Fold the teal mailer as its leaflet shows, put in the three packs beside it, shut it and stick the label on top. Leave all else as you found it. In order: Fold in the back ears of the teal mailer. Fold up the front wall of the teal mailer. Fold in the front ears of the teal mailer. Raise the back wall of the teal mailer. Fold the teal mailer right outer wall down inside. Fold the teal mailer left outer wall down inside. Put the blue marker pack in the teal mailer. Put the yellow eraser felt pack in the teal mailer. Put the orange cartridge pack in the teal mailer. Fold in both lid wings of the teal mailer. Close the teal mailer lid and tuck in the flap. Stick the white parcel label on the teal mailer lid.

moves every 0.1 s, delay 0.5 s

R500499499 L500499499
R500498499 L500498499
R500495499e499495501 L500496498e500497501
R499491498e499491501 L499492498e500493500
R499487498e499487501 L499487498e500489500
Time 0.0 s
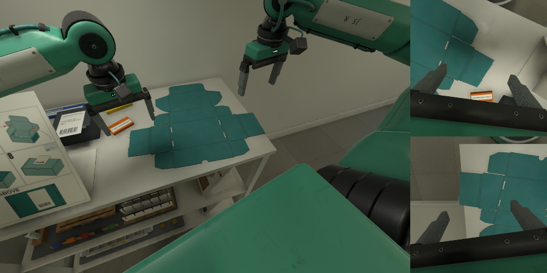C550 R539573359499600500413499451110e625536330 L448582331500600500413500451110e375539275 E470549

R500484498e499484501 L499484499e501486501
R500480499e499480501 L500480499e501482501
R500477499e499478501 L500477499e501479501
R499473499e498476501 L500474498e501477500
R499474498e498478501 L500475498e501479500
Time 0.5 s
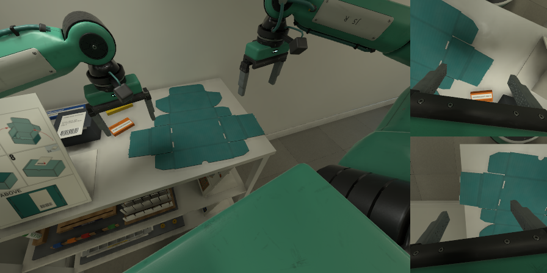C550 R539573359499600500413499451110e625536330 L448582330500600500413500451110e375538275 E470549

R500479498e499481501 L500480498e501483501
R500480498e499481501 L500479499e500482501
R500479499e499479501 L500479499e500480501
R499477499e499478501 L499478499e500479501
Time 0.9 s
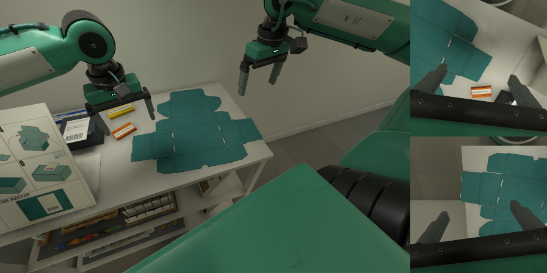C550 R539573359499600500413499451110e625536329 L448582331500600500413500451110e375538275 E470549

R499477498e499478501 L499478498e500480501
R499477498e499477501 L499477498e500479501
R500477498e499477501 L500476499e501478501
R500477499e499477501 L500477499e501478501
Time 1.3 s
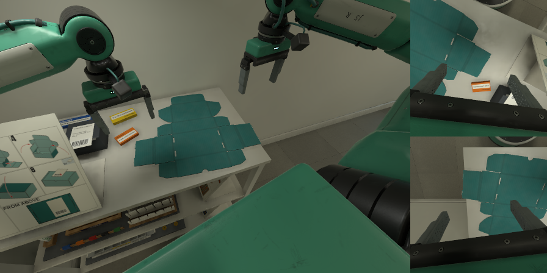C550 R539572359499600500413499451110e625536329 L448581330500600500413500451110e375538275 E470549

R500477499e499477501 L500477498e501479501
R500478499e499477501 L500478498e500480501
R499476498e499476501 L500477499e500479501
R499475498e499476501 L500476499e501477501
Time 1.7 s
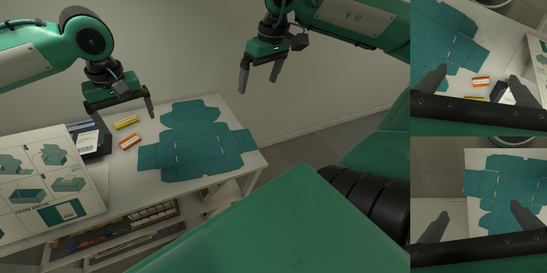C550 R539572359499600500413499451110e625536330 L448581330500600500413500451110e375538275 E470549

R500476498e499477501 L499477498e500478500
R500477498e499477501 L499477498e500479500
R500476498e499476501 L500476498e501478501
R499475498e498476501 L500475499e501477501
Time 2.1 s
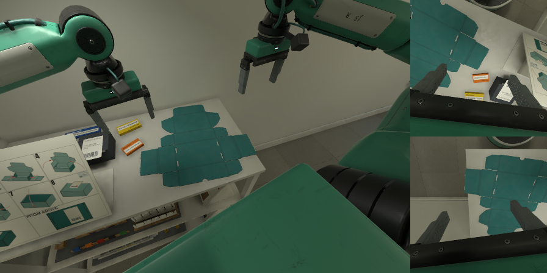C550 R539572360499600500413499451110e625535330 L448581330500600500413500451110e375537275 E470549

R499478499e499478501 L500479498e501480501
R500479499e499479501 L499479498e500481501
R500477498e499478501 L499478498e500479501
R500476498e499476501 L499476499e501478501
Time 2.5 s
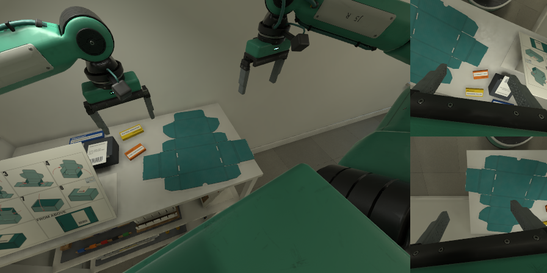C550 R539572359499600500413499451110e625535329 L448581330500600500413500451110e375537275 E470549

R499477498e499476501 L500477498e501479501
R499478498e499477501 L500478498e501480501
R499477498e499478501 L500478498e501479501
R500478499e499478501 L500478499e501479501
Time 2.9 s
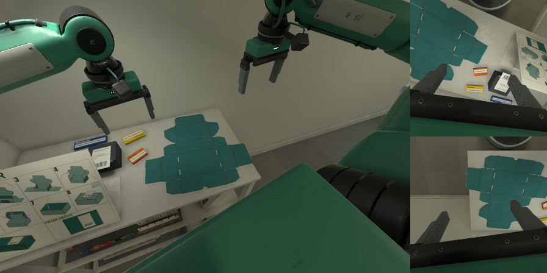C550 R539572359499600500413499451110e625535329 L448581330500600500413500451110e375537274 E470549

R500478498e499478501 L500478499e501480501
R500478498e499478501 L499478498e500480501
R499476498e498477501 L499477498e500479500
R499479498e498479501 L499480498e500481501
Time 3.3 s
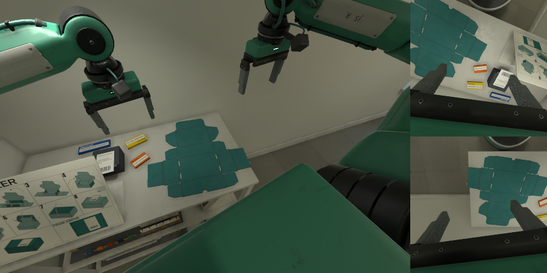C550 R539572359499600500413499451110e625536329 L448581330500600500413500451110e375538275 E470549

R499480498e499480501 L500481498e501482501
R500482498e499481501 L500482498e500483501
R500485499e500482501 L500485498e500484501
R500489498e499486501 L499489498e500488501
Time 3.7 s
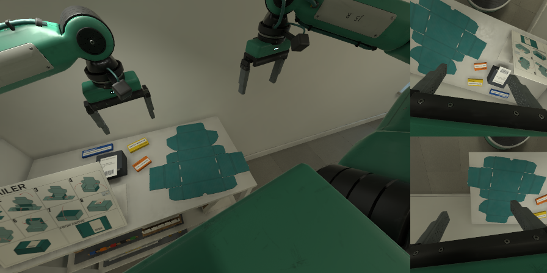C550 R539572359499600500413499451110e625536329 L448581330500600500413500451110e375538274 E470549

R499493498e500492501 L499493499
L499497499
hold
hold
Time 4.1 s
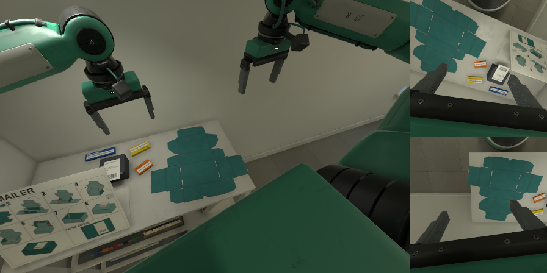C550 R539572359499600500413499451110e625535329 L448581330500600500413500451110e375537274 E470549

hold
R500498498
B500500495
B502501482
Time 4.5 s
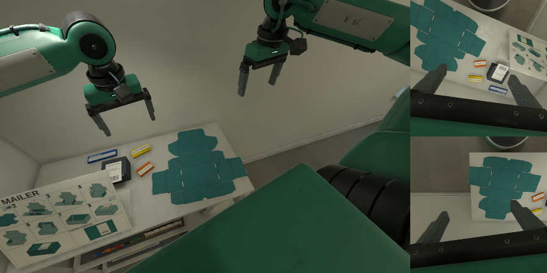C550 R539573359499600500413499451110e625537329 L448583331500600500413500451110e375539275 E470549

B503503466
B505504451
B505505439
B506505431
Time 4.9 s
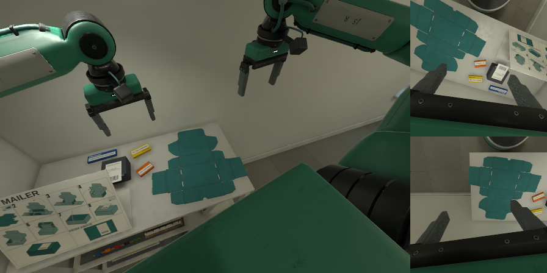C550 R539573359499600500413499451110e625537329 L448582330500600500413500451110e375539274 E470549

B506505428
B507505429
B506505433
B505505442
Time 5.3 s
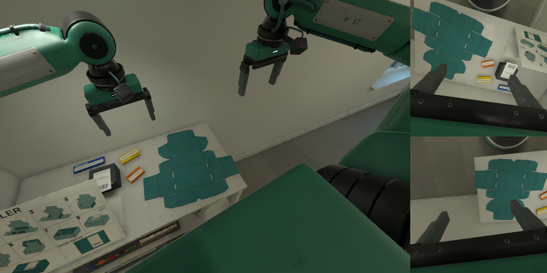C550 R539573359500600500413499451110e623537332 L449582331500600500413500451110e374539271 E470549

B504503455
B503502470
B501501487
hold
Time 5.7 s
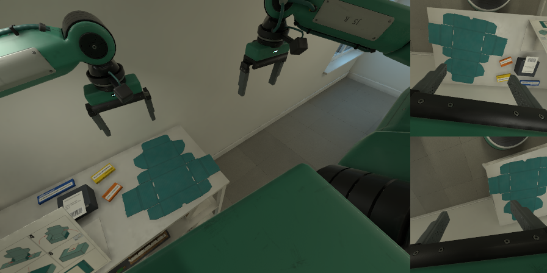C550 R539573359499600500413499451110e622537332 L448582330500600500413500451110e374539271 E470549

hold
hold
hold
hold
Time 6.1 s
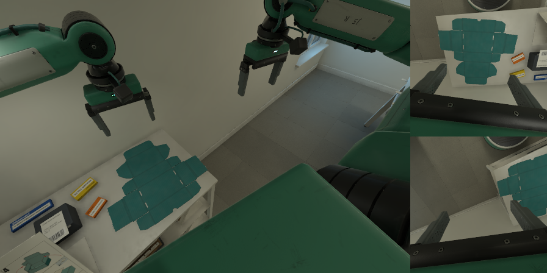C550 R539573359499600500413499451110e624537330 L448582330500600500413500451110e374539274 E470549

E508502
E531508
E564517
E597526
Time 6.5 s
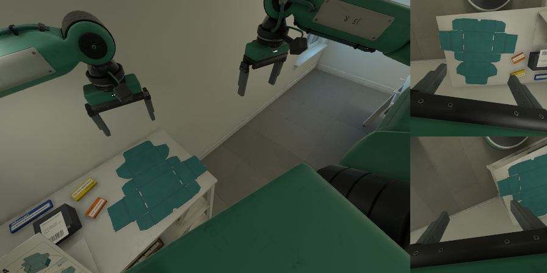C550 R539573359499600500413499451110e625537329 L448582330500600500413500451110e375539275 E470549

E621532
E629535
E618532
E592525
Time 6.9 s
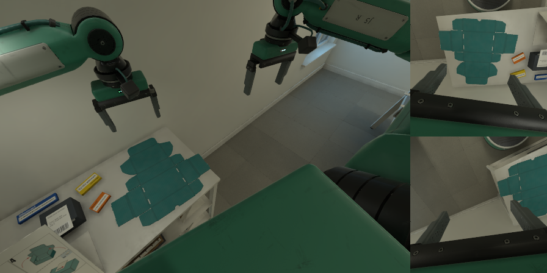C550 R547573357499600500410499457110e631536322 L455582334500600500410500456110e378538282 E474550

E556515
hold
hold
hold
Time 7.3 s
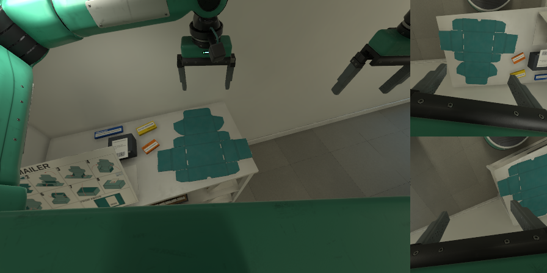C558 R600571322499600500400499504110e658534252 L507580344500600500400500503110e415536335 E502558

hold
hold
hold
hold
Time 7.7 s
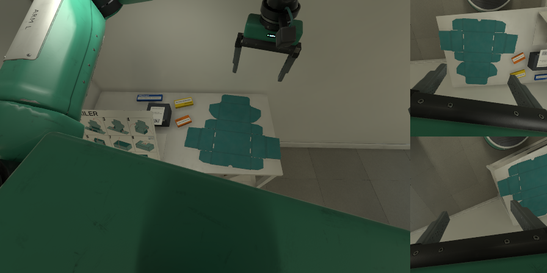C562 R619569295499600500404499528110e657533213 L535579340500600500404500528110e443535353 E516562

L499499500
L502500501501501498500
L506501502501503497500e504512502
L509502504501505496500e507520503
L513503506502505495500e508524503
L516504508502506493500e508529503
L518505510502506492500e511534502
L519505513503506491500e511537501
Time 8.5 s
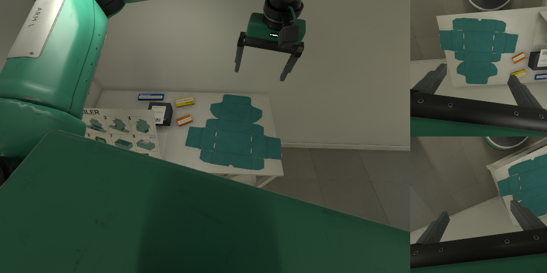C562 R619569295499600500404499529110e657533212 L536579340502600501404501529110e444536354 E516562

L520507515504506490500e511544499
L520507519504505489500e510547497
L517510522504504489500e511550494
L514513526504502490500e511552491
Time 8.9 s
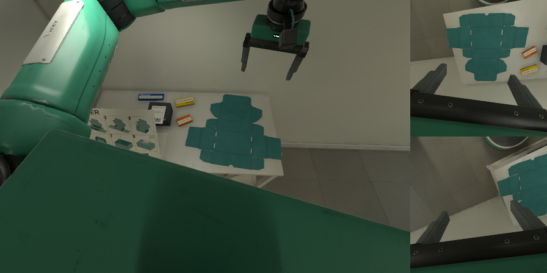C562 R619570295499600500404499529110e657533212 L542580343508600502407507536110e447545355 E516562

L510517529504500491500e511556487
L505522532504499492500e510557483
L499528535503497493500e509558479
L492535536502495495500e508557475
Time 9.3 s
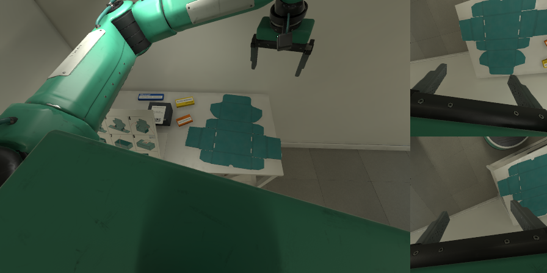C562 R619569295499600500404499529110e657533212 L550583350522597505412518544110e451562355 E516562

L485543536501494497500e507557471
L478550534501493500500e506554468
L472557529500492502500e505550465
L466563524498492504500e503547463
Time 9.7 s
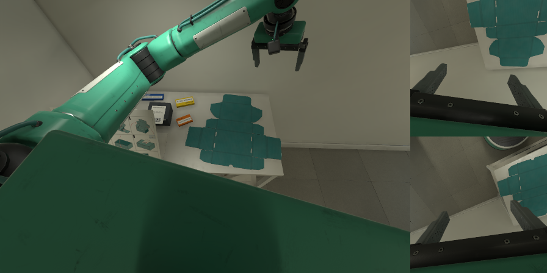C562 R619569295499600500404499529110e657533212 L556590362535593510416527547110e455584350 E516562

L461566518497492506500e502543462
L457568511496492508500e502539462
L456568504495493509500e501534462
L456566497494494509500e500530464
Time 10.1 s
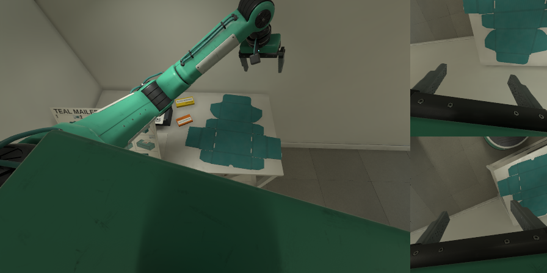C562 R619569295499600500404499529110e657533212 L549610379537592514413530539110e458613334 E516562

L457562492494495509500e500525466
L459556488494495509500e500521469
L463548486495496508500e500517473
L469540486495497507500e500513478
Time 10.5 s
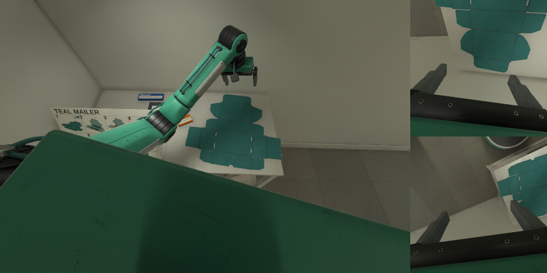C562 R619569295499600500404499529110e657533212 L533638386528595512407524527110e458629319 E516562

L475531488496498506500e500509483
L482521490497499504500e501505489
L489512493498500502500e501503494
L495504497499500501500
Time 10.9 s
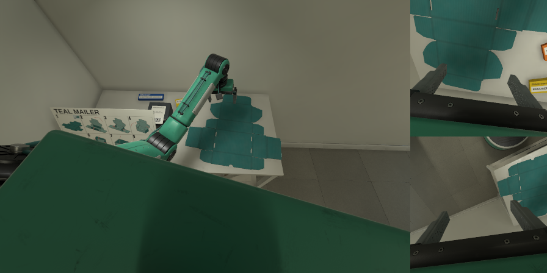C562 R619569295499600500404499529110e657533212 L518661384517598505403515520110e458637308 E516562

L498500499
hold
hold
hold
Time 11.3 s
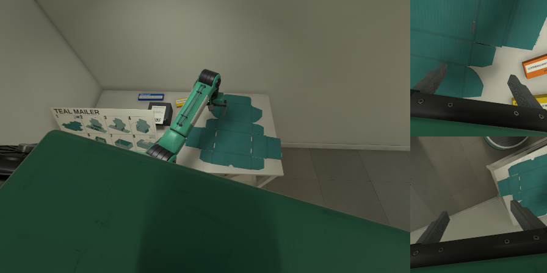C562 R619570295499600500404499529110e657533212 L507676378508600499402508516110e458642299 E516562

hold
L498498499
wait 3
R498499499
R496500500500501501500
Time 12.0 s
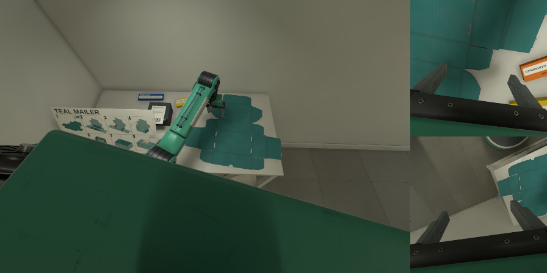C562 R619569295499600500404499529110e657533212 L507676378508600499402508516110e458642299 E516562

R492501501500502503500
R487503501500503506500
R482504502499505509500
R477504503499508512500
R472504505498510515500
R468504506496512518500
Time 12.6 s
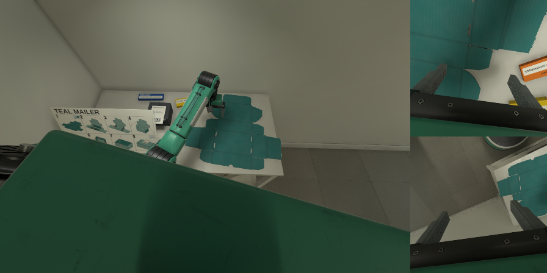C562 R619570295499600500404499529110e657533212 L506676378508600499402508516110e457642299 E516562

R463503507495514521500
R459500508493517523500
R458497509491520525500
R456492512488523528500
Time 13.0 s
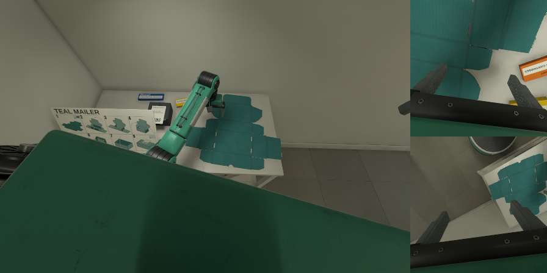C562 R612571296487599500408488537110e657533214 L506676378507600499402508516110e457642299 E516562

R456488515484526530500
R458484519480528531500
R463480524476529533500
R469477530471531535500
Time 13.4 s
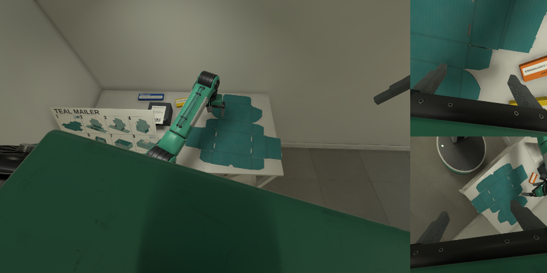C562 R598573299459591498424467555110e658534216 L506676378507600499402508516110e457642299 E516562

R477477537467533536500
R485480545462534537500e502513512
R495487554456536538500e501515516
R504499564451537539500e500518522
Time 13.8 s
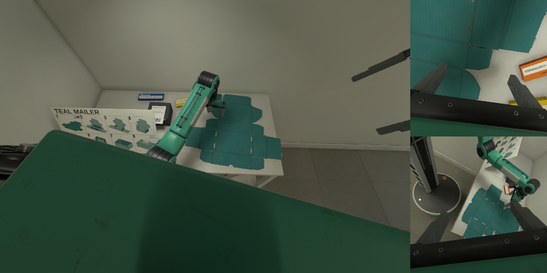C562 R579568307422563502472462588110e658537221 L506676378507600499402508516110e457642299 E516562

R511515571448536538500e499520528
R512533572450534534500e497520534
R508548569454531529500e494523541
R500557564459529524500e491526546
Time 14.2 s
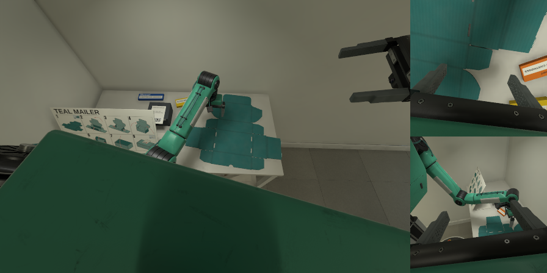C562 R571560321406527519521502598110e659540225 L506676378507600499402508516110e457642299 E516562

R492562560464527520500e486532549
R486565554468526518500
R482567548471526519500
R480568540473526520500e474550544
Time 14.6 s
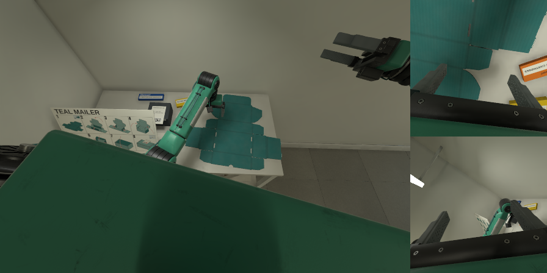C562 R575566350417506555539578550110e658547236 L506676378507600499402508516110e457642299 E516562

R479569533474528520500e470552540
R480567527476530521500e466553535
R482570519475532523500e463555529
R489572512474535524500e461554523
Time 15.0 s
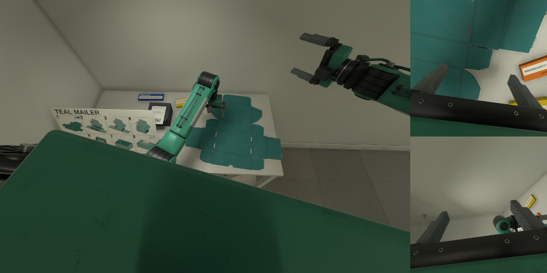C562 R573595377442521579514598484110e651565259 L506677378507600499402508516110e457642298 E516562

R500570504473538522500e463548517
R511567496472540521500
R519562488470540519500
R523554481470537517500
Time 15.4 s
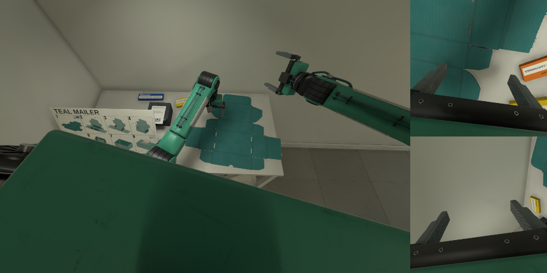C562 R566620389463536586478586454110e642580271 L506676377508600499402508516110e457642298 E516562

R521544476471532515500
R517534473473527513500
R512525473475523511500
R508518474478519510500
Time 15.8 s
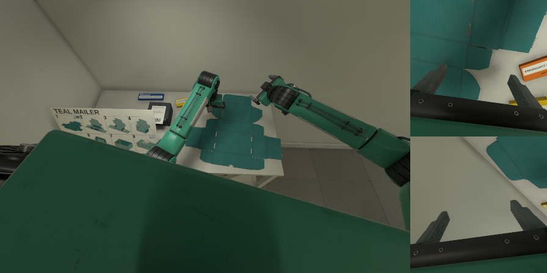C562 R568652392495565576423546456110e625602278 L507676377508600499402508516110e458642298 E516562

R504513475480516510500
R502509477482513509500
R499505480485511507500e494499506
R498502483487509506500e495498506
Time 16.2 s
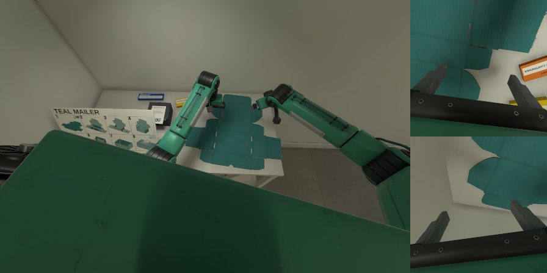C562 R576670382505590543402514484110e620606280 L507676377508600499402508516110e458642298 E516562

R497501487490507505500e495499505
R497501489492505504500
R498500492494503503500
hold
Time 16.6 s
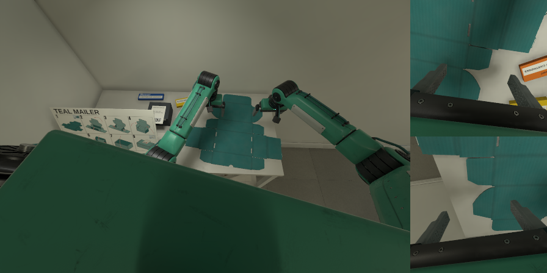C562 R577676372499599516400498504110e618607281 L507676377508600499402508516110e458642298 E516562

hold
hold
hold
R499498499
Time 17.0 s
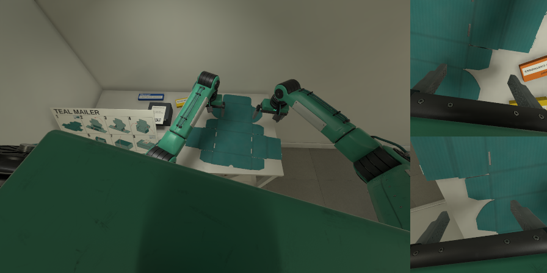C562 R577677367493600503401493514110e618607282 L507676377508600499402508516110e458642298 E516562

R499498498
hold
R500499498500501500500
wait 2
R500513498500500500476 L498513499500500500476
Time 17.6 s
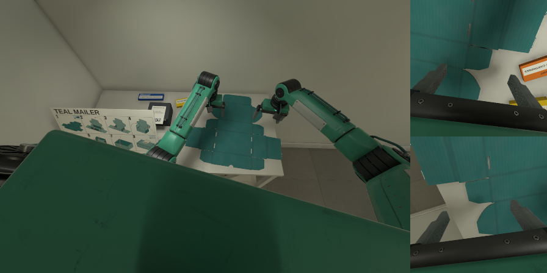C562 R576677367492600501401492515110e617607282 L507676377508600499402508516110e458642298 E516562

R501527497500500500460 L496527500500500500460
R502536497500500500460 L494536499500500500461
R503534497500500499460 L495534500500500499465
R503533497500500499477 L495533499
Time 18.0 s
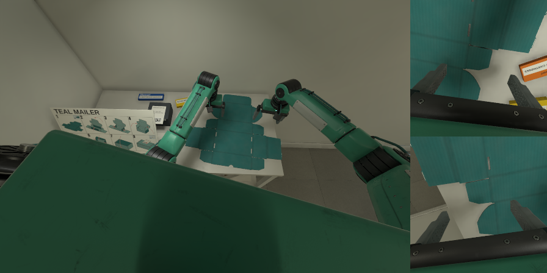C562 R577677366492600501402492516110e618607282 L507676377508600499402508516110e458642298 E516562

R502529497 L496529500501501500500
R501524498 L497523499
R500516499501500500500 L499516499
R500508499 L499508499
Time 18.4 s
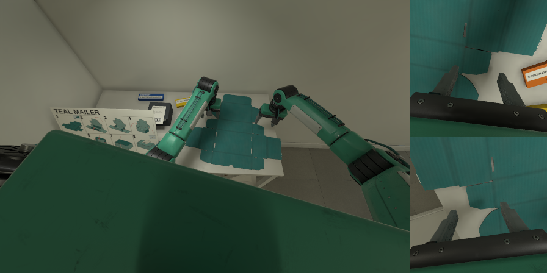C562 R577686366492600501402492516069e615611281 L505685378507600498402508516063e457643297 E516562

hold
hold
R499503498 L499504498
R498500497e504499500 L499501498
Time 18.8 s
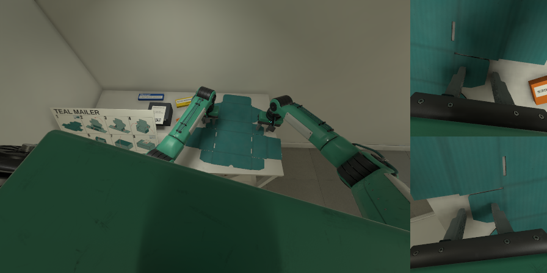C562 R578699365492600500402492516046e610615281 L504698378508600499402508517045e456644296 E516562

R495499497 L502500497
R491499498 L506500496
R487500498 L510500496
R488499499 L511499496
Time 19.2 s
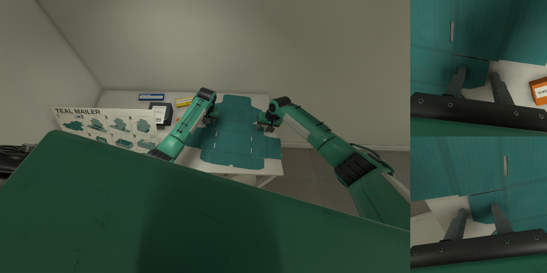C562 R579700366493600501402493516045e610615283 L505698379507600500402507517045e456644298 E516562

R492497500 L508497497
R494495499 L507495496499500498500
R495495495500498502500 L508495489499498498500
R497496491500496502500 L509496481500497498500
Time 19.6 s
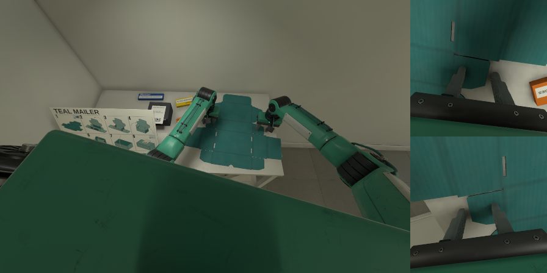C562 R577699365493600501402493516046e611614281 L505698378506600499402506516046e456644296 E516562

R498497488501495502500 L509497476500496498500
R498497487501495502500 L509497476500496498500
R498498487500495502500 L510498476500496497500
R498499488500495502500 L510498476500496498500
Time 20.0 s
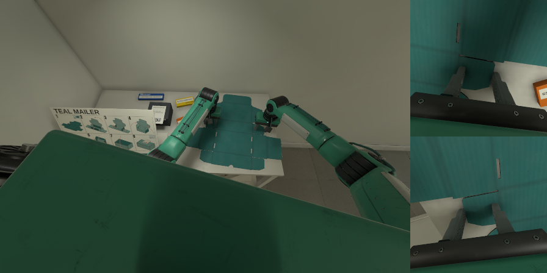C562 R576698364494600501401494516048e611614281 L506697377506600499401506516047e457644295 E516562

R498499488500495502500 L510498476499496498500
R498497489500496502500 L510496477499496497500
R495491493500497505500 L509491485500498495500
R491485497501499508500 L509486493500500493500
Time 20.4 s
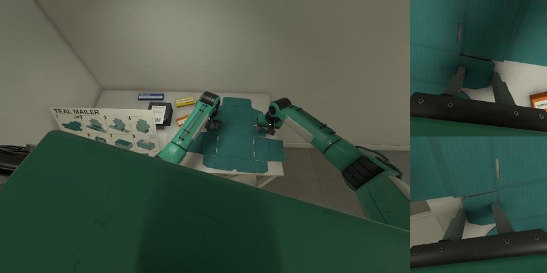C562 R578698360494600501401494511048e614615278 L508697370506600500401506510047e457647289 E516562

R487481499501499509500 L511480498499500491500
R483479500500499509500 L514479498499500490500
R476480500500499511500 L521480498500500489500
R470485500500500512500 L527484498500501488500
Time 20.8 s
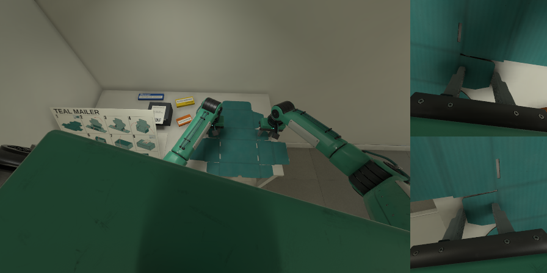C562 R580698356494600500400494505048e618614275 L510697361506600500400506504047e458649281 E516562

R464495500501500514500e492507501 L534494497499501486500
R460508500500499516500e488512500 L537507497499501484500
R461520500500499519500 L537520497498500481500e504502493
R467532500500499520500 L531531498497500481500e493505494
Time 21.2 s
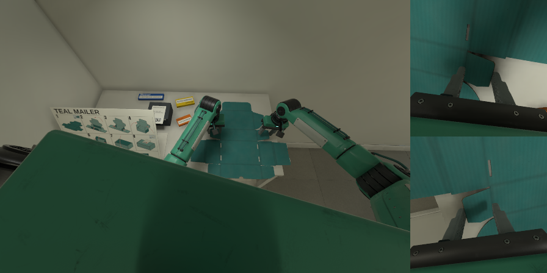C562 R577689356485599500401485504048e621613273 L513689360516599500401516503047e459649279 E516562

R481540500499500516500 L518540498497500485500e490506492
R486519503501500511500 L513519500500500489500
R493506497 L504506496501500494500
R496500495501500502500
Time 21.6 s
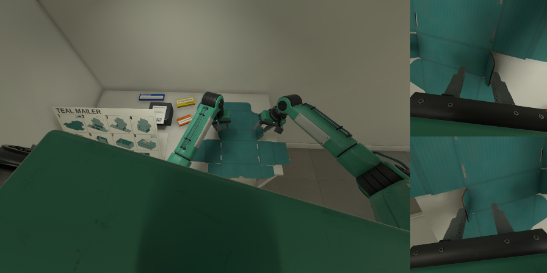C561 R566683359468595502405468503044e619615277 L526682362533594501406533504043e465648282 E516562

L500500497
R499500500
hold
hold
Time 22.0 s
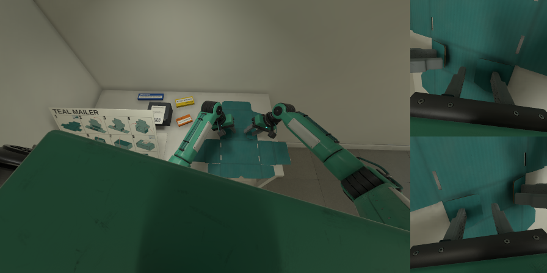C562 R557694356451587501413451503046e613621270 L532693358549587498413549503045e462649275 E516562

hold
R504482493500500492503 L491483492505498506490
R509466486500500484510 L484467482510496512482
R508464481500500481500 L483465472513495513500
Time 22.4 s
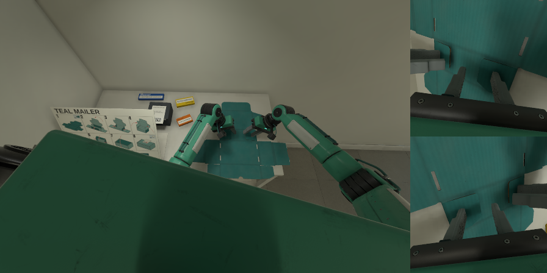C562 R557694356450587501413450503046e613621271 L533693358550587498413550503045e462649277 E516562

R502477477499500481512 L488476465514495512495
R495492476499500481500 L495493459516496510500
R490504476499500481508 L500505454517497509495
R489516477499500482500 L503511451517497508500
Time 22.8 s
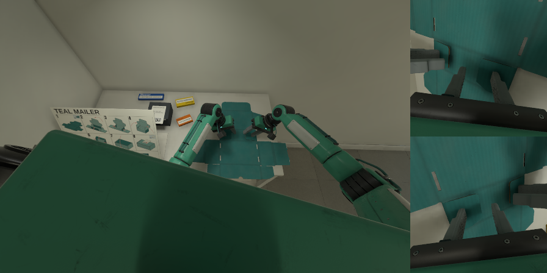C562 R558692355453588501412453503048e615620270 L532691357547588500412547503042e461650274 E516562

R490527479499500485500 L504511450517497507495
R495534486499500491500 L504511450518497507500
R498534494 L504510451518497507496e486492454
R500529499 L505510450517497507500e488490458
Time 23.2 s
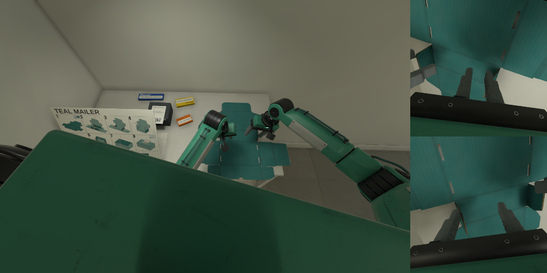C562 R559682347479598501402479504068e621614271 L527681344531593522405531505022e456653259 E516562

R499521500 L504510451517497507493e491489462
R499510500 L504510450518497507500e493488466
L504511453518497507500e495490474
L503517467517498505500
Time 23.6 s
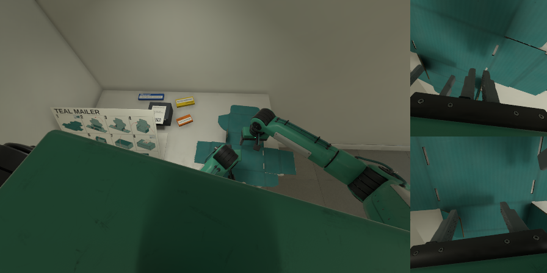C562 R556693339500600500400500504076e616619272 L529686321518586549402517507006e449650231 E516562

L502525483515499503500
L500531498513499501500
L499530506511499500500
L499520507507500500500
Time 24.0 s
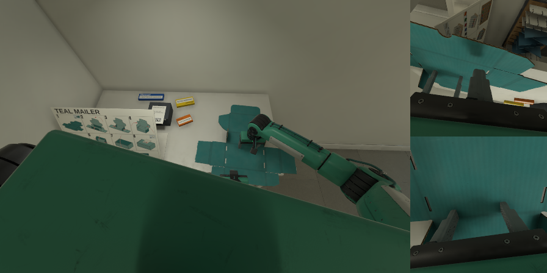C562 R556699340500600500400500504076e614621273 L531691301507572569400505505000e445646218 E516562

hold
hold
hold
L508496502499505500500
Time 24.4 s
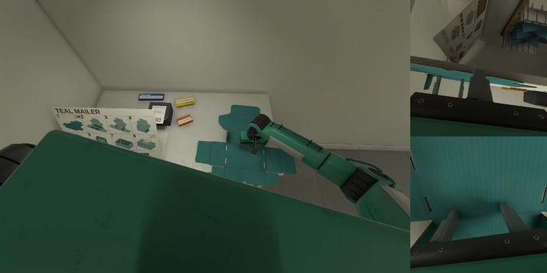C562 R556699340500600500400500504076e614620273 L532700295503558581400500504000e445647220 E516562

L516491504500509500500
L513484505500507500500
L505477505
R499507499 L500473507499502498500
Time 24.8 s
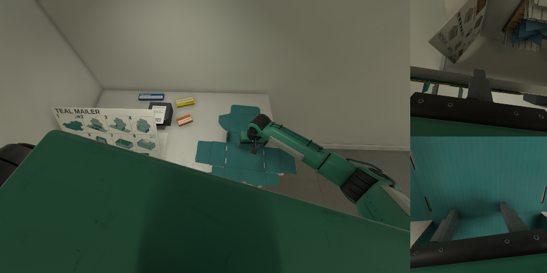C562 R556699340500600500400500504076e614620273 L532705296503553585400500504000e446648223 E516562

L500473510497504497500
R499509499 L500475513494508495500
R499511498 L501476515491511493500e481503508
R499512498 L501479521488510493500e485506515
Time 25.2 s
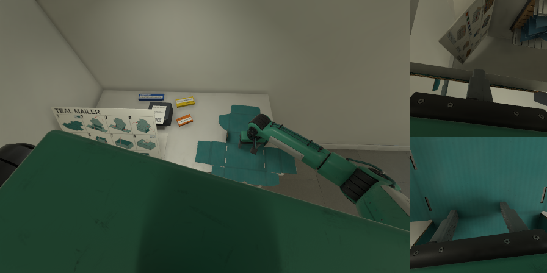C562 R556699340500600500400500504076e614620273 L537702297510553584401500512000e446648224 E516562

L502482527485509494500e494508523
L503489531483508494500e499509531
L504496532483507494500e500509538
L503503531485505495500e501508539
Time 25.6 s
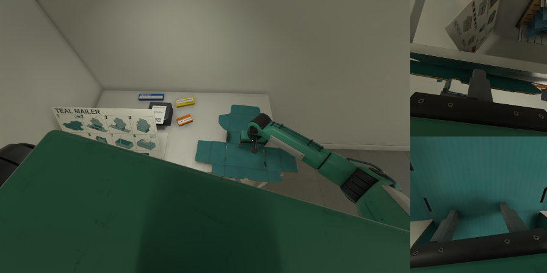C562 R556699341499600500400499504076e614620274 L537692301517557581402504518000e442648223 E516562

L503509527486504496500
L502513520487503499500
L500514515489501501500
L499510509493500501500
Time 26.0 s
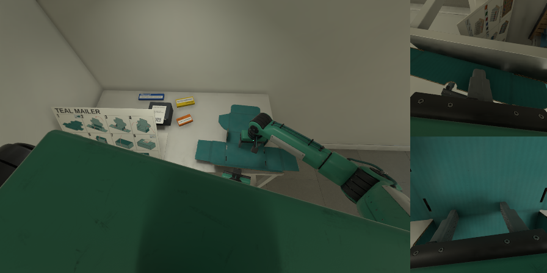C562 R556698341499600500400499504076e614620274 L539685311535571561407520530000e438652235 E516562

hold
hold
hold
hold
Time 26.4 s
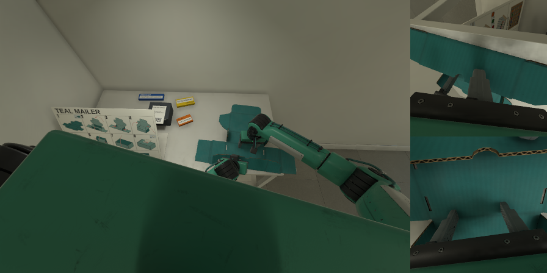C562 R556699340500600500400500504076e614621273 L540688319541579546409529530000e439653245 E516562

hold
R500508497 L489489493496496504500
R500506497 L479476484493493508500
L473468477491491510500
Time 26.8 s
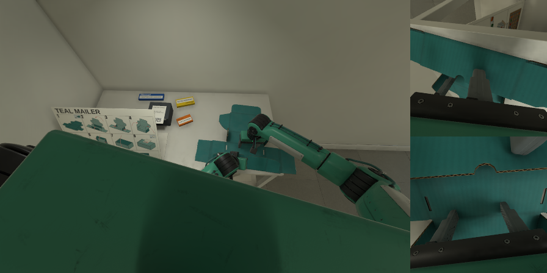C562 R556699341500600500400500504076e614621273 L540690321541582541409531529000e440654249 E516562

L470470476491492511500
L463480476490495514500
L458492478489499516500
L456504480489500516500
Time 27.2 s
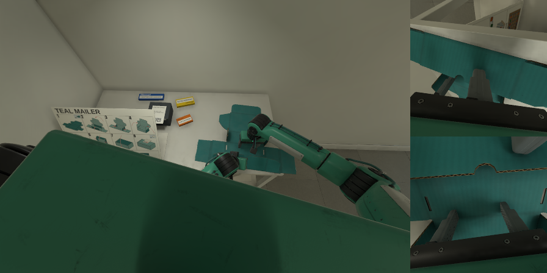C562 R556699340500600500400500504076e614620273 L539689320538583540408529527000e441653247 E516562

L459514484490501514500
L473525496493500509500e488501504
L489530511497500503500
L500521526499500498500
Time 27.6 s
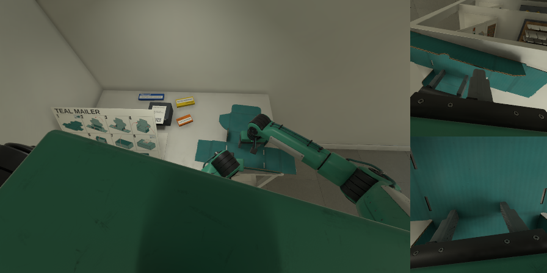C562 R556699340500600500400500504076e614620273 L524677309519594530402515515000e442652239 E516562

L506509535498501495500
L514503536497501492500
L522505532497500489500
L531506520496500487500
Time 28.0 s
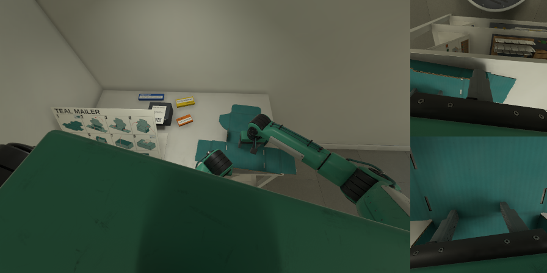C562 R556699340500600500400500504076e614620273 L512682305504598519401502515000e439652239 E516562

L536506508496501488500
R499506497 L537506495496501489500
L532506486497500490500
L523504481498500493500
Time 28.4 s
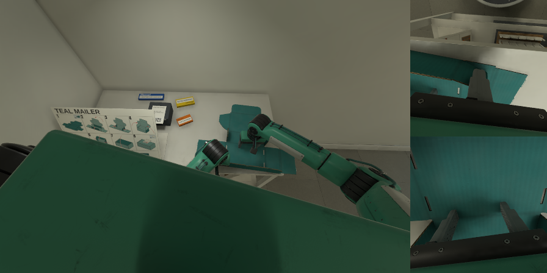C562 R556699340500600500400500504076e614620272 L515688319512598515402510515000e443654249 E516562

L514502482499500497500
L507501488499500499500
L503500494
hold
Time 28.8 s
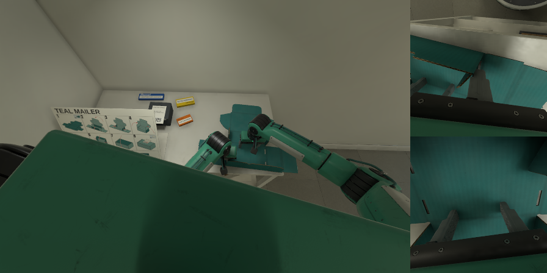C562 R556699340500600500400500504075e614620272 L527691322526596510404525515000e449653251 E516562

hold
hold
hold
hold
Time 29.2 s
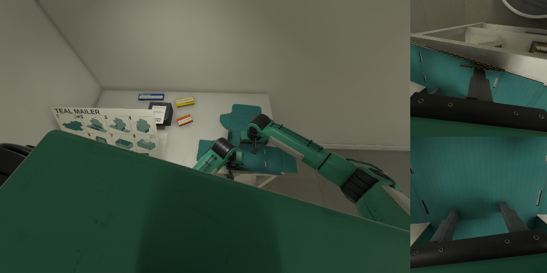C562 R556699340500600500400500504075e614620273 L534692316532594508406531514000e451653247 E516562

L499501500
hold
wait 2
L505499518502500506510
R501503496500500500486 L510499535503499512523
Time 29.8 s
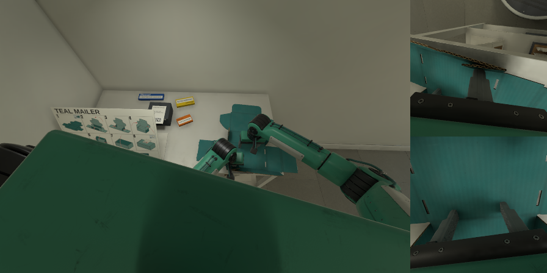C562 R556699340500600500400500504075e614620273 L535692315532594507406531514000e451653246 E516562

R509488490501502502500 L513499539503499514500e529496545
R518471482502504505472e533487479 L510501529503500513524e519495543
R523457479504506506500 L506501516503500511500e509496533
R522455476504506506487 L503502506502500508527e506496523
R519463467504504504500 L499507505501499507500e507496517
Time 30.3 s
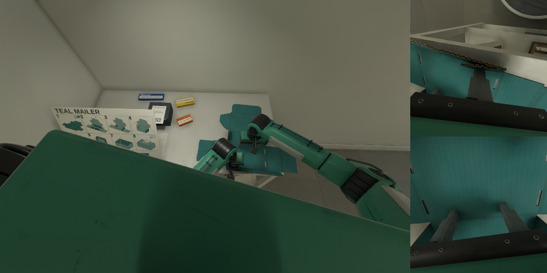C562 R556699340500600500400500504075e614620273 L535692318530595508405528514003e453653249 E516562

R518473458506501502490 L497511507499498507504
R515485447508498499500 L495517509497496506500
R517492449511497497489 L499519502
R515499448509498496500 L499511498
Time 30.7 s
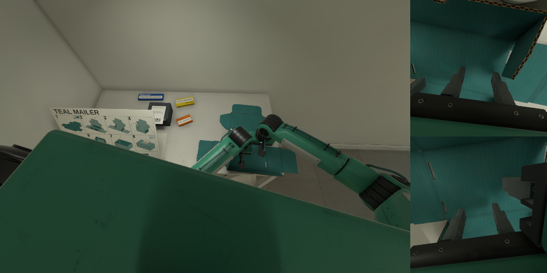C562 R563687334495600504401495512037e627614262 L540692329510599514402508516057e461651265 E516562

R515500448509499496493 L498505498
R515500449508500496500
R514503453507500496495
R512516467506500496500
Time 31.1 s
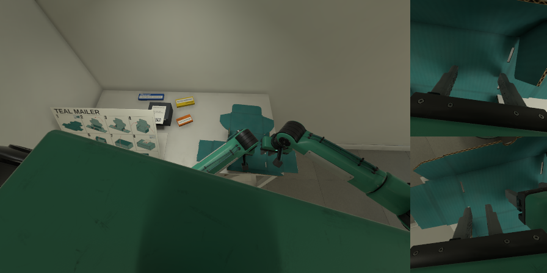C562 R571678320495599510402493516024e638610249 L540696331503599517401500516072e463650269 E516562

R509529485504500497500e500501486
R507531506502500500500
R506523521
R504509531500500504500
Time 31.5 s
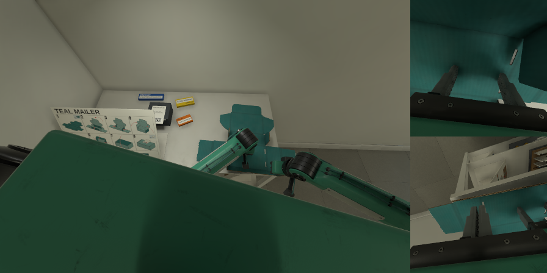C562 R577678299500597523401497514003e646604229 L540698332502599514401500515072e464650270 E516562

R502499536499499506500
R495496538497498509500
R486498537496498511500
R474501530496499513500
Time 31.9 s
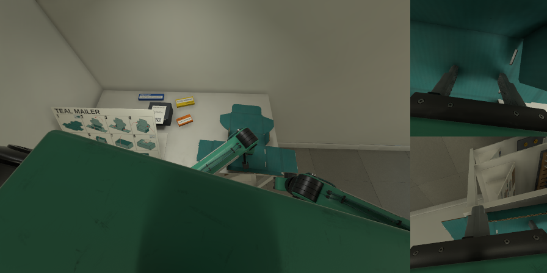C562 R582688292504596529401500514000e647603222 L540698332502599514401500515072e464650270 E516562

R466504520496499513500e489511524
R463506507496499512500
R461506498496499511500
R467504491497499509500
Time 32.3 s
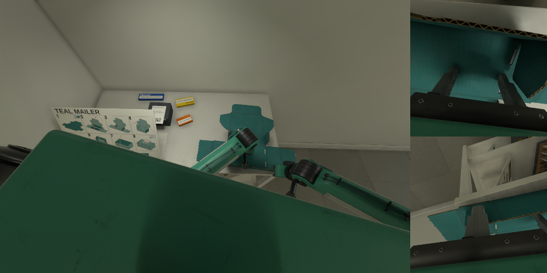C562 R583690305496596527401492513000e645605229 L540698332502599514401500515072e464650270 E516562

R475503488497500505500
R486502490
hold
hold
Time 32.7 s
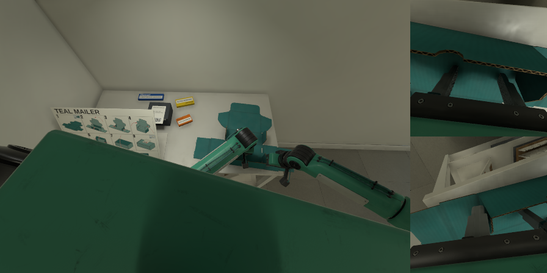C562 R572692314479596520404477512000e641609238 L540698333502599514401500514071e463650270 E516562

hold
hold
R499500499
R498498509500501500500 L500505497
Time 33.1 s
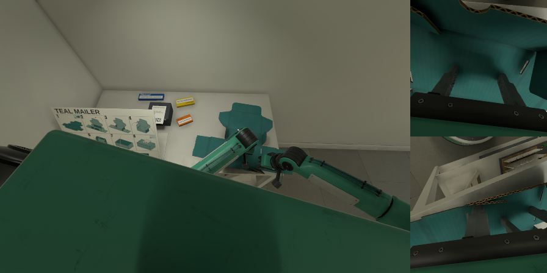C562 R563693310472595516406469513000e639613238 L540698332502599514401500514071e464650270 E516562

R497495526499502500500 L500506497
R500489539498503499510
R505481541495502497509
R513473538493501495512
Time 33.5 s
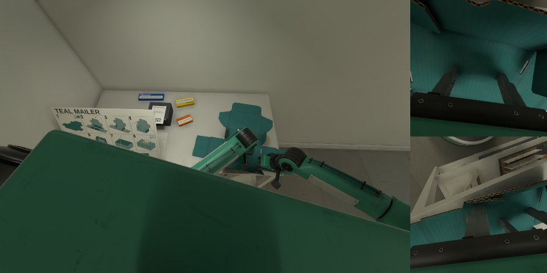C562 R563693310472594516406469513000e639612238 L540698332502599514401500514071e464650270 E516562

R520467535491499493500e497482539
R522473535488498492514e492482544
R521485539485498491500e481487551
R519495543484498490509e470491556
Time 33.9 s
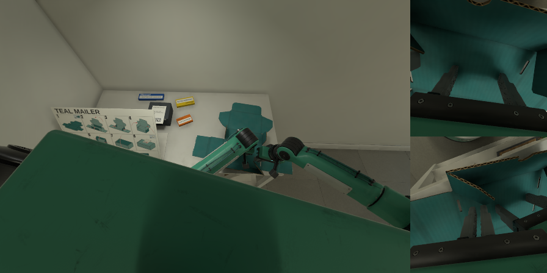C562 R563691321473595515406470517010e637614245 L540698332502599514401500514072e464650270 E516562

R517500543484498489500e462492556
R513509534487499491500e462496546
R507521519493500494500e471502527
R503531506497500497495
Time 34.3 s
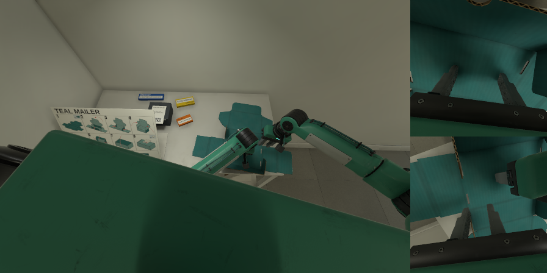C562 R572679339484599497403485519030e632607266 L540698332502599514401500514072e464650270 E516562

R501534500
R501527499
R500514500
hold
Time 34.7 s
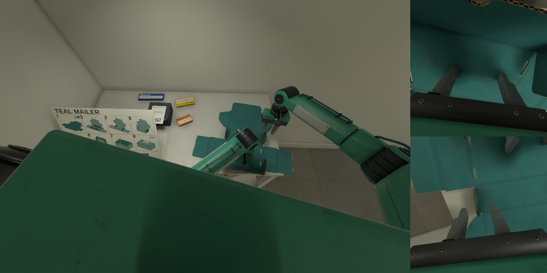C562 R578682352494598479402498519039e621605281 L541698332502599514401500514072e464650269 E516562

hold
R500499499501500500466
hold
R500499499500500500500
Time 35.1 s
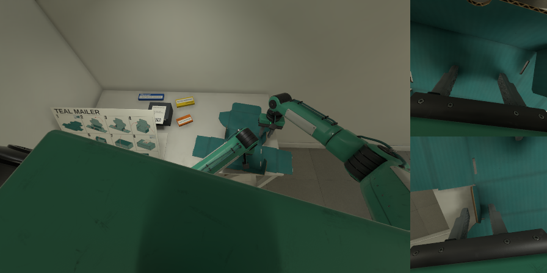C562 R578694353496597477402500519034e614609285 L541698332502599514401500514072e464650269 E516562

R499499500
hold
hold
R499493494 L499508498
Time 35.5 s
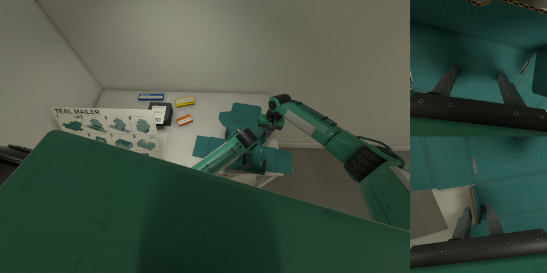C562 R578694353496597478402500519015e614609284 L541698332502599514401500514072e464650269 E516562

R499487488500500500506 L499509498
R497484482
R495484480497500501506
R493488479497500500506
R491491478
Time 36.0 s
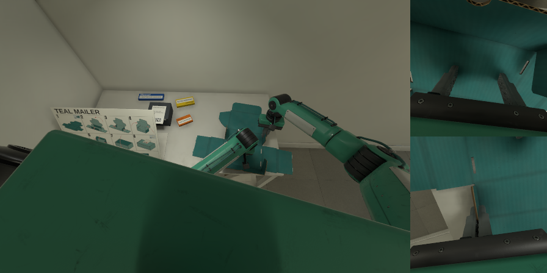C562 R578694353496598478402500520002e614609284 L541698332502599514401500514072e464650270 E516562

R491496476 L498509499
R491499476e508500491
R492501483
hold
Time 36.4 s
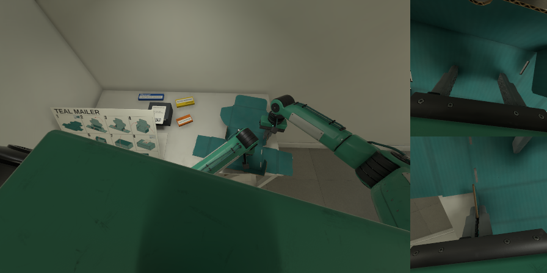C562 R577688346496598480402501521003e620608279 L541698332502599513401500515072e464650270 E516562

R495502495
hold
R496501497499498501490
R497500498 L498508499
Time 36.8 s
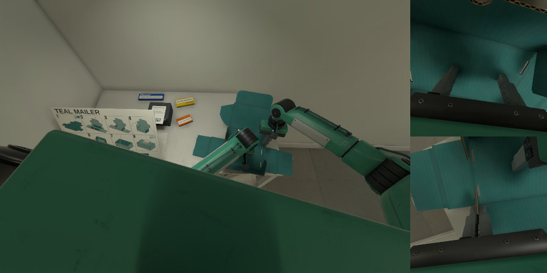C562 R575687339497598480402501521004e624608275 L541698332502599513401500515072e464650270 E516562

R499499498500499501500
R498500496506499499500
R497502493513499497500 L498507499
R496504491517499496500
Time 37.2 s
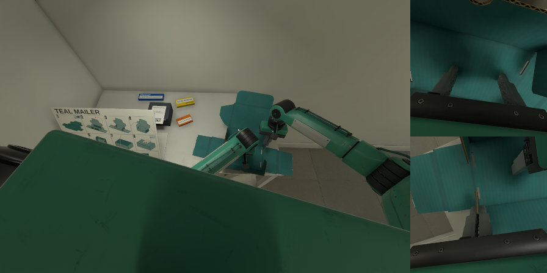C562 R575687339497598479402501521003e624608275 L541698332502599513401500515072e464650270 E516562

R496505491517499496500
R496506491516499496500
R496507491515499496500 L497504498501500500489
R496508491515498496500 L492488498506502499500
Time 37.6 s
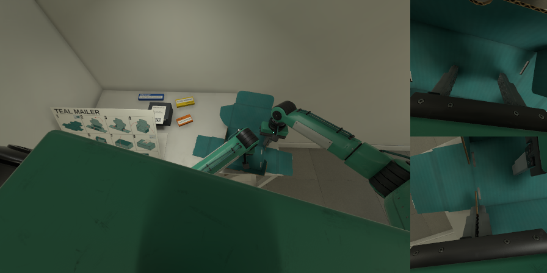C562 R575687337498599488402501521002e627608271 L541698332502599513401500515072e464650270 E516562

R497509490516499496500 L486468497511504498481
R497510490516499496500 L484454497514505497500
R497511490515499496500e502509482 L483455496515505497497
R497511491515499496500e500510483 L484468495517503497500
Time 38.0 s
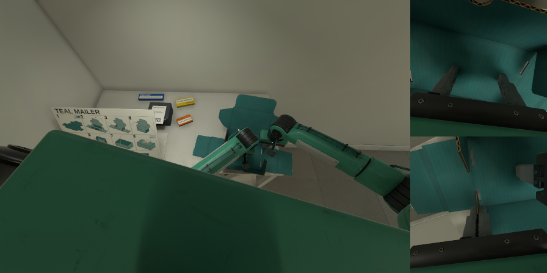C562 R575688335503599511402501521002e631609264 L541698332502599514401500514072e464650270 E516562

R497511491514500496500e497511483 L484482495518501496500
R497509493507500497500 L484491494518500496500
L484495493518500496500
L485497493518501496500e465501487
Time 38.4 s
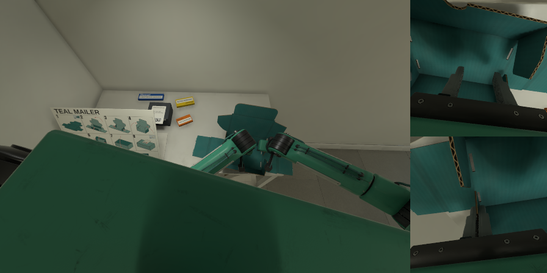C562 R574690332509591540402501521002e635613252 L535683331507595531402500521049e454652266 E516562

L485497493518501496497e465500488
L484497493518500496500e467498487
L485499493518500496500e470497487
L488510495515500496500e475497490
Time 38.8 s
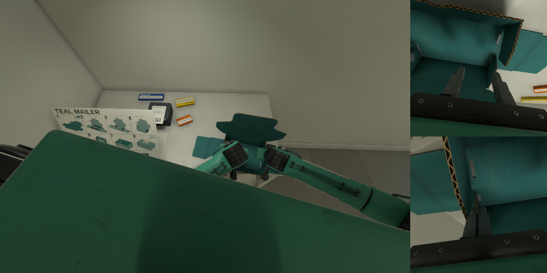C562 R573691331512585551402501521002e634615248 L530678329511585551402500522049e444654262 E516562

L491523497512500497500e481497493
L495533501e491498498
L498536503e498500501
L499524503
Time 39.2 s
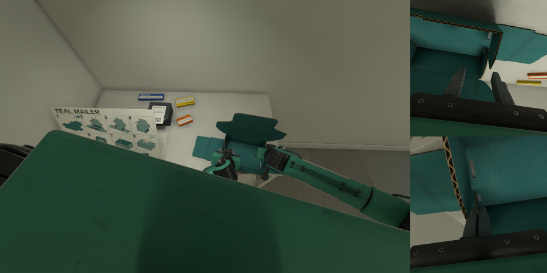C562 R573691331512585551402501521002e635615248 L523677326516569571402500522046e430653256 E516562

L499509500500500500500
hold
hold
R499507498500500500500 L500505504500499500500
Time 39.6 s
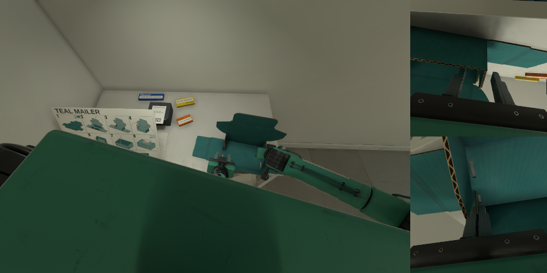C562 R574691331512585551402501521002e635615248 L521689326518558580402500522046e423652253 E516562

R499506499 L501509509500498500495
L502503514
L503495516500500500491
L503493519
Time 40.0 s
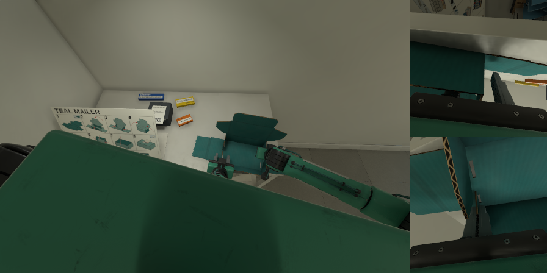C562 R574691331512585551402501521002e635615248 L521691326518557580402500522046e423652253 E516562

L503495520500500500496
L502496520
R499505499 L502496517501499500485e505500513
R499503500496500500500 L501496510
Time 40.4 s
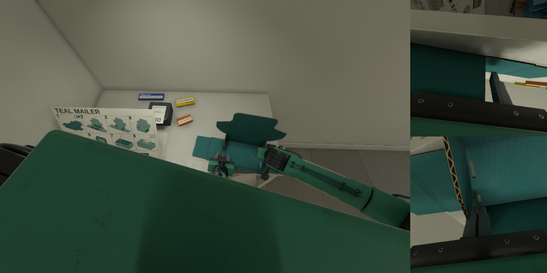C562 R574691331512585551402501521002e635615248 L522692330517557580402500521037e425653255 E516562

R499500502492500501500 L500498503
hold
R499502500496499500500
hold
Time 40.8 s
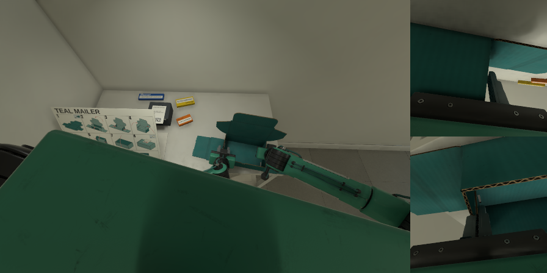C562 R573691331512585551402501521002e635615248 L523690339517558580402500521018e427653260 E516562

hold
L498501498500501500496
L497501497500501500482
hold
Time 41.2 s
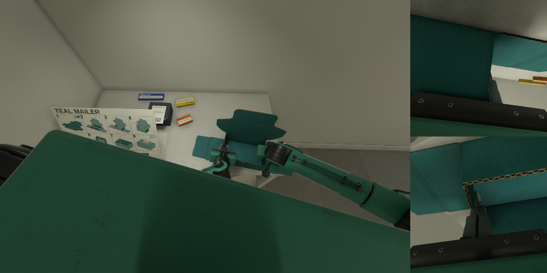C562 R573691331511588546402501521002e635614250 L523689339517557580402500520018e428653261 E516562

hold
L500500498
hold
hold
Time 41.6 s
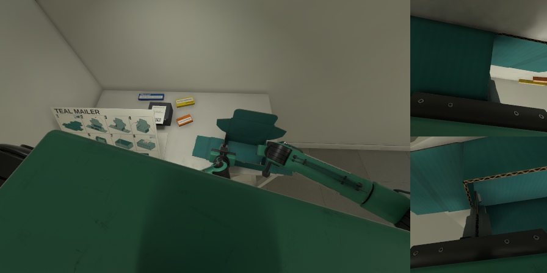C562 R573691331510589545402501521002e635614250 L523690339518557580402500521003e427653261 E516562

hold
R500502499499500500528
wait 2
R499500499
L499500500
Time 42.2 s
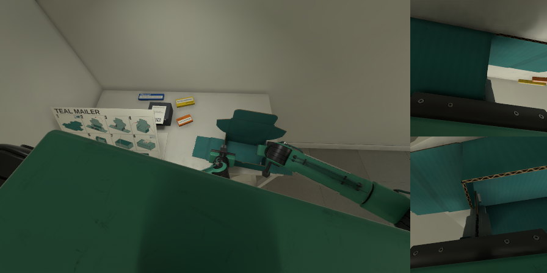C562 R573691331510589545402501521002e635614250 L523690338517557580402500521002e427653260 E516562

hold
R498489494
R496471485
R497458481502500500496
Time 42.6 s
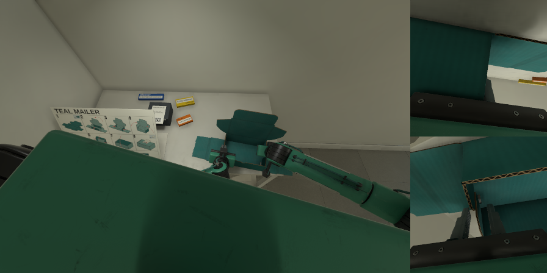C562 R574691331510589544402501521030e635614250 L523690338518557580402500521002e427653260 E516562

R501457483504499502500e519480486
R510467492506498506492
R520480505509497509500
R525490513512496511492 L497499499500499497500
R527494515513495512500 L494498499499497492500
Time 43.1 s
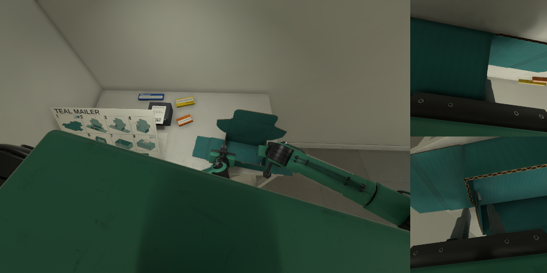C562 R573686328510589544402501521030e637612248 L523690338518557580402500521002e427653260 E516562

R528494515513495513496 L491497498499495488500
R529494516513496513500 L489496498499494487500
R531498516511497514495 L489498497498494487500
R534506515508498515500 L490499498498494486500
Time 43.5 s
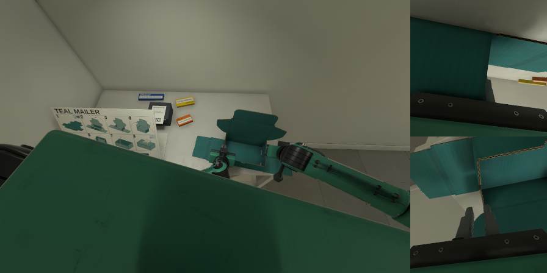C562 R578672326501584554402490517010e647601237 L523690338518557580402501521002e426653260 E516562

R538512516506499516500 L490502498499494486500
R538517516503500516500 L490503499499494487500e491498491
R531513513502500513500 L491503499499495490500
R517505507
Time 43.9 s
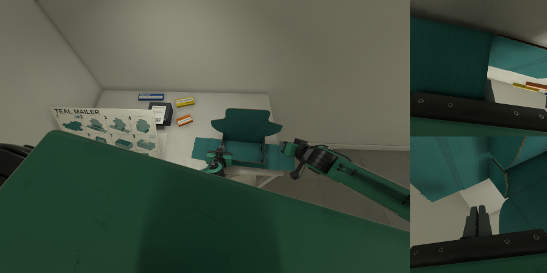C562 R589670332484573566404472508003e650596229 L520689338521556580402514515002e423652256 E516562

L498500499500500497500
R498499498
hold
L499500499
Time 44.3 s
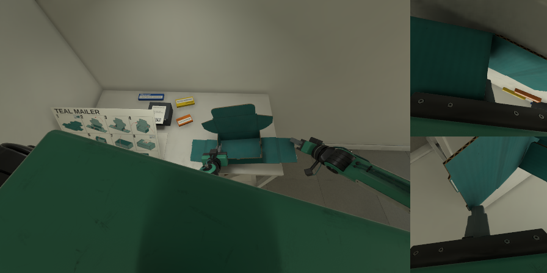C562 R606676340466561572414449504000e654587233 L515690337524554581406534505002e419651251 E516562

R491500500500500501500
R477500500500500503500
R472499500500500503500 L500500500500500503500
R479497499500500502500 L502499499501500510500
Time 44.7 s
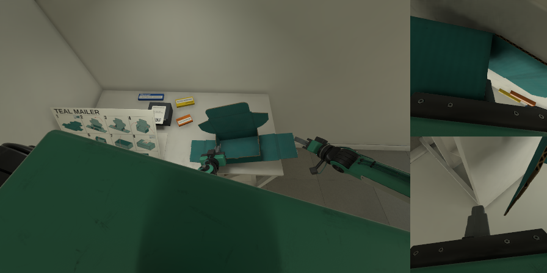C562 R608677340464559572416446503000e654585234 L515690337525553581407537504002e418651251 E516562

R485495500 L504499499501500516500
R483494500 L506499499501500518500
R473495500e493517497 L506500500501500517500
R464497500e490523498 L506500500501500517500
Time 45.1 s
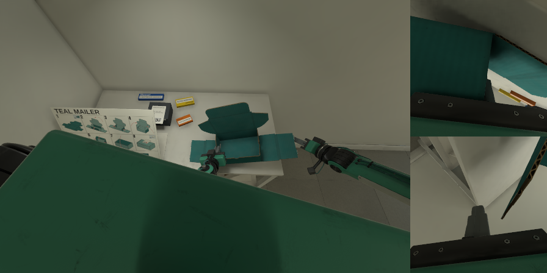C562 R603677341463558572418444503000e652590233 L515690337525553581407537505002e418651251 E516562

R461498501500500502521 L504500500500500514500
R464497501500500504500 L502500500500500507500
R467497501500500506530
R470500500501500506500
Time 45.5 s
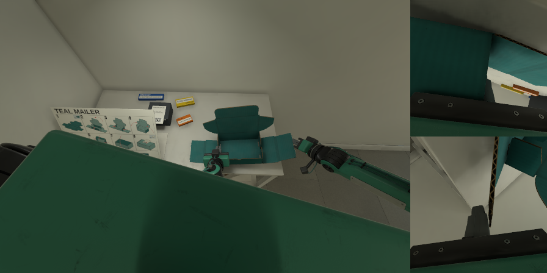C562 R596676341462558572418443503000e651595232 L517690337513557581401516505002e427653252 E516562

R471505499501500505518
R474511499500500503500
R475515500499499498500
R478517500499499490500
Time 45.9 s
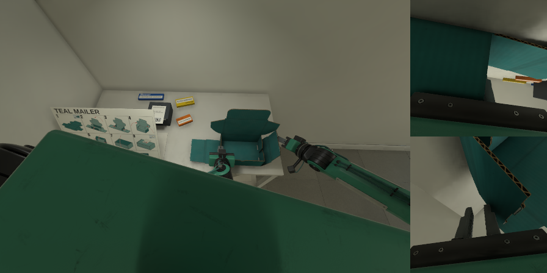C562 R583675341461557572420440503021e647602231 L518690337504557582400500505002e431653254 E516562

R483518500498498484496
R490518499497498482500
R497517500496499481493
R498517499496499481500
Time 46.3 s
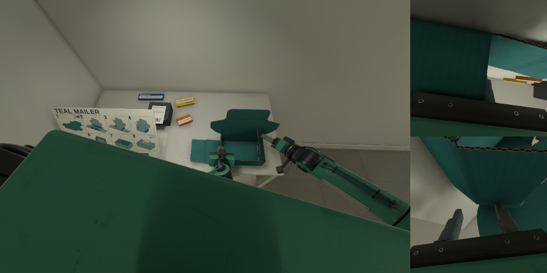C562 R572677342457554572424435503058e642610231 L518690337505557582400501505002e431653254 E516562

R498517499495499481492
R501515499495499481500
R501513499495498482488e492503519
R504509499495499482500e493500519
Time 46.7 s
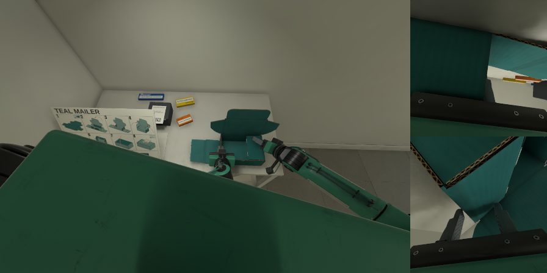C562 R566685342468564570412453503049e635619235 L519690337504557582400500505002e432653254 E516562

R504506499495499485490
R508501499497500489490
R509499499499500493490
R507498499499500496490
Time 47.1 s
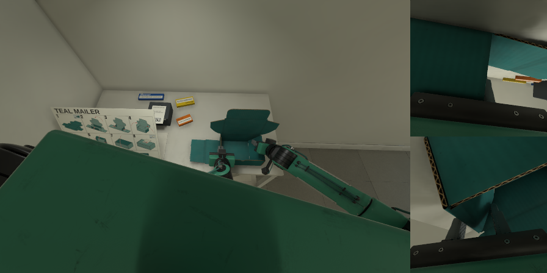C562 R566690342484573566403476504041e631622239 L519690337504557582400500505002e432653254 E516562

R506497500500500497490
R503498500500500497490
R502499500500500498491
R501499500500500498491
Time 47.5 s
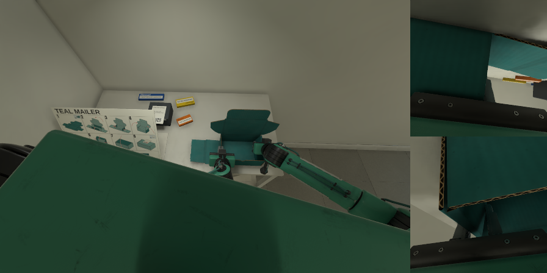C562 R569692342500579562400497504024e630622244 L519690337504557582400500505002e432654254 E516562

R501500500500500498492
R500500500500499498494 L498500499
R499500500500499499495
hold
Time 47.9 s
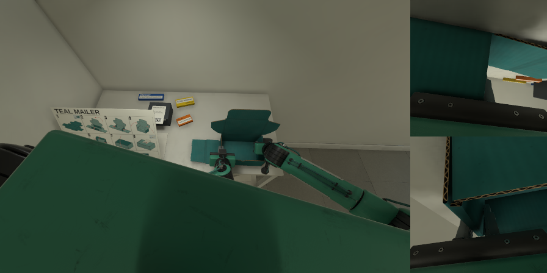C562 R569691342501579561400499504016e630621244 L519690337504557582400500504002e432654254 E516562

R499503500500500500497
R499508500
R499513500
R499518500500499500507
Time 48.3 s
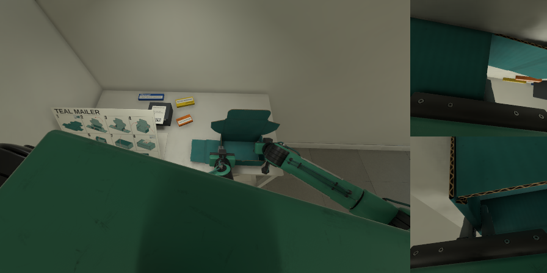C562 R570691342503579561400500504009e630621245 L519690337504557582400500504002e432654253 E516562

R500521500500499500507
R500519500
R500515499
R500514500
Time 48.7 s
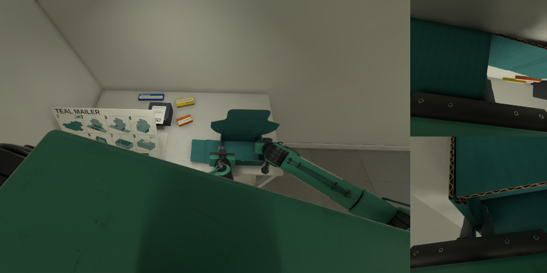C562 R570691342503579561400500504009e630622245 L519690337503557582400500504002e432654254 E516562

hold
hold
hold
R500512500502499500490 L499500500500500500528
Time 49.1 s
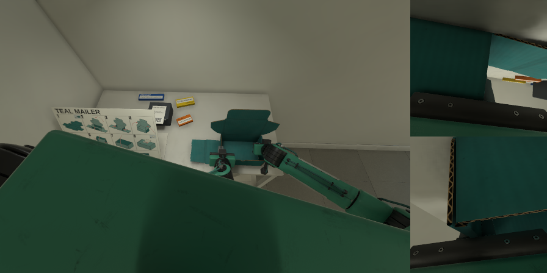C562 R570695342503580561400500504010e629623246 L519690337504557582400500504002e432654254 E516562

hold
hold
hold
R500509500 L500494494
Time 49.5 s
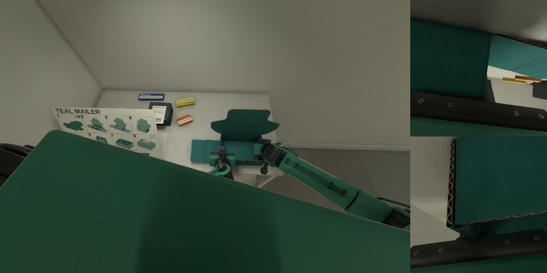C562 R570695342503580560400501504010e629623246 L519690338503557582400500504002e433654255 E516562

R500502500 L499482476e493500487
R500497500 L496471461499500499496e488498477
L492467456499500497500e484496473
R500497500 L484469463497500494489
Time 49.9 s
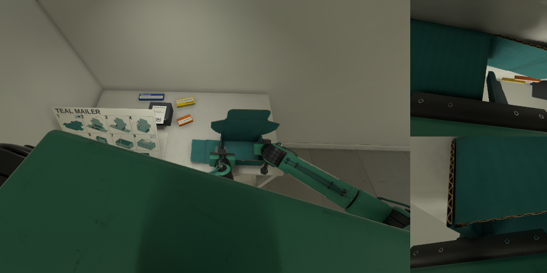C562 R570695342503580560400501504009e629623246 L519690337503557582400500504030e433654254 E516562

R499498499 L474477479494501489500
R500498500501500502500 L467484494492501485492
R502497500500500507500 L464488503491501482500
R506496500500501511500 L464491509492501482495e447484508
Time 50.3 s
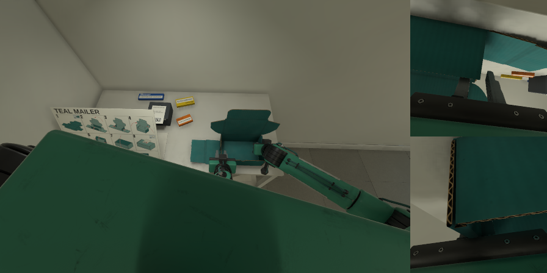C562 R570694341502579561400500503009e629622244 L518682326504558581400501504026e429653248 E516562

R507496500501500513500 L465495520494501483500e448482518
R507498499501500514500 L467501532496500484500e453481524
R507500500500500514500 L471507541497500486500
R507502500500500514500 L474510546499500488500
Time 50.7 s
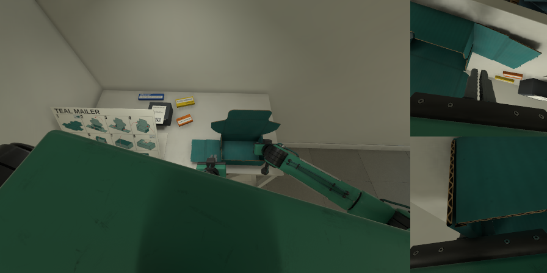C562 R570694342501579562400498503009e629622244 L507673319516564575402519505005e416650241 E516562

R507502499501500513500 L475512547500500489500
R506502499501500511500 L479510540500500491500
R503500499500500507500 L487505522500500495500
hold
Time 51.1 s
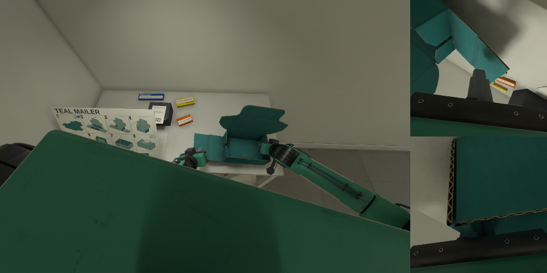C562 R574693342486577562402480504009e634619241 L494672329532564570409542503000e395643246 E516562

hold
hold
hold
hold
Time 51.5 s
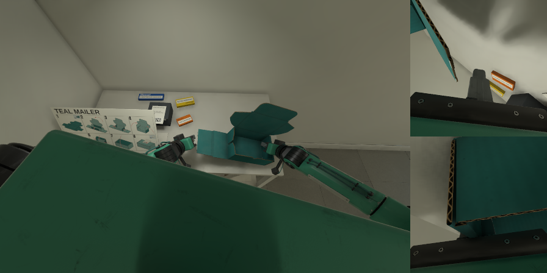C562 R576694342474574562407463504009e638615238 L484677347541559569416555503000e384636257 E516562

L501500499
hold
hold
hold
L514500498500500498500e510507503
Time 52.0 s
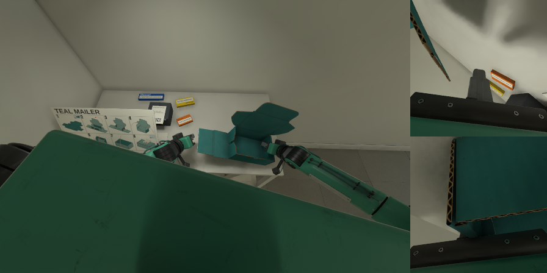C562 R576694342473574562407463504009e638615238 L484676347541559569416555503000e384636257 E516562

R499500499500500499500 L527500498500500496500
R498500499500499493500 L525498498
R497499499500499487500e494506505 L515496498
R496499499500500483500 L513495498
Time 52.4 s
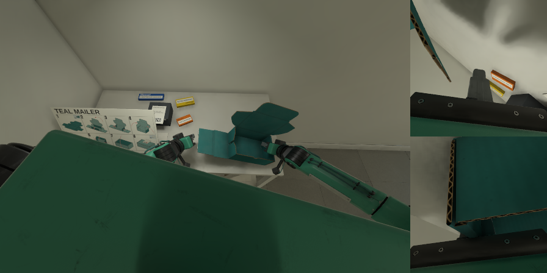C562 R576694342474574562407463504009e638615238 L485677346541559569416555503000e384637257 E516562

R495499499500500482500 L518495499
R495499499500500482500 L529497499
R496499499500500483500 L537498498500500499521e533515506
R497499499500500489500 L536497497500500497500
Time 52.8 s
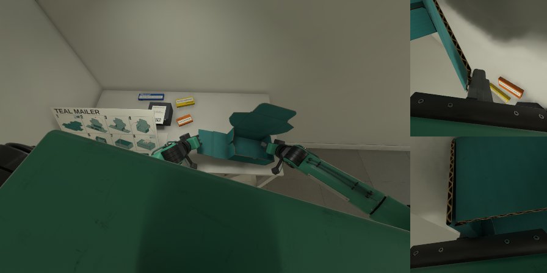C562 R576694342478575562405469503009e637615239 L493676346543558569418557503000e390640258 E516562

L532496498500500495539
L529498498500500494500
L527502497500500494518
L525508497500500495500
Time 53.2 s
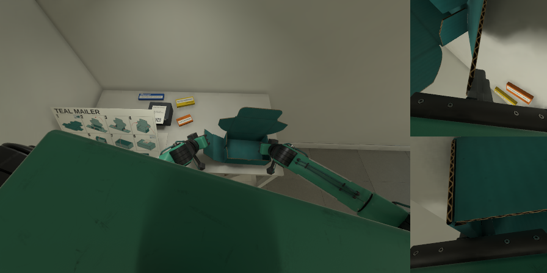C562 R575694342497579561400494504009e633619241 L503675346543558569418558503000e398644258 E516562

L524513498500501498500
L521516498499502506500e522505509
L518518498499502513496e523504516
L511518498498502518500
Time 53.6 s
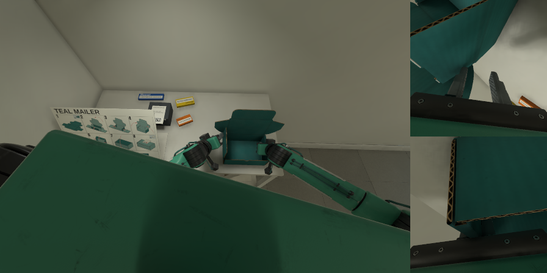C562 R574694342502579561400500504009e631621243 L516674345547555569422563503050e410649258 E516562

L504517499498502519494
L501517499497502519500
L500518498496502518492
L499516499496501518500
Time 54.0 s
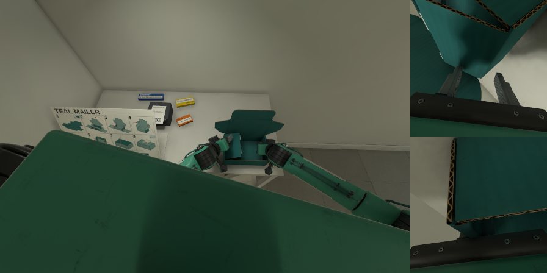C562 R574694342503579561400501504009e631621243 L526681345545558568419558503053e422652260 E516562

L498515499496501518490
L496511500496501519488
L494509499496501518490e516499515
L491504499497501514490
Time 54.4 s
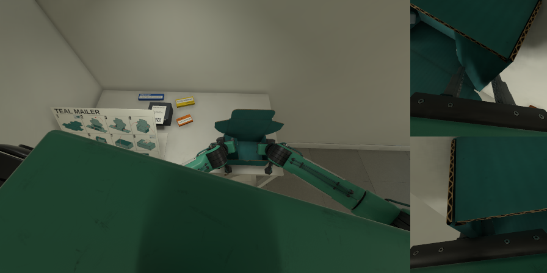C562 R575695342504580559400501504009e631621244 L527686345530568566407537504042e428653264 E516562

L489501499498501509490
L490499500499500505490
L493499500500500503490
L495500500500500502490
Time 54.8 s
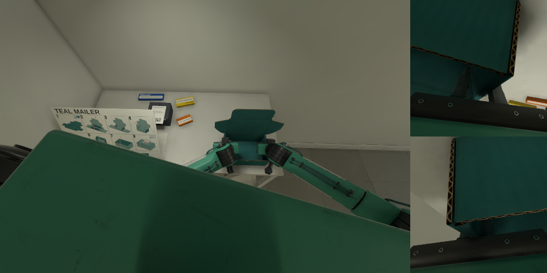C562 R575695342504580560400501504009e631621244 L526691345509578563400508503025e437653270 E516562

L496501499500500502490
L496501500500500503491
L496501500500500503492
L496502500500500502492
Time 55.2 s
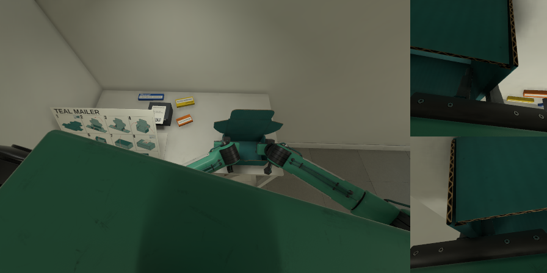C562 R573694342502579561400500504009e631621243 L524690345504579562400502503021e438653271 E516562

L497502499500500502494
L498502499499500501495
L498502499499501501495
L498504499500500500497
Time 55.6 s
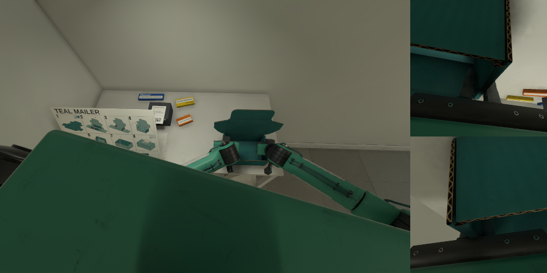C562 R574694342503580561400500504009e631621243 L523690345503579562400502504013e437653271 E516562

L498510499500500500500
L498515499
L498518499500500501507
L497521499499500501507
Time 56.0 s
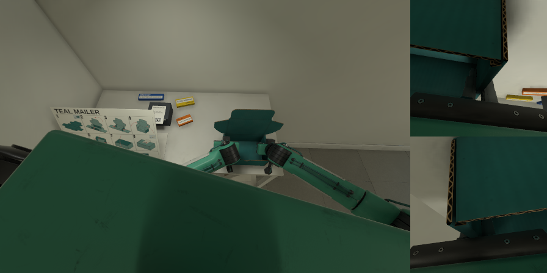C562 R574694342503580560400500504009e631621244 L523690345502579561400500504009e437653271 E516562

L498519499
L497515499500500500500
L497514500
hold
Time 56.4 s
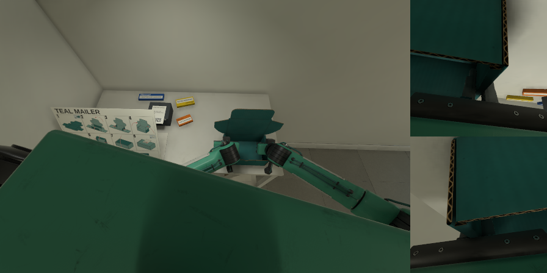C562 R574694342503580560400501504009e631621244 L523692345503578562400501504009e438653272 E516562

hold
hold
R498499501502499501517 L497512501503500500516
hold
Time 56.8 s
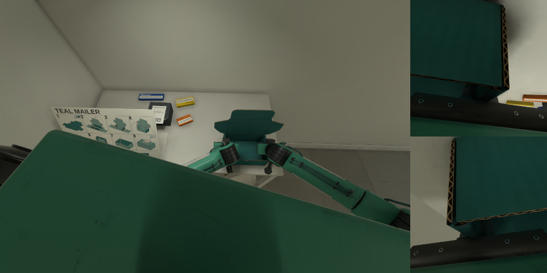C562 R575694342503580560400501504009e631621244 L524695345503580560400501504010e439653272 E516562

R499498500502500500500
R500499500
R499490493501500500500 L496501494
R499473480 L496484482e491501490
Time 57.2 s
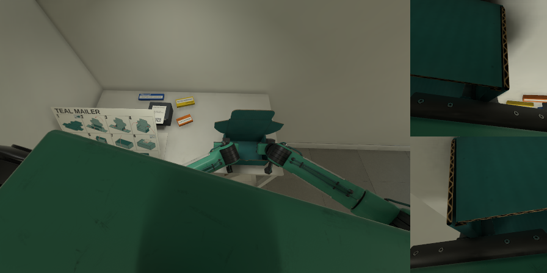C562 R574694342503580560400501504009e631621245 L523695345502580559400500504009e439653272 E516562

R499459469500499499504 L496466472504501501505e490501487
R499454465500497498500 L495454468503502501500e492500488
R501463472500493497500 L492462473500505503504
R504477484499487494500 L488477485496511506500
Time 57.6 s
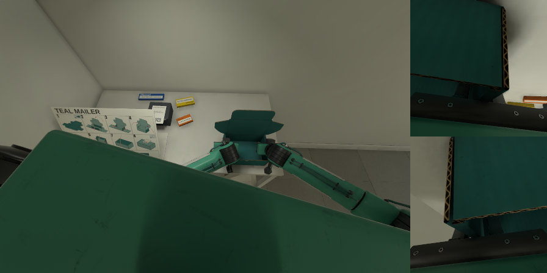C562 R574694342503579561400500504026e631621244 L524695345503581558400501504025e439653272 E516562

R506489494499483492500 L485490496493514508503
R507493498499482491500 L484495501492516509500
R508495497499482491503e514477503 L484497502492516509504
R508494497499482492500 L484498500492516508500
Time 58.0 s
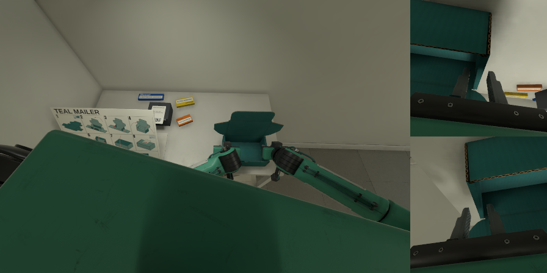C562 R574678330502579562400502501030e638615237 L522681333503580560400499506035e435653267 E516562

R508495497499482492500 L484498500491515508503
R507496497499482492500 L484498501491515509500
R507496498499482491500 L484498502492516509503
R509496499499482491500 L483498501492516508500
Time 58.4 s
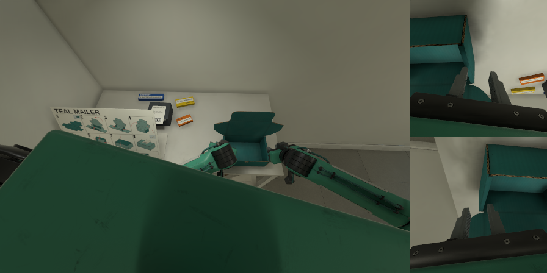C562 R577673327496580560404514475033e646604234 L516677331505586550405488530041e428652272 E516562

R508496498499481491503 L483498501492516508504e488491522
R508496498499482492500 L483497501492515509500e490491523
R508496498499482492503 L483497501492515509503
R508496498499482491500 L484498501492515508500
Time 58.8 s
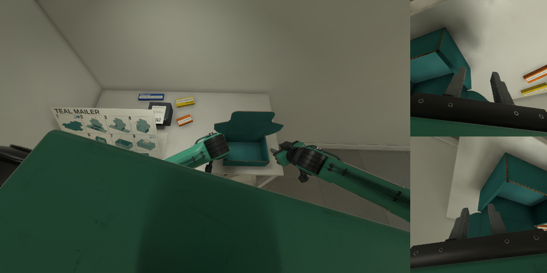C562 R580671326491581557415523454033e649598235 L510676332504592540415482549048e424650277 E516562

R506497498499486493500 L487498501493512506500
R503498498500493497500 L493498500496506504500
L497499499499502501500
hold
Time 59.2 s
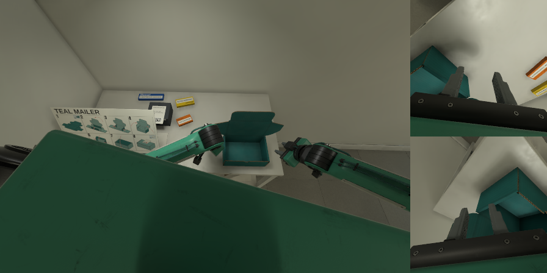C562 R585670325486584552436532430037e653588236 L503675332499596527433479571054e418646288 E516562

L499500499
R498499500
R498499500
R497499500 L499499500
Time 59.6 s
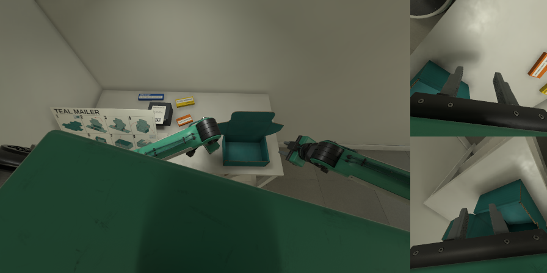C562 R587669325484585550448536423037e654585236 L500675332496598521443480580054e417644291 E516562

R497499500 L498499500
hold
hold
hold
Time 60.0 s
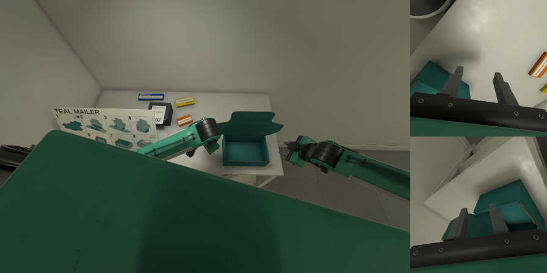C562 R587669325484585550448536423037e654585236 L500675332496598521443480580054e417644291 E516562

Le497495510
Le491486526
Le487478537
L499500500e488474540
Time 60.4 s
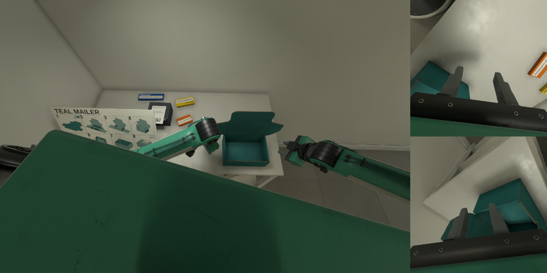C562 R586669325484585550447536423037e654585237 L500675333496598521443480580054e416644291 E516562

Le490472540
Le492471539
Le495470538
Le497469537
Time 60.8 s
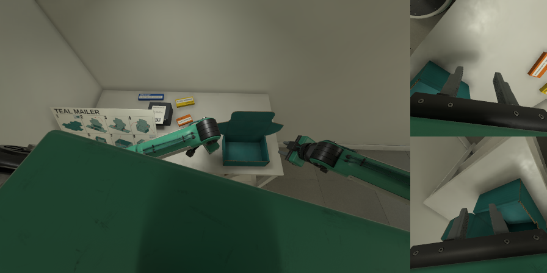C562 R586669325484585550447536423037e653585237 L500675333496598522443480579054e414642296 E516562

Le500468535
Le502467533
L499499500e504465532
Le507464531
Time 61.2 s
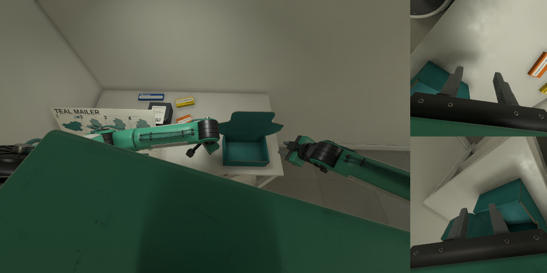C562 R586669325484585550447536423037e654586237 L500675332496597522443480579054e409628316 E516562

L499499500500500500500e509464529
Le512463528
Le514463526
Le517463524
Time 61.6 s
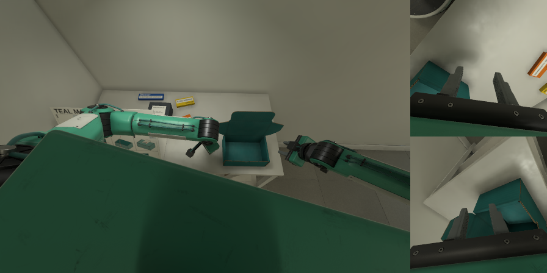C562 R586669325484585550447536423037e654585236 L500675332496598522443480579054e409618326 E516562

Le519461523
Le522460521
Le524460519
Le518470513
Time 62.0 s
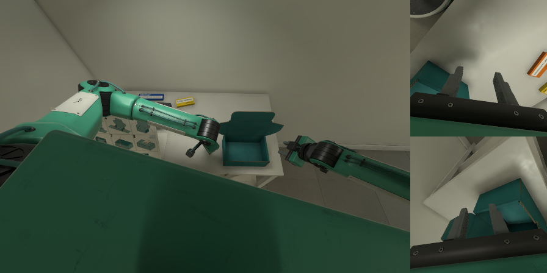C562 R586669325484585550447536423037e654585236 L500675333496597522443480579054e413603339 E516562

hold
L498499499
hold
hold
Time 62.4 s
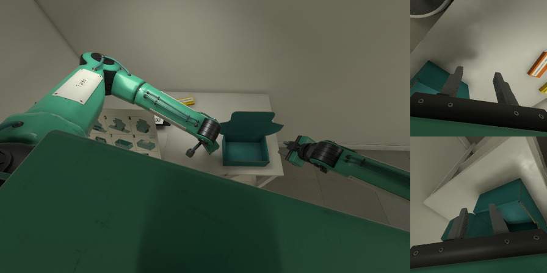C562 R586669325484585550447536423037e654586236 L500675332496597522443480579054e421587348 E516562

R503498498500493496500 L493498500497506504504
R507497496499485493503 L486497500493513507507
R509496495499481491500 L483497501492516508500
R508496495499481491500 L482497501492516509504
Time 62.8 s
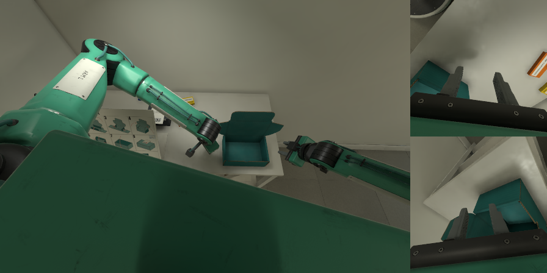C562 R586669325484585550447536423037e654585236 L500675332496598522443480579054e425579351 E516562

R508496495499482491500 L482496502492515509500
R508497496499483492500 L482496502491515509504
R505498497499489495500 L482496504491516509500
L481496508492516509503
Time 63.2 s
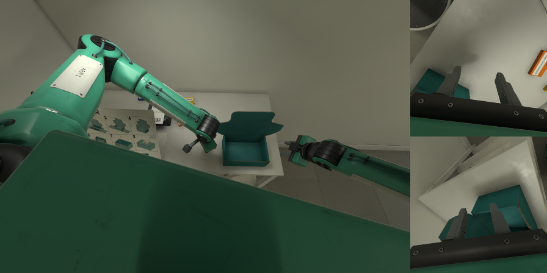C562 R588669324483587547461538416040e654583237 L496674333492598516454482587061e424577352 E516562

L479496516492515509500e500486502
L477497524492514508500e499484502
L478497537495511506500e492489500
L479498546497507504500e482503496
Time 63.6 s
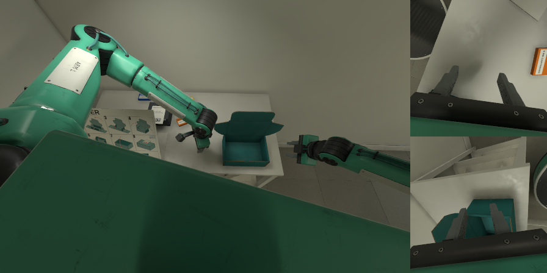C562 R592668323482589541488540409040e656578237 L489673334482598507476489597069e424571353 E516562

L480499551e480505495
L479500552
L477500552
L475500549
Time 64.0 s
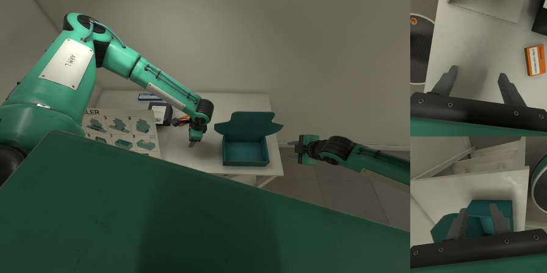C562 R592668322482590541489539409040e656577237 L480672344471596501500499600072e422564353 E516562

L469501545
L465501542502499500500
L461502539e487499496
L458502538e486499495
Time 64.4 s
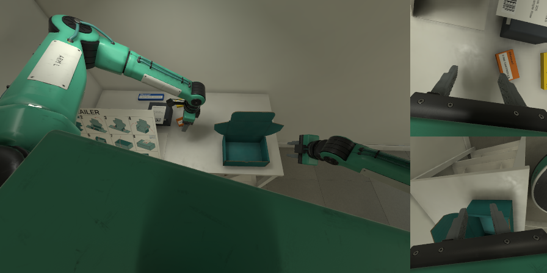C562 R592668322482590541489539409040e656577237 L472672366469595500502500600072e415565351 E516562

L458502536502500500500e487501495
L459502535e489503495
L458502536e492506496
L458502536502499500500e495507497
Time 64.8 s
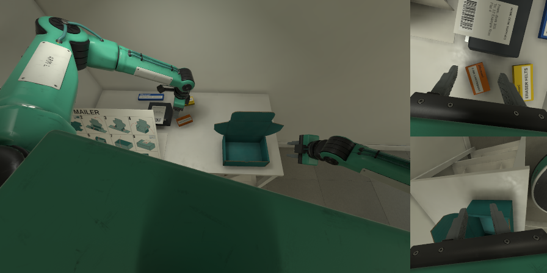C562 R592668322482590541489539409040e656577237 L458673384469595501501499600072e408565349 E516562

L458502536e498508498
L458502536e502510499
L458502535502500500500e505513501
L461501533e508514501
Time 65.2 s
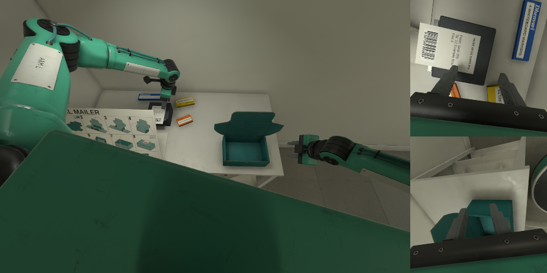C562 R592668322482590541489539409040e656577237 L442674398469595502501498600072e404565348 E516562

L476500521
L491500507
hold
hold
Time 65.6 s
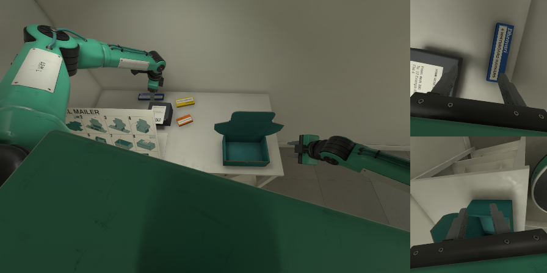C562 R592668322482590541489539409040e656577237 L423675415469595504500496600072e402569346 E516562

hold
R500499499
R501499498 L501498498
hold
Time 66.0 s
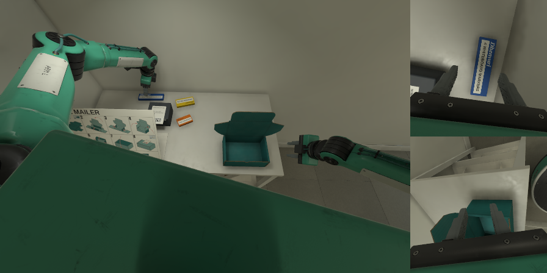C562 R592668322482590541489539409040e656577237 L416676421469595504500496600072e403572346 E516562

hold
hold
hold
L499517504
L498535510500501500500
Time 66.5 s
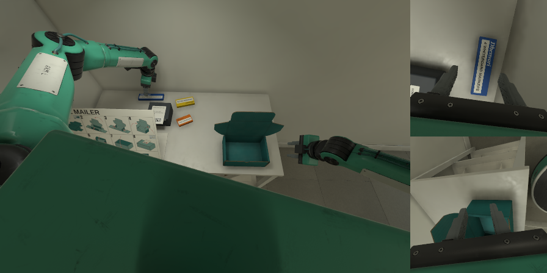C562 R592668322482590541489539409040e656577237 L417676421469595505500495600072e403572346 E516562

L498544511500502500500
L498540510501502500495
L498533504
L499524500
R500499498 L500512498
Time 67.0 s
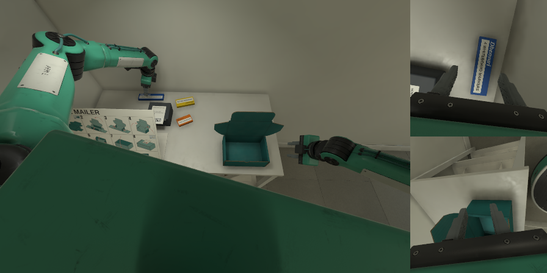C562 R592668322482590541489539409040e656577237 L416680422469595505500495600072e408578347 E516562

hold
L500501498500500500500
L500501498500500500469
hold
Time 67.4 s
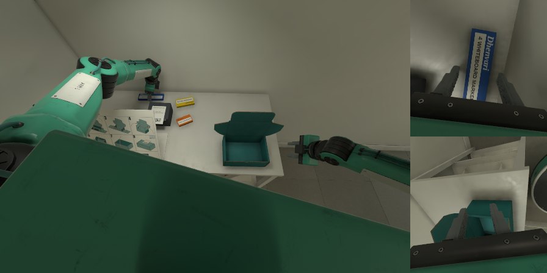C562 R592668322482590541489539409040e656577236 L415695425469595505502495600067e419591345 E516562

hold
hold
hold
hold
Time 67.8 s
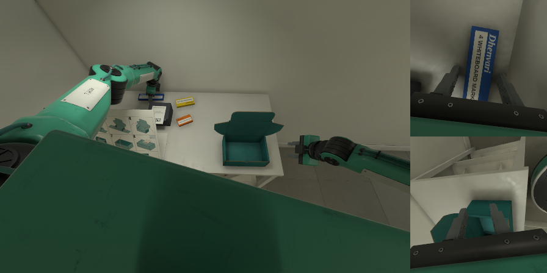C562 R592668322482590541489539409040e656577237 L415698426469595505502496600067e424595345 E516562

L500482497e482479506
L500464495e464459508
L498451491e459451506
L501447488e465454502
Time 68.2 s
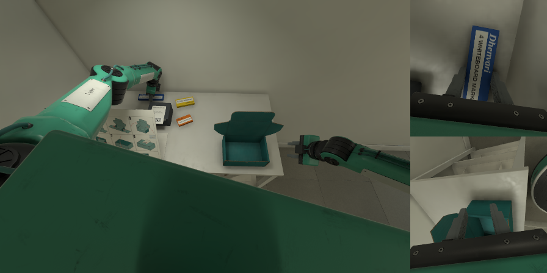C562 R592668322482590541489539409040e656577237 L415698426469595505502495600043e423595345 E516562

L509449482
L523462474
L534478467498500500500
L541490463
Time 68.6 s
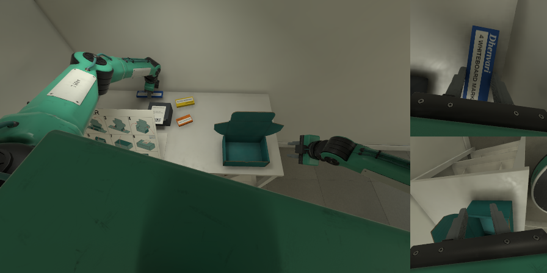C562 R592668322482590541489539409040e656577236 L416686424469595506503495600043e411581347 E516562

L543496462498500500500e505492503
L543499462e510494505
L543498462498500500500e513496506
L543499461e516499507
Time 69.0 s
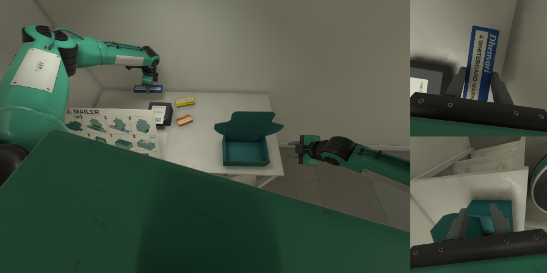C562 R592667322482590541489539409040e656577237 L422671417469595506503494600043e401568346 E516562

L543499462
L542499463499500500500
L542499462
L540499460498500500500e522503507
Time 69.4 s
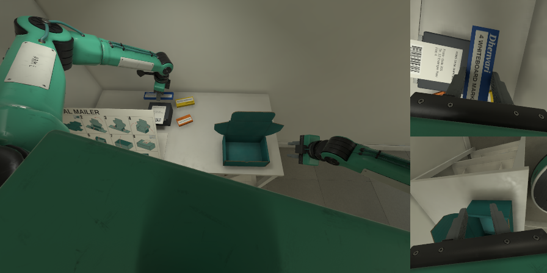C562 R592668322482590541489539409040e656577237 L439670402469595504503497600043e401564347 E516562

L538499457e524503507
L533499455e520504505
L528500452e517504504
L522501449e514505503
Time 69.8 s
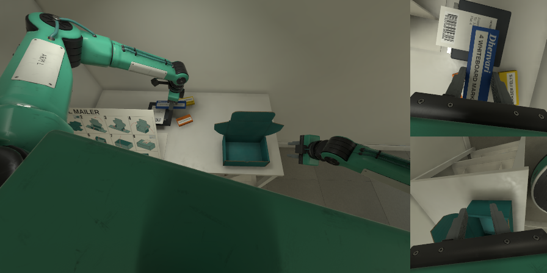C562 R592667322482590541489539409040e656577237 L459670384469595503503498600043e408563350 E516562

L518501446e512508502
L515501445e513508502
L518501448e520508503
L526501453
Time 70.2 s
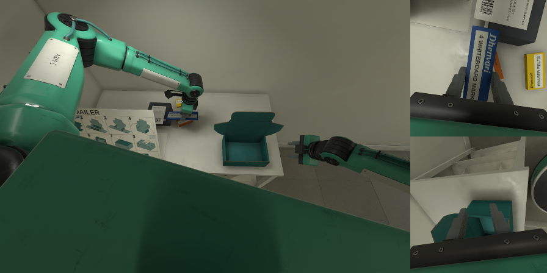C562 R592668322482590541489539409040e656577237 L474671366469595502503499600043e416565352 E516562

L536502462
L546502474
L552502485e550512500
L555501493e551509498
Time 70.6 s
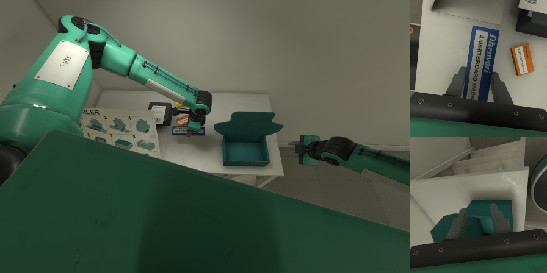C562 R592668322482590541489539409040e656576237 L480671347469595502503499600043e420566353 E516562

L555501496e550510495
L555501497e548511492
L555502497500500499500e549511489
L555501497
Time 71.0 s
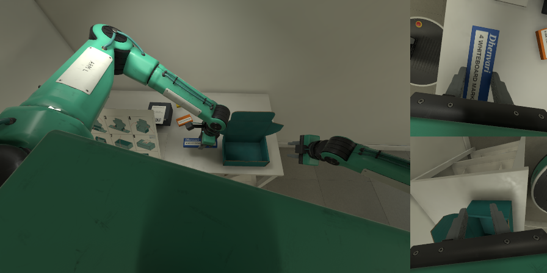C562 R592668322482590541489539409040e656577237 L497672333469595501503500600043e435572354 E516562

L554502497
L554504497
L543514497
L525529498e528520480
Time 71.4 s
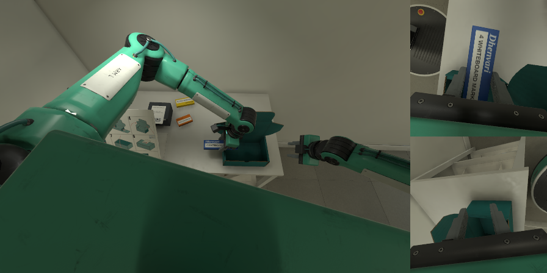C562 R592668322482590541489539409040e656577237 L523673331469595501502500600043e461577351 E516562

L509540499e517524482
L501543500e511527483
L498538500e507525485
L498528500e506518488
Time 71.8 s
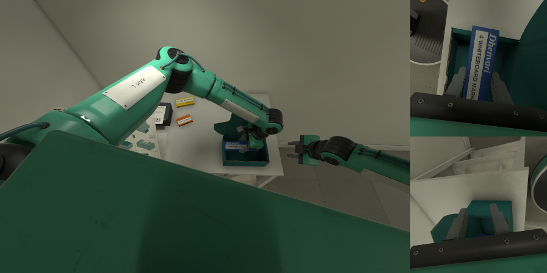C562 R592668322482590541489539409040e656577237 L543675330469595500503501600043e475581345 E516562

L498515499
L498506499
hold
hold
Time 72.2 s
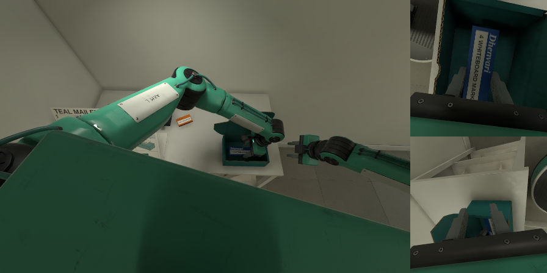C562 R592668322482590541489539409040e655577237 L547691330469595500503500600043e484591337 E516562

hold
L498500500500500500512
hold
hold
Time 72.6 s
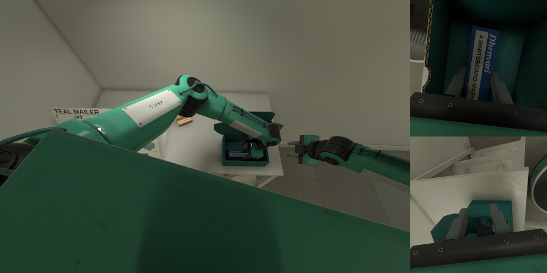C562 R592668322482590541489539409040e655577237 L547697330469595501503500600043e485596334 E516562

hold
L499487500
L499465500
L498449501
L495445501e489466519
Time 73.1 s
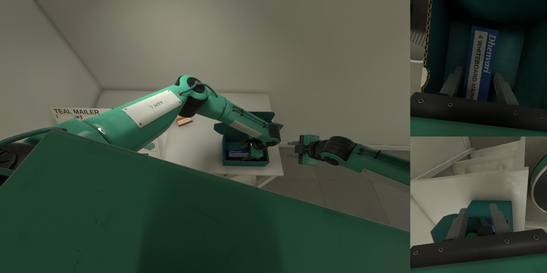C562 R592668322482590541489539409040e655577237 L547697330469595501503500600055e485596334 E516562

L482455501500501499506e479469521
L464473502499501497500e463477523
L450489502499500496505
L444496503499499496500
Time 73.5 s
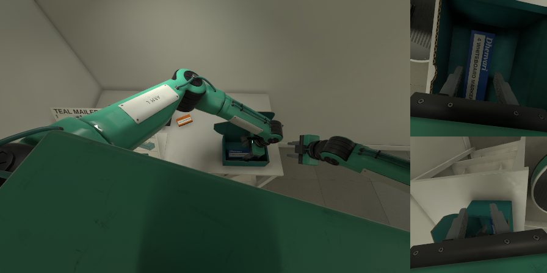C562 R592668322482590541489539409040e655577237 L547688330469595501503500600055e484592337 E516562

L443498502499500496506
L444499502500500496500e445491511
L445498502500500496505e445488508
L444498502500500496500
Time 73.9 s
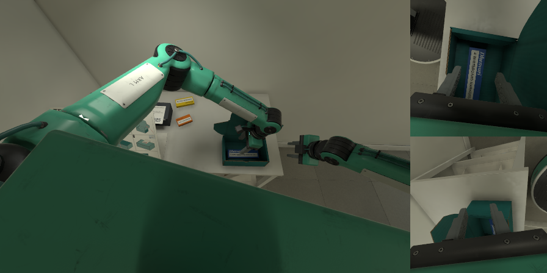C562 R592668322482589541489539409040e655577237 L537673331472596501504500600067e474580346 E516562

L445499505499499496505
L445500510499499496500
L450501520500498497500e448490494
L459503531500497498500e459488494
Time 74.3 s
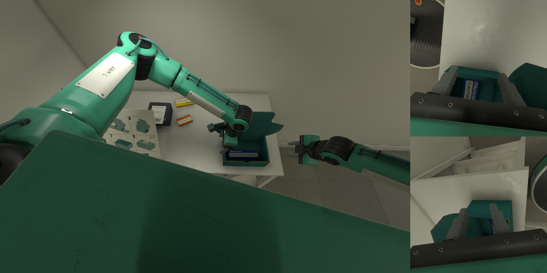C562 R592668322482590541489539409040e656577237 L512672333479598501504500600077e445574353 E516562

L470504541500496499500
L480505549500495500500
L486506552500494500503
L488506553500494500500
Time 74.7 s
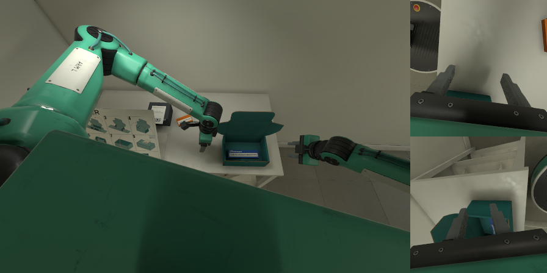C562 R592668322482590541489539409040e656577237 L493672336485599500503500600082e426572353 E516562

L487506553500494500500
L488506553501494500500e506503501
L488506553501494500500e511506502
L489506553501494500500e513507502
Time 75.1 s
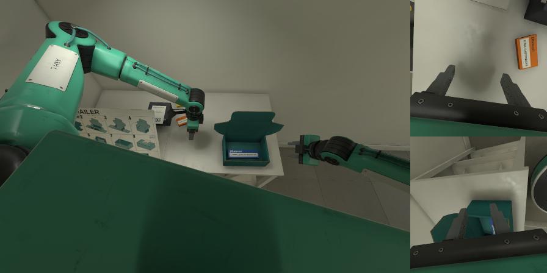C562 R592667322482590541489539409040e656577237 L482674354486599499496500600082e412568351 E516562

L489507552501495500500e516511502
L489506552501495500500e520514502
L488506552500494500500e526517502
L488506553501494500500e531519501
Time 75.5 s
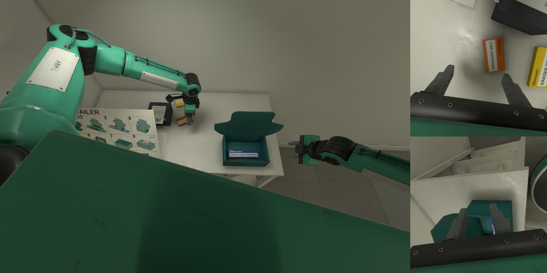C562 R592668322482590541489539409040e656577237 L477677377486599498487500599085e412570350 E516562

L491505541501496500500
L496501520501498500500
hold
hold
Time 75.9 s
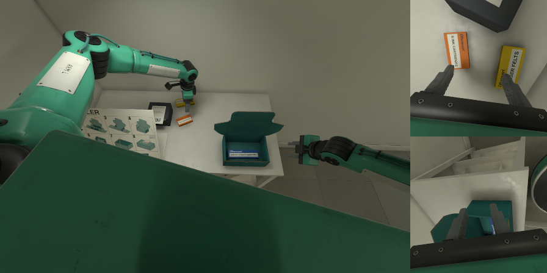C562 R592668322482590541489539409040e656577237 L472680399486599497479501598085e418574351 E516562

hold
hold
L499514503
L498528506500501500497
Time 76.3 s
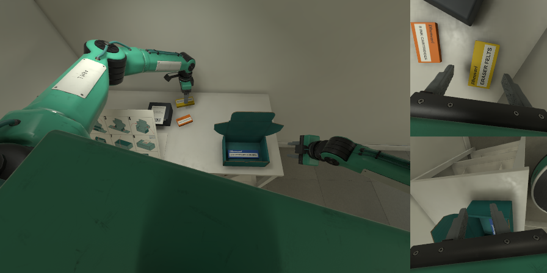C562 R592668322482590541489539409040e656577236 L469682413486599496474501597085e427580351 E516562

L498532504
L499527503501501500496
L499521501
L499516499
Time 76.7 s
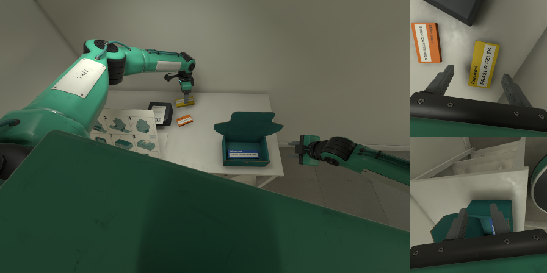C562 R592668322482590541489539409040e656577237 L469682413486599496474500597085e427580351 E516562

L499508499
L499503499
hold
L500499498500500500469
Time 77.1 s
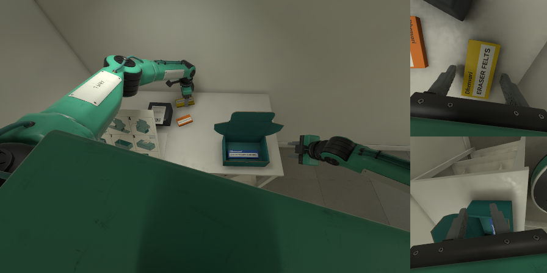C562 R592668322482590541489539409040e656577236 L469694415486599496476500597079e436590348 E516562

hold
hold
hold
hold
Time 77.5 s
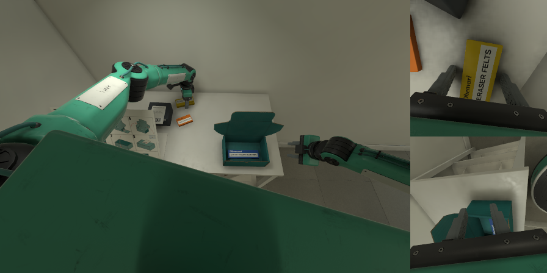C562 R592668322482590541489539409040e656577237 L469698416486599497476500597079e440594347 E516562

hold
hold
hold
L498498499
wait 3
L503477493e485480508
L506456487e468461513
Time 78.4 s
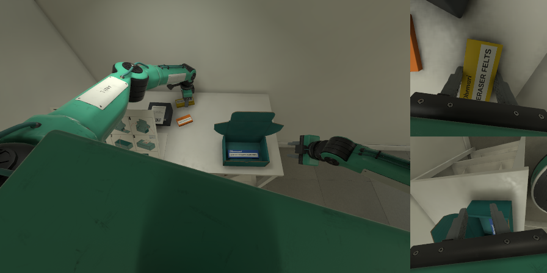C562 R592668322482590541489539409040e656577237 L469698415486599496476500597053e440594347 E516562

L507447479e464455512
L508455470499502499500
L509468459499503500500
L509482450499504500500
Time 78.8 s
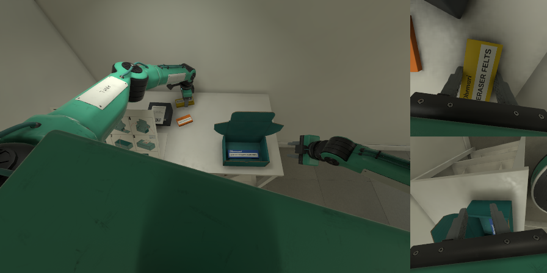C562 R592668322482590541489539409040e656577237 L469698416486599496476500597053e440594347 E516562

L509491445499505500500e480486498
L508494444499506500500e486487499
L509495444499506500500
L509495443499506500500
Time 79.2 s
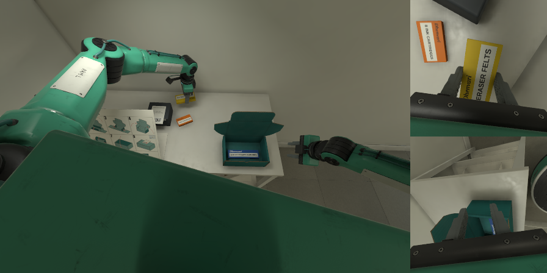C562 R592668322482590541489539409040e656577237 L472680408487599498477499597053e425577351 E516562

L508496443499505500500
L508496444500505500500
L509496444500505500500e502497501
L510496444499506500500
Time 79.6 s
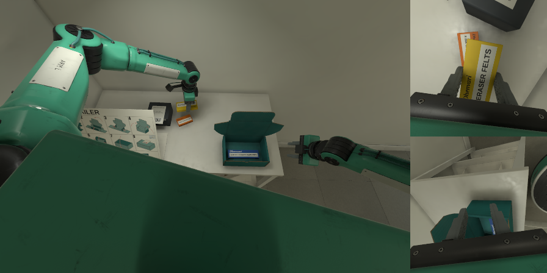C562 R592668322482590541489539409040e656577237 L477675384486599498485500599053e414568351 E516562

L513496446499506500500
L517496448499505500500
L528497456500504500500
L540499466500503500500e544511507
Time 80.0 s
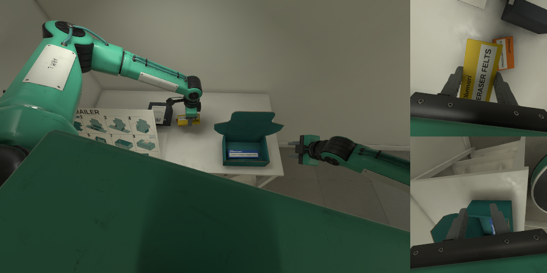C562 R592668322482590541489539409040e656577237 L480673364486599499491500600053e411568350 E516562

L549500479e550509507
L554501491
L554501496
L555501497
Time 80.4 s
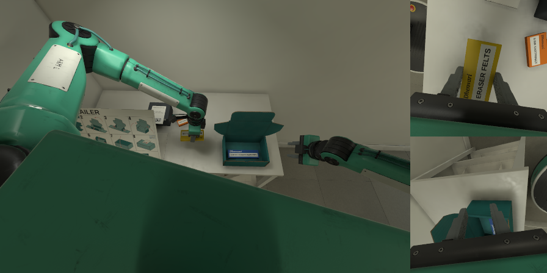C562 R592668322482590541489539409040e656577237 L487672340486599500500500600053e418570352 E516562

L554501497e550509495
L554501497e551509492
L554501497e550510489
L552504497e546510487
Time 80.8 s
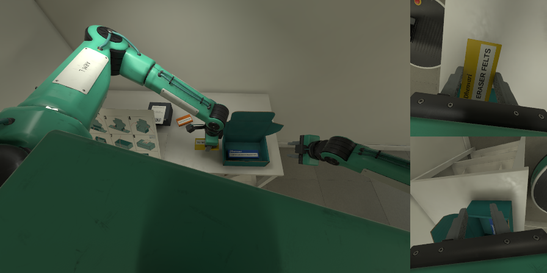C562 R592668322482590541489539409040e656577237 L505672332486599500502500600053e434573354 E516562

L542514498
L529526498
L513536498
L503539499
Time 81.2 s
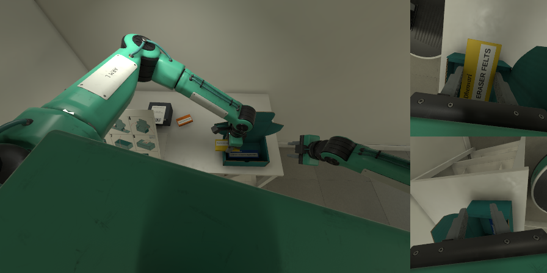C562 R592668322482590541489539409040e656577237 L528673331485599500502500600053e455577352 E516562

L498532500
L498522500
L499510500
hold
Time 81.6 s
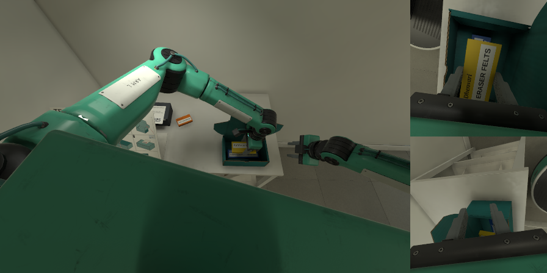C562 R592668322482590541489539409040e655577237 L546679331485599500502501600053e471584346 E516562

L498501499
hold
L498501499500500500514
hold
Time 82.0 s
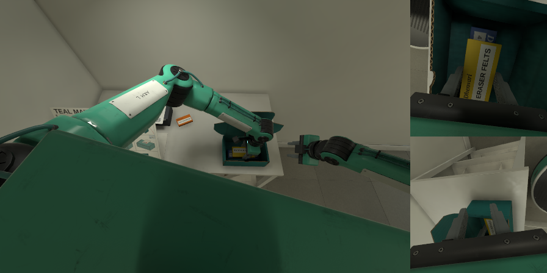C562 R592668322482590541489539409040e656577237 L547693331486599500502500600053e475593341 E516562

hold
hold
L499495500e501496501
L499476500e499485507
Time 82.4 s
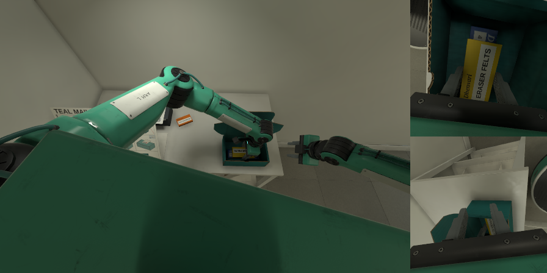C562 R592668322482590541489539409040e656577237 L547693331486599500502500600063e475593341 E516562

L497457500e494474513
L489450500e487469517
L479456500500500501503e482472516
L463471502500500503500e472479515
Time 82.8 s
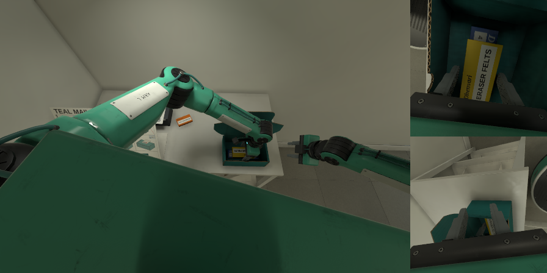C562 R592668322482590541489539409040e656577237 L547693330486599500502500600067e475593341 E516562

L450488503499500505500e466488512
L442497503499500505500e462490511
L442498503500500505504
L442499502500500505500
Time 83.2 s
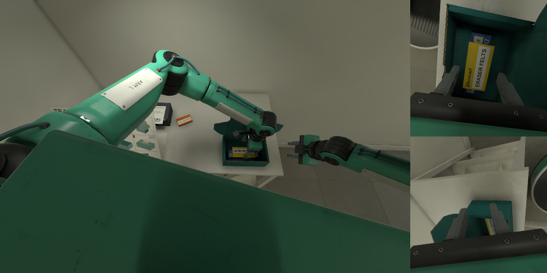C562 R592668322482590541489539409040e655576237 L544677331486599501502500600067e471584346 E516562

L442499502500500505500
L442499504500500505500
L444499507500499505504e462489502
L447501514500496505500e463490500
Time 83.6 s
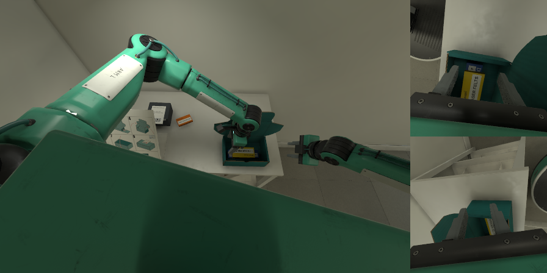C562 R592668322482590541489539409040e656577237 L522672332480598501502500600074e454575352 E516562

L452503524500494504500e464493498
L461506535500491503500e468496497
L470509543500488501500e477498497
L477510547500486501500
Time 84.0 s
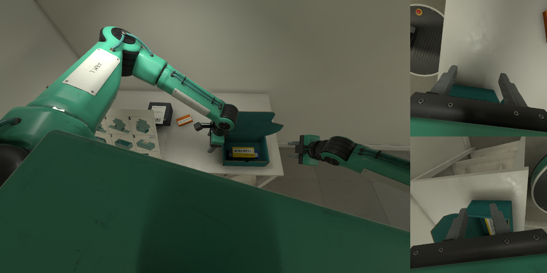C562 R592668322482590541489539409040e656577237 L498672334473596501502500600078e436572354 E516562

L481510549500486500500
L482510549500486500500
L482510550500486500500
L483509549501487500500
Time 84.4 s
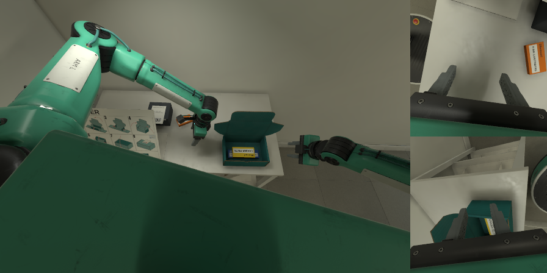C562 R592667322482590541489539409040e656576237 L482674348469595497489500599078e423569353 E516562

L483509546501487500500e506509499
L489506529501492500500
hold
hold
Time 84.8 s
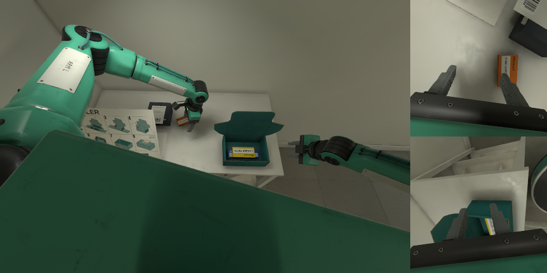C562 R592667322482590541489539409040e656576237 L476678366470595490471501596078e419571352 E516562

hold
L498513500
L497527500500500500497
L498532499
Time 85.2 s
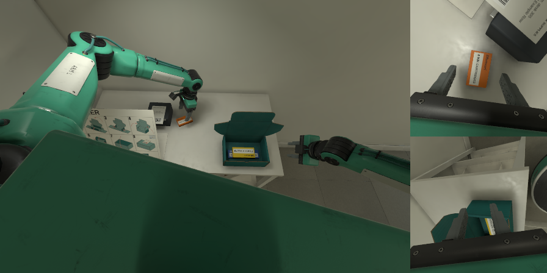C562 R592668322482590541489539409040e656577236 L470682381472595486458500591078e420575351 E516562

L499527500
L499521499501501499497
L499516499e510510499
L500508499e508505500
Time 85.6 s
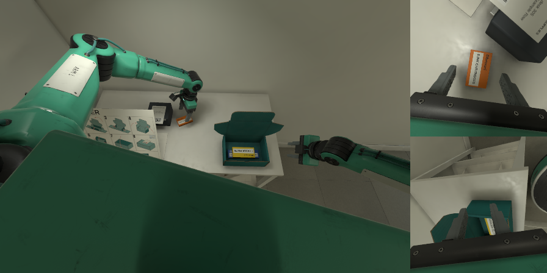C562 R592668322482590541489539409040e656577237 L470685382472595487458500591078e421576351 E516562

L500502499500500500500
hold
L499499499500500500469
hold
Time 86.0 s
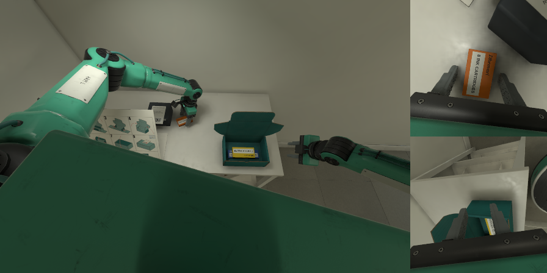C562 R592668322482590541489539409040e656577237 L469696382472595487458500591072e424584349 E516562

hold
hold
hold
hold
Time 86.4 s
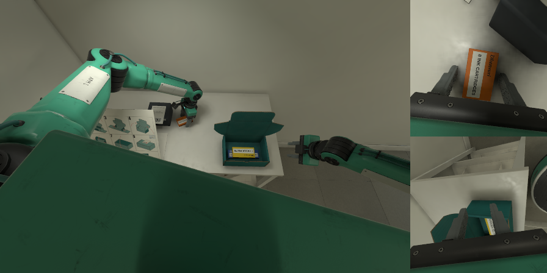C562 R592668322482590541489539409040e656577237 L470698382472595487459500591062e426585349 E516562

L502478495
L506457489
L510449481500502500500e486467506
L511455472499504500500e491472505
L513467463499508500500e494479503
L514480455500512500500e499488502
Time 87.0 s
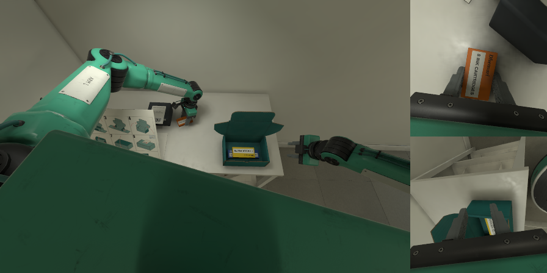C562 R592668322482590541489539409040e656577237 L470697381472595487459500591048e426585349 E516562

L514489449500515501500e504494502
L515491448499515500500e511496503
L516493447499515500500
L519494449500514500500
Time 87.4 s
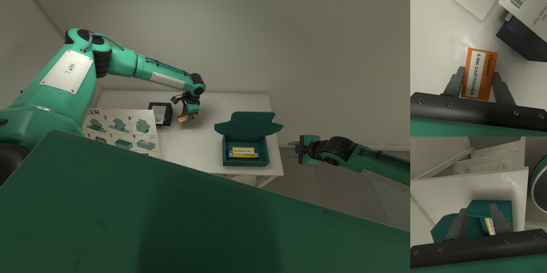C562 R592668322482590541489539409040e656577237 L474678373472595489462500593048e420573352 E516562

L525495455500513500500
L534496462499511500500
L544498473499507500500e546509502
L550500483500504500500e551509500
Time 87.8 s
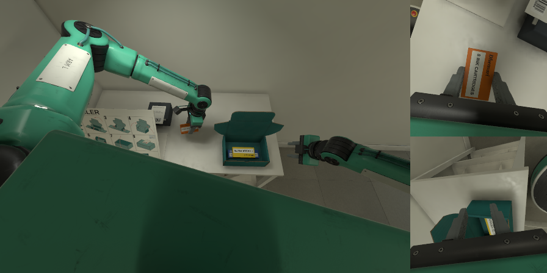C562 R592668322482590541489539409040e656577237 L481673352470595495483500598048e420569352 E516562

L553500492e550509497
L554501495e548511494
L553502497e549512491
L553502497e547511489
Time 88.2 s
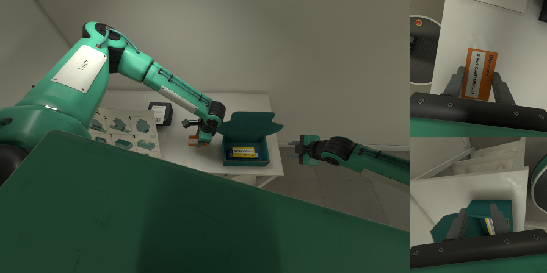C562 R592668322482590541489539409040e656577237 L493672335469595500500500600048e431570354 E516562

L554501498e548511486
L553502497e547512483
L549507497e543512481
L543514497
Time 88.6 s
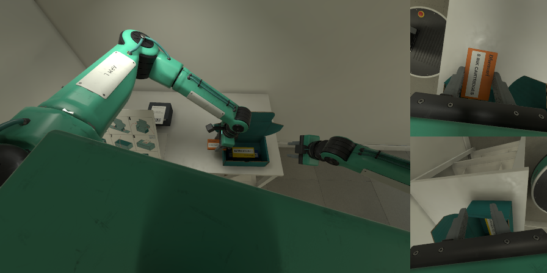C562 R592668322482590541489539409040e656577237 L518673331468595500502500600048e457576352 E516562

L525526498
L508534499
L499531500
L498521500
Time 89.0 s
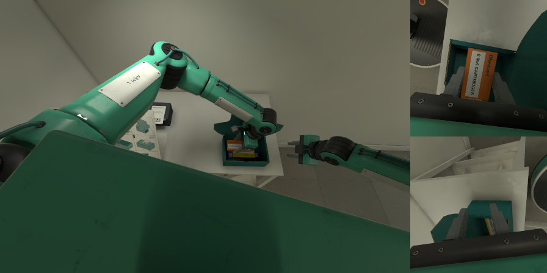C562 R592668322482590541489539409040e656577237 L538674331468595500502500600048e471579347 E516562

L498510500
hold
hold
hold
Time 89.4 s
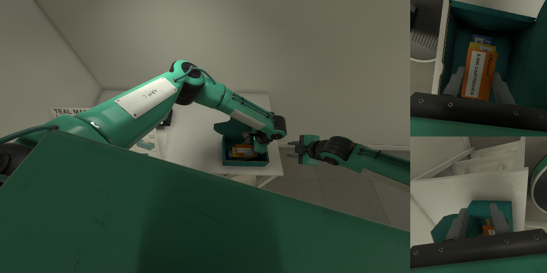C562 R592668322482590541489539409040e655577237 L547685330468595500502500600048e483587339 E516562

hold
hold
L498500500
hold
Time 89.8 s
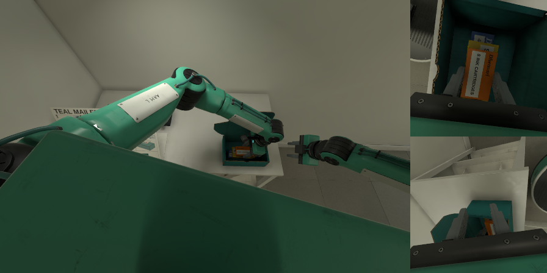C562 R592668322482590541489539409040e655577237 L547689330469595501502500600048e484591337 E516562

hold
hold
L499499499500500500512
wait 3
L498488500e500491504
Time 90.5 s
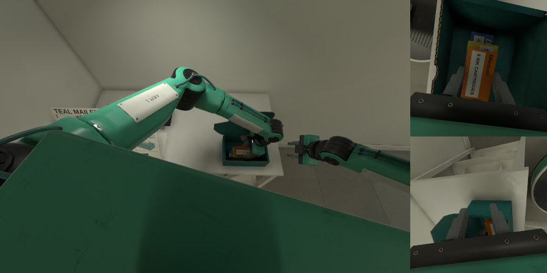C562 R592668322482590541489539409040e655577237 L547690331469595501502500600048e483591337 E516562

L498467500e497478511
L497451500500500499500e491470516
L495447500500500498500e487468517
R496493503498499500500 L485453501501500496495
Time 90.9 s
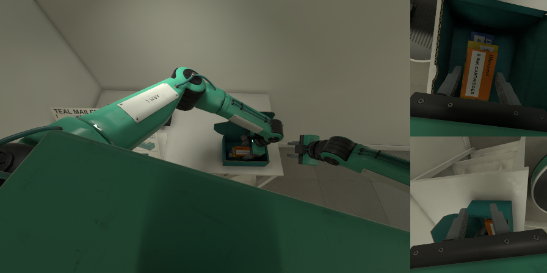C562 R592668322482590541489539409040e655577237 L547690331469595501502500600060e484591337 E516562

R491483509493498500500 L472463503503500492500
R487475515489497500500e496486531 L460471505504501488495
R485472517487497501500 L454477506504501487500
R487474518487497502500 L454480506504500486494
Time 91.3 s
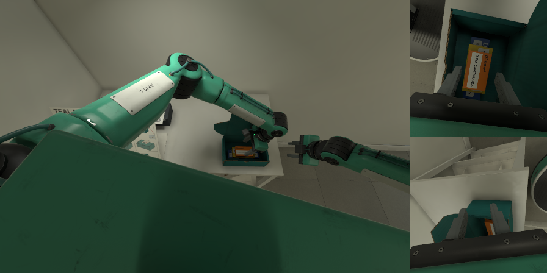C562 R592668322482590541489539409040e655577237 L546676330470595501502500600060e481583342 E516562

R491477518487497503500 L455480505504500486500
R495482522488497504500 L457480508503501486496e431483504
R499490525490497506500 L460481515500501487500
R503496528491497509500 L470485527496500489500
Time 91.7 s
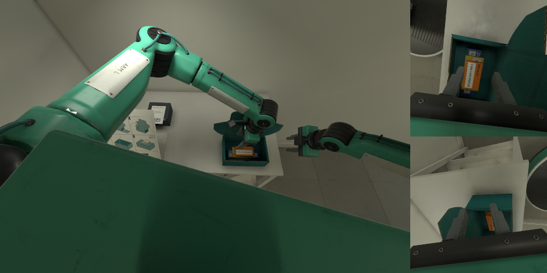C562 R588661327480593530492529405040e654574244 L534661332483598506503495600050e465571351 E516562

R506499531491497510500 L485491539491501492500
R505501524494498508500 L496496535490501495500
R503501512497499504500 L501498519
hold
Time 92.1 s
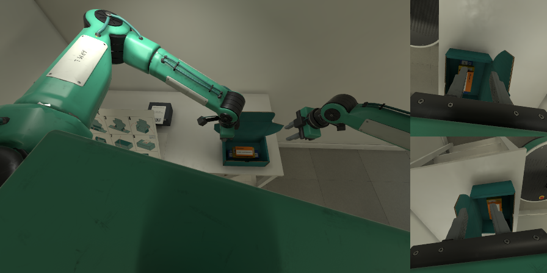C562 R586652337473596510495509401040e651570259 L515652337505599510502489599040e430562355 E516562

L500498497
hold
hold
R499500500
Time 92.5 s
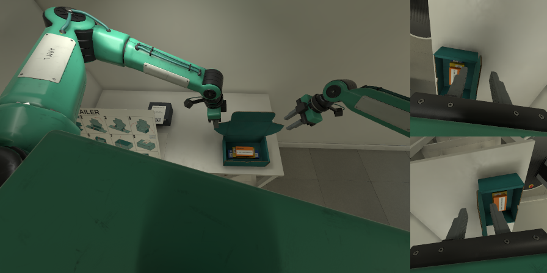C562 R588653346462593500498499400040e647573265 L511650349514599499502500600040e417561352 E516562

R499500501 L500501500
R499500500
hold
hold
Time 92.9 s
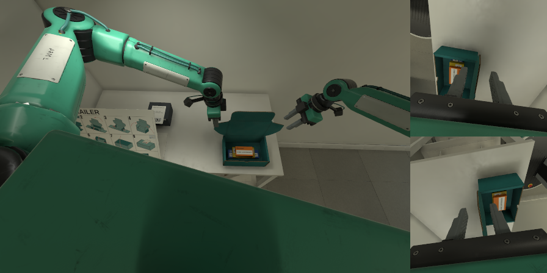C562 R588652346463593501498500400040e647573266 L511649349514599500502500600040e417561353 E516562

hold
R495508499500500500496 L501509499500500500496
R492518499500500500492e494507508 L502520499500500500492e508510501
R490523498 L503525499e510512501
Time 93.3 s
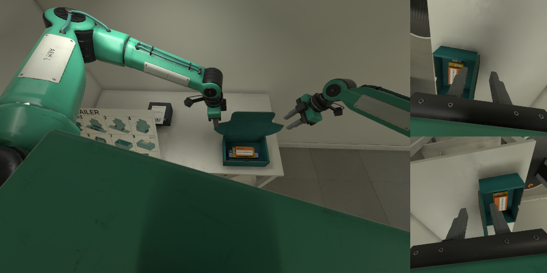C562 R588653346463593500498500400040e647573266 L512650349514599500502500600040e418562352 E516562

R490521499 L503522499
R493513498500501499500 L502514498500501499500
R497504499
L498499499500500500500
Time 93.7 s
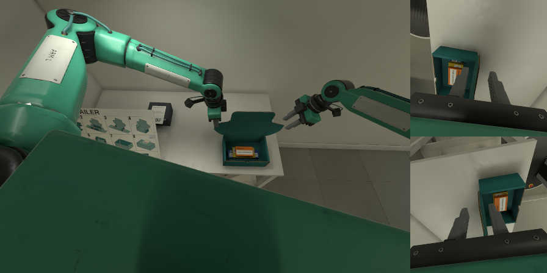C562 R587655346462593500498500400032e646573267 L512652349514599500502500600032e418562353 E516562

R499499499500500500484 L499498499500500500484
R499499499
hold
hold
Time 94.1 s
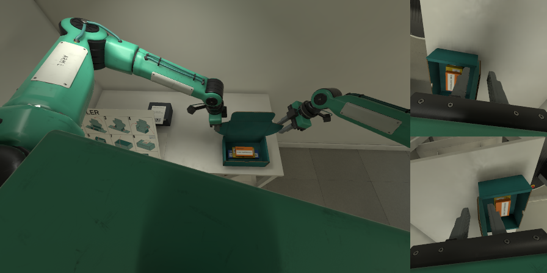C562 R584663346463593500497499400032e644577269 L513660349514599499503500600032e421567352 E516562

hold
hold
hold
hold
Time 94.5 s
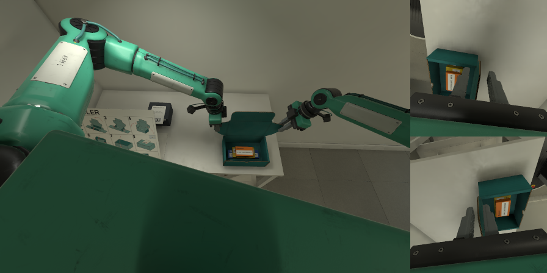C562 R584663346463593500497499400016e644577269 L513660349514599499503500600032e421567353 E516562

R499499499500500500484 L499500499500500500484
hold
hold
hold
hold
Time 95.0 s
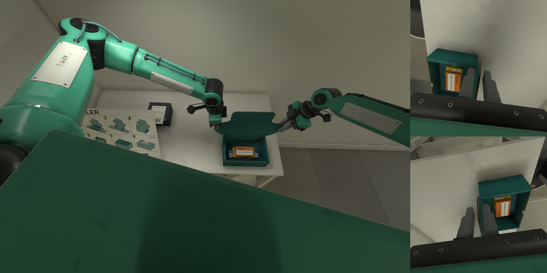C562 R584663346463593500497499400016e644577269 L513660349514599499503500600016e421567353 E516562

hold
hold
hold
R499498499
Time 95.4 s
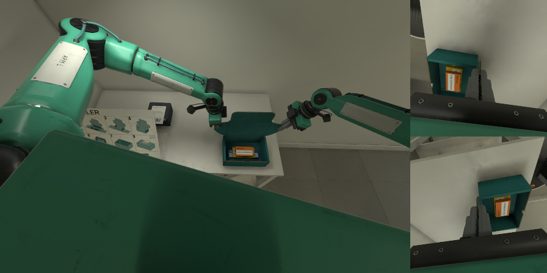C562 R584663346463593500497499400002e644577269 L513660349514599499503500600002e421567353 E516562

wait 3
R499499496501508500500 L500499496500491500500
R498499492501516500500 L500499493500483500500
R498499489501520500500 L501499491500480500500
R497499489501520500500 L501499490500480500500
R496499491500520500500 L502499491500480500500
R495499491500520500500 L502500491499480500500e506506500
R495499491500520500500 L503500492499480500500e508503501
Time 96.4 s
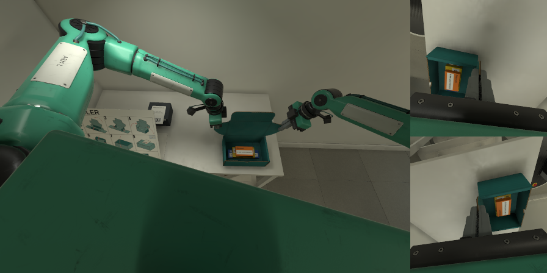C562 R584663345463593503490499401002e645576268 L513660348514599501495500600002e421567352 E516562

R494499491500520500500 L503499492500480500500e508506500
R493499492500520500500 L504499492500480501500e508508500
R493499492500520500500 L505499491499479500500e509508500
R493500492500520500500 L505500492499480500500e510508500
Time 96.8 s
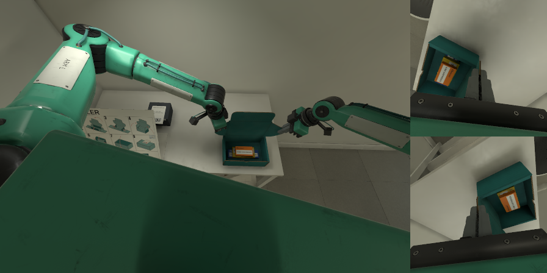C562 R583662341467593515458500409002e649576261 L514660345513599505463500593002e421571352 E516562

R492499493501520500500 L505499493500480500500
R491499494501520500500 L506499493500480500500
R491499494500520500500 L506500494500480500500
R491500495500520500500e496508504 L506500495500480500500
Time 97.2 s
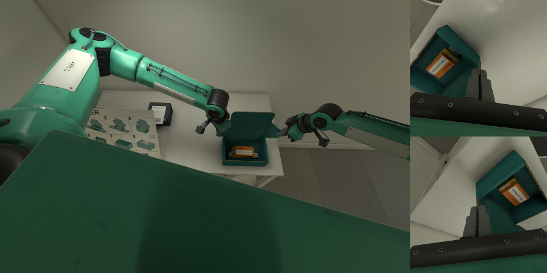C562 R581663338472593523436500423002e650576258 L515660342511599508441500580002e423572352 E516562

R490500495500519500500 L507500495500480500500
R490499496500520500500 L507499495500480500500
R490500495501520500500 L507500495500481500500
R490501494504519500500 L507501494503481499500
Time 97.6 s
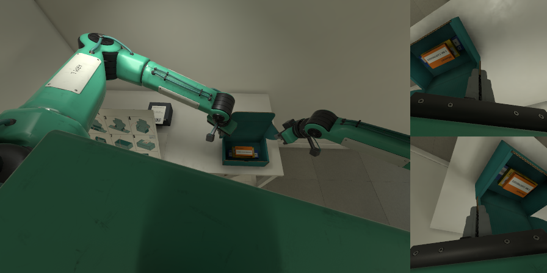C562 R578662335481593532415500448002e650579256 L518660339508599512417500557002e428577352 E516562

R490503493506518501500 L507502493506481499500e516510498
R490504493508518501500 L507503492508482499500e517509498
R490504493509517501500 L507503492509483498500e518510497
R491506492511515502500 L506505491511484497500
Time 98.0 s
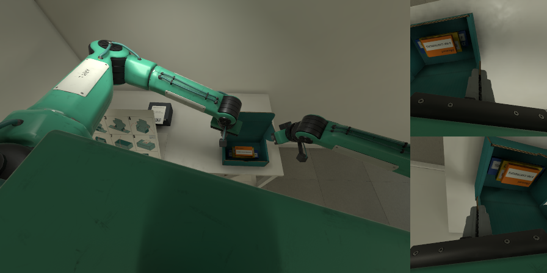C562 R575662334490593536404500472002e648582257 L521660338505599513406500534002e431580352 E516562

R492508491513513502500 L505506491513487497500
R494510490516509502500 L503509489516491498500
R496512490517505501500e496521480 L501510488518495499500
R498514489518501500500e497519478 L500511488519499499500
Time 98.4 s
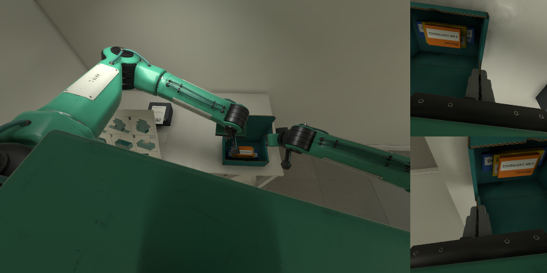C562 R572664332500589546400501499002e646590257 L524662335501597523400499507002e437584351 E516562

R499515490519500499500e497519476 L500512489520501499500
R499516490519499499500e495520476 L499513490520501500500
R499516491519498498500e494518478 L498513491520502501500
R501515492517495495500 L496513493518506504500
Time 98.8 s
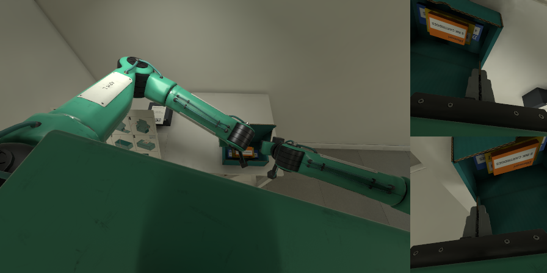C562 R569668328507575565401496516002e643602249 L526665331499589545401504489002e448592348 E516562

R503514494514492493500 L495511494516508506500
R502510496509494494500 L496506496510506504500e516503494
R500505497 L499502498504502501500
R499502498499499499500
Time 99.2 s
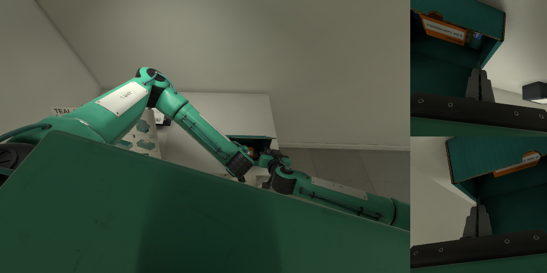C562 R569673325507553584401493513002e641609239 L526671328500573569401507492002e458599343 E516562

hold
L499499500
L499499500500501501514
hold
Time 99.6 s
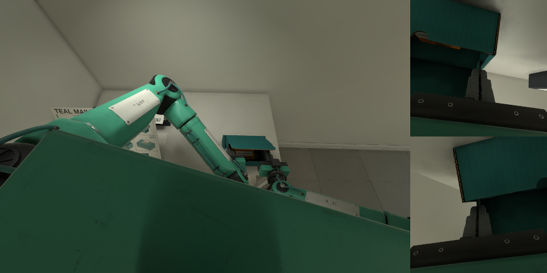C562 R570676324504540592400497506002e640612235 L525674326501561579400503500002e464601341 E516562

L499499499500500500500
hold
L498498497
L497488487
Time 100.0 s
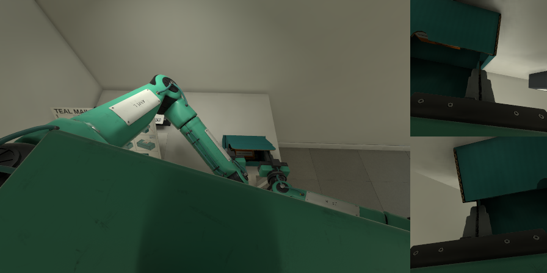C562 R570676324504540592400498505002e640612235 L525674326502562579400503500005e464601341 E516562

L493478477498502499491
L482473483492505498500e482483513
L472473498487508497484e459468524
L474467509483507497500e448458527
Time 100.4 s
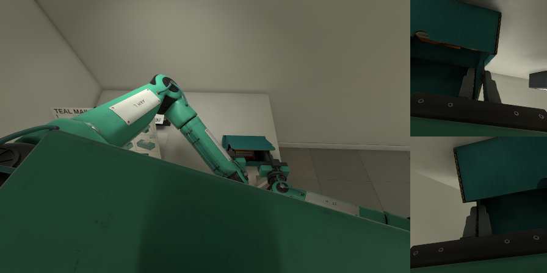C562 R570676324504540592400498505002e640612235 L525674326502562579400502500016e464601341 E516562

L484461512482505498500e450456523
L502457513481503499500e463457517
L518458512482502499500e478463511
L536470504485502497500e501479505
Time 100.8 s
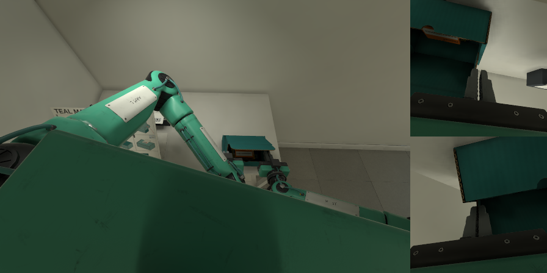C562 R570676324504540592400498505002e640612235 L520666320506567574400504505000e461599343 E516562

L549484497487502496500e520493501
L556492492489502495500e530503498
L553495491490502495500e530505496
L535505485494502496500
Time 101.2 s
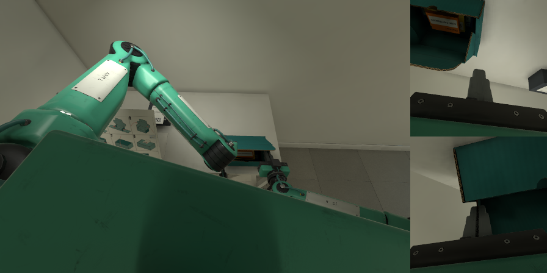C562 R571676324504540592400498505002e641612235 L519648325513585551401510510000e442578353 E516562

L515516480497501498500
L503525478
L499529482500500499500
L498532488e504519493
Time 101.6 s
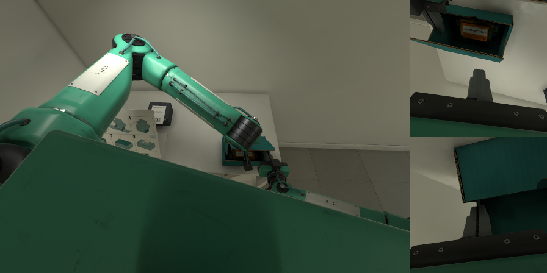C562 R570676324504540592400498505002e640612235 L537643323519591537402517510000e449576353 E516562

L498534495e501516494
L498530503
L498526508
L497515507
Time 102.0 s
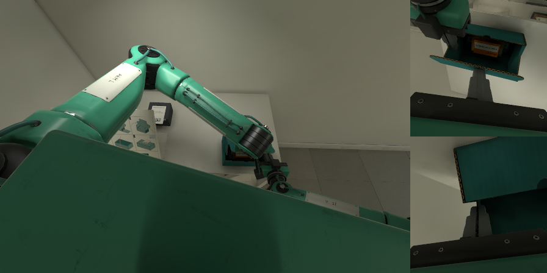C562 R570677324504540592400498505002e640612235 L544650316522592533402519511000e457583350 E516562

L497505502
L497493496
R499498499499501500514 L497482491e503492503
R499499499 L498484492
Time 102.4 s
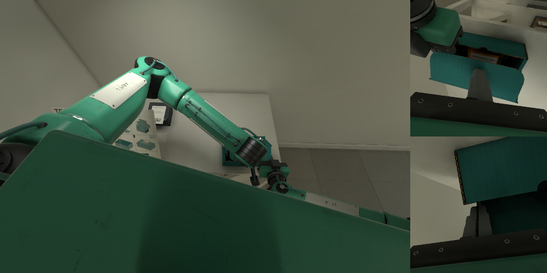C562 R570677324503540592400498505002e640612235 L544662315522592533403520511000e458590348 E516562

L499493497
hold
hold
hold
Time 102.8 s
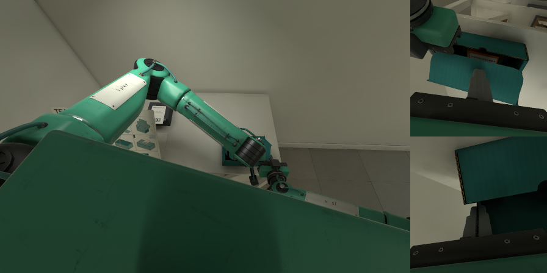C562 R570677324504541591400498505002e640612235 L544660314522592533403520511000e457589348 E516562

R499498497
R499492485
R501487473498500501500
R514487477492499502500e519474486 L498499499
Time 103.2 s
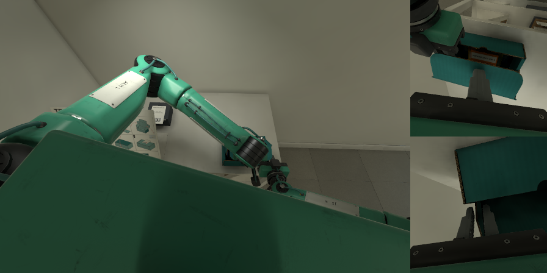C562 R570677324504541591400498505016e640612235 L544659314522592532403520511000e458589348 E516562

R528489491486498502505e525461492
R534490504483498503500e524457498
R530492509481499503506
R520491514481499502500
R510490519481499502508
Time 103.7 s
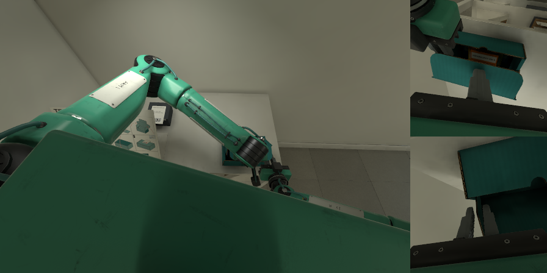C562 R570674318504542591400498505016e642610231 L544659314522592532403520511000e458589348 E516562

R501490522481499502500
R496489524481499501508
R495489525480499500500
R494490524480499500509e493478547
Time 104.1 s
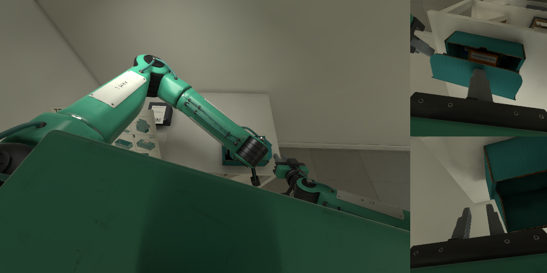C562 R583671318500561579400495504028e651594230 L544658314522592532403519511000e458588348 E516562

R491491522481499500500
R487493520481499500510
R480497517480499499500
R474500516480500498510
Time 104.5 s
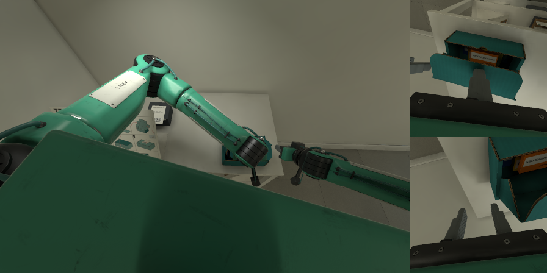C562 R585667327497580560400493504044e652585241 L544658314522592532403520511000e458588348 E516562

R470502514481500497500
R468503512481500497511
R467503511481500497500e461503547
R468504510482500497507e459504543
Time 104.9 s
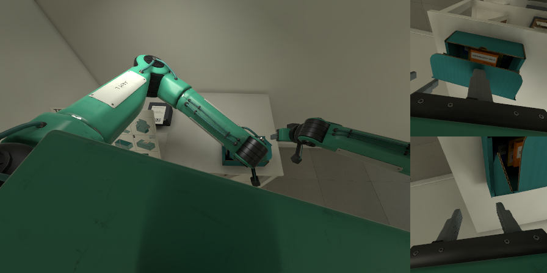C562 R581664337496594532400494504063e646577265 L544659314522592533403520511000e458589348 E516562

R472509506484500498500e462508534
R477513500487500498500
R486517491492500499500
R494518486
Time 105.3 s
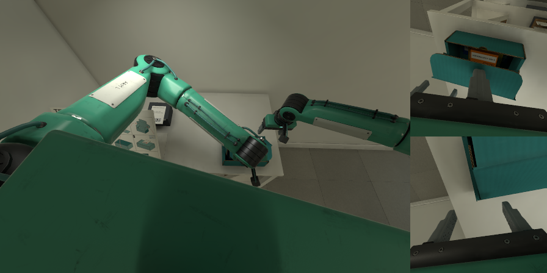C562 R569665343499600505400499504084e632578285 L544659314522592533403520511000e458589348 E516562

R500512489
R500504495
hold
hold
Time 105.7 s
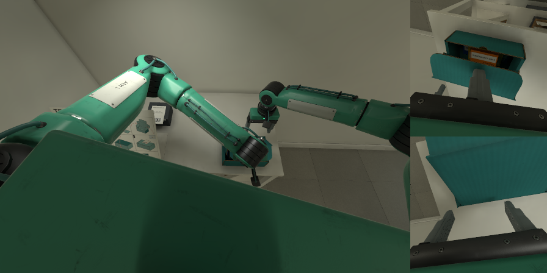C562 R559670345502599483400503504091e620582295 L544658313522592532403520511000e458588347 E516562

R498500497 L499510497501500500500
R497500495 L499521496502500500500
R498500495500499500500 L499524499503500500500e503512494
R499500497 L500519505504500500500e502507497
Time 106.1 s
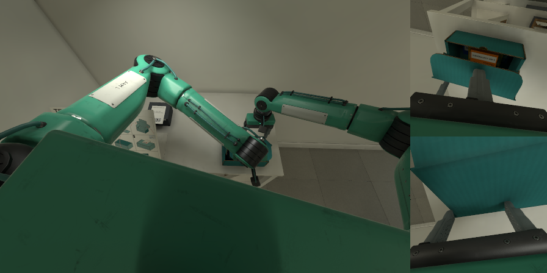C562 R558674342502598482400503504091e620584294 L544658313522592533403520511000e458588348 E516562

R499501497 L500516509504500500500e500505498
L500516512503500499500e498505498
R499502497 L500513513503500499500
R499503496 L499511511503499500500
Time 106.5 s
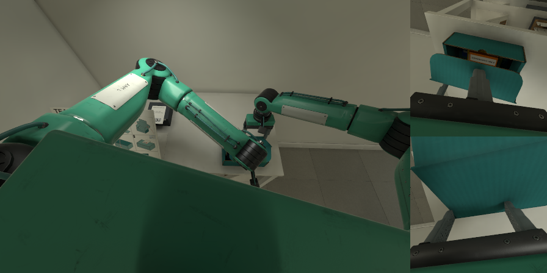C562 R557674340502598482400503504091e620584294 L544664312522591534403519511000e459592346 E516562

R500504495 L499509506
R500505495 L499509502501500500500
R500506494 L499508498
R500507494 L499507495
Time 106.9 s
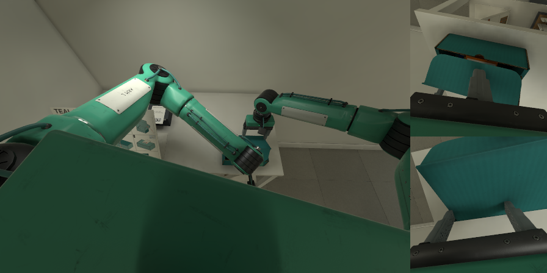C562 R557675340502598482400502504090e620584294 L544670315522590538403519512000e459594345 E516562

hold
hold
hold
R500505498 L495492490e501497501
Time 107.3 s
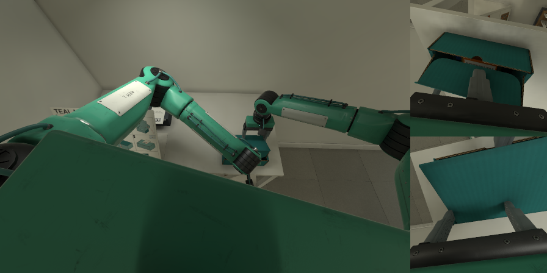C562 R557676340501598483400502504091e621585293 L544675318522589540403519512000e459597344 E516562

R500507499 L489485478e501497501
R500509499 L477484468e495501501
R500511498501499498500 L465489465500502500510e488504501
R500512499 L456498469498506502508e479503503
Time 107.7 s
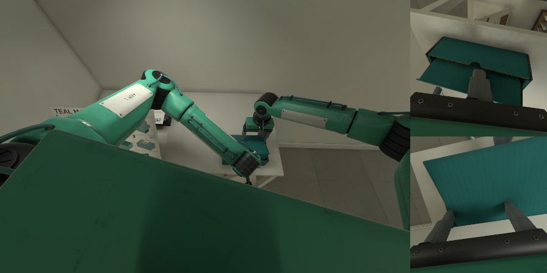C562 R557677339501598483400502504091e621586293 L544677316522589540403519512000e460598343 E516562

R500512499 L452506474496510504513e472499505
R500512499 L450513479494513506500e467495506
R500512499 L449516481493515506509e466491507
R501513499 L448518483493516507500e463494505
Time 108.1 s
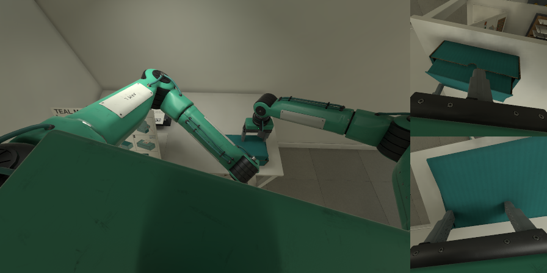C562 R557679339501598482400501503091e620587293 L539673309522589540403519512000e459598344 E516562

R501510499 L448518483493517507507e451504498
R501499499 L448518483493517506500e438513489
R499487499500500497497 L451516484493515506500e436514484
R493476501505495497500 L468509488495509504500e458508488
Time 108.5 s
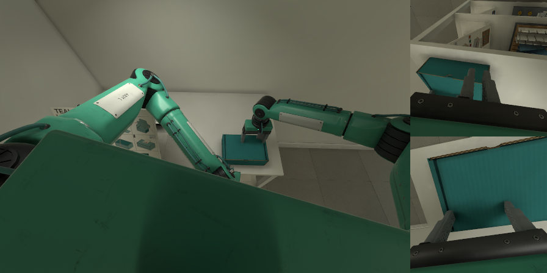C562 R557681339501599483400501502090e620588293 L520674298523592533404515524014e449598345 E516562

R487471502510489498497 L488502493
R484474502512486499500
R483477503513486499497
R482479505513486499500e497486507
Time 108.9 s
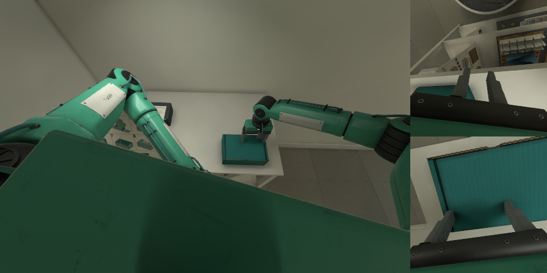C562 R558681339500599483400501502091e620588293 L499682290520596519411510545030e429599344 E516562

R480480505513485499496
R480483505513485499500
R481487503513485499497
R482490504513486499500
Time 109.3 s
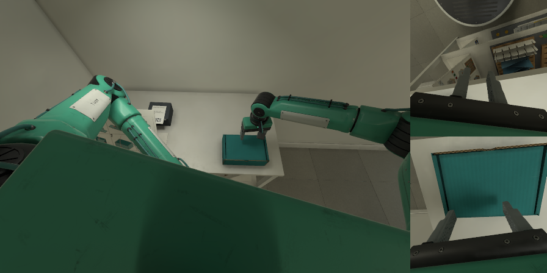C562 R553671340504600494401504490084e622582294 L491684287518597513415509552030e419601341 E516562

R481493504513486499497
R481496504513485499500
R480498504513485499497e494502504
R480498504513485499500e494502504
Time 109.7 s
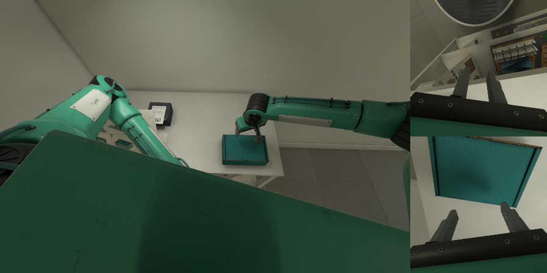C562 R544663342505598517406510468074e621577296 L491684287518597513415509552030e419601341 E516562

R480499503513486499496e494503504
R480499503514486500500e494504503
R480499503514485500497e495507501
R480498503513485499500e495508501
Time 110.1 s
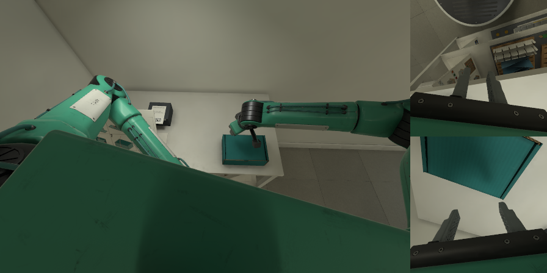C562 R537660344501594533413518454071e619577298 L491684287518597513415509552030e418601341 E516562

R480499502513485499497e495508501
R480499503513486499500
R479498503513486499496
R479498502513485499500
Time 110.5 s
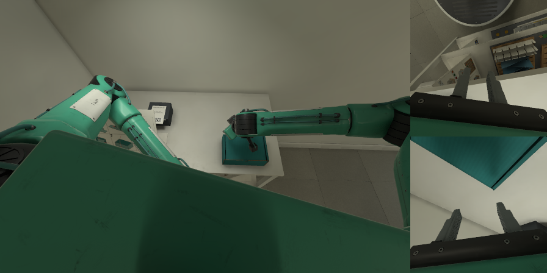C562 R529660346494586550424529441064e616578299 L491684287518597513415509552030e419601341 E516562

R480498502514485500497
R480498501514485500500e496509499
R480498501513486499497e494507501
R479498501513486499500e494507501
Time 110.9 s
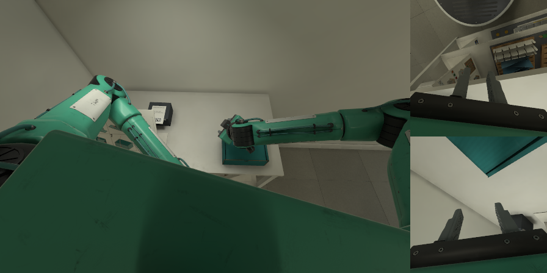C562 R519660348481574564440544433053e613582300 L491684287518597513415509552030e419601341 E516562

R479499501513485499496
R479498501513485499500
R479497500513485500497
R479498500513485500500
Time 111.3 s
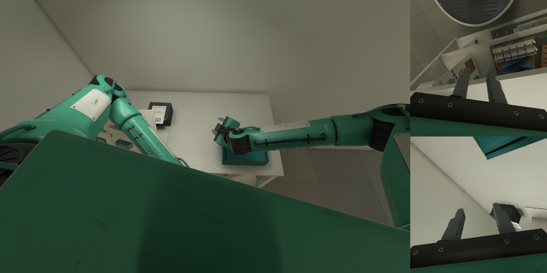C562 R512659349469563572454556431051e612585300 L491684287518597513415509552030e419601341 E516562

R479498500513485499497
R479498500513486499500e494510499
R479498499513486500497e493512498
R477499499513485500500e493514497
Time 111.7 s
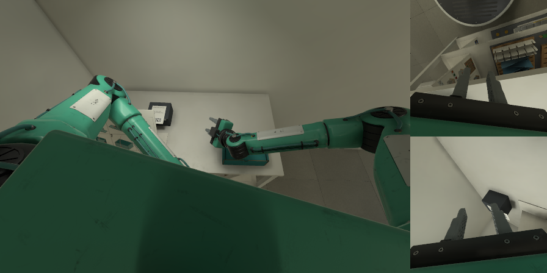C562 R503659350455550574469569435044e610588300 L491684287518597513415509552030e419601341 E516562

R475499499513485499496e490516497
R470501500513485499500e484519498
R464503501513486499500e477522499
R456508502509490500500e466522503
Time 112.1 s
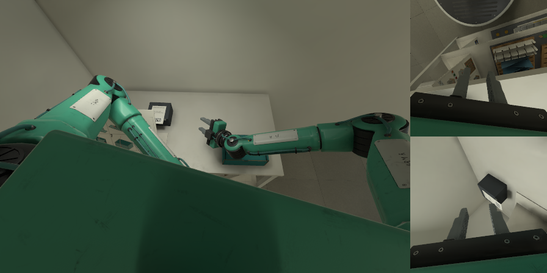C562 R493658351438535570484582445035e607594299 L491684287518597513415509552030e419601341 E516562

R450511503505495500500e456521506
R447514504502498500500e449519506
R451513504e451516504
R469508502
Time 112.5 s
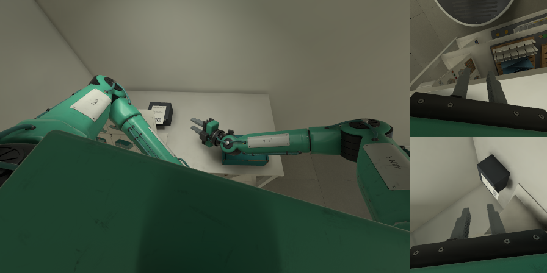C562 R483658351426525562495590458031e603599298 L491684287518597513415509552030e419601341 E516562

hold
R502499500
hold
hold
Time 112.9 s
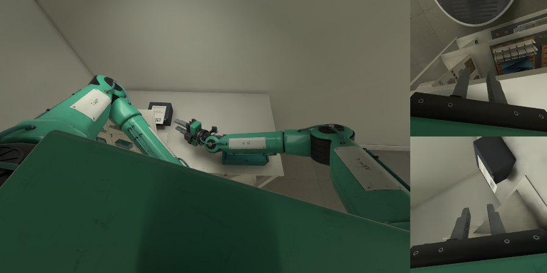C562 R464663353420520556499594466031e586608300 L491684287518597513415509552030e419601341 E516562

hold
hold
L501499498
hold
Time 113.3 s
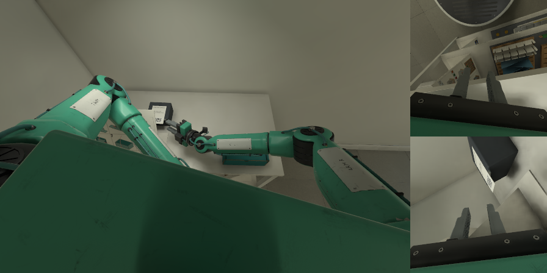C562 R456666354420520557499594466031e578611300 L491684287518597513415509552030e419601341 E516562

hold
hold
hold
R493513506
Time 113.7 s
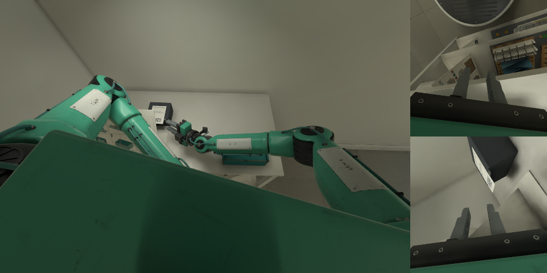C562 R456666354420520557499594466031e578611300 L491684287518597513415509552030e419601341 E516562

R486526513e471517492
R482533516500501500500e462516493
R482529517500501500495
R483520515
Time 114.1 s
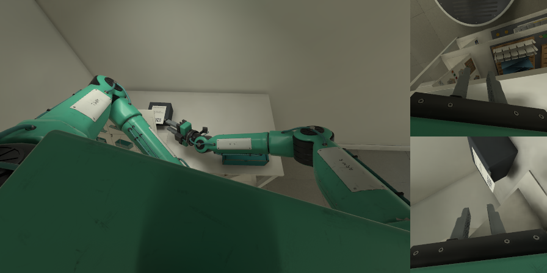C562 R456666354420520557499594466031e578611300 L491684287518597513415509552030e419601341 E516562

R484508513500500500497
R484503512
R485501511500501500478
R490498506
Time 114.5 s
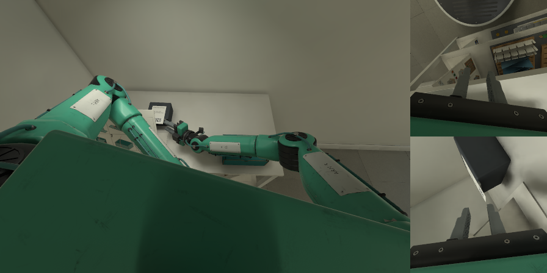C562 R450676360420519557498594466028e569615298 L491684287518597513415509552030e419601341 E516562

R497496501
R498501501
hold
hold
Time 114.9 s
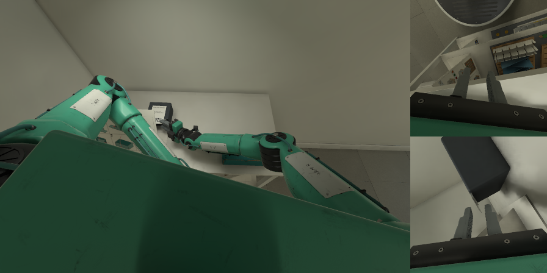C562 R443681366420519557498594466012e555616298 L492684287518597513415509552030e419601341 E516562

hold
R498494501
R498484503
R498472504
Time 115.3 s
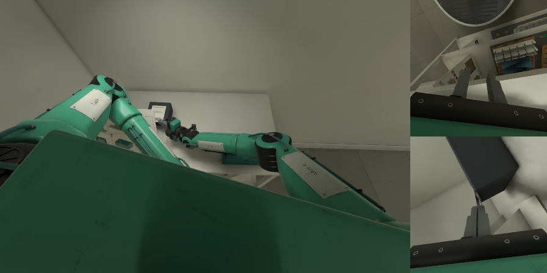C562 R441679367420518558497594467000e551616299 L491684288518597513415509552030e419601341 E516562

R501466502e517488510
R508461498
R515461493500499500500
R529471488
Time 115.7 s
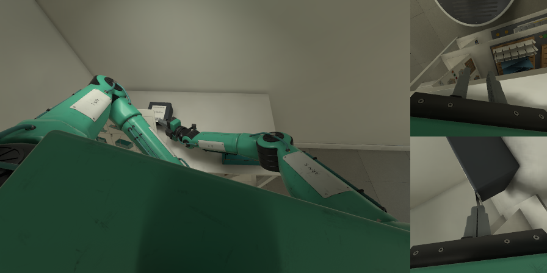C562 R442677367421519558498594466000e552616298 L491684287518597513415509552030e419601341 E516562

R541484483e548486503
R548495480e550492496
R550499479e550497490
R551502478500499500500e550501485
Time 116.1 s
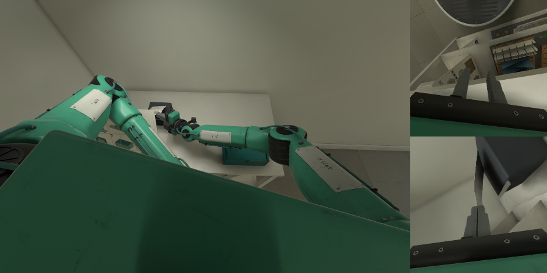C562 R444662368420520557498594465000e564610303 L492684287518597513415509552030e419601341 E516562

R551502478e549500482
R550501479e547500480
R550502479e546499477
R550502479e544498475
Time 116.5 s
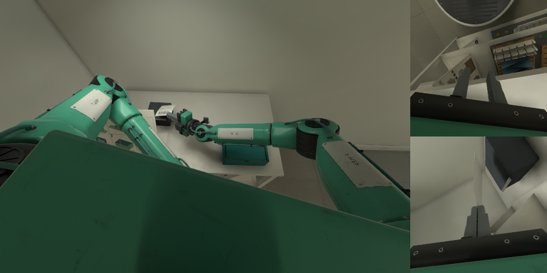C562 R459658362420520557499594465000e579605303 L491684287518597513415509552030e419602340 E516562

R549501479e542496474 L502497501
R549502479500499501500e540494474 L509487511499497501500
R549502479e538490475 L518476523498493502500
R550502480e536485476 L523469530498492503500
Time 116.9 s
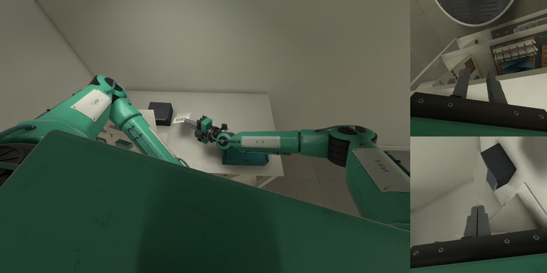C562 R483659352420520557499594465000e604604295 L491684287518597513415509552030e419601341 E516562

R549501480e533481479 L524470531497492503500
R550501480 L525474533497491502500
R549501479 L526480535497490502500
R548501480500499500500 L527489536497489502500e513486507
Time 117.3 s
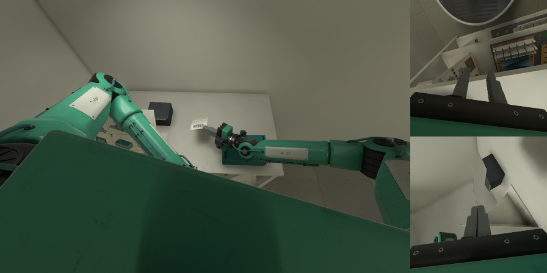C562 R501660345420520556499594465000e617602287 L494681290517598512413509549030e419600342 E516562

R548502480 L528496538496489502500e513489506
R550502480e523478479 L528500540496489501500e513492504
R549501480e522483472 L527502539496490501500e514495504
R549501480e521487467 L527502539496490501500e517498502
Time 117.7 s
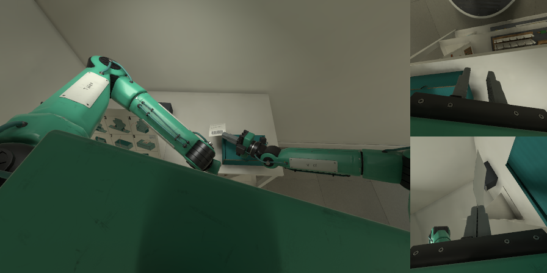C562 R524661336420520556499594465000e635593274 L505668306511599510407507536030e425588348 E516562

R545501481e518489469 L528502539496489501500e518500501
R528501488e510494481 L527502538496489501500e521501501
R509500495e503498495 L525502536497490501500
R499499500e499501502 L515500524498494500500
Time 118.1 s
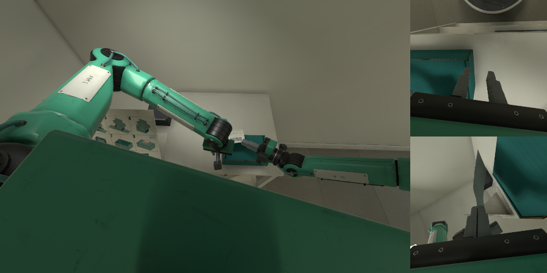C562 R542662328419520555499594465000e642586267 L516668320508600506403507522030e429585350 E516562

Re499500503 L504500509
hold
L498499498501500500500
hold
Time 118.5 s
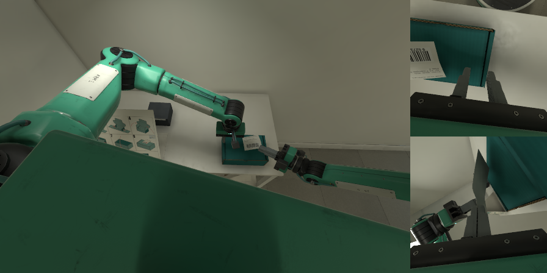C562 R557662322419519555499594465000e649581255 L527669337505600500400505506030e436584351 E516562

R499501500 L502500500
R498507501 L513501500500500501500
R497514501 L524501500
R498517498 L531501500500501502500
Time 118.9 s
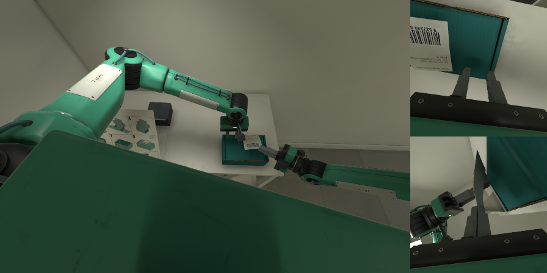C562 R557662322419519555499594465000e650581254 L530669341505600499400505503030e440584351 E516562

R499517495 L532501500500501502500
R499516493 L532501500501500502500
R498517492 L530504500501500502500e536502492
R498517493 L522513500
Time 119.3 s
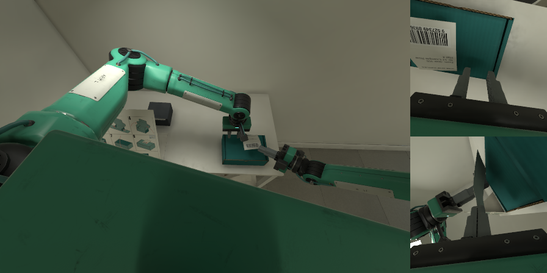C562 R557664323419519555499594465000e650582255 L534669341504600500400504503030e442585351 E516562

R498516494 L512522500
R499510496 L503524500500500500500
L499519500
L499510499
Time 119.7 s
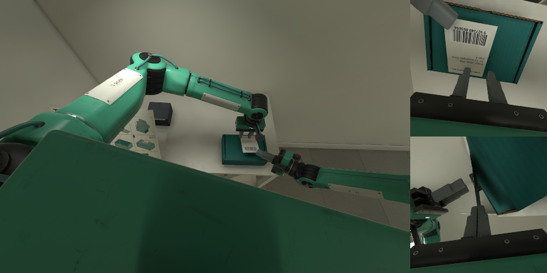C562 R557673320419519555499594465000e646588257 L549671341500600500400500503030e460587348 E516562

hold
L499503499
hold
R499499500500500500513
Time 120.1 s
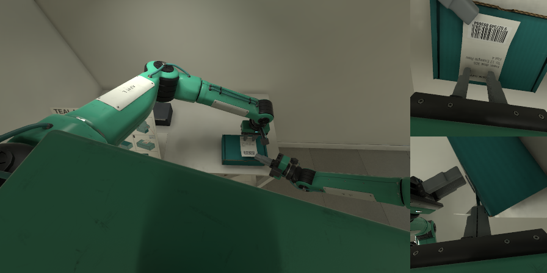C562 R557678319419519555499594465000e645591257 L552679342500600500400500504030e465591345 E516562

hold
R502497498500500499506
R513494490
R527490481500500500500e515486477 L499502498
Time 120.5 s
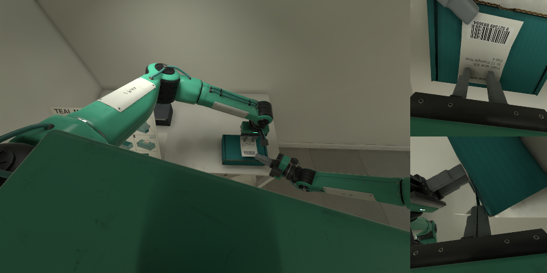C562 R557677319419519555499594465000e645591257 L552680342500600500400500504029e466593344 E516562

R539487476e518481470 L499498496
R546486475500500500504e518475471 L499494491
R548484476e516476469 L498493479
R547484476e514479465 L497496471
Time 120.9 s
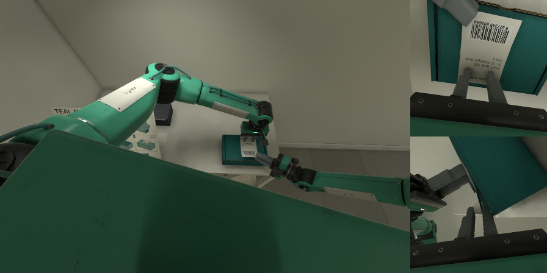C562 R559676318419520555500594465014e647589256 L553680342500600500400500504029e466592344 E516562

R547484476 L497504477
R545485477 L498508490
R529491486 L498507499
R510497496501500500503 L499502500
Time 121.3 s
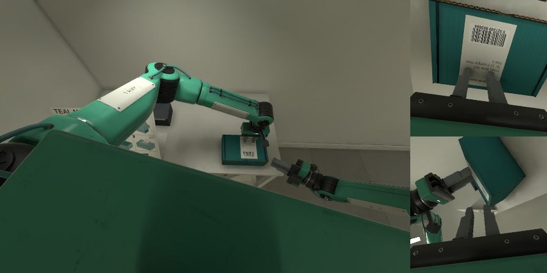C562 R575672309419520555499594465018e652582246 L552679339500600500400500504030e465592344 E516562

R499499501 L498497498e502496501
L498493493
L498493480
L498497470
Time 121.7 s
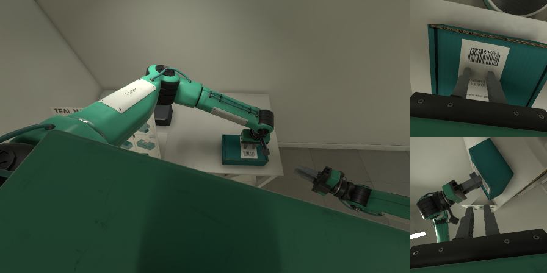C562 R595665299419520555500594465018e658572230 L552681333500600500400500504029e465594344 E516562

L498504476
L499509490
L499507499
hold
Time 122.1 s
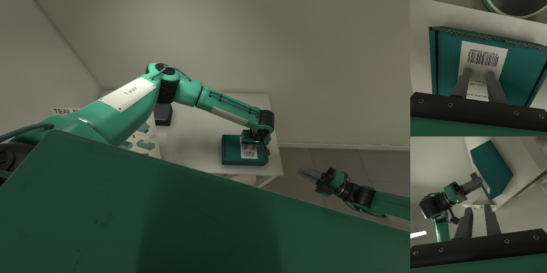C562 R595666299419520555499594466021e657572230 L552679330500600500400500504030e465592344 E516562

hold
hold
L497484500
L493467499501500499504e494481510
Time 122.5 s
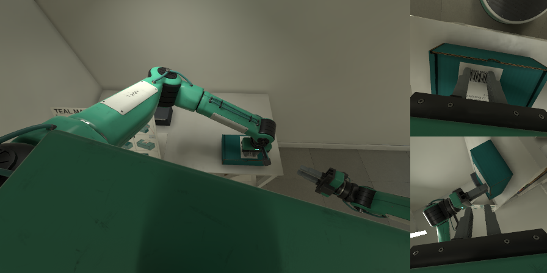C562 R595665299419520556499594466021e658572230 L551681323500600500400500504029e466595343 E516562

L481461496504500498500e482475515
L466467491506500497504e471479515
L457473489507500496500e464484513
L454475489507499496504e463485510
L454476488508499496500
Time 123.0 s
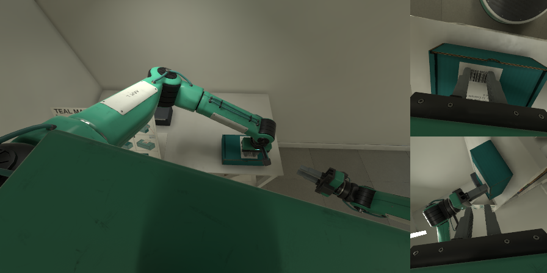C562 R595666299419520555499594466021e657572230 L551679323500600500400500504030e466594344 E516562

L458478489507500497500
L472486492504500498500
hold
hold
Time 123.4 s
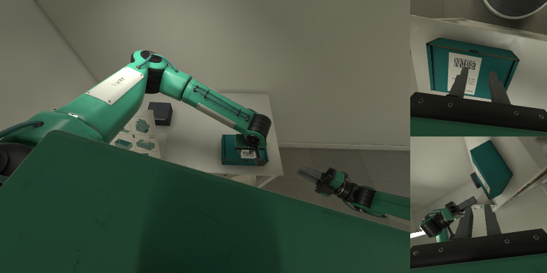C562 R595665299419520555499594466021e658572230 L537664320505599509400505504041e450583351 E516562

L500500500
hold
hold
hold
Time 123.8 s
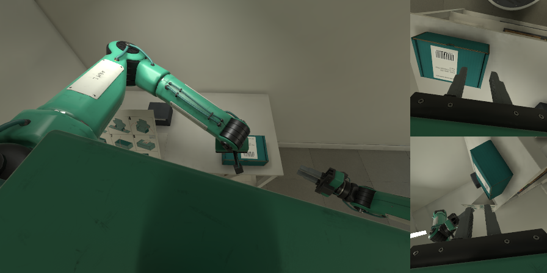C562 R595666299419520555499594466021e658572230 L524657316510598517400509504040e441581352 E516562

hold
hold
hold
hold
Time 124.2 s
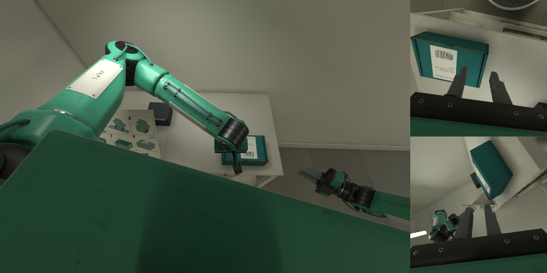C562 R595666299419520555499594466021e657572230 L524657316509598516400509504040e441581352 E516562

hold
hold
hold
hold
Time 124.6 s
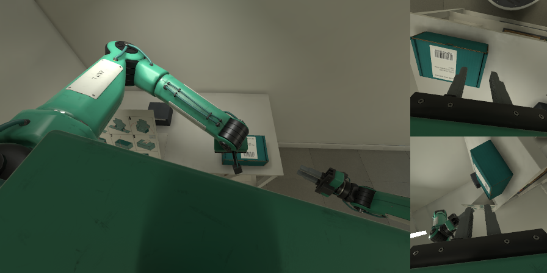C562 R595666299419520556499594466021e658572230 L524657316509598516400509504040e441581352 E516562

hold
hold
hold
hold
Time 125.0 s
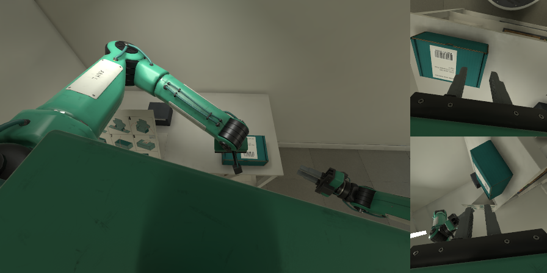C562 R595666299419520555499594466021e658572230 L524657316509598516400509504040e441581352 E516562

hold
hold
hold
hold
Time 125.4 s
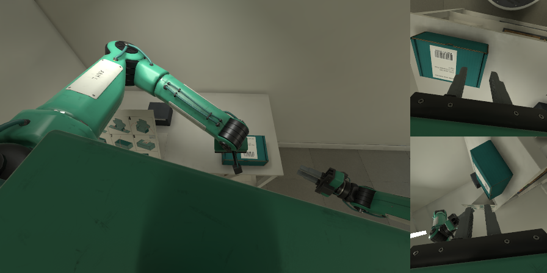C562 R595666299419520555499594466021e658572230 L524657316509598516400509504040e441581352 E516562

done
